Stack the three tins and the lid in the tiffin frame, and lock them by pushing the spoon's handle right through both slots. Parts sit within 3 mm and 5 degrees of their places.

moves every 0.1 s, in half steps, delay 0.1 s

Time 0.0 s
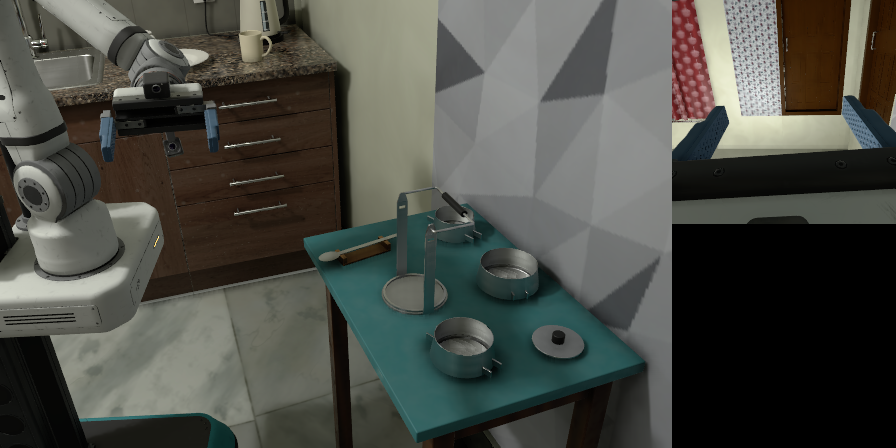C530 R446571421522512403597504523110e357520509

hold
B504500500
B514500500
B525500500
B534500500
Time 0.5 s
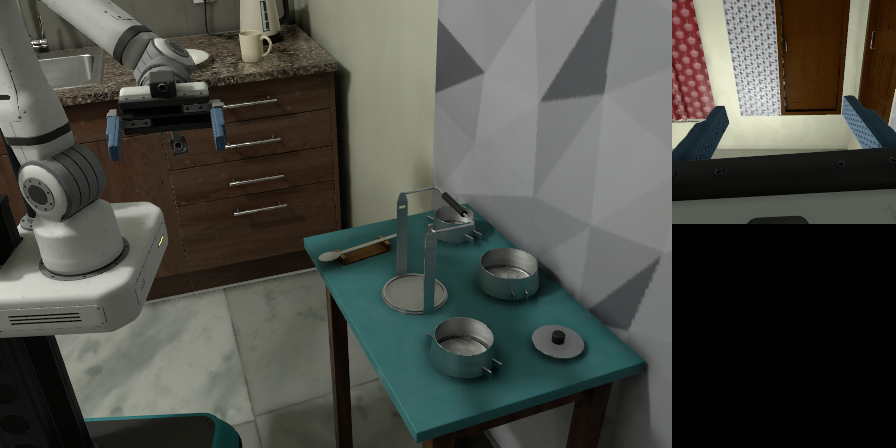C530 R451571422522512403597504523110e363520509

B538500501
B537500501
B531500501
B521500501
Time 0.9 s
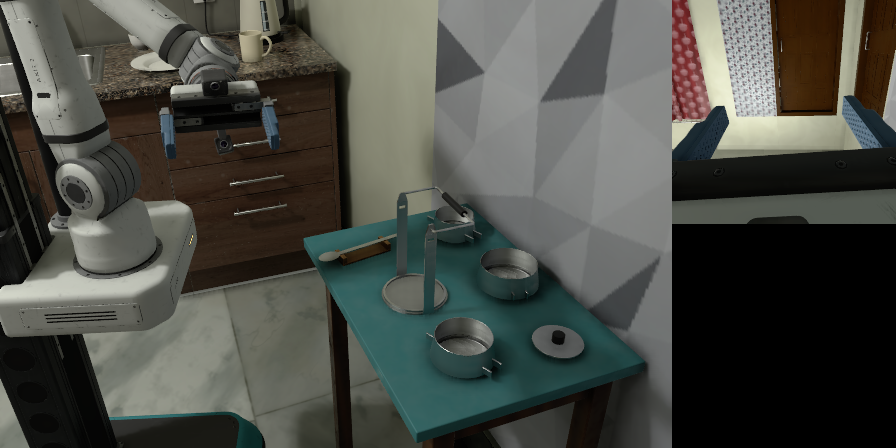C530 R467571422522512403597504523110e378520509

hold
hold
hold
hold
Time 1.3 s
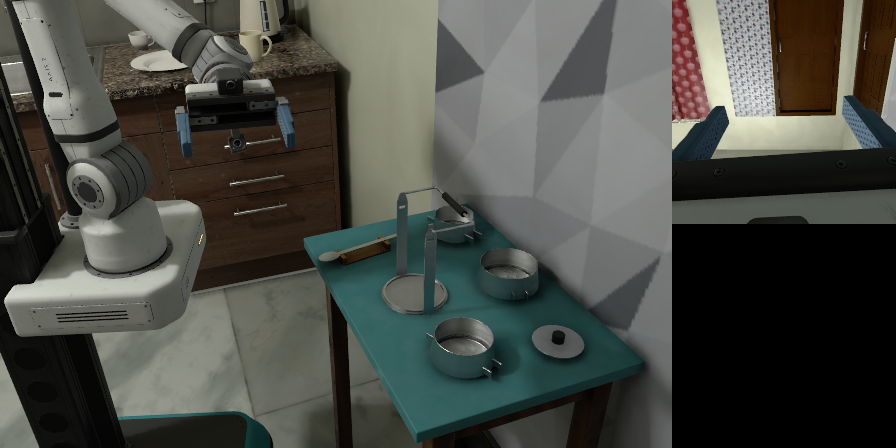C530 R469571422522512403597504523110e380520509

hold
hold
R516504512505504490500 B500500500
R537510526510510478500
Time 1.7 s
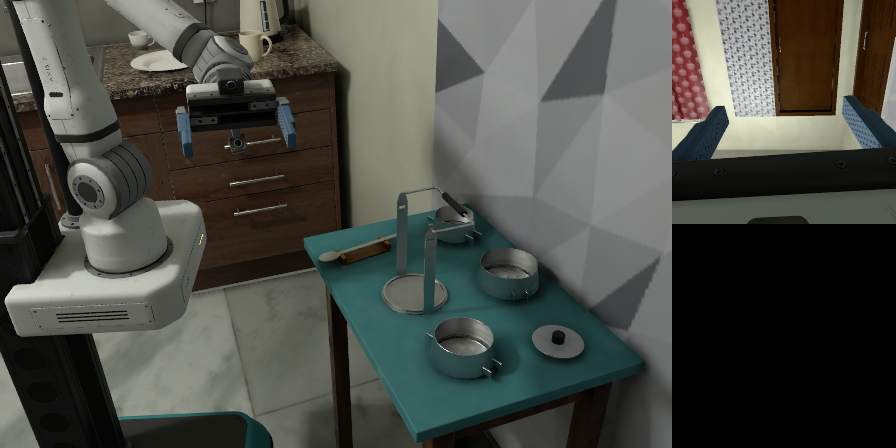C530 R470572423521513403598501521110e382520509

R562516539513516464500
R574518549518522451490
R582520555523526442500
R583522557524528440475
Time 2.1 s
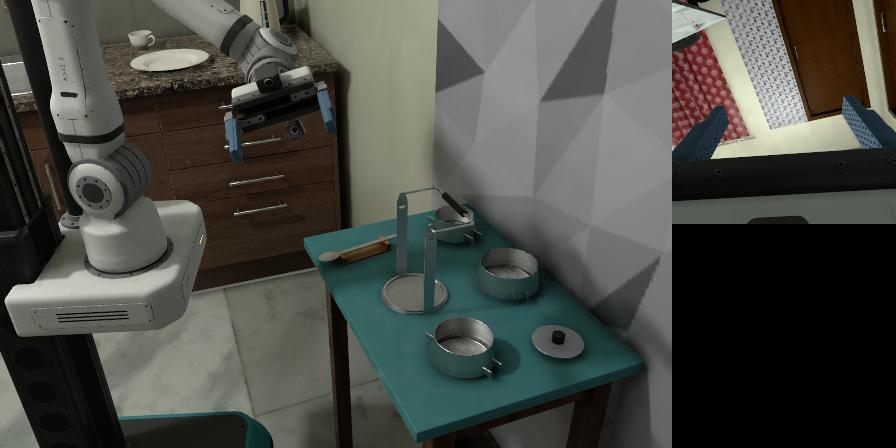C530 R485575433512520403594465504109e398519503

R582522555524530440500
R582522555526532439472
R579522555526534439500
R576524555526534442476
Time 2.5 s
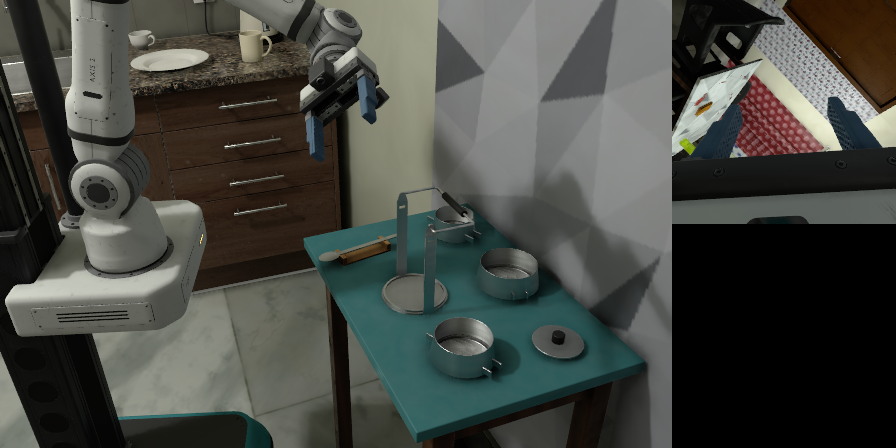C530 R503580446501536407566430473073e417521503

R576524555527536443500
R578524557528538445480
R579526558528540448500
R579528561530542449481
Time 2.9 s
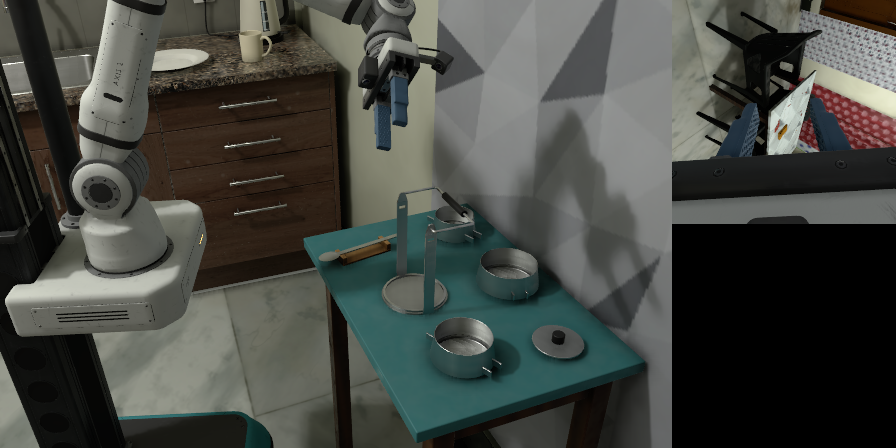C530 R520586459494556417521420444044e434527505

R580528562531544451500
R582530564532546455500
R584532567535548458500
R587534570535548461500
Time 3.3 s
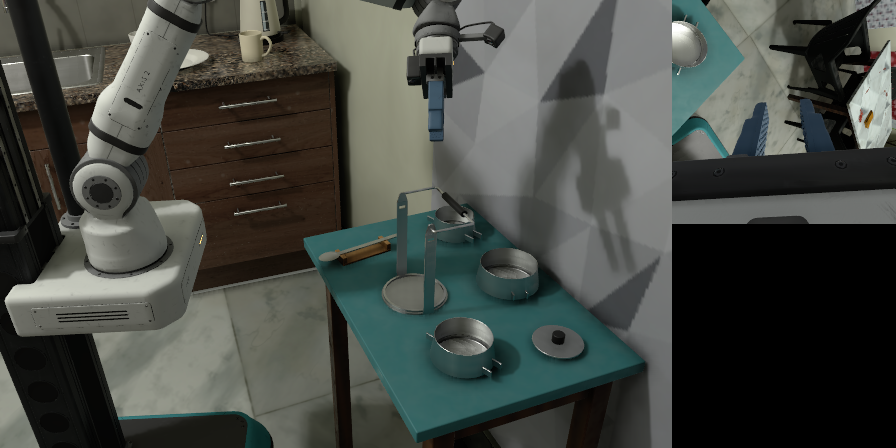C530 R538593473491577437472437427030e451536507

R589536576536550465500
R592540581537552469500
R590548586540552475500
R585552585539548481500
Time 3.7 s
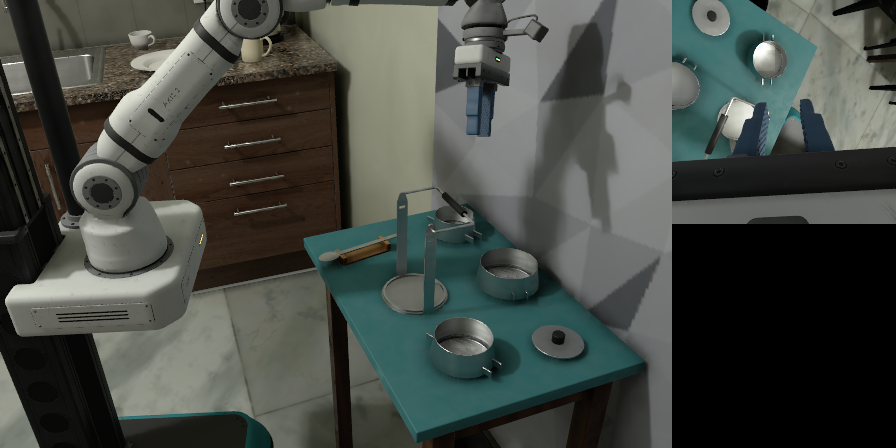C530 R558602491491593464433468433030e470553508

R571554582533542486500
R554554572527536492500
R535538551519524497500
R518522526511512498500
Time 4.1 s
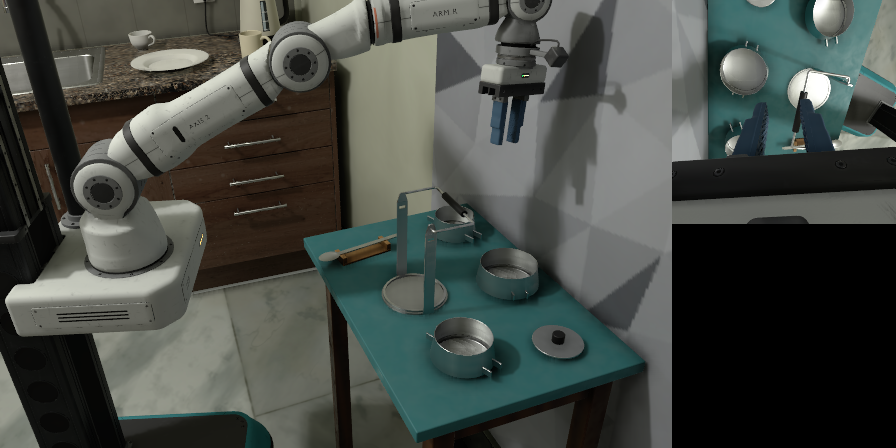C530 R570612507491599486415485449030e485575510

R508510509
hold
hold
hold
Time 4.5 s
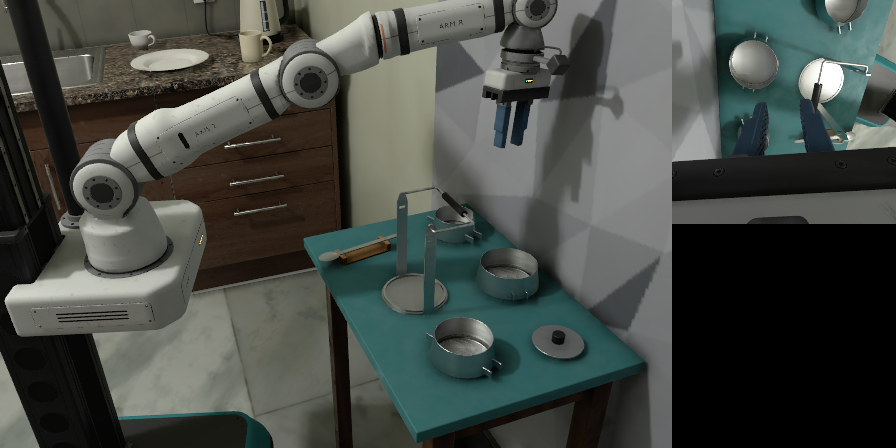C530 R571613508491599489414487450030e486578510

hold
hold
R500502500
R499510501e500514500
R499520501e503526500
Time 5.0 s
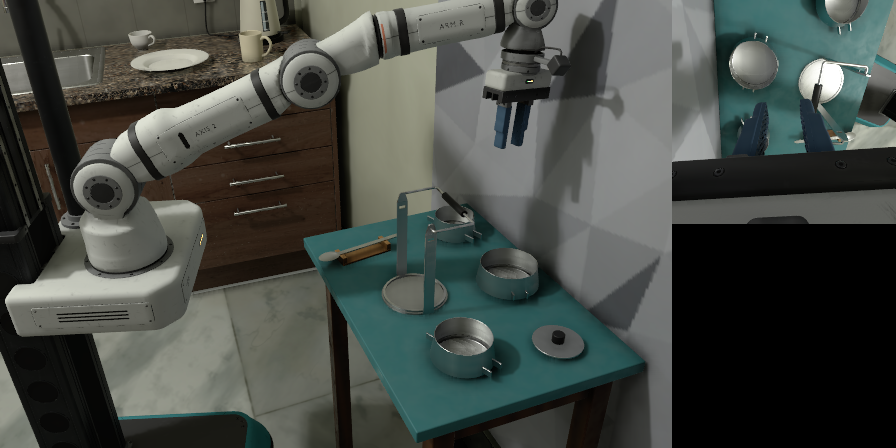C530 R571614508491599489414487450030e486579510

R500532500e501536499
R500540500e500538500
R499548499e497538500
R499554499e494532500
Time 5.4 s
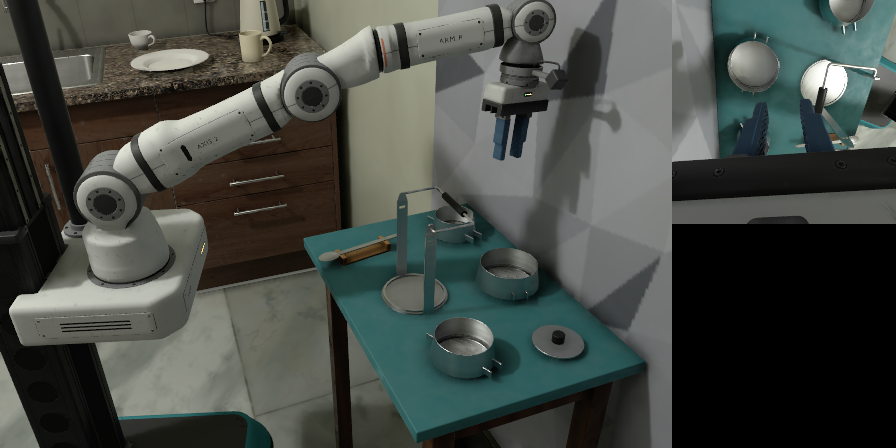C530 R571622508491599489414487450030e485587510

R499552499e496536498
R499544501e500544500
R500544500e500544500
R500544500e500544500
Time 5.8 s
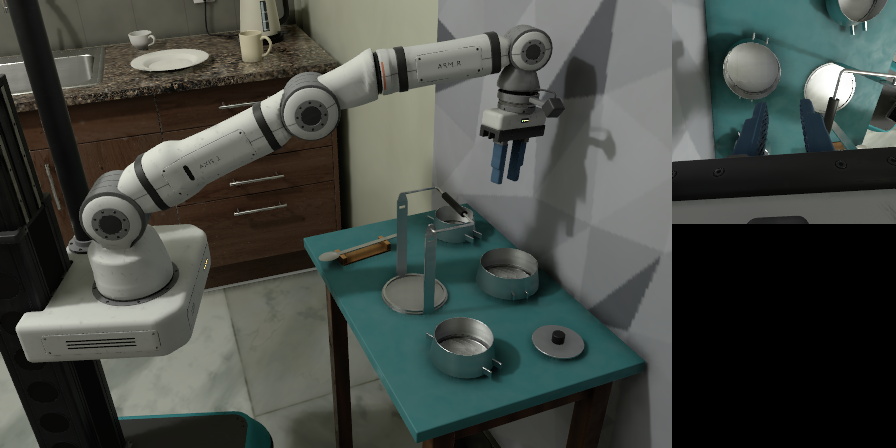C530 R571633508491599489414487450030e485595510

R500542500e500544500
R499542501e500544500
R499542501e500544500
R500544500e500544500
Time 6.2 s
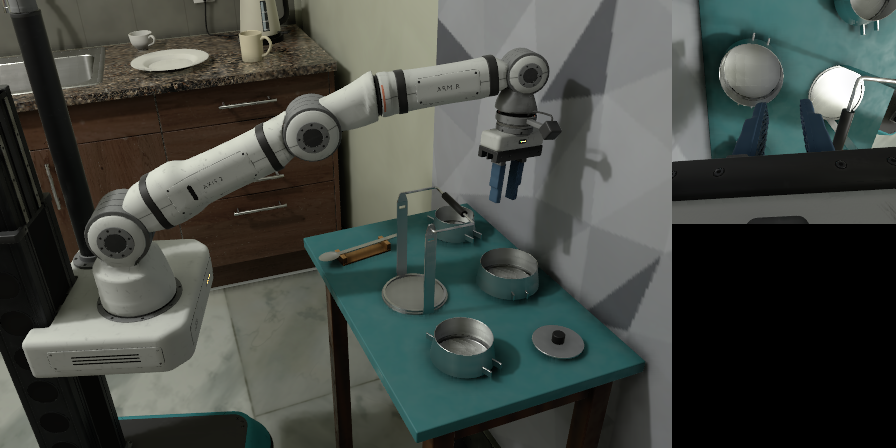C530 R571643508491599489414487450030e485605510

R500542500e501544499
R499540499e501544499
R499542499e501544499
R500544500e500544500
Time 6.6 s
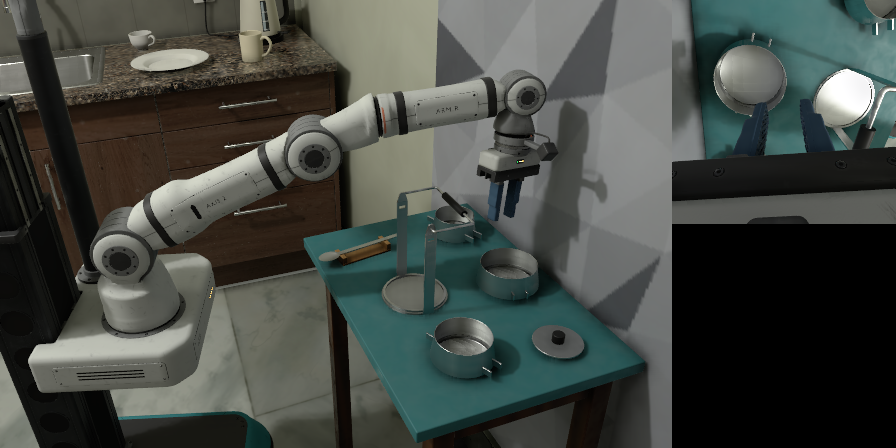C530 R571652508491599489414487450030e485615510

R500544500e500544500
R500540500e503546500
R500534500e504550499
R500524500e506550500
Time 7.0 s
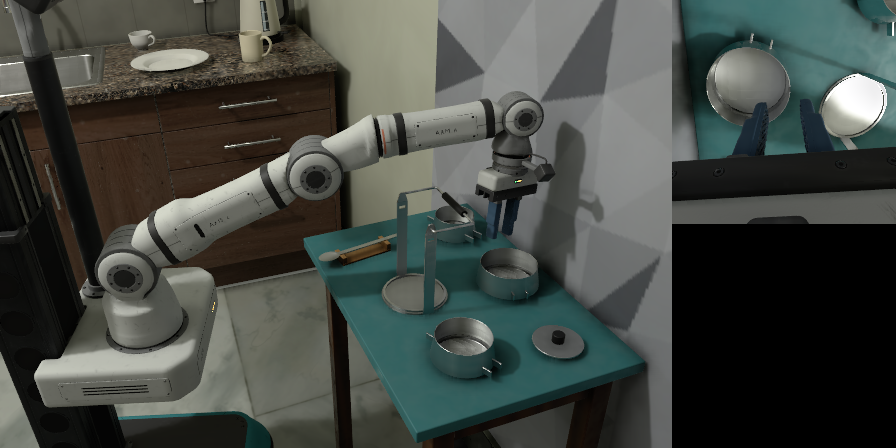C530 R571661508492599489414487450030e485625510

R497514500e506528497
Re501506499
hold
hold
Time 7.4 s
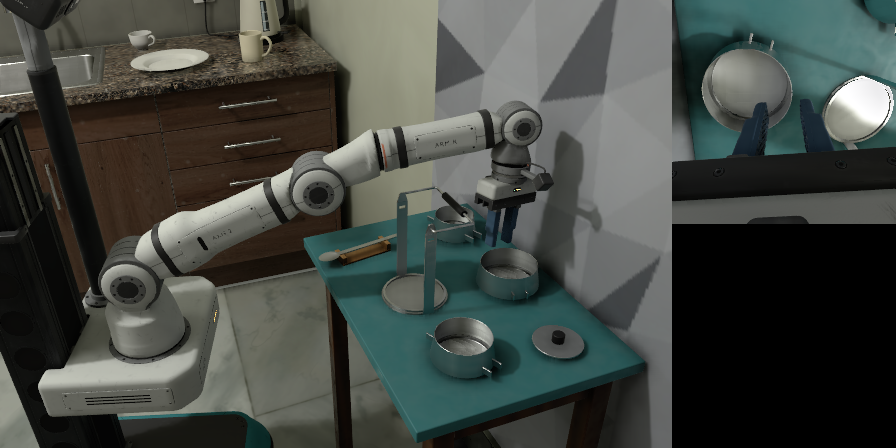C530 R571664508491599489414487450030e486628510

hold
hold
R500508500
R499518499
R496532498
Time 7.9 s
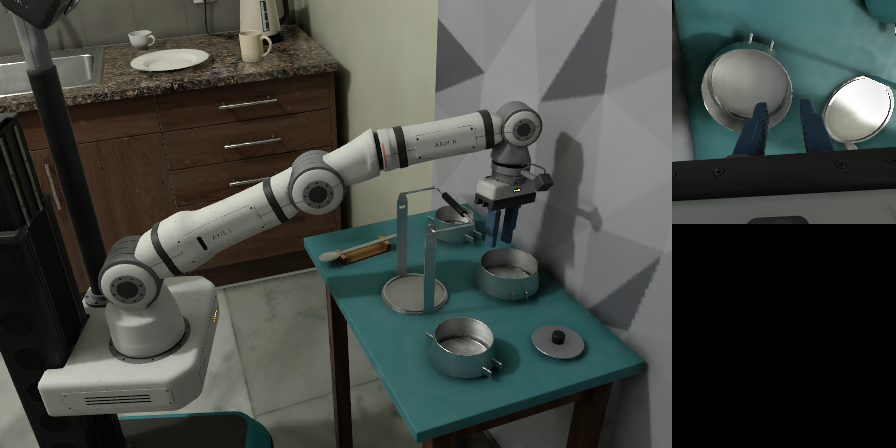C530 R571665508491599489414487450030e485626510

R492542497
R489548497
R488550495
R486552494500502500500
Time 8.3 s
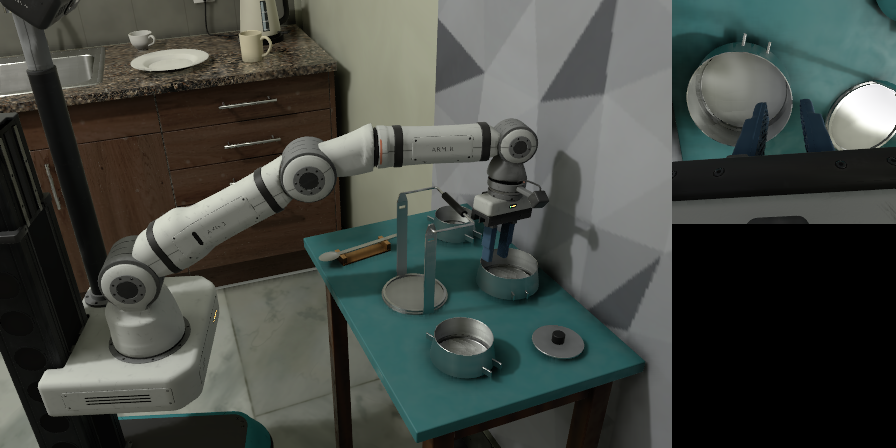C530 R569675507491599489414487450030e481619509

R486550494
R490540495
R495530497501500499470
R497516497
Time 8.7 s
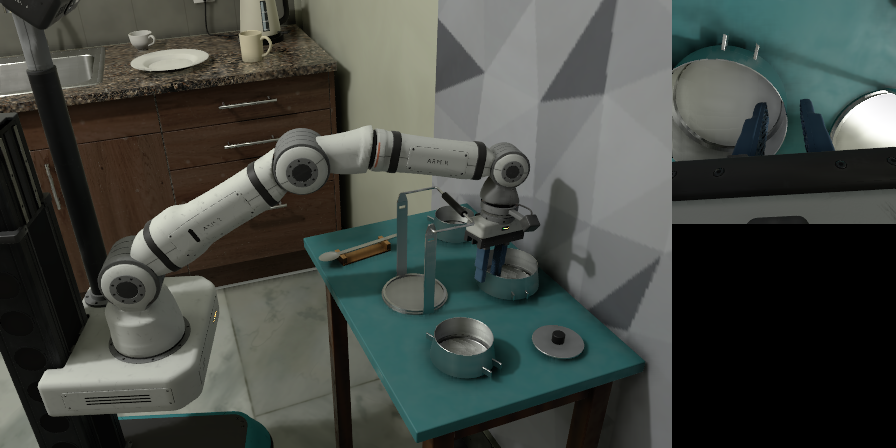C530 R567685506491599489414487451030e479616508

R499504499
hold
hold
hold
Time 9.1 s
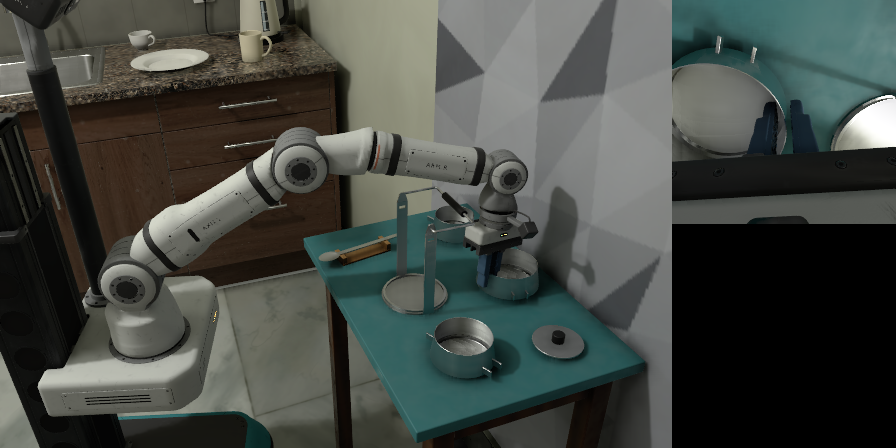C530 R566686506492599489414487451006e479616508

R501496501
R505476503
R508454506
R512428513497498500500
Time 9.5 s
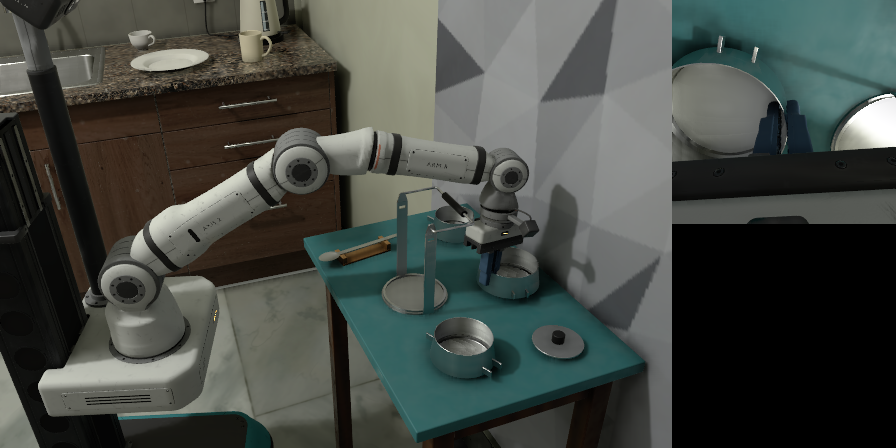C530 R567683506492599489414487451006e480617509

R512408522496494498500
R501394534494492500500
R486384542494492500500
R470386551493492498500
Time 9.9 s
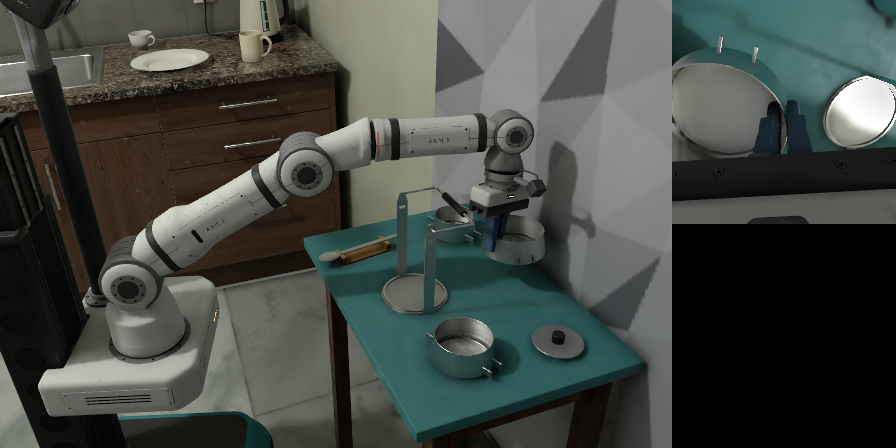C530 R568662512492599486416486448006e481621513

R455390551493492498500
R441394551493490498500
R431400546494490500500
R414406536496492498500
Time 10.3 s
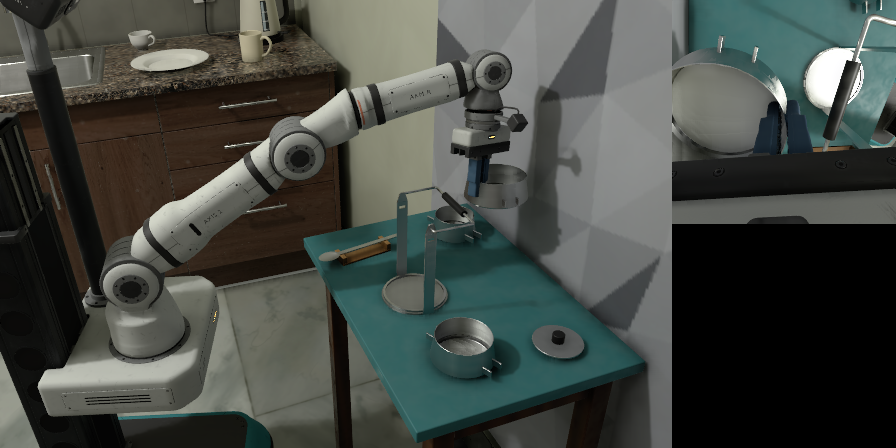C530 R557639523495598480420484443006e471608520

R404416522496492498500
R396430494496494498500
R397452466497496500500
R407478433
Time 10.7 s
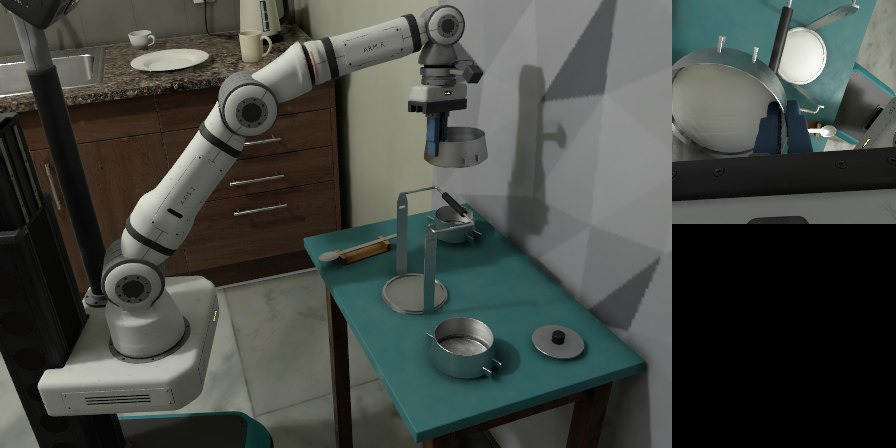C530 R536622525497597476423483439006e447585517

R423502408
R446524398
R465534405
R483536430
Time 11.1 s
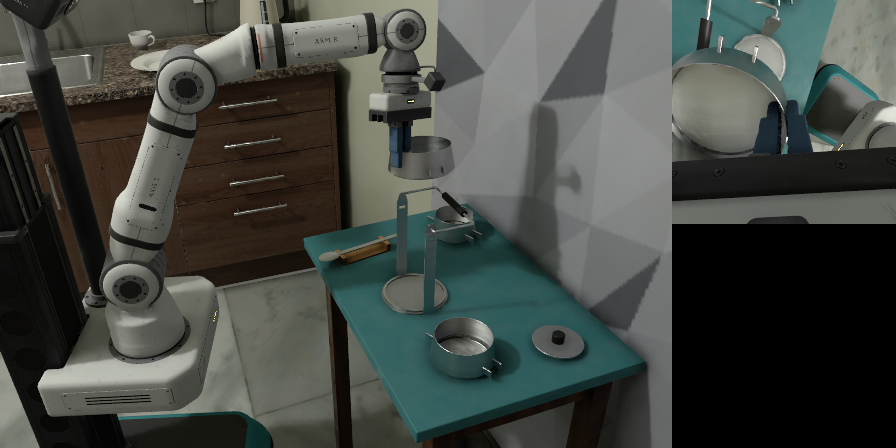C530 R521624505497597476423483439006e431576508

R492528456
R498516480
hold
hold
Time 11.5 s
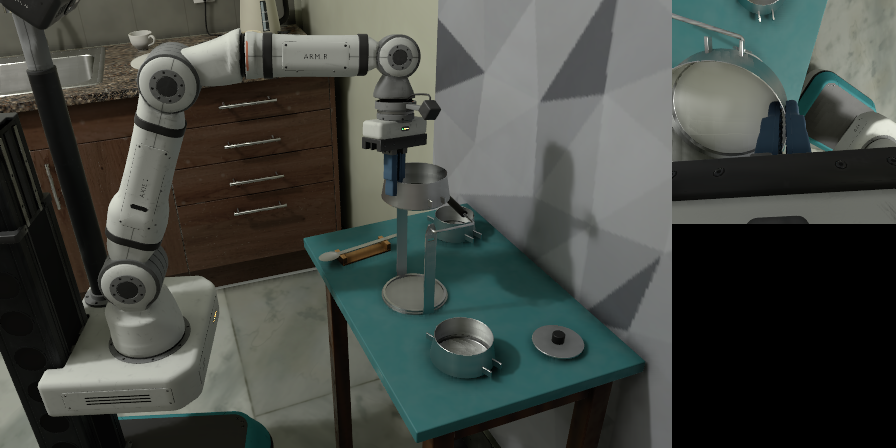C530 R520630497497597476423482439003e429576506

hold
R500498503500506497500
R497498505500512494500
R495498507499518493500
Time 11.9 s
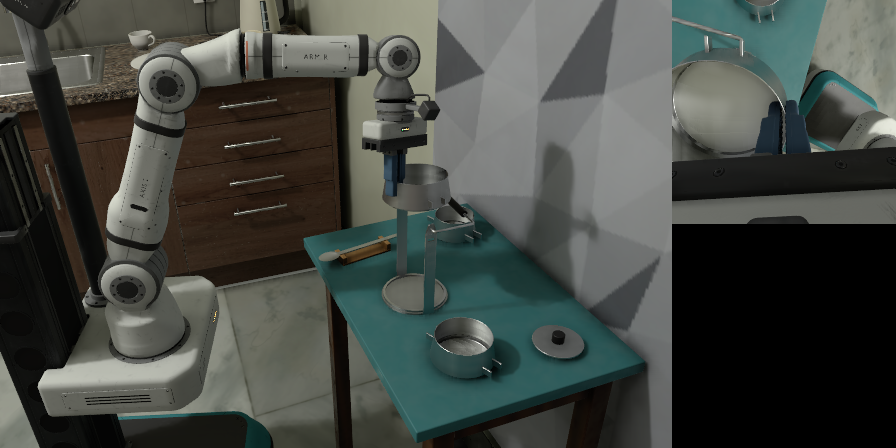C530 R520630497497597476420484442003e428575506

R495496510499520493500
R497496508500516494500
R497496505500512494500
hold
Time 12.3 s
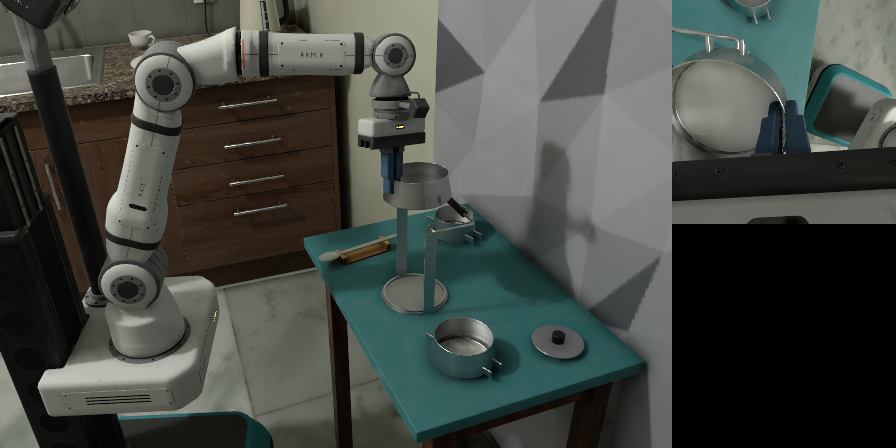C530 R519629499499597476413487453003e427575506

hold
R501500501
hold
hold
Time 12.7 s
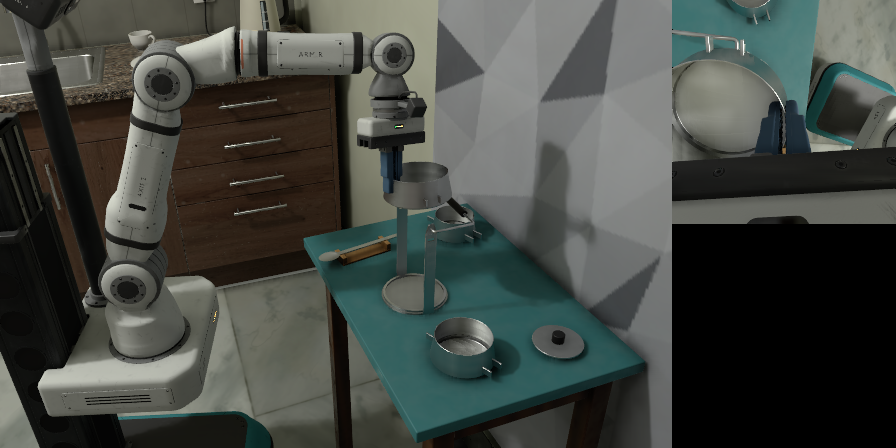C530 R519629499499597476412487453003e427575507

hold
R499508501
R499520501499500499500
R498526504
R498528507
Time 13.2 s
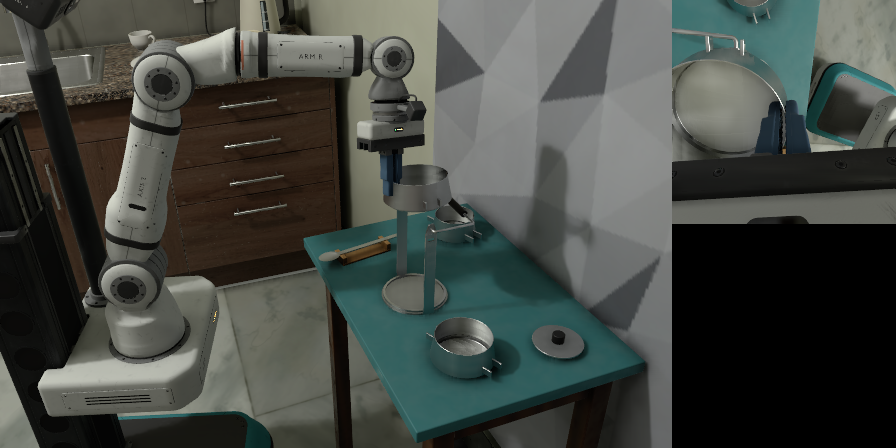C530 R519632499499597475412487453003e426575507

R498530507
R498530504
R499532501
R500534497
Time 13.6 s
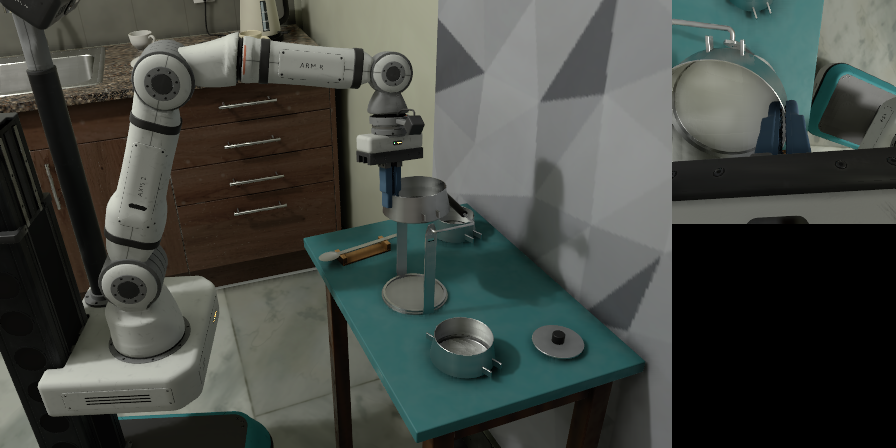C530 R519639501499597475412488453003e427575507

R500536497
R500540500
R500548500503500500500
R499560499507500502500
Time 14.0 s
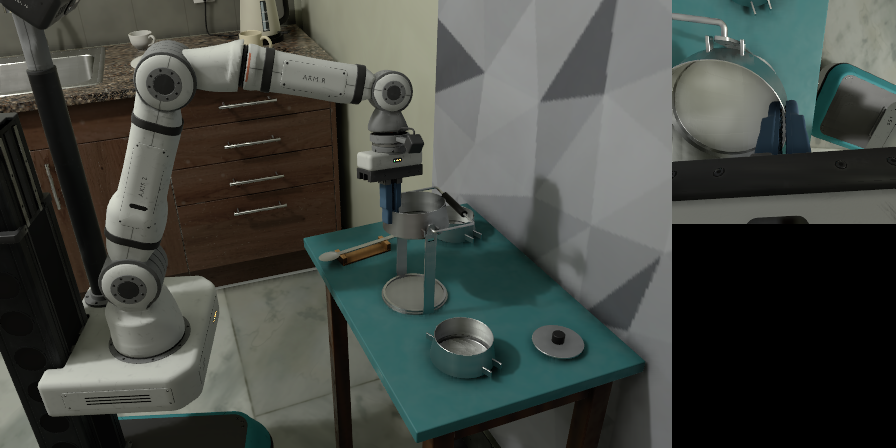C530 R519648500499597475412488453003e428575507

R500572497508500503500
R501580499510500502500
R501586499510500502500
R499582496510500502500
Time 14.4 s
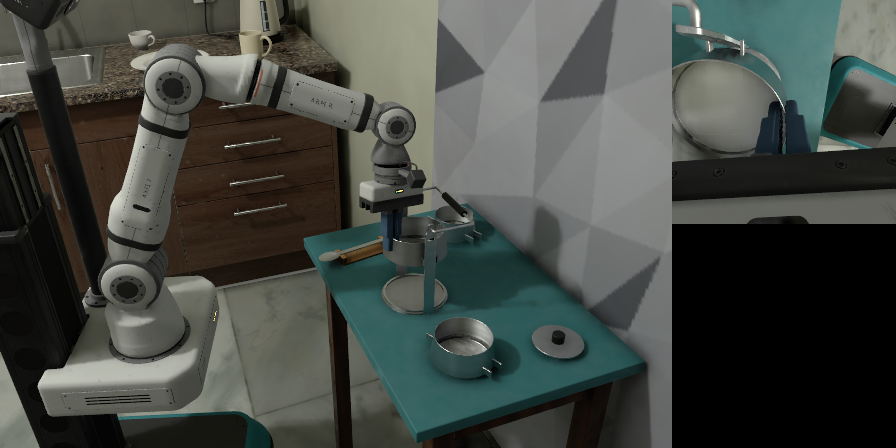C530 R519665500497598482413489453003e433577506

R499574499507500502500
R500560500506500500500
R500544500
R499530499
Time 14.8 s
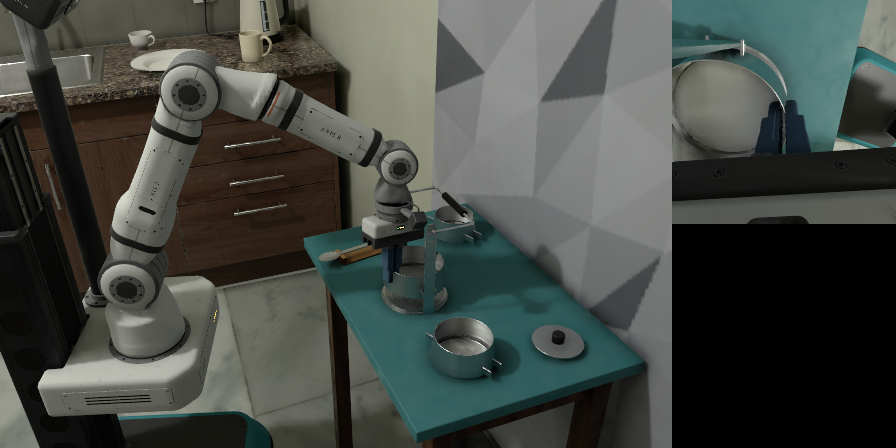C530 R519680500496599486413490452003e439580505

R500520500
R500512500
R500506500
hold
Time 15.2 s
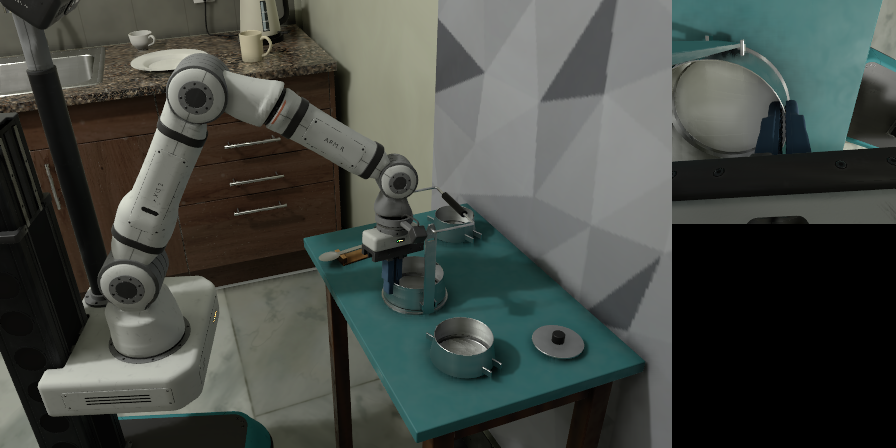C530 R519684499496599487413490452003e440581505

hold
R500500500500500500511
hold
hold
hold
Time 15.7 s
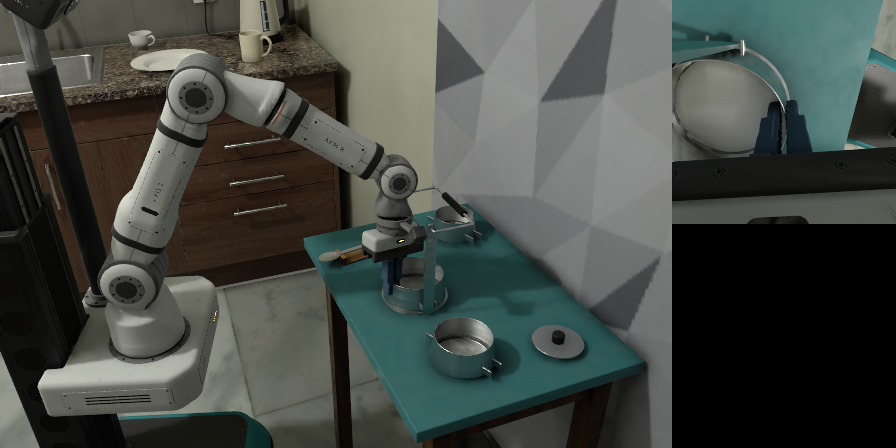C530 R519684499496599486413490452014e440581505

hold
hold
R500488503500500500506
R501466504
R501446501500498500500
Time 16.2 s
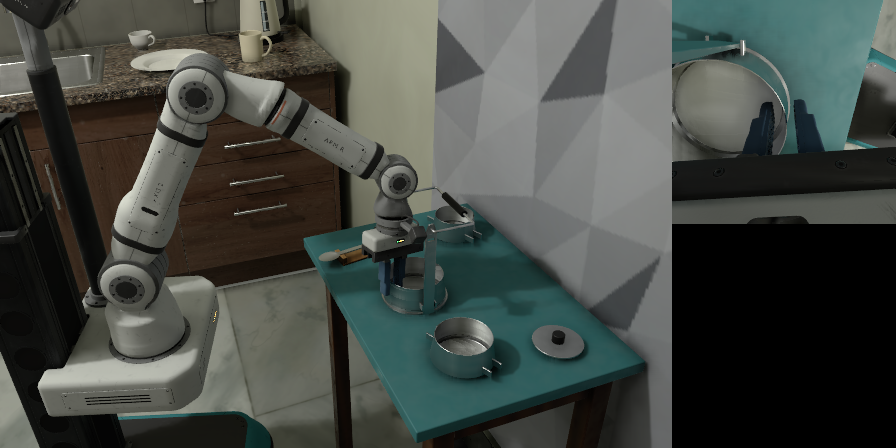C530 R519682500496599486413490452020e439580506

R500438497497494500500
R498434477493484495500
R494434446488468492500
R498440413484456488510
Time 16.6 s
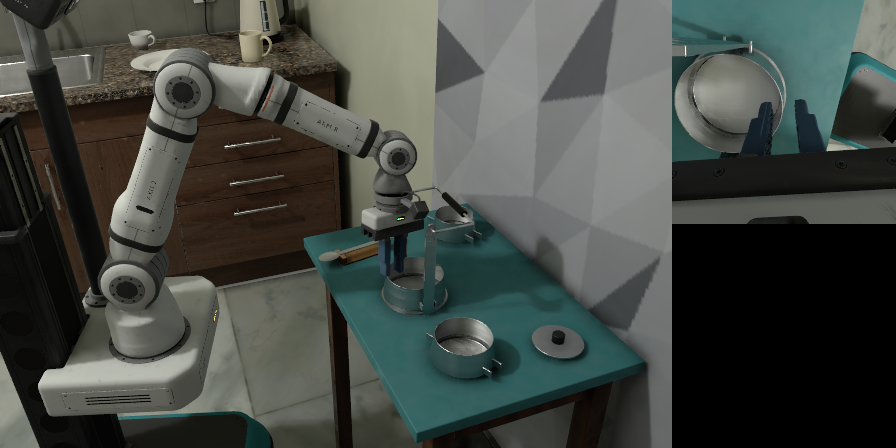C530 R519669496500598483417490444020e431576504

R507454394480448483500
R519472389480444480500
R531488391481442479500
R542504400484446479500
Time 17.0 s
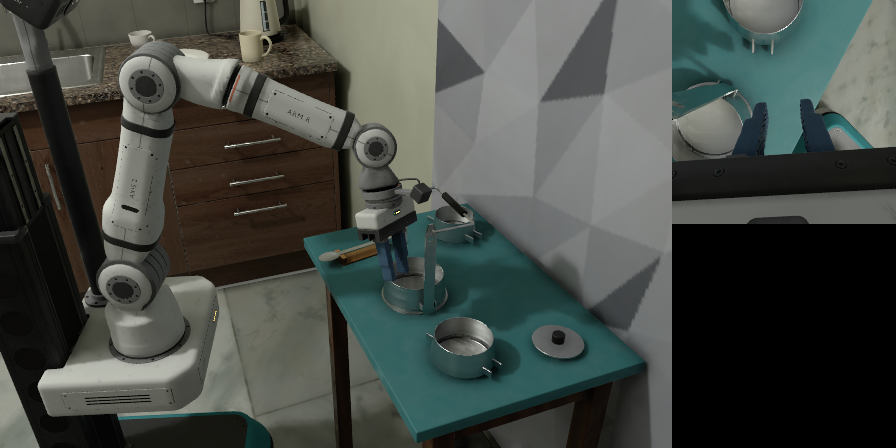C530 R522660474521594474444490418030e422573500

R547516415487450479500
R548524430490456480500
R547530444494462481500
R545532457495468483500
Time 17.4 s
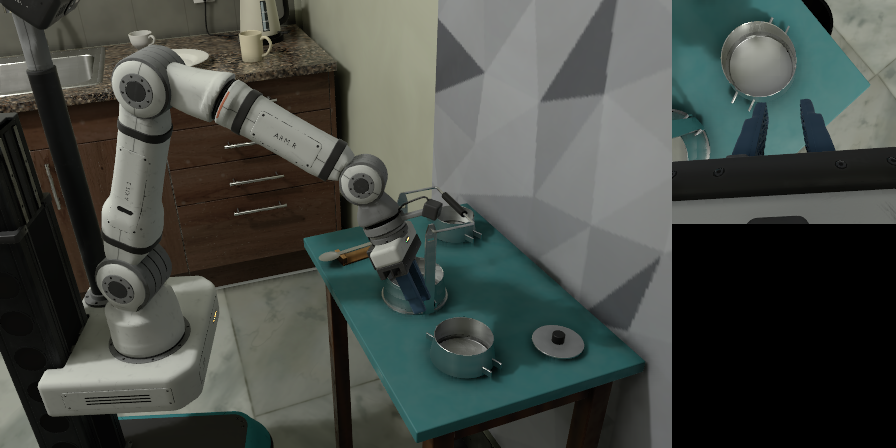C530 R531664457544587478475488404030e426575494

R542532465495472486500
R537530472498476489500
R532530479499482490500
R525526486499486493500
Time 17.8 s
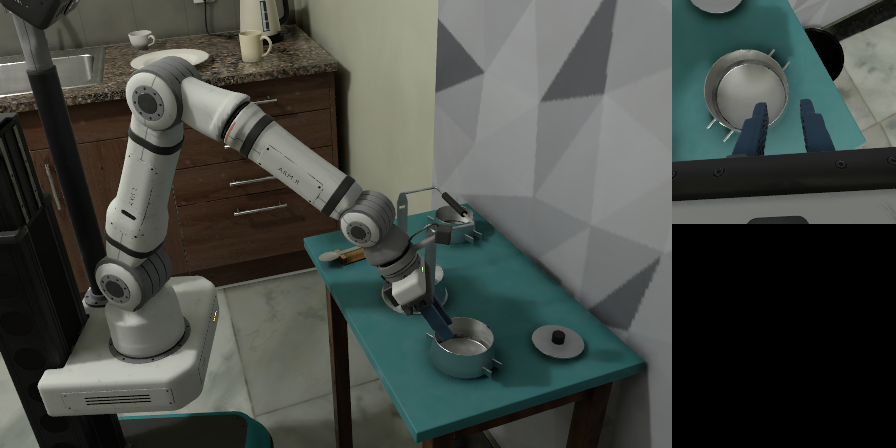C530 R540670449555582486493488401030e433578488

R517518492497490494500
R510510496499494496500
hold
hold
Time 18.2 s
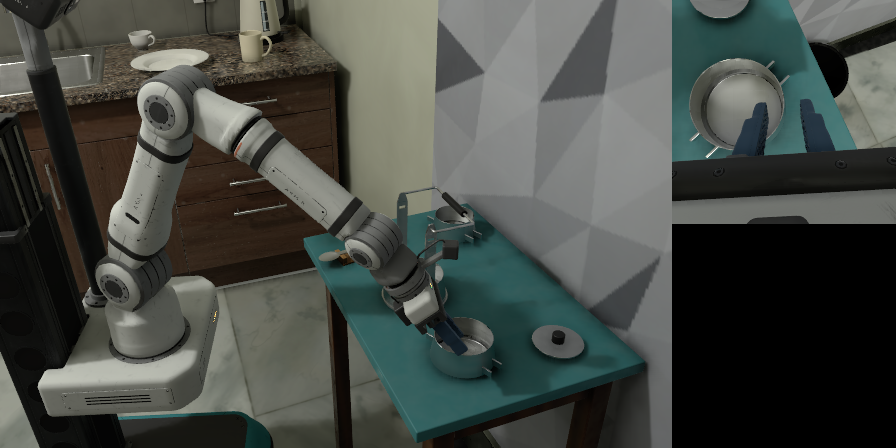C530 R543674448559580489500487401030e435580486

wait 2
R501502499
R507514499
R516528499
R523538498
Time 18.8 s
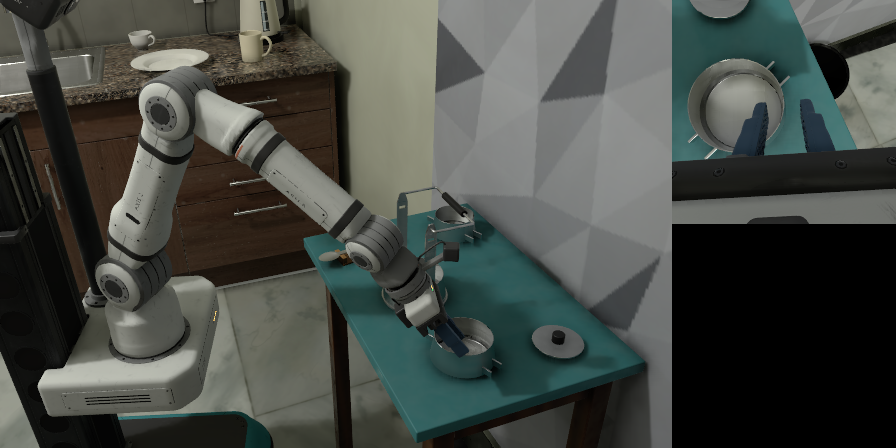C530 R544676448559580489500487401030e438581486

R523542498
R519536497
R514526498500500500470
R507514499
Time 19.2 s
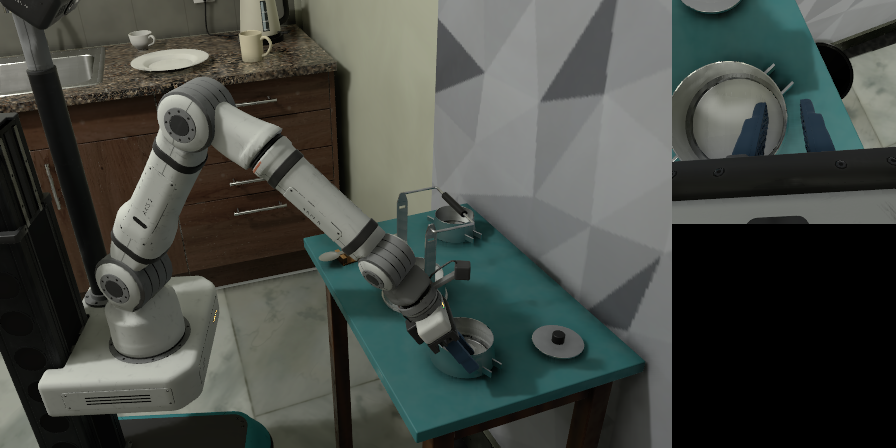C530 R549684447559580489499487401030e444585483

hold
hold
hold
R500500500
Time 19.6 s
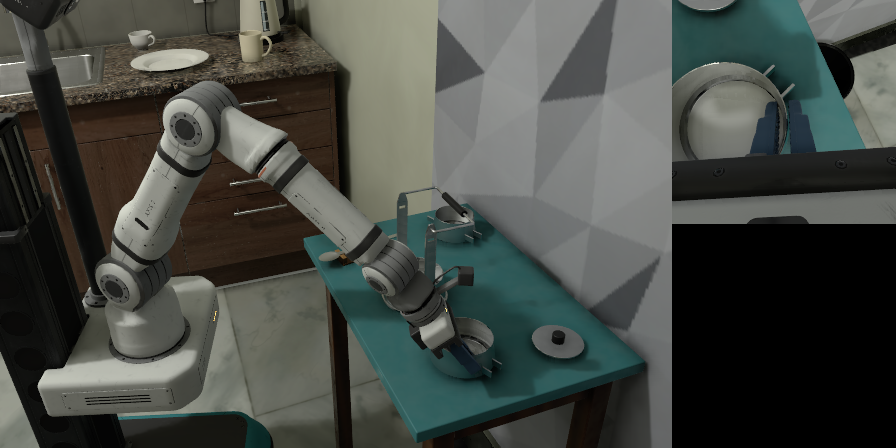C530 R550685447559580489500487401007e445585483

R500496500
R500480500
R500456500
R499424501500502500500
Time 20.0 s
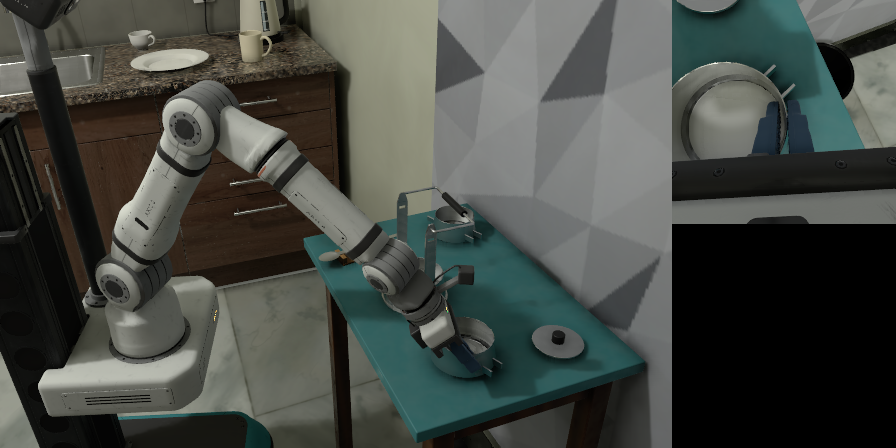C530 R550683447559580489500487401007e443584484

R497400500500506500500
R496384501500512500500
R494378503500520500500
R491376508500524500500
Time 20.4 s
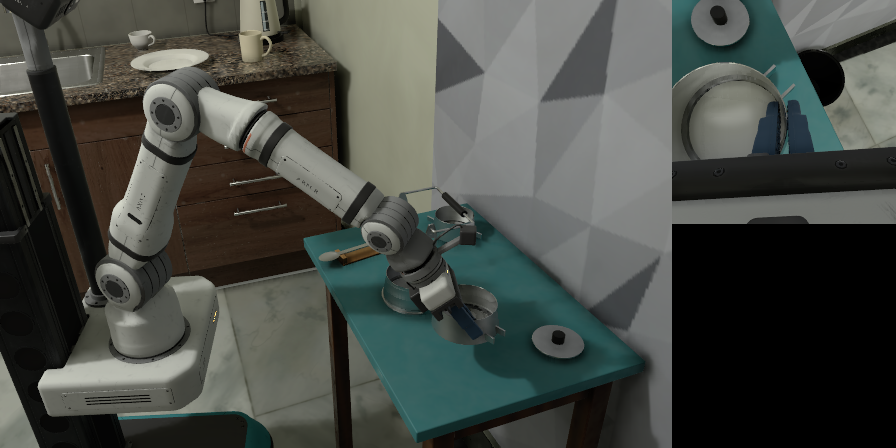C530 R549661447558580485493487401007e433579489

R488380516500526500500
R478390536500526500500
R470406556503526500500
R460430581503524500500
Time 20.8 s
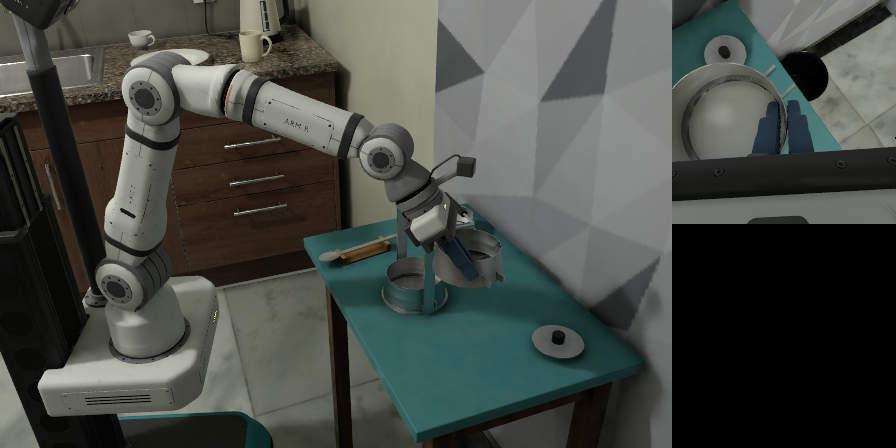C530 R545636453554580474474486404007e424574496

R456456598500522500500
R454478611500516500500
R456492612501510501500
R459502607
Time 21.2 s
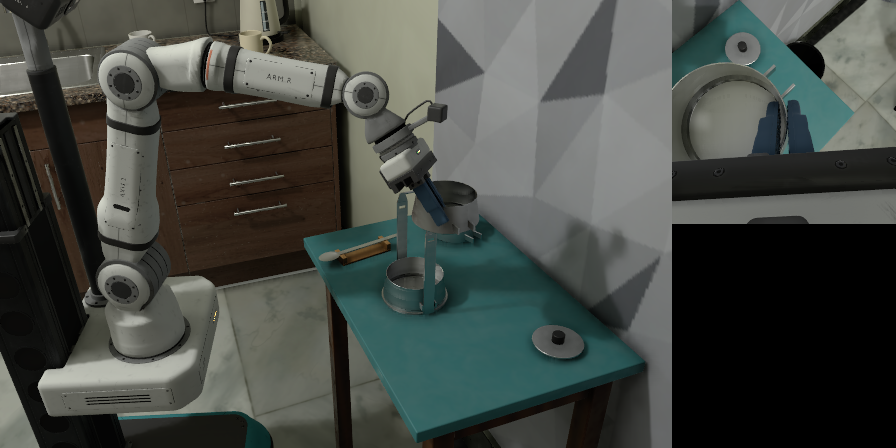C530 R535627475550580466460487409007e413571503

R465508596503502500500
R476514570
R486518542
R493514519
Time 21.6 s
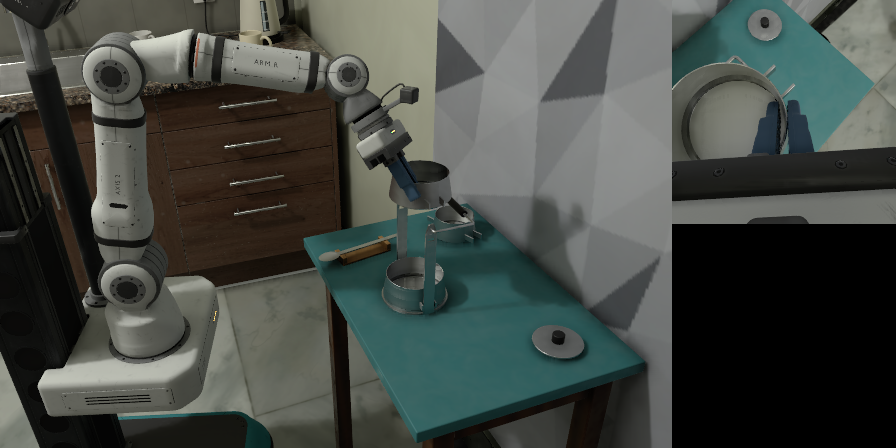C530 R529629493549580466459487410007e408570505

hold
R500500500
hold
R500502500
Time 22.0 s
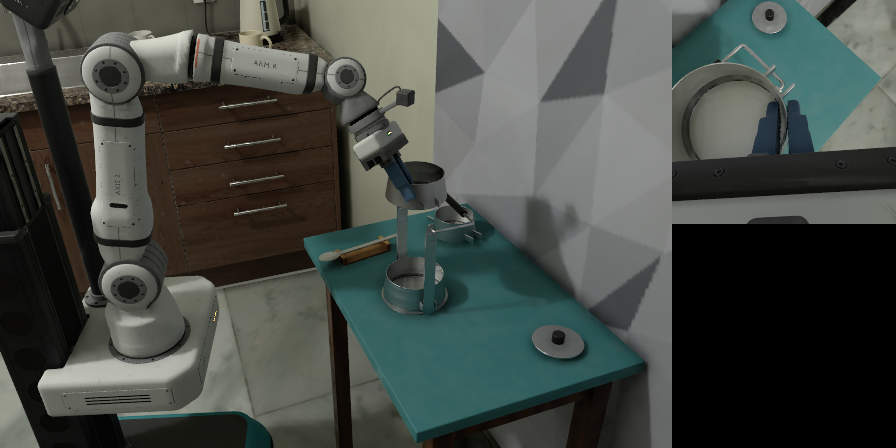C530 R528630494549580466459487410007e408570505

R500514500501498499500
R501526501503498497500
R501534501
R500540500503500500500
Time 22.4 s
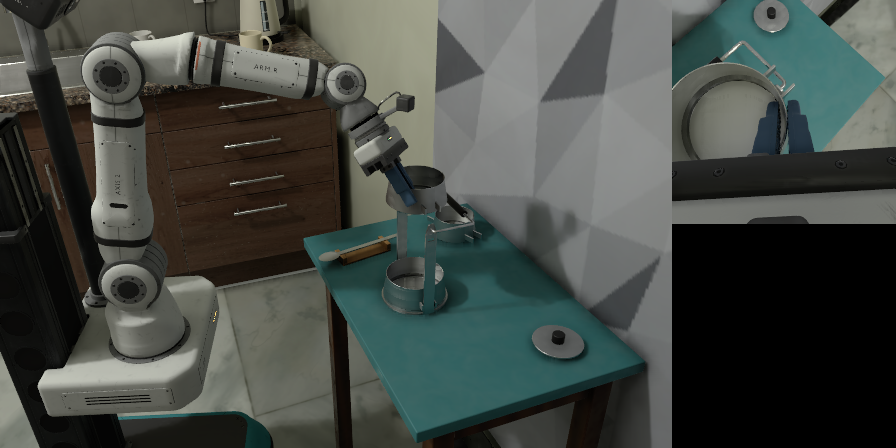C530 R529634494550580468460489409007e408570505

R500542500
R500542500
R499546501
R499554501
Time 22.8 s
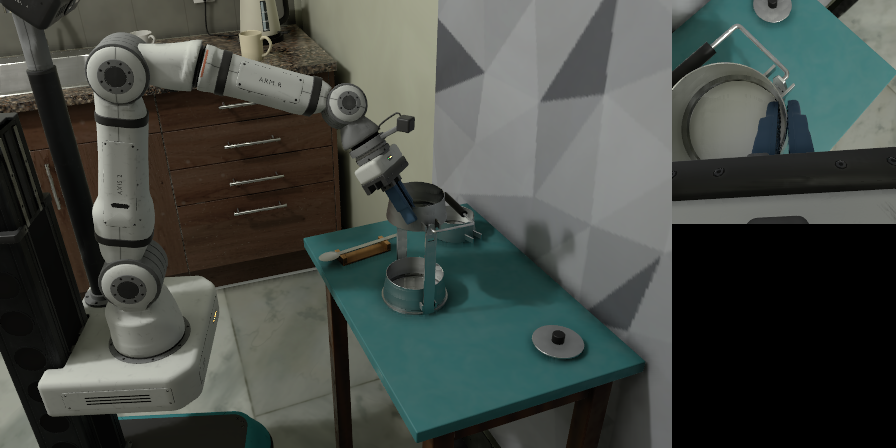C530 R529643494550581468459490409007e410571505

R500568500
R500578500
R500580500
R499574501
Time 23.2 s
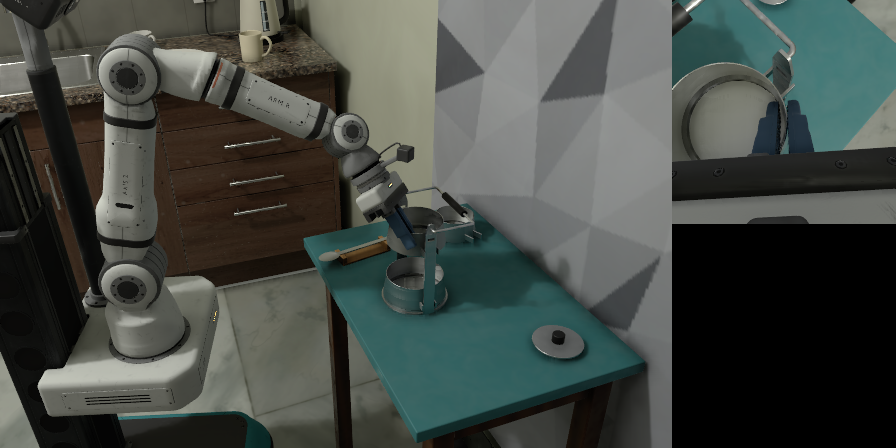C530 R529659494550581468460490409007e417572506

R499560501
R499544501
R497530500
R500520500
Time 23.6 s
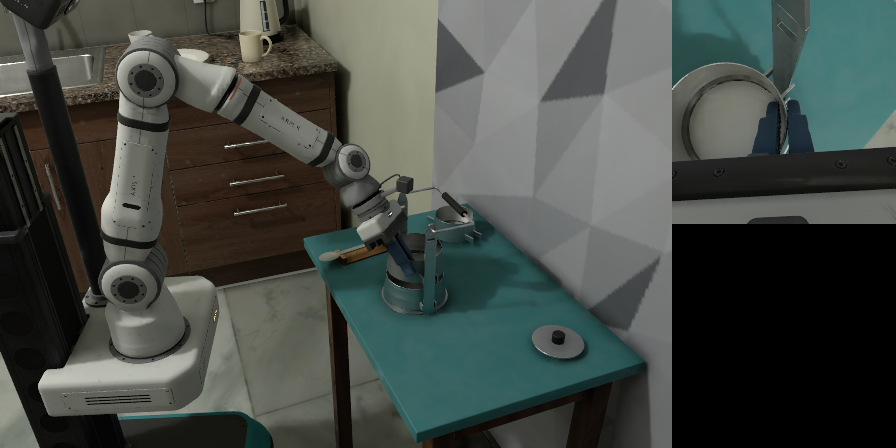C530 R529671494550581468460490409007e422573506

R500510500
hold
hold
R500502500500500500510
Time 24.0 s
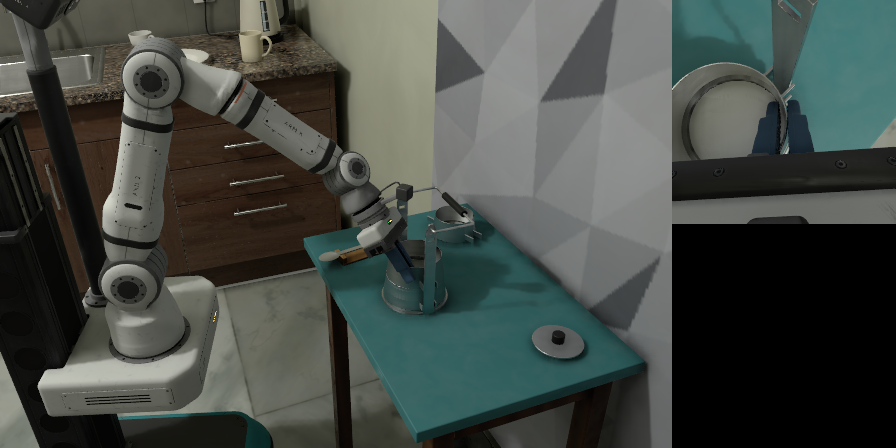C530 R529673494550580468460490409007e423574506

R500502500500500500508
R500500500
hold
R494488503500500500505
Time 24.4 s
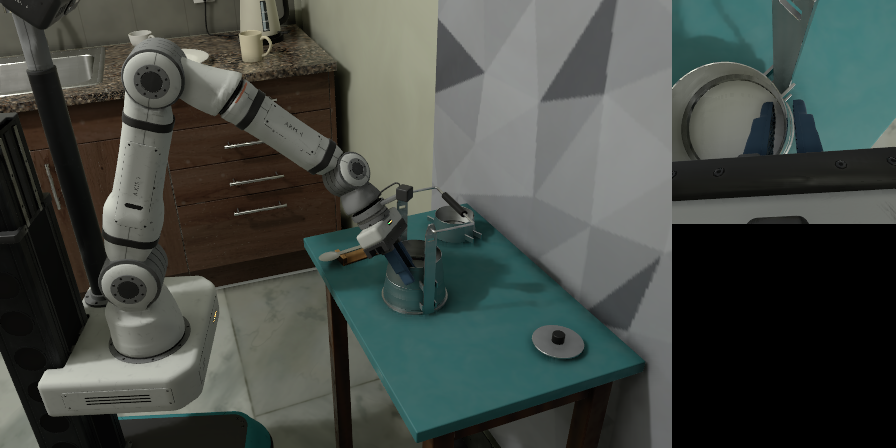C530 R529673494550580468460490409015e423574506

R488470508
R481450515
R476436519
R483422526
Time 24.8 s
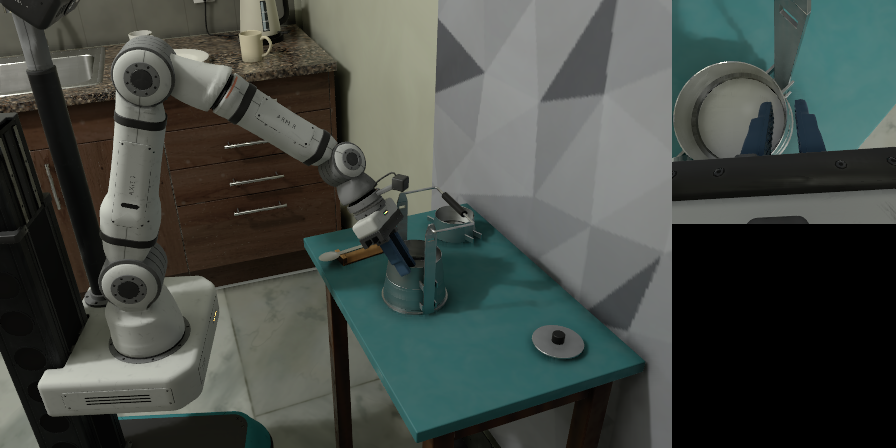C530 R526666497550580468460490409020e414572506

R497406538
R523402552500498500500
R547408565500490500500
R568426576499484501510
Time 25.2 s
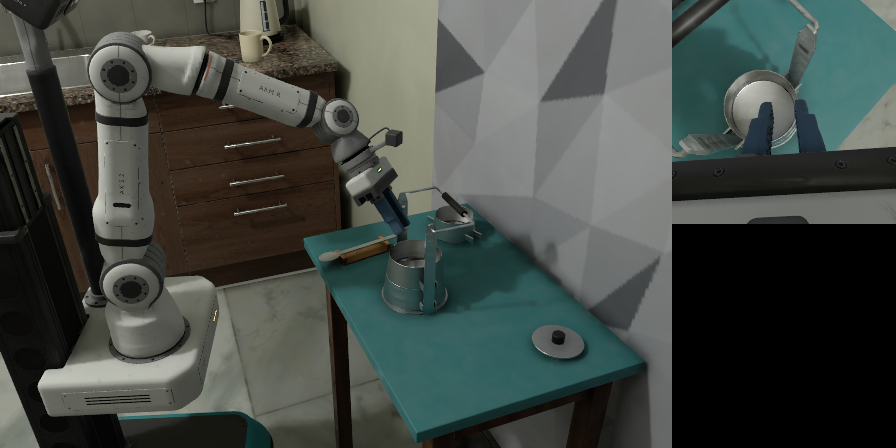C530 R527645506551580469461490408020e411571507

R581446581499482501500
R587474588499478499500
R587502594499476499500
R576532596499476499500
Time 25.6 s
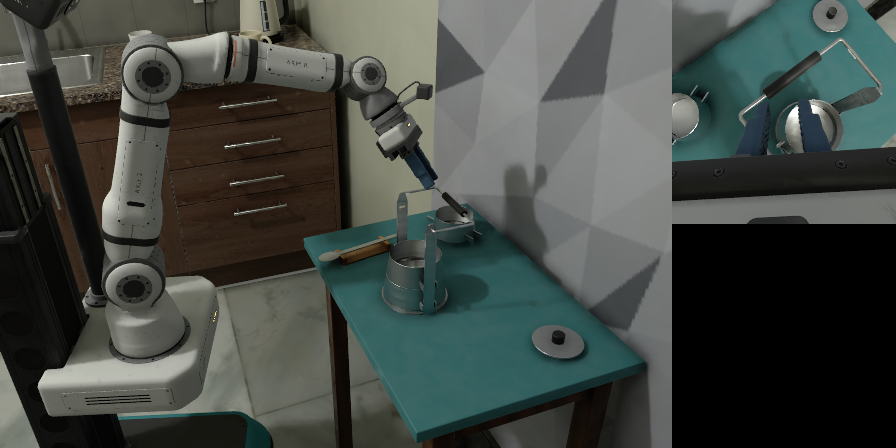C530 R544636525555580476475488404030e426575514

R562562593499478499500
R544584584500478497500
R526600576500478497500
R511606563500480497500
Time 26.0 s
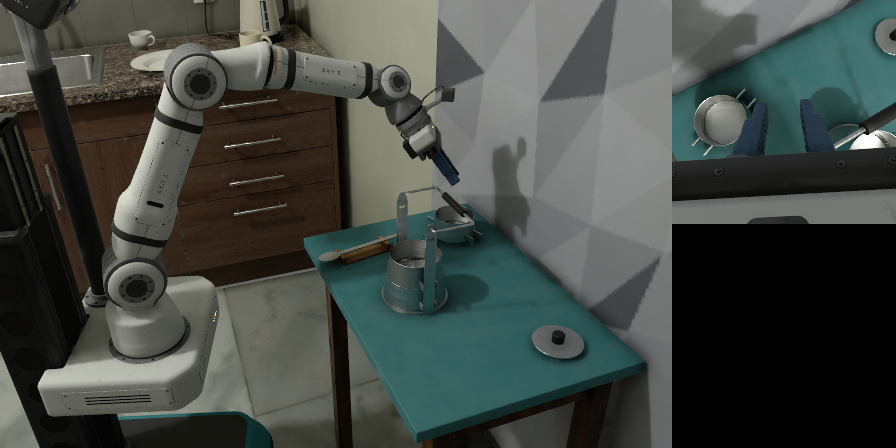C530 R556650544558580485491487401030e439582522

R499604550499486499500
R495590534500492500500
R499564520
R501538507
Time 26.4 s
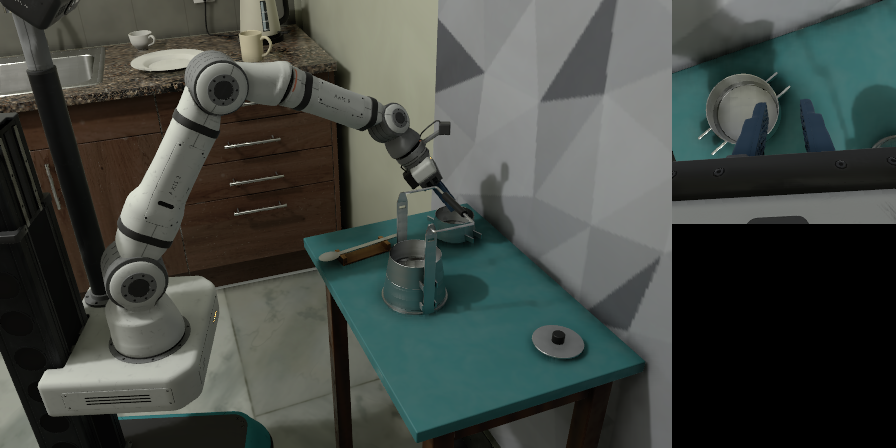C530 R557671554560580489500487401030e445586526

hold
hold
hold
R499500499
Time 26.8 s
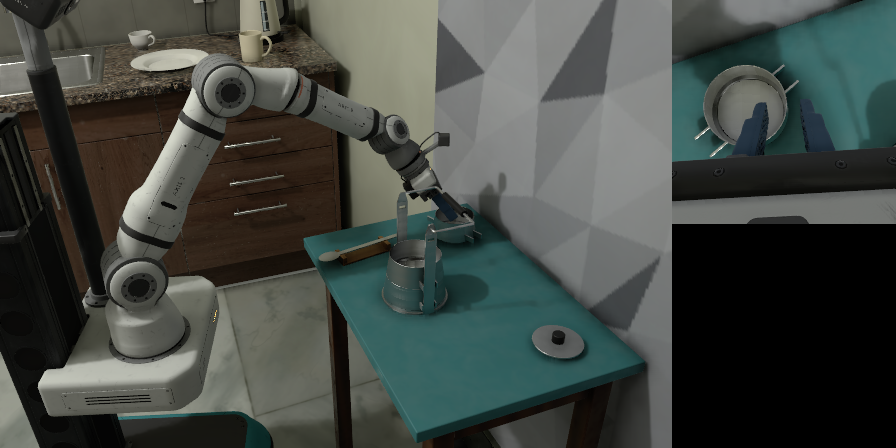C530 R557674554560580490500487401030e445587527

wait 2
R500502500
R507514499
R514528498
R521538497
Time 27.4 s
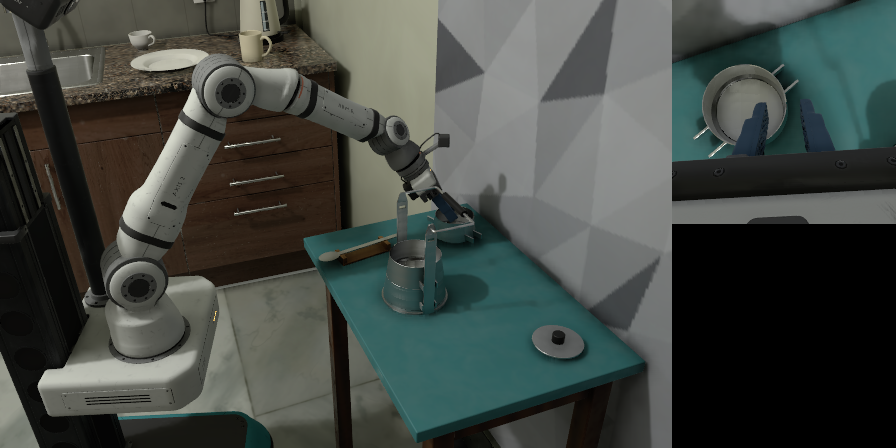C530 R558676554560580490500487401030e447588527

R523542496
R520536495
R513528496500498500470
R507514499
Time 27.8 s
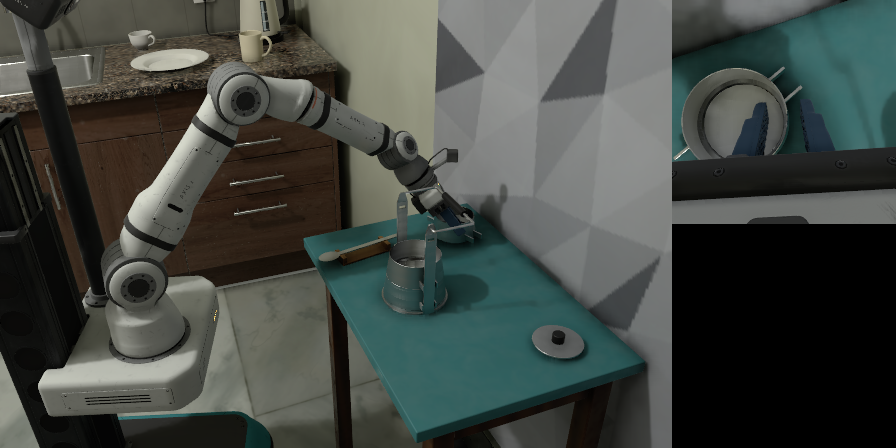C530 R563684553560580490500487401030e453592529

hold
hold
hold
hold
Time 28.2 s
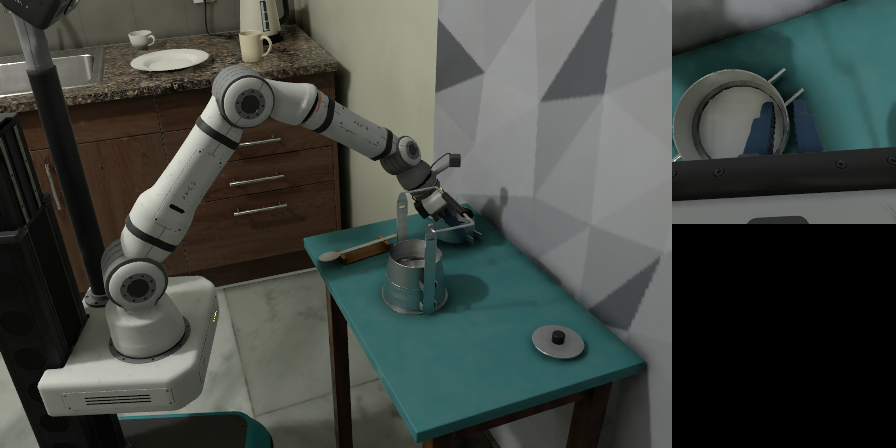C530 R563686553560580490501487401009e453592529

hold
hold
R499496499
R499478499
R500452500
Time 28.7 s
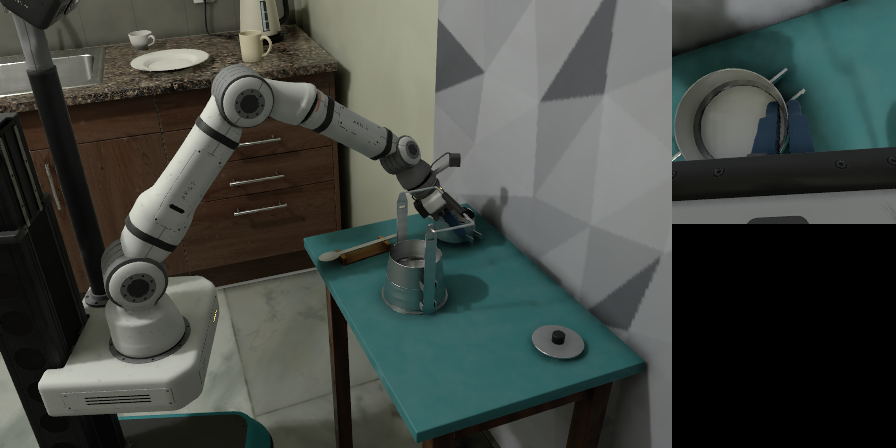C530 R563684553560580490501487401007e453592528

R499418499501504499500
R499392493501508499500
R494376484500512500500
R491374475500514500500
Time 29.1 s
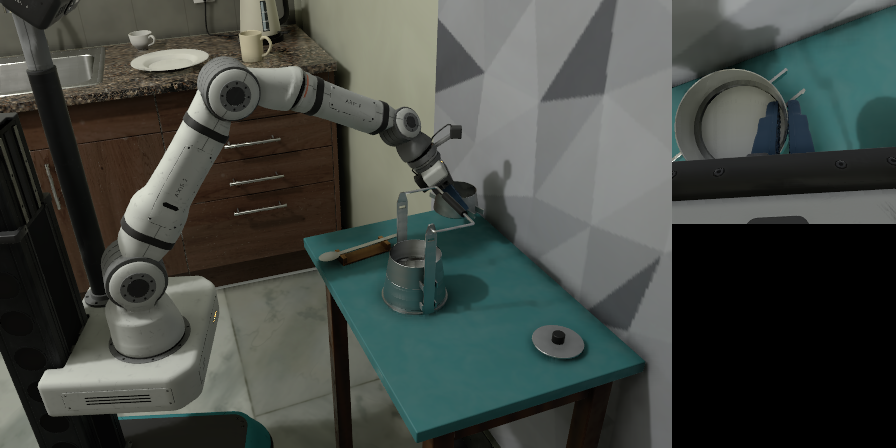C530 R562662551559579487496487401007e446586525

R484376461500514500500
R477384445500514500500
R464398427500516500500
R455414414500516500500
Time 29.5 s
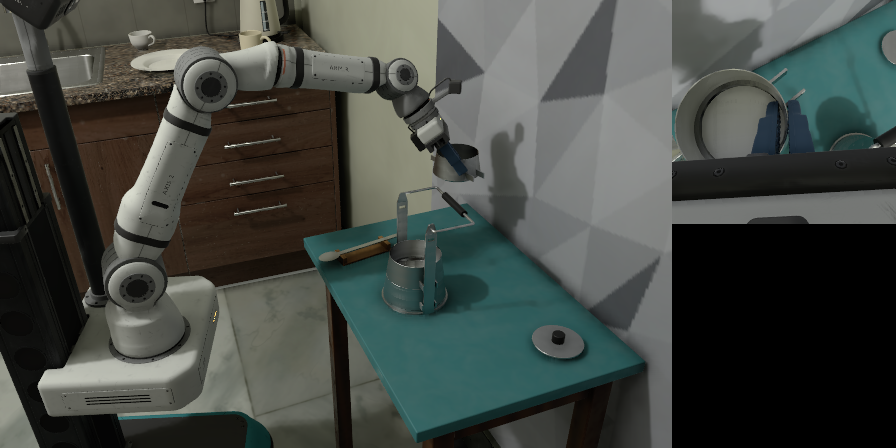C530 R557637540558579481485487402007e436580519

R444432402500516500500
R439452393500516500500
R432472389499516501500
R430486389499514501500
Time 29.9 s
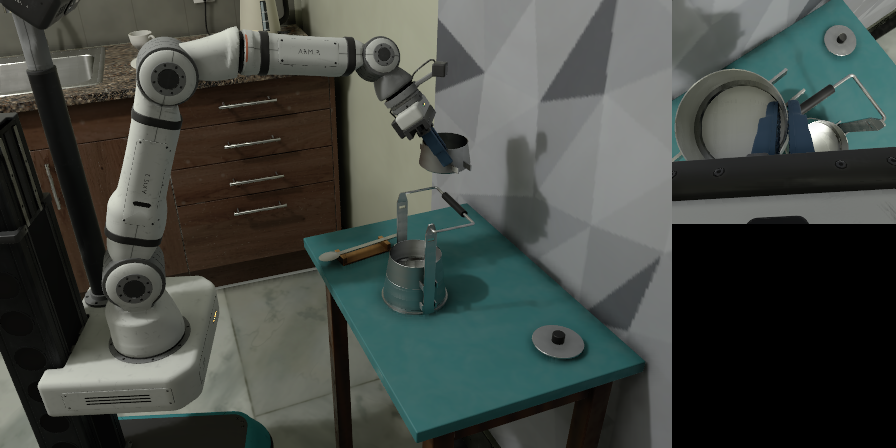C530 R544626517555579474474487404007e421573511

R433502396500512500500
R438514407500512500500
R455520432
R472522460499506501500
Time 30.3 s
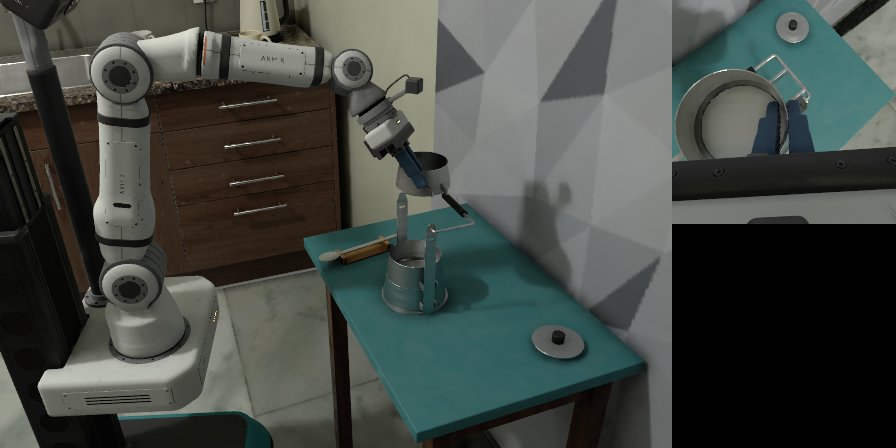C530 R532628498553579471467487406007e408571505

R488514484
R496506496
hold
hold
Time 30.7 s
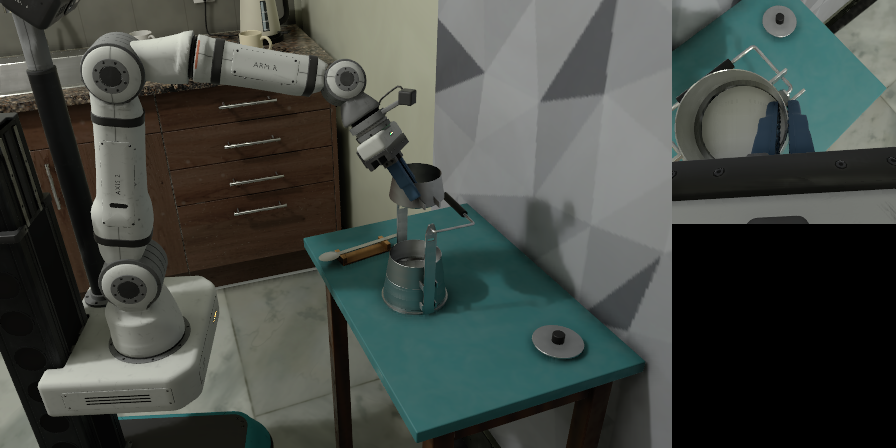C530 R530630495552579469465487407007e407570505

R501512501504498499500
R501528501506496497500
R501536499504496499500
R500538500
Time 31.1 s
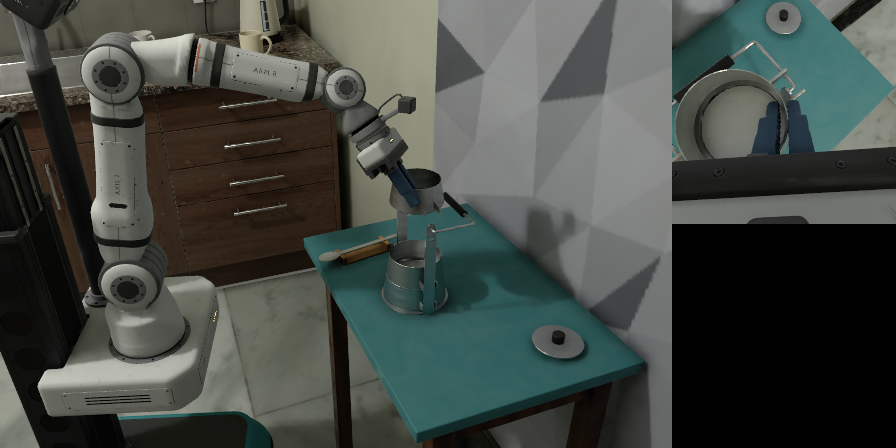C530 R530635495554580472467490406007e408570505

R500540503
R500542503
R500546500
R500550500
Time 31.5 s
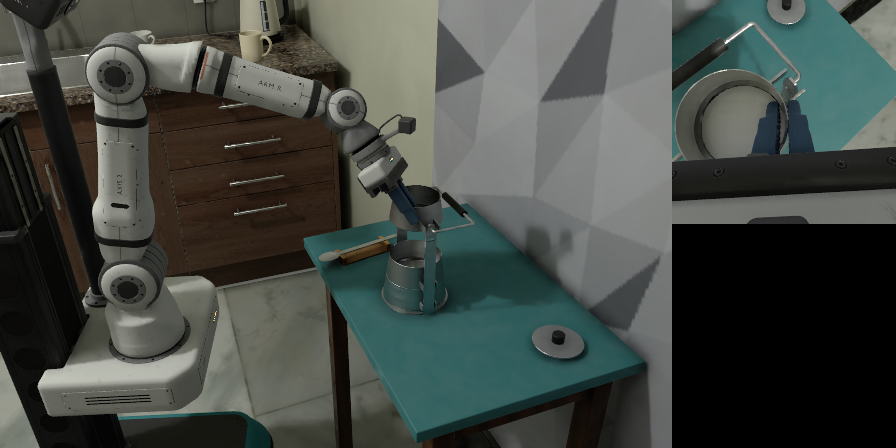C530 R530645496553580473467490406007e410571505

R500558500
R499562501
R500554500
R499540501
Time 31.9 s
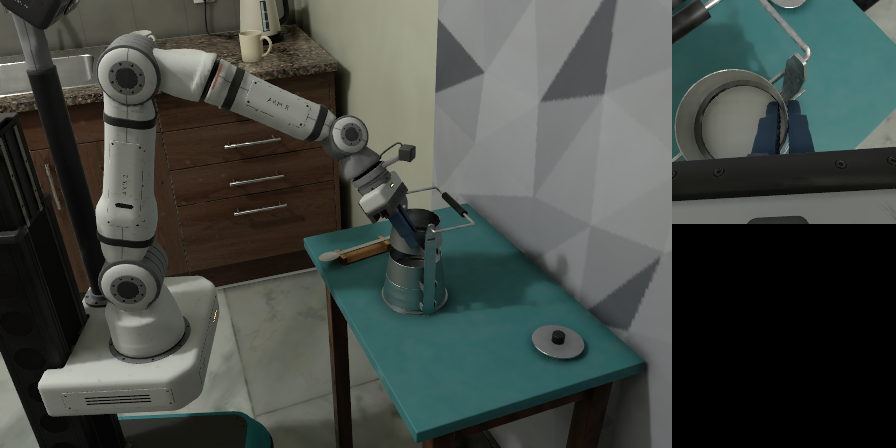C530 R531657496554580473467490406007e415572506

R497530500
R500520500
R499510499
hold
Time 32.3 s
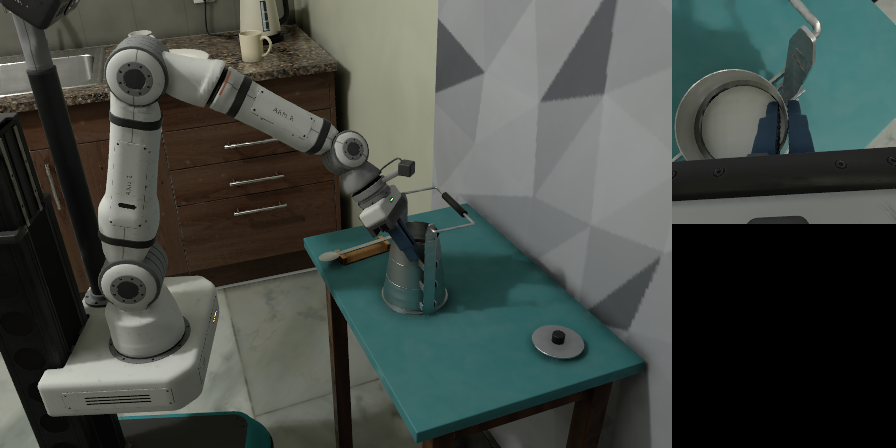C530 R530662496553580473467490406007e417572506

hold
hold
R500502500500500500510
R500502500500500500508
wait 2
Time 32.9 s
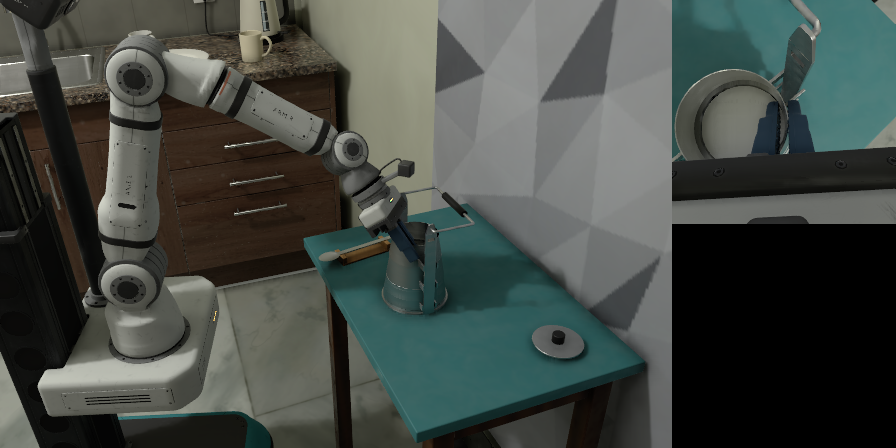C530 R530662496553580473467490406015e417572506

hold
R500498500
R497488503500500500505
R487470506
R480452510
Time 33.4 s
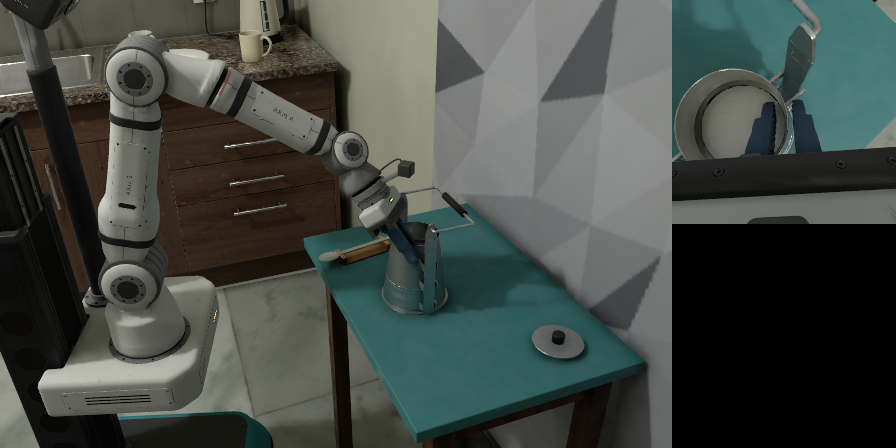C530 R530661496553580473467490406020e414572506

R480442510500498500500
R497436500500494500500
R524430484501492499500
R556432466504488499500
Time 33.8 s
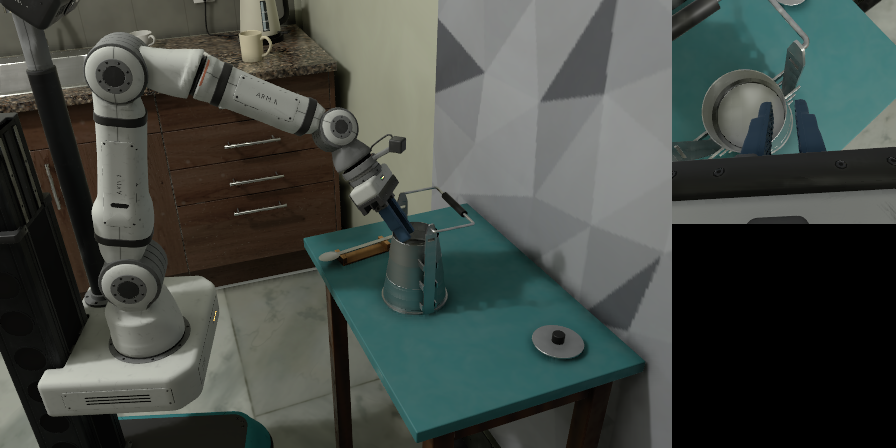C530 R528647497555580474470490405020e408570505

R580442452504484499500
R595462441503480497526
R603486438503480497500
R605512441503480497500
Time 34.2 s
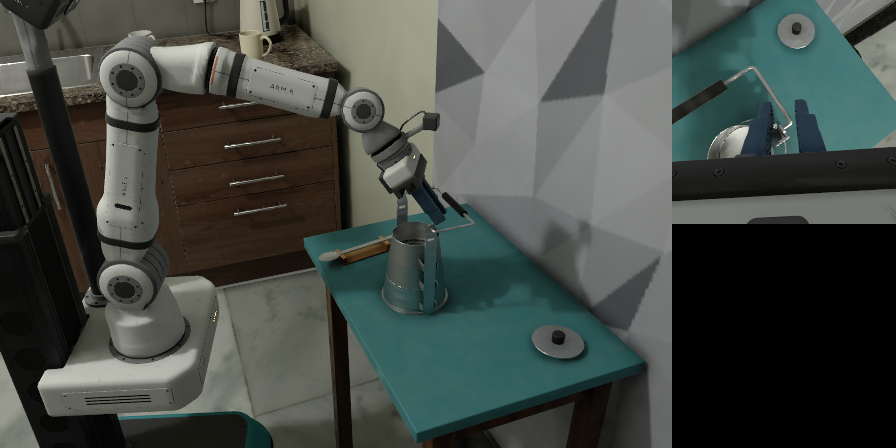C530 R545637486558580484482493402025e423574501

R602538443503478497500
R595560447503478497500
R589576452504480496500
R580588460504480496500
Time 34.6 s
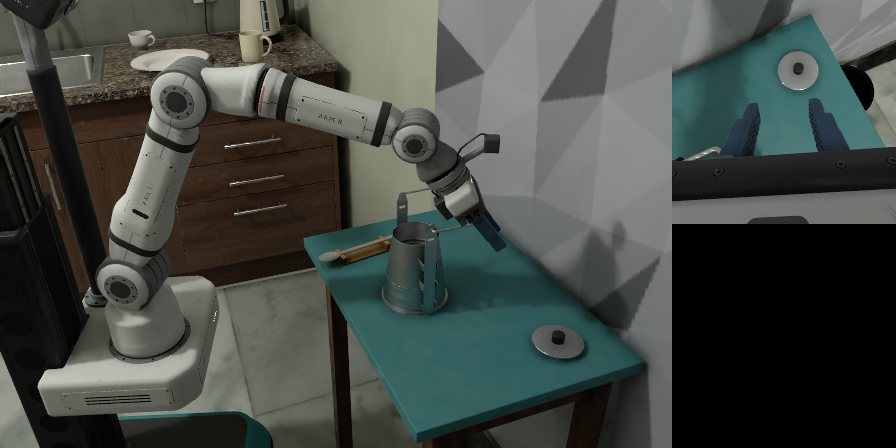C530 R567646474560580496498496400046e445584494

R573596464504480499500
R562598471504482499500
R554598479503484497500
R540580485501490499500
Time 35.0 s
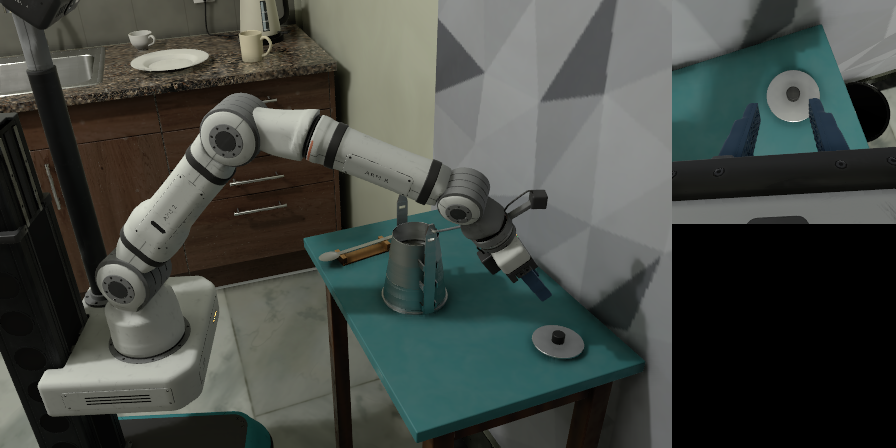C530 R582667467561579507512500401046e462598486

R526560493500496500500
R514534498
R506512500
hold
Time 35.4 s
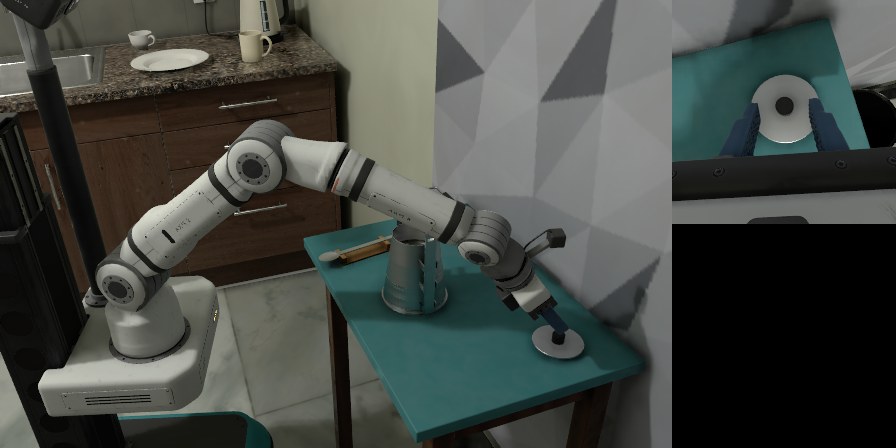C530 R588678465561579510516500401046e467603484

R499500501
hold
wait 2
R503506500
R507516502
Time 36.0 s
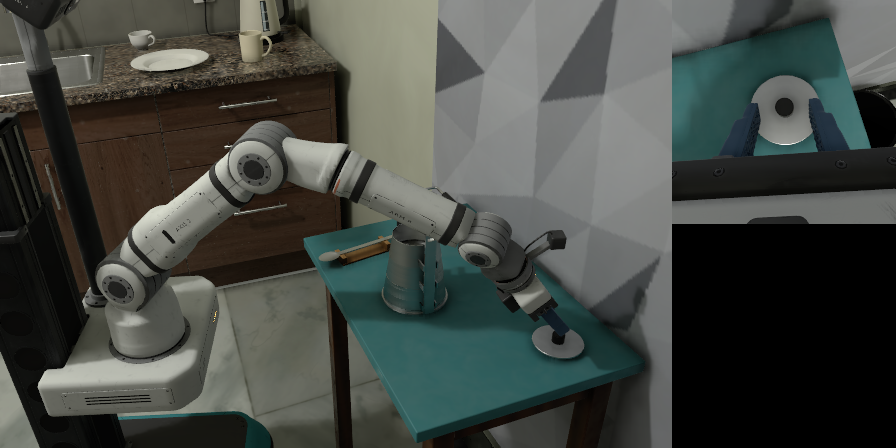C530 R588678465561579509516500401046e467604484

R511528503
R514534504
R515534502
R511526501
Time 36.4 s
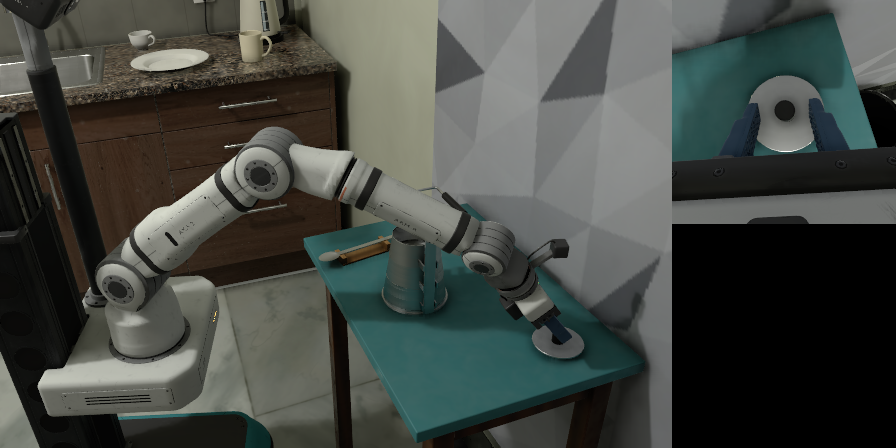C530 R591684466560579510516500401046e471608484

R506516500500498500460
R503506500500498500460
R500502500500500500460
hold
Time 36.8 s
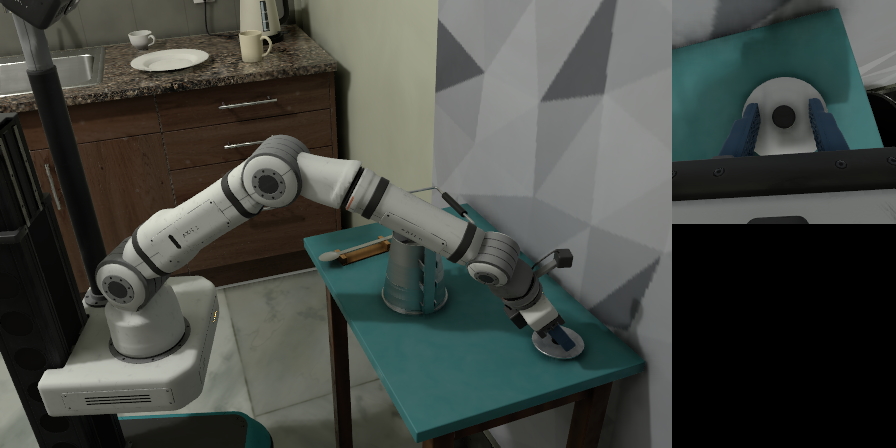C530 R592687466560579510516500401046e472609483

hold
R500500500500500500460
R500500500500500500464
hold
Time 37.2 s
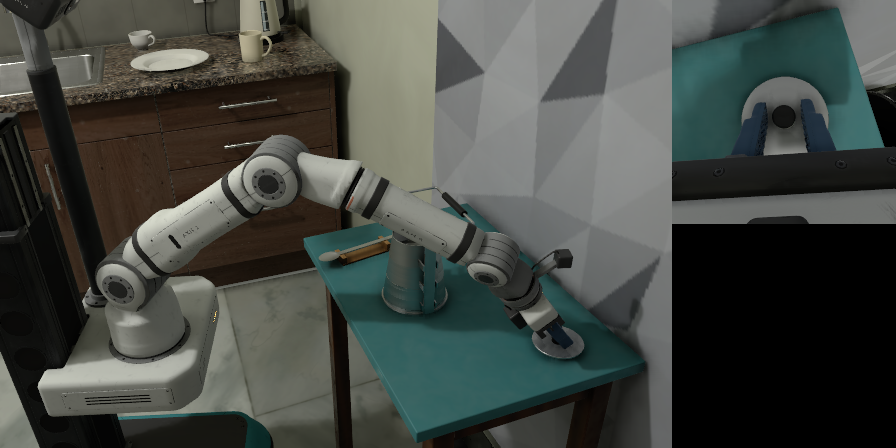C530 R592687466561579510516500401022e472609483

hold
hold
R500488500
R500468500
R497440503
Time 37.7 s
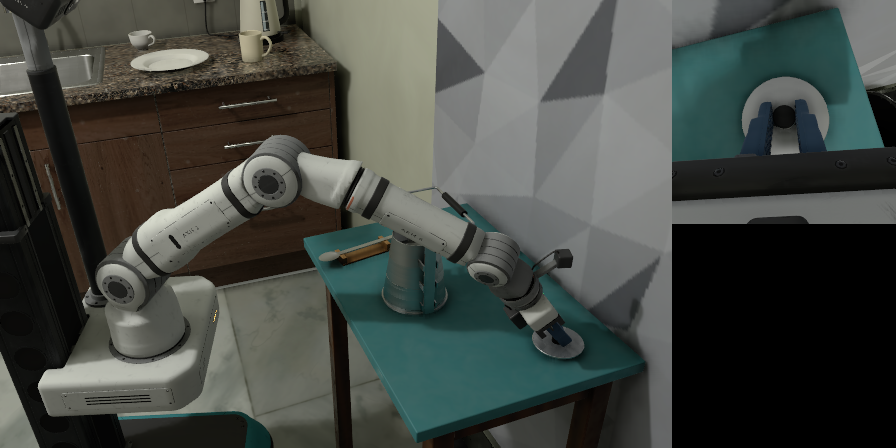C530 R592686466560579510516500401021e471609484

R494414505
R488394511
R480386520
R470386530500502500500
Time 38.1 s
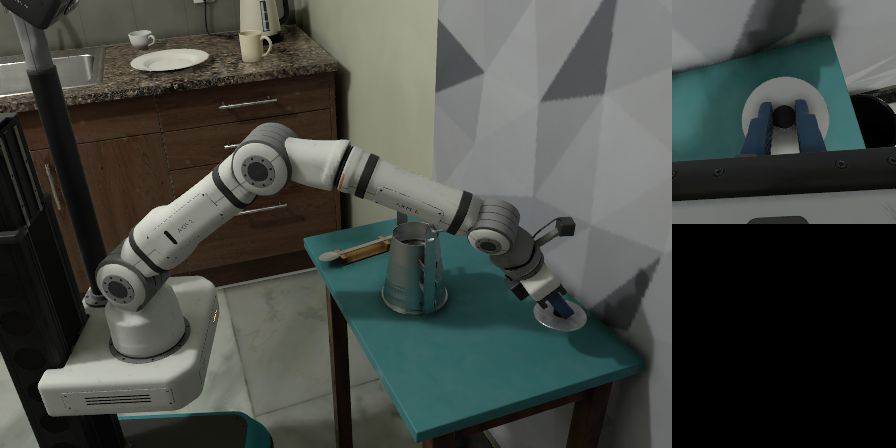C530 R590666468561579510516500401021e465601486

R461392538500504500500
R451400547
R442408555500504500500
R430420560
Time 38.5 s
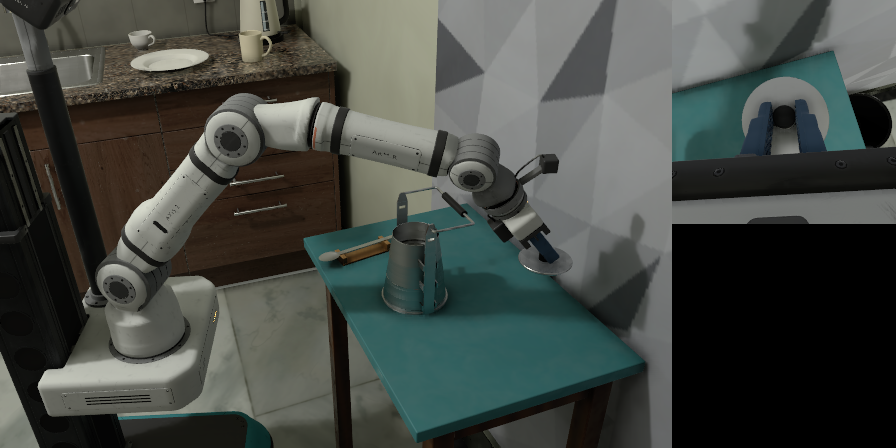C530 R581644477561579508514500401021e452588493

R424430565501504501500
R418444568501504501500
R413456570500504500500
R406470569500504500500
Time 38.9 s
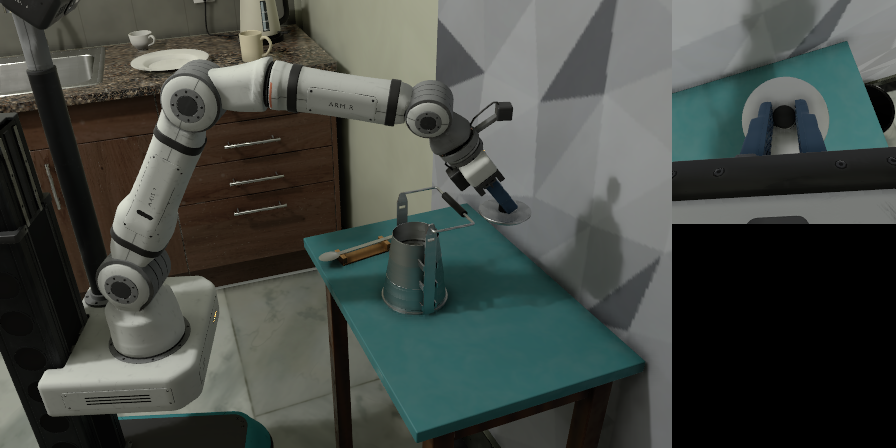C530 R564630491561579506510500401021e432577500

R400484565501504501500
R401508557501504501500
R410532543499504501500
R429556526500504503500
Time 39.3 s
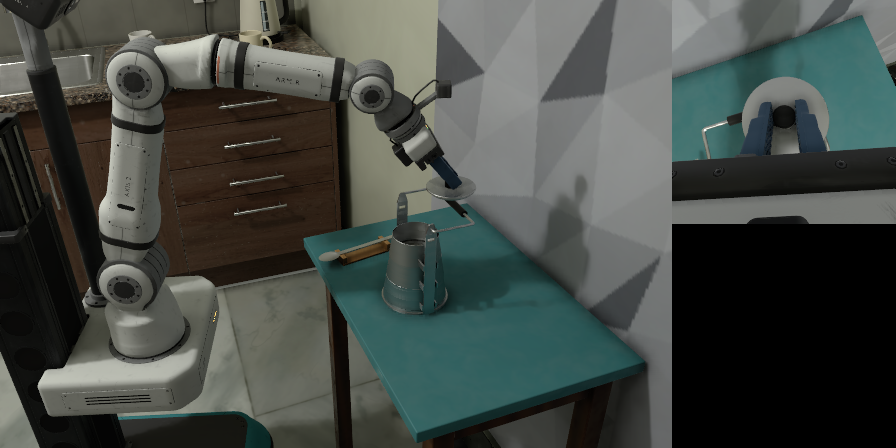C530 R542628504562578504507500400021e411571504

R453574510
R474574501500502500500
R489558499500502500500
R496534498
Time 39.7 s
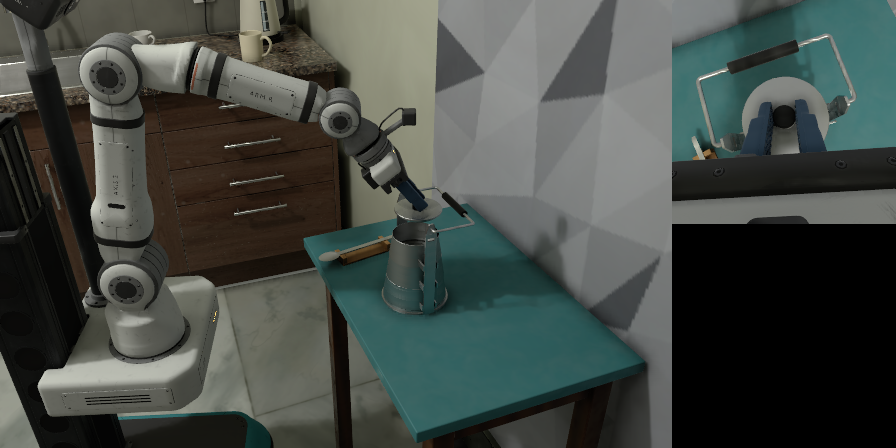C530 R533643507562579503505500400021e408570504

R499514499
hold
hold
hold
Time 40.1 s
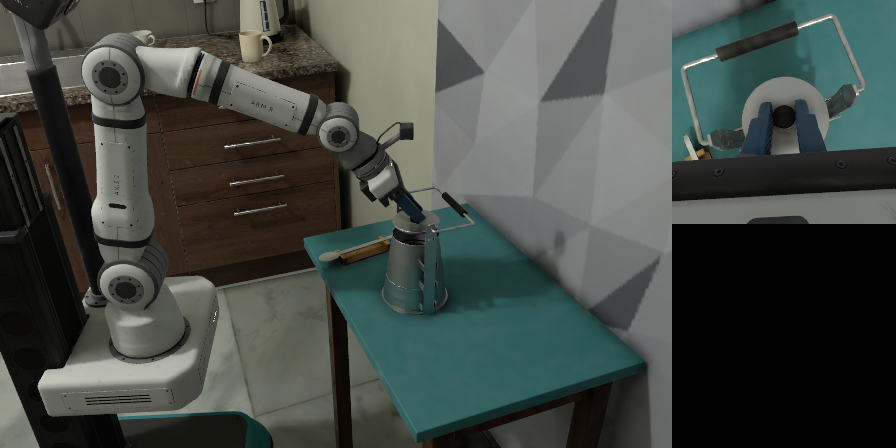C530 R533646507561579503505500400021e408570504

R500510500
R500520500
R500522500
R499520501
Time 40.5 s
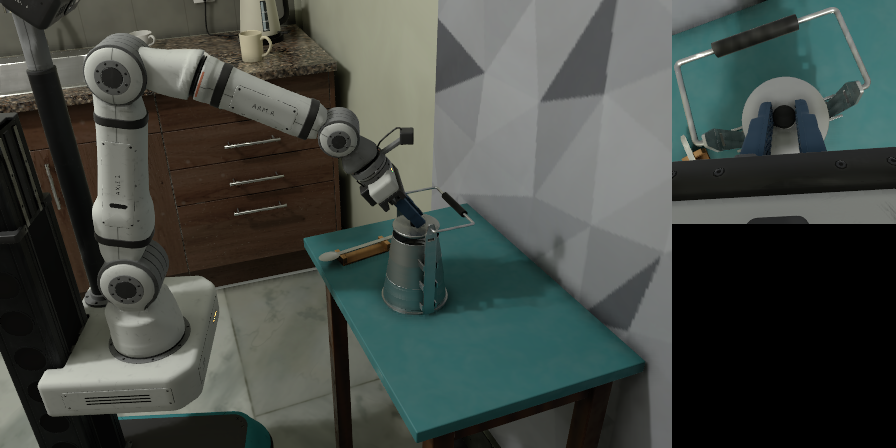C530 R533650507561579503505500400021e410571504

R499518501
R500516500
hold
hold
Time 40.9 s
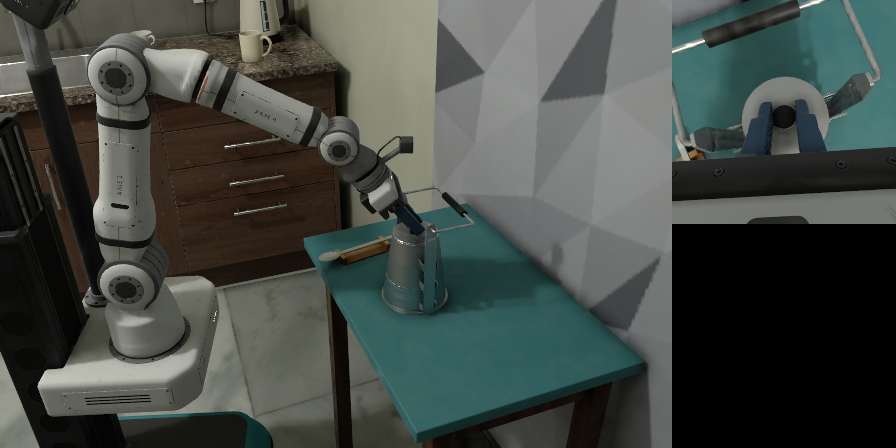C530 R533653507561579503505500400021e411571504

hold
R500500500500500500510
R500500500500500500508
hold
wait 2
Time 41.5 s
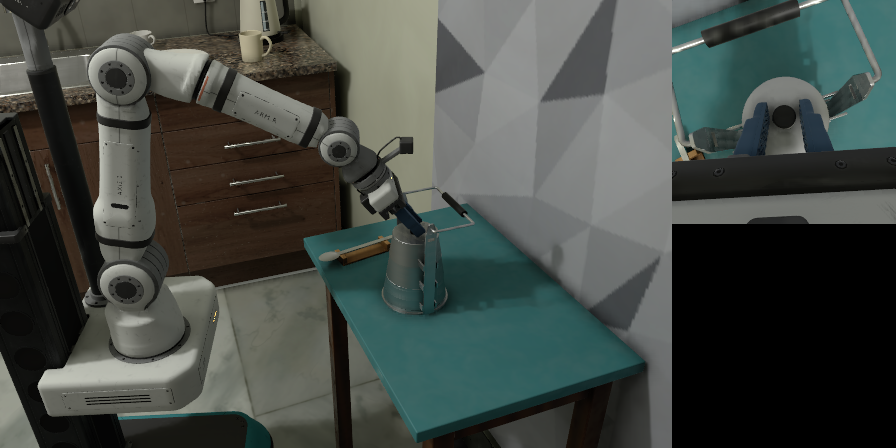C530 R533653507561579503505500400029e411571504

hold
R494490500500500500507
R489472499
R480458499
R472456498
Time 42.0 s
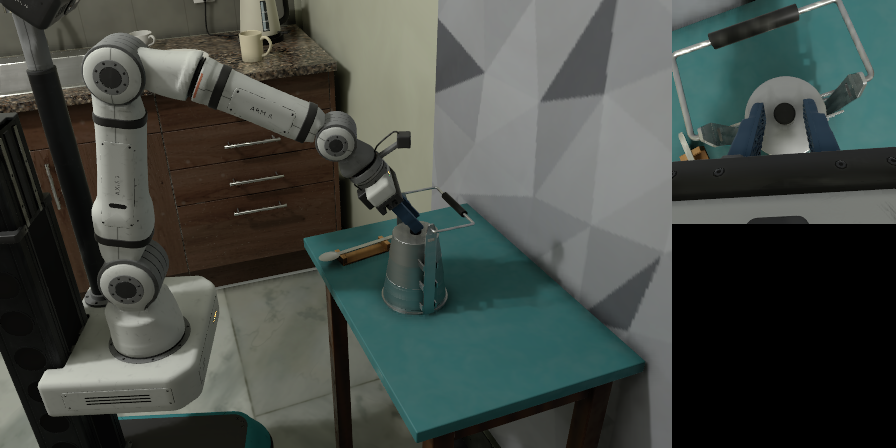C530 R531648507562579503505500400036e407570504

R456472502500496503500
R434496508500488506500
R415524520498480510518
R405546532498472515500
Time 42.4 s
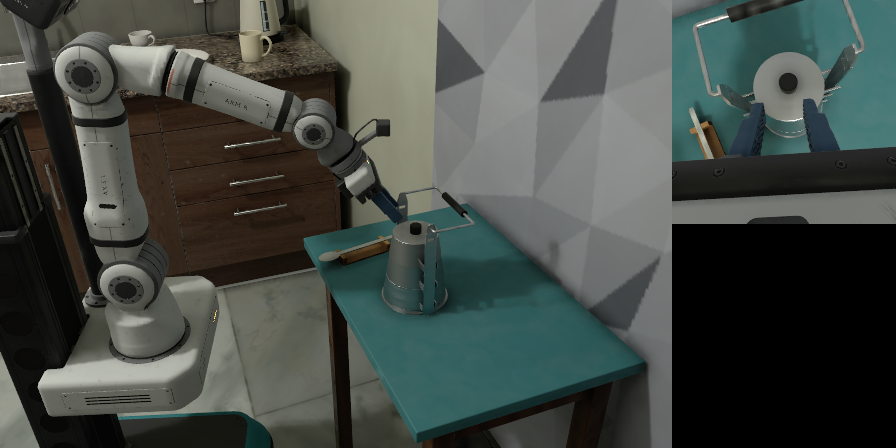C530 R517646509558581507513500401044e395569504

R406562544498466518500
R411568553496464520500
R419574562495466518500
R430576568495472515500
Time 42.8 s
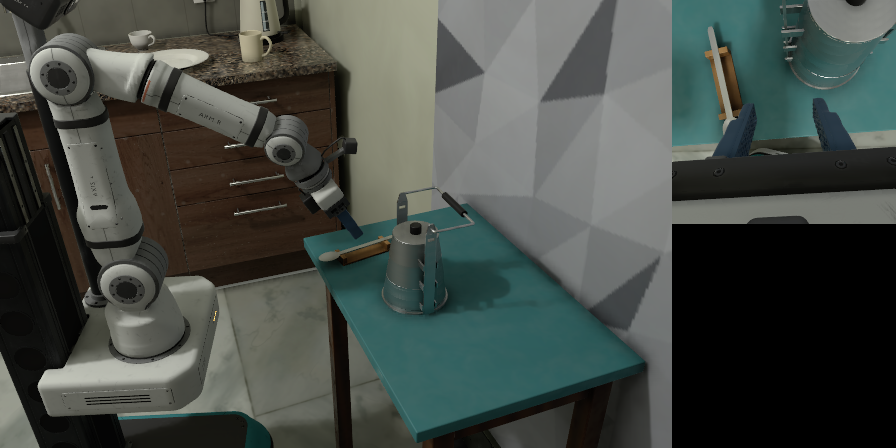C530 R497661520544588518537500407054e388570503

R444574569495480510500
R458570564498490504500
R475558552
R488544535
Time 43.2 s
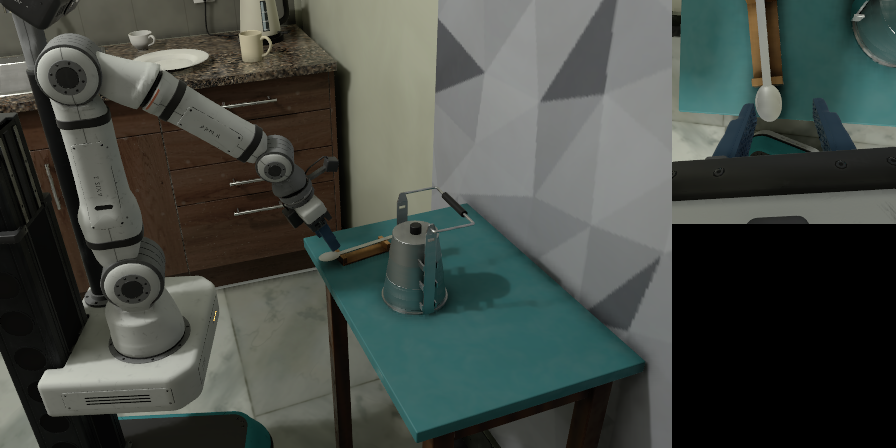C530 R488676533538590519546499411054e392570503

R498526518501500501500
R500512508
R500502503
hold
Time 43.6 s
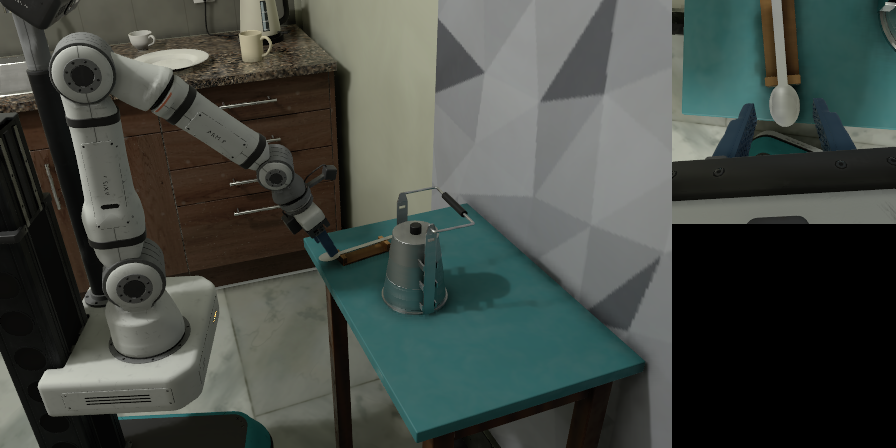C530 R488680536538590520546500411054e395569504

hold
hold
R501502499
R504512502
R505524503
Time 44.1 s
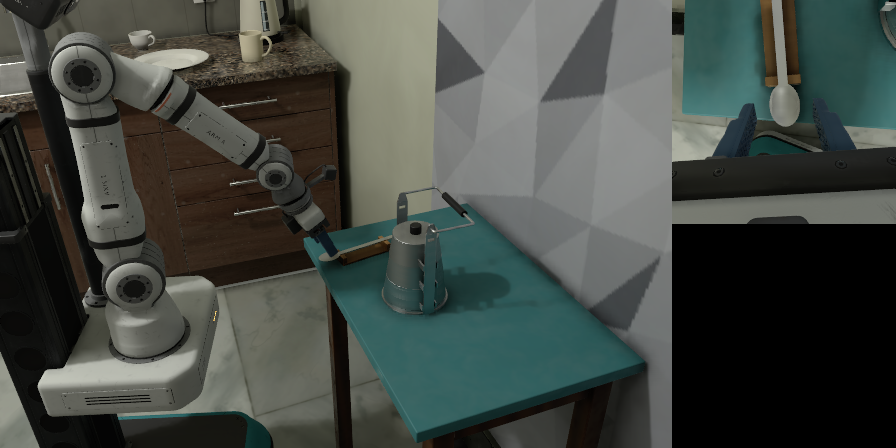C530 R488680536538590520546500411054e396570504

R507534505
R510536505
R508532503
R505524503
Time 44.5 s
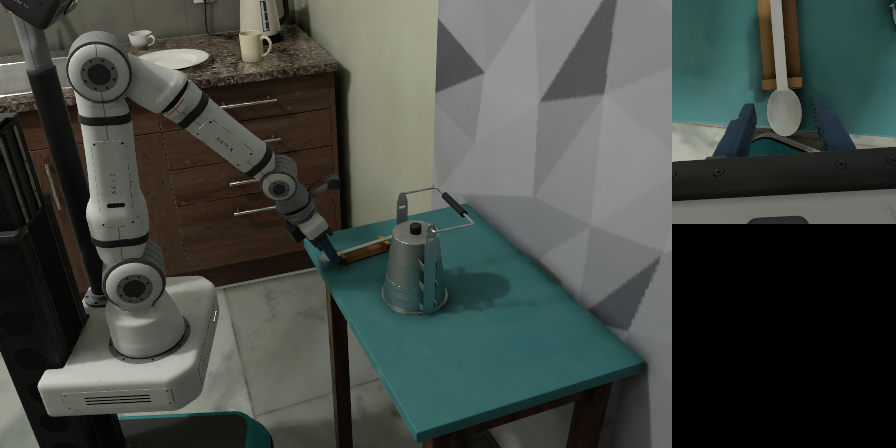C530 R490687537538591520546500411054e404570507

hold
hold
R500500500
R501500499500500500460
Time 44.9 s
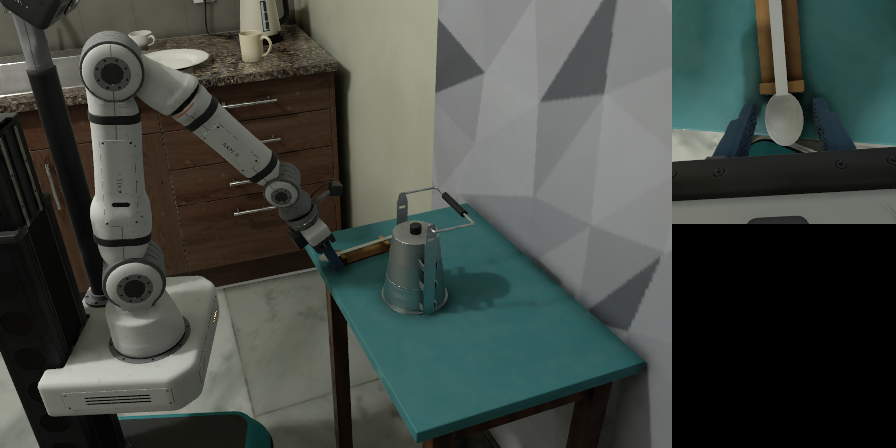C530 R490689537538590520546500411054e405570507

R501500499500500500460
R500500500500500500460
R500500500500500500460
R500500500500500500461
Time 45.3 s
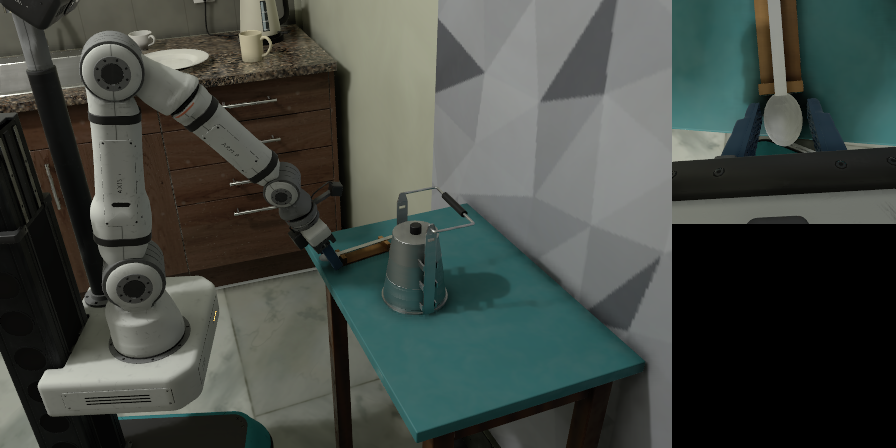C530 R490690537538590520546500411034e405570507

hold
hold
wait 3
R501480501
R507458505
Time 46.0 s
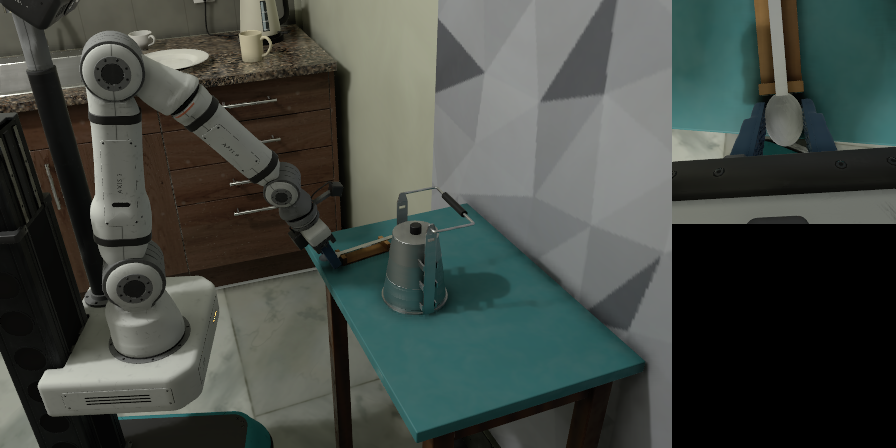C530 R490688537538590520546500411032e404570507

R523442520
R542438535
R549444542500508500500
R542456540500516500500
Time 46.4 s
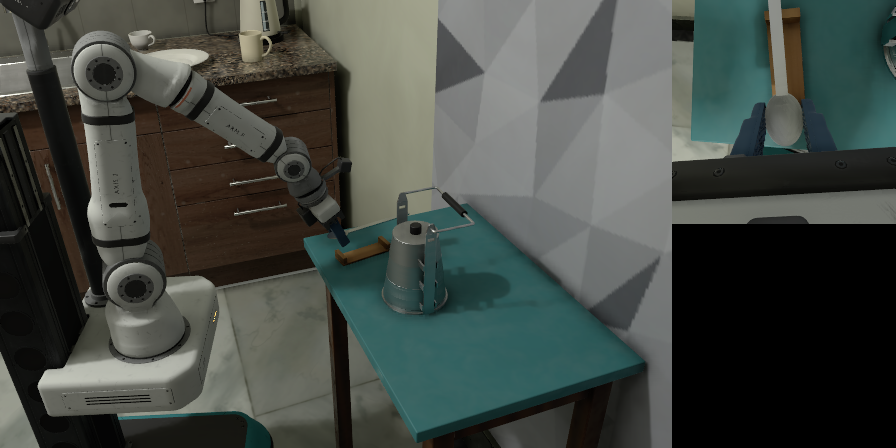C530 R498676543538591519543500410032e403570507

R531468531501524499500
R523478522501530499500
R518482517500534500500
R516484518500538500500
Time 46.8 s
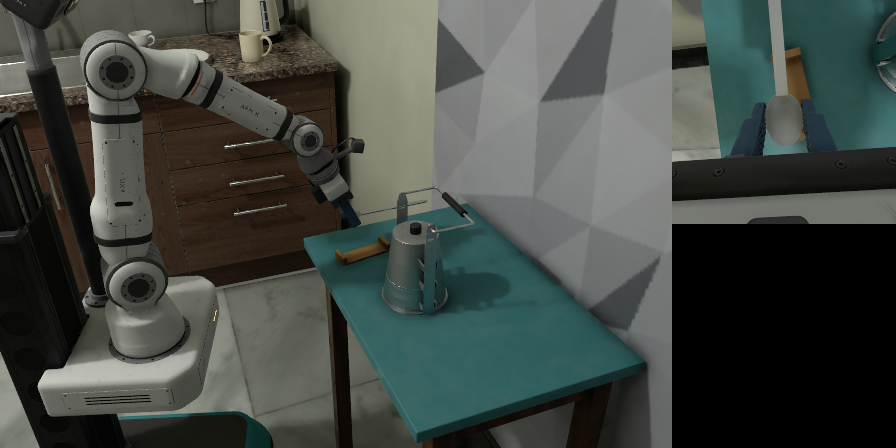C530 R503670549541591510523500403032e406570509

R516482518501540499500
R517482519501542499500
R516482521500548500500
R516480524500552500500
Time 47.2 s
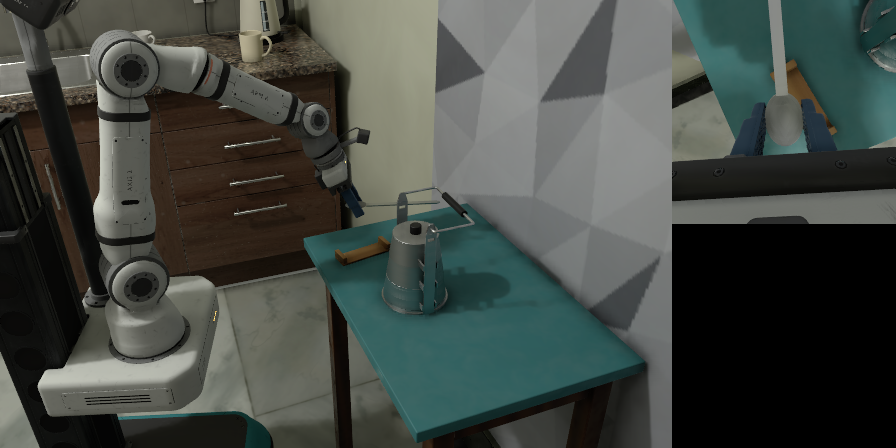C530 R507666553542590496491500400032e410571513

R514480522500552500500
R513480523500552500500
R511480525500552500500
R509480525501552499500
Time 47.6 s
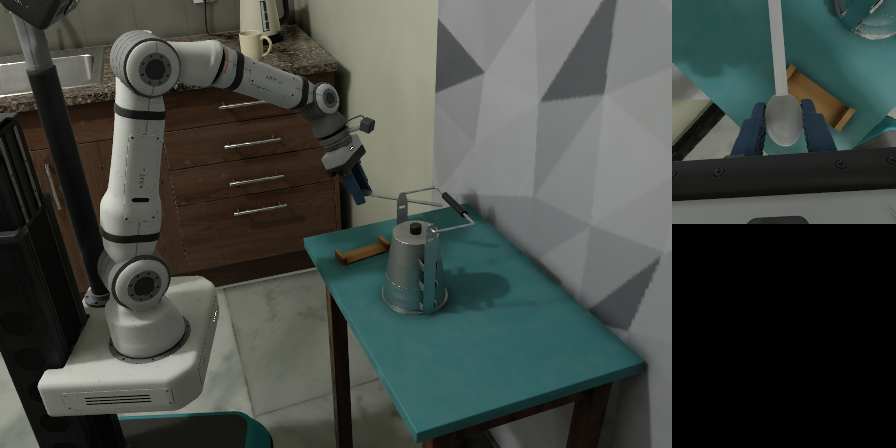C530 R510662558538591480453500412032e417573520

R507480526501552499500
R506480527500552500500
R504480531499552501500
R502480533500552500500
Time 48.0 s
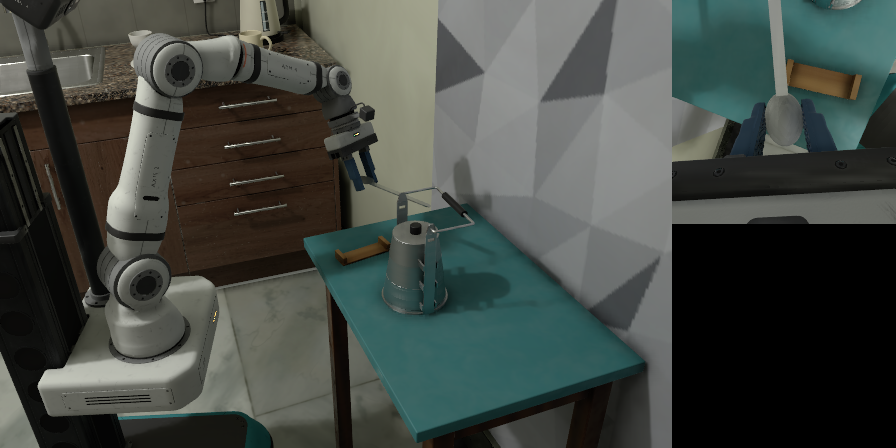C530 R511657564527591467422501437032e425577528

R501480531500548500500
R498480528500542500500
R499486520500532500500
R500492508500522500500
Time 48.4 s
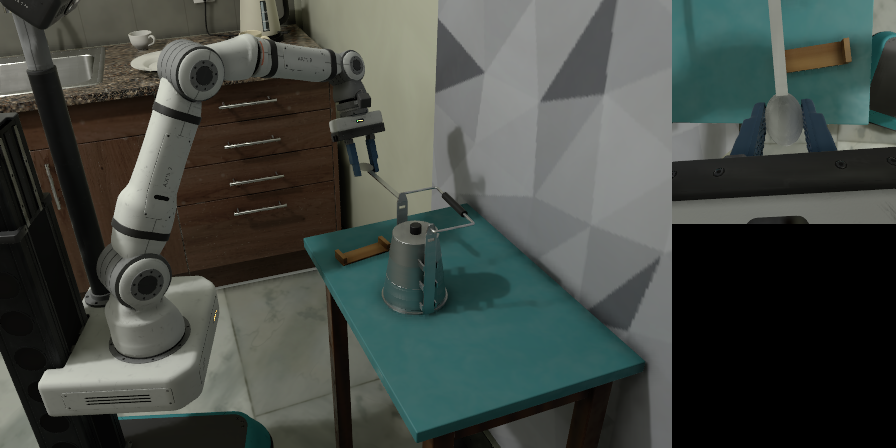C530 R511653570515591461406501465032e431582535

R501496501500512500500
hold
hold
hold
R504498486
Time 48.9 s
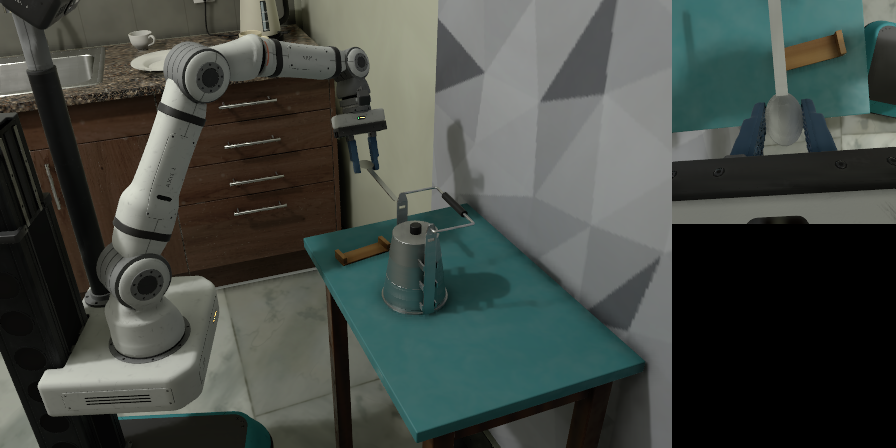C530 R511653570513591460405501470032e432583536

R509498474
R510498469
R509500474499500499500
R507498475
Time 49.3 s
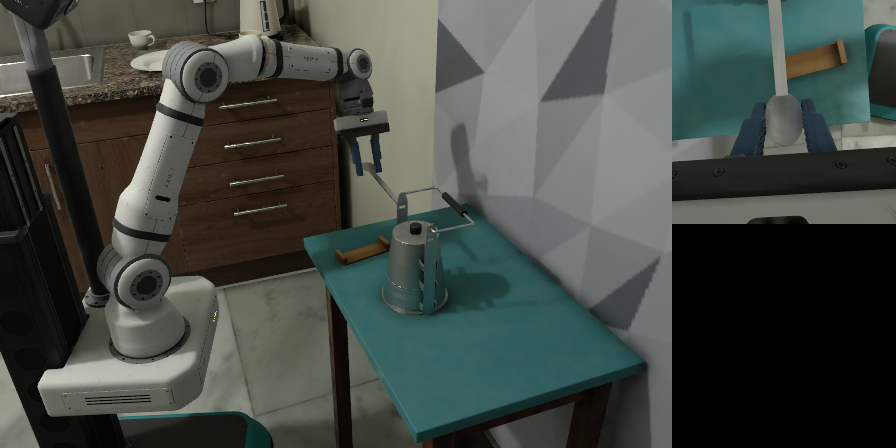C530 R513653565513591460405501470032e432582533

R507498475
R510500467
R514500458
R517498447
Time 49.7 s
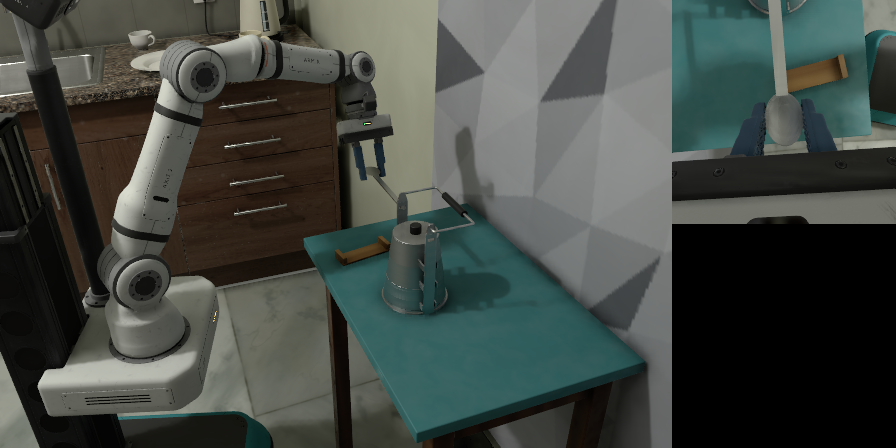C530 R515653559514590460405501470032e432580530

R519498440
R519500437
R519500437
R517500439
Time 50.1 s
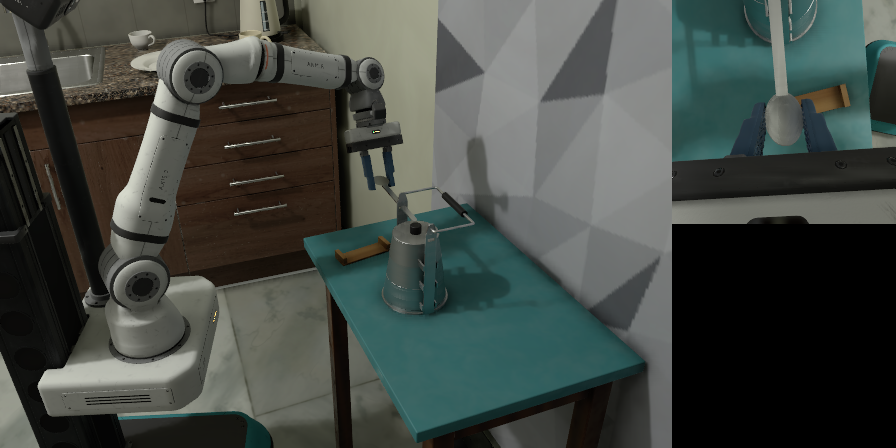C530 R519653546514590460405501470032e432579524

R517498441
R514498453
R510500467
R509500474
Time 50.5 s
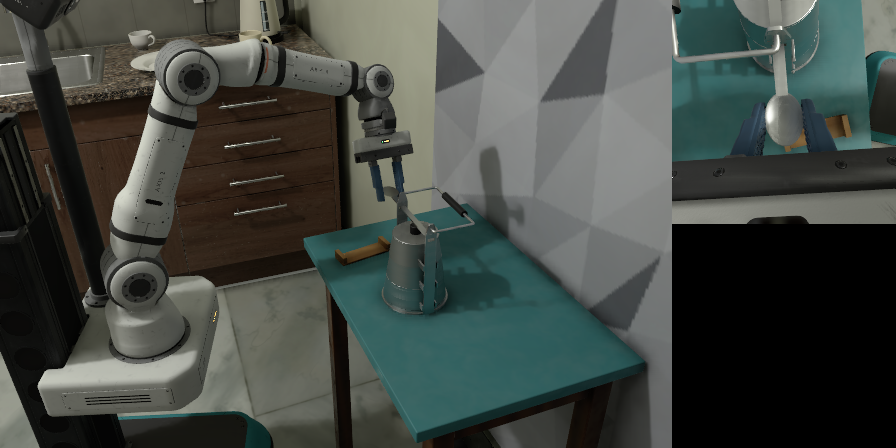C530 R522653534514590460405501470032e432578521

R507498475
R507498475
R507498478
R504500486
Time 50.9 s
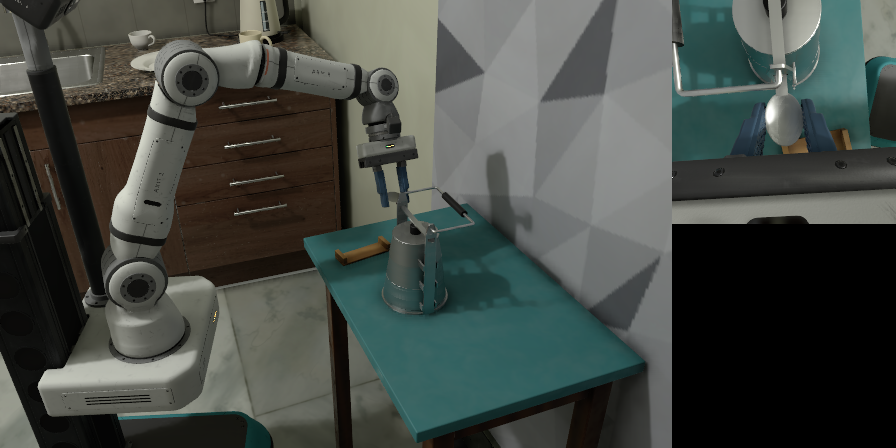C530 R524653529514590460405501470032e432578519

hold
hold
hold
R500498500500500500510
R500498500500500500509
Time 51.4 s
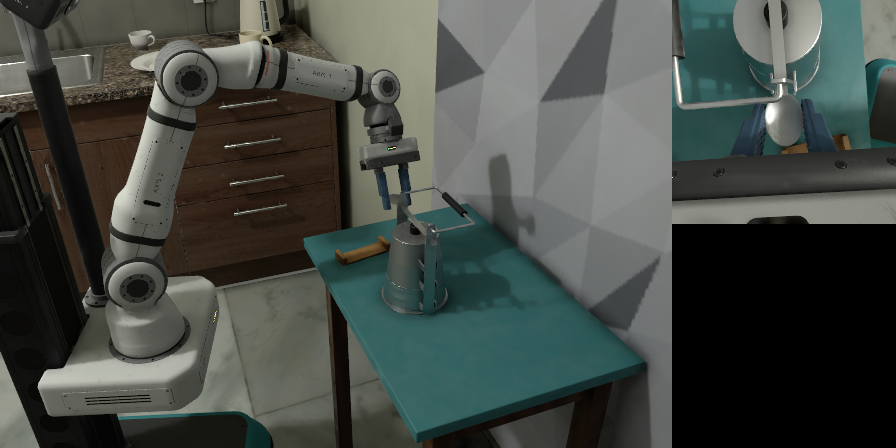C530 R524653528514590459405501470032e432578519

hold
R500500500
R498494507500500500504
R493480519
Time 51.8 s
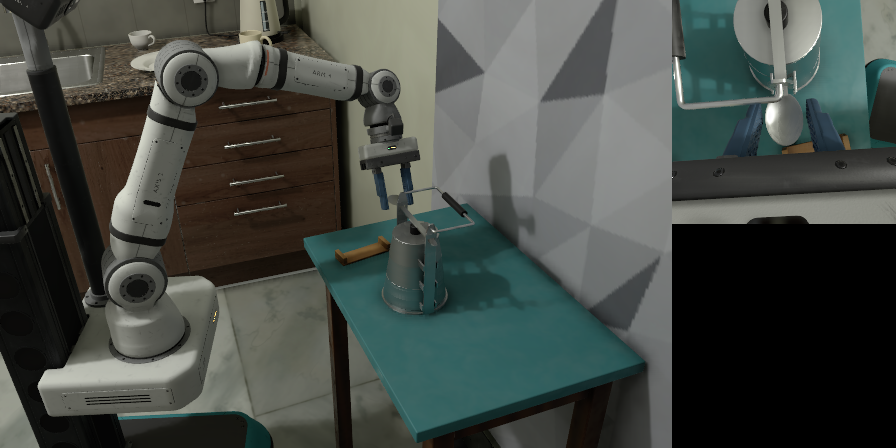C530 R524653528514590459405501470041e432578519

R488464535500500500529
R483450547
R483442556
R483440556
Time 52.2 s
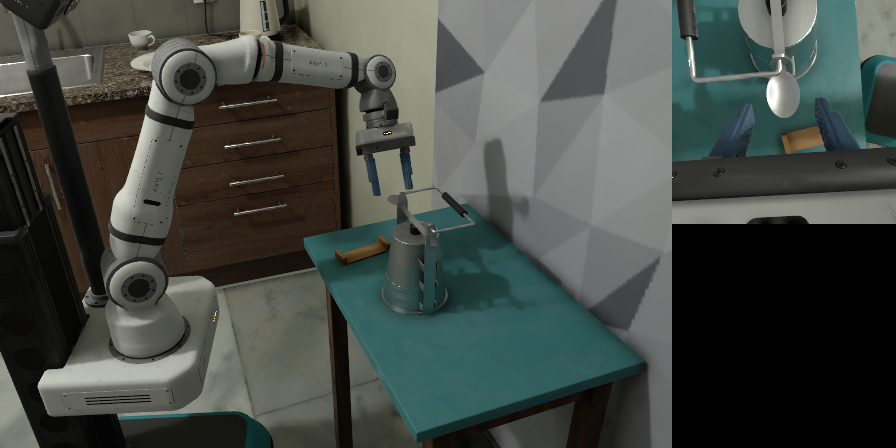C530 R522644536514590459405501470067e430578521

R485450549
R488462535
R493478522
hold
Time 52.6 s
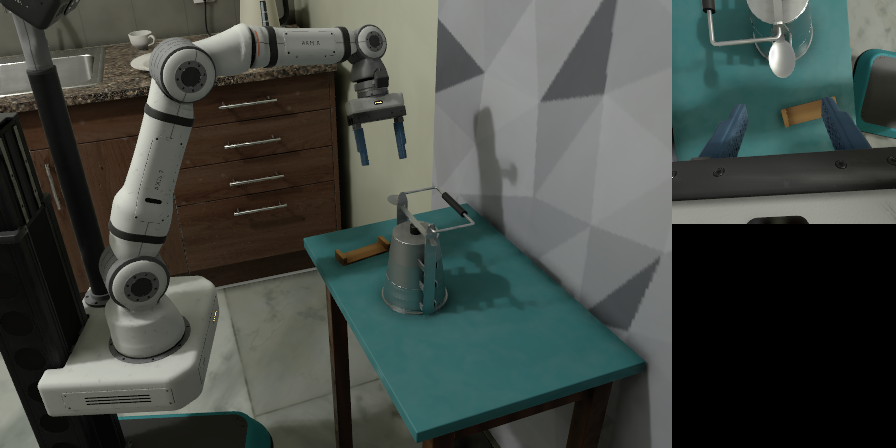C530 R518634545514590459405501470070e429578524

R499498501
hold
hold
hold
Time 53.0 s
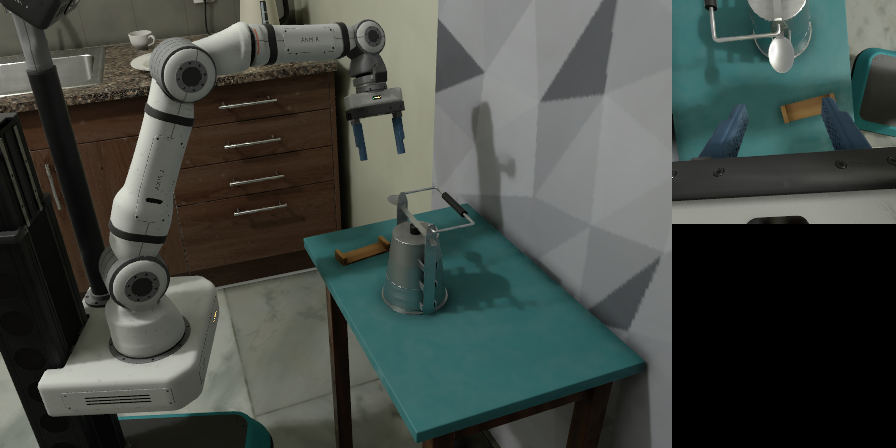C530 R518633546514590459405501470070e429578524

hold
R500500500
hold
hold
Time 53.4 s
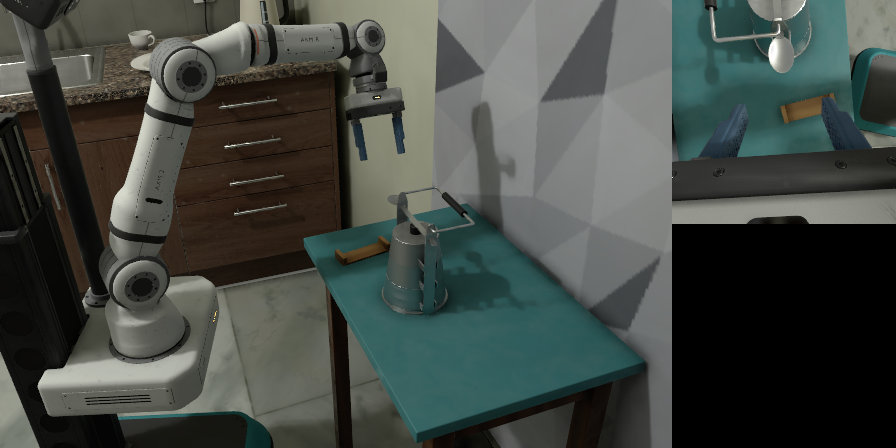C530 R518633546514590459405501470070e429578524

hold
hold
hold
hold
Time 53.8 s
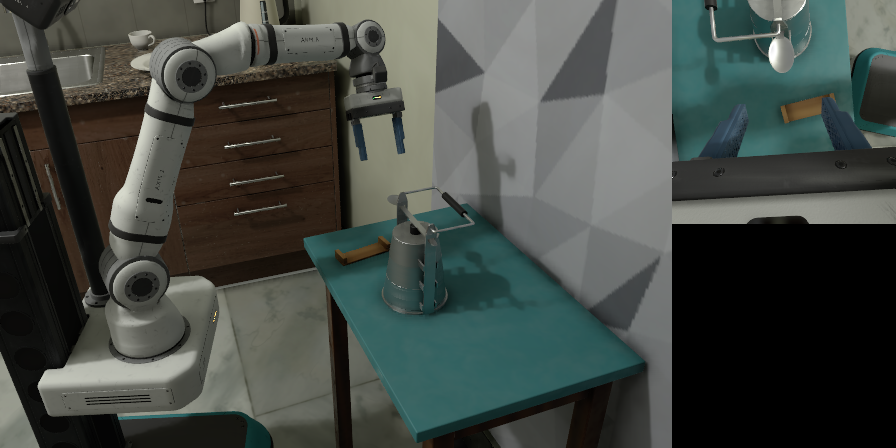C530 R518633546514590459405501470070e429578524

done
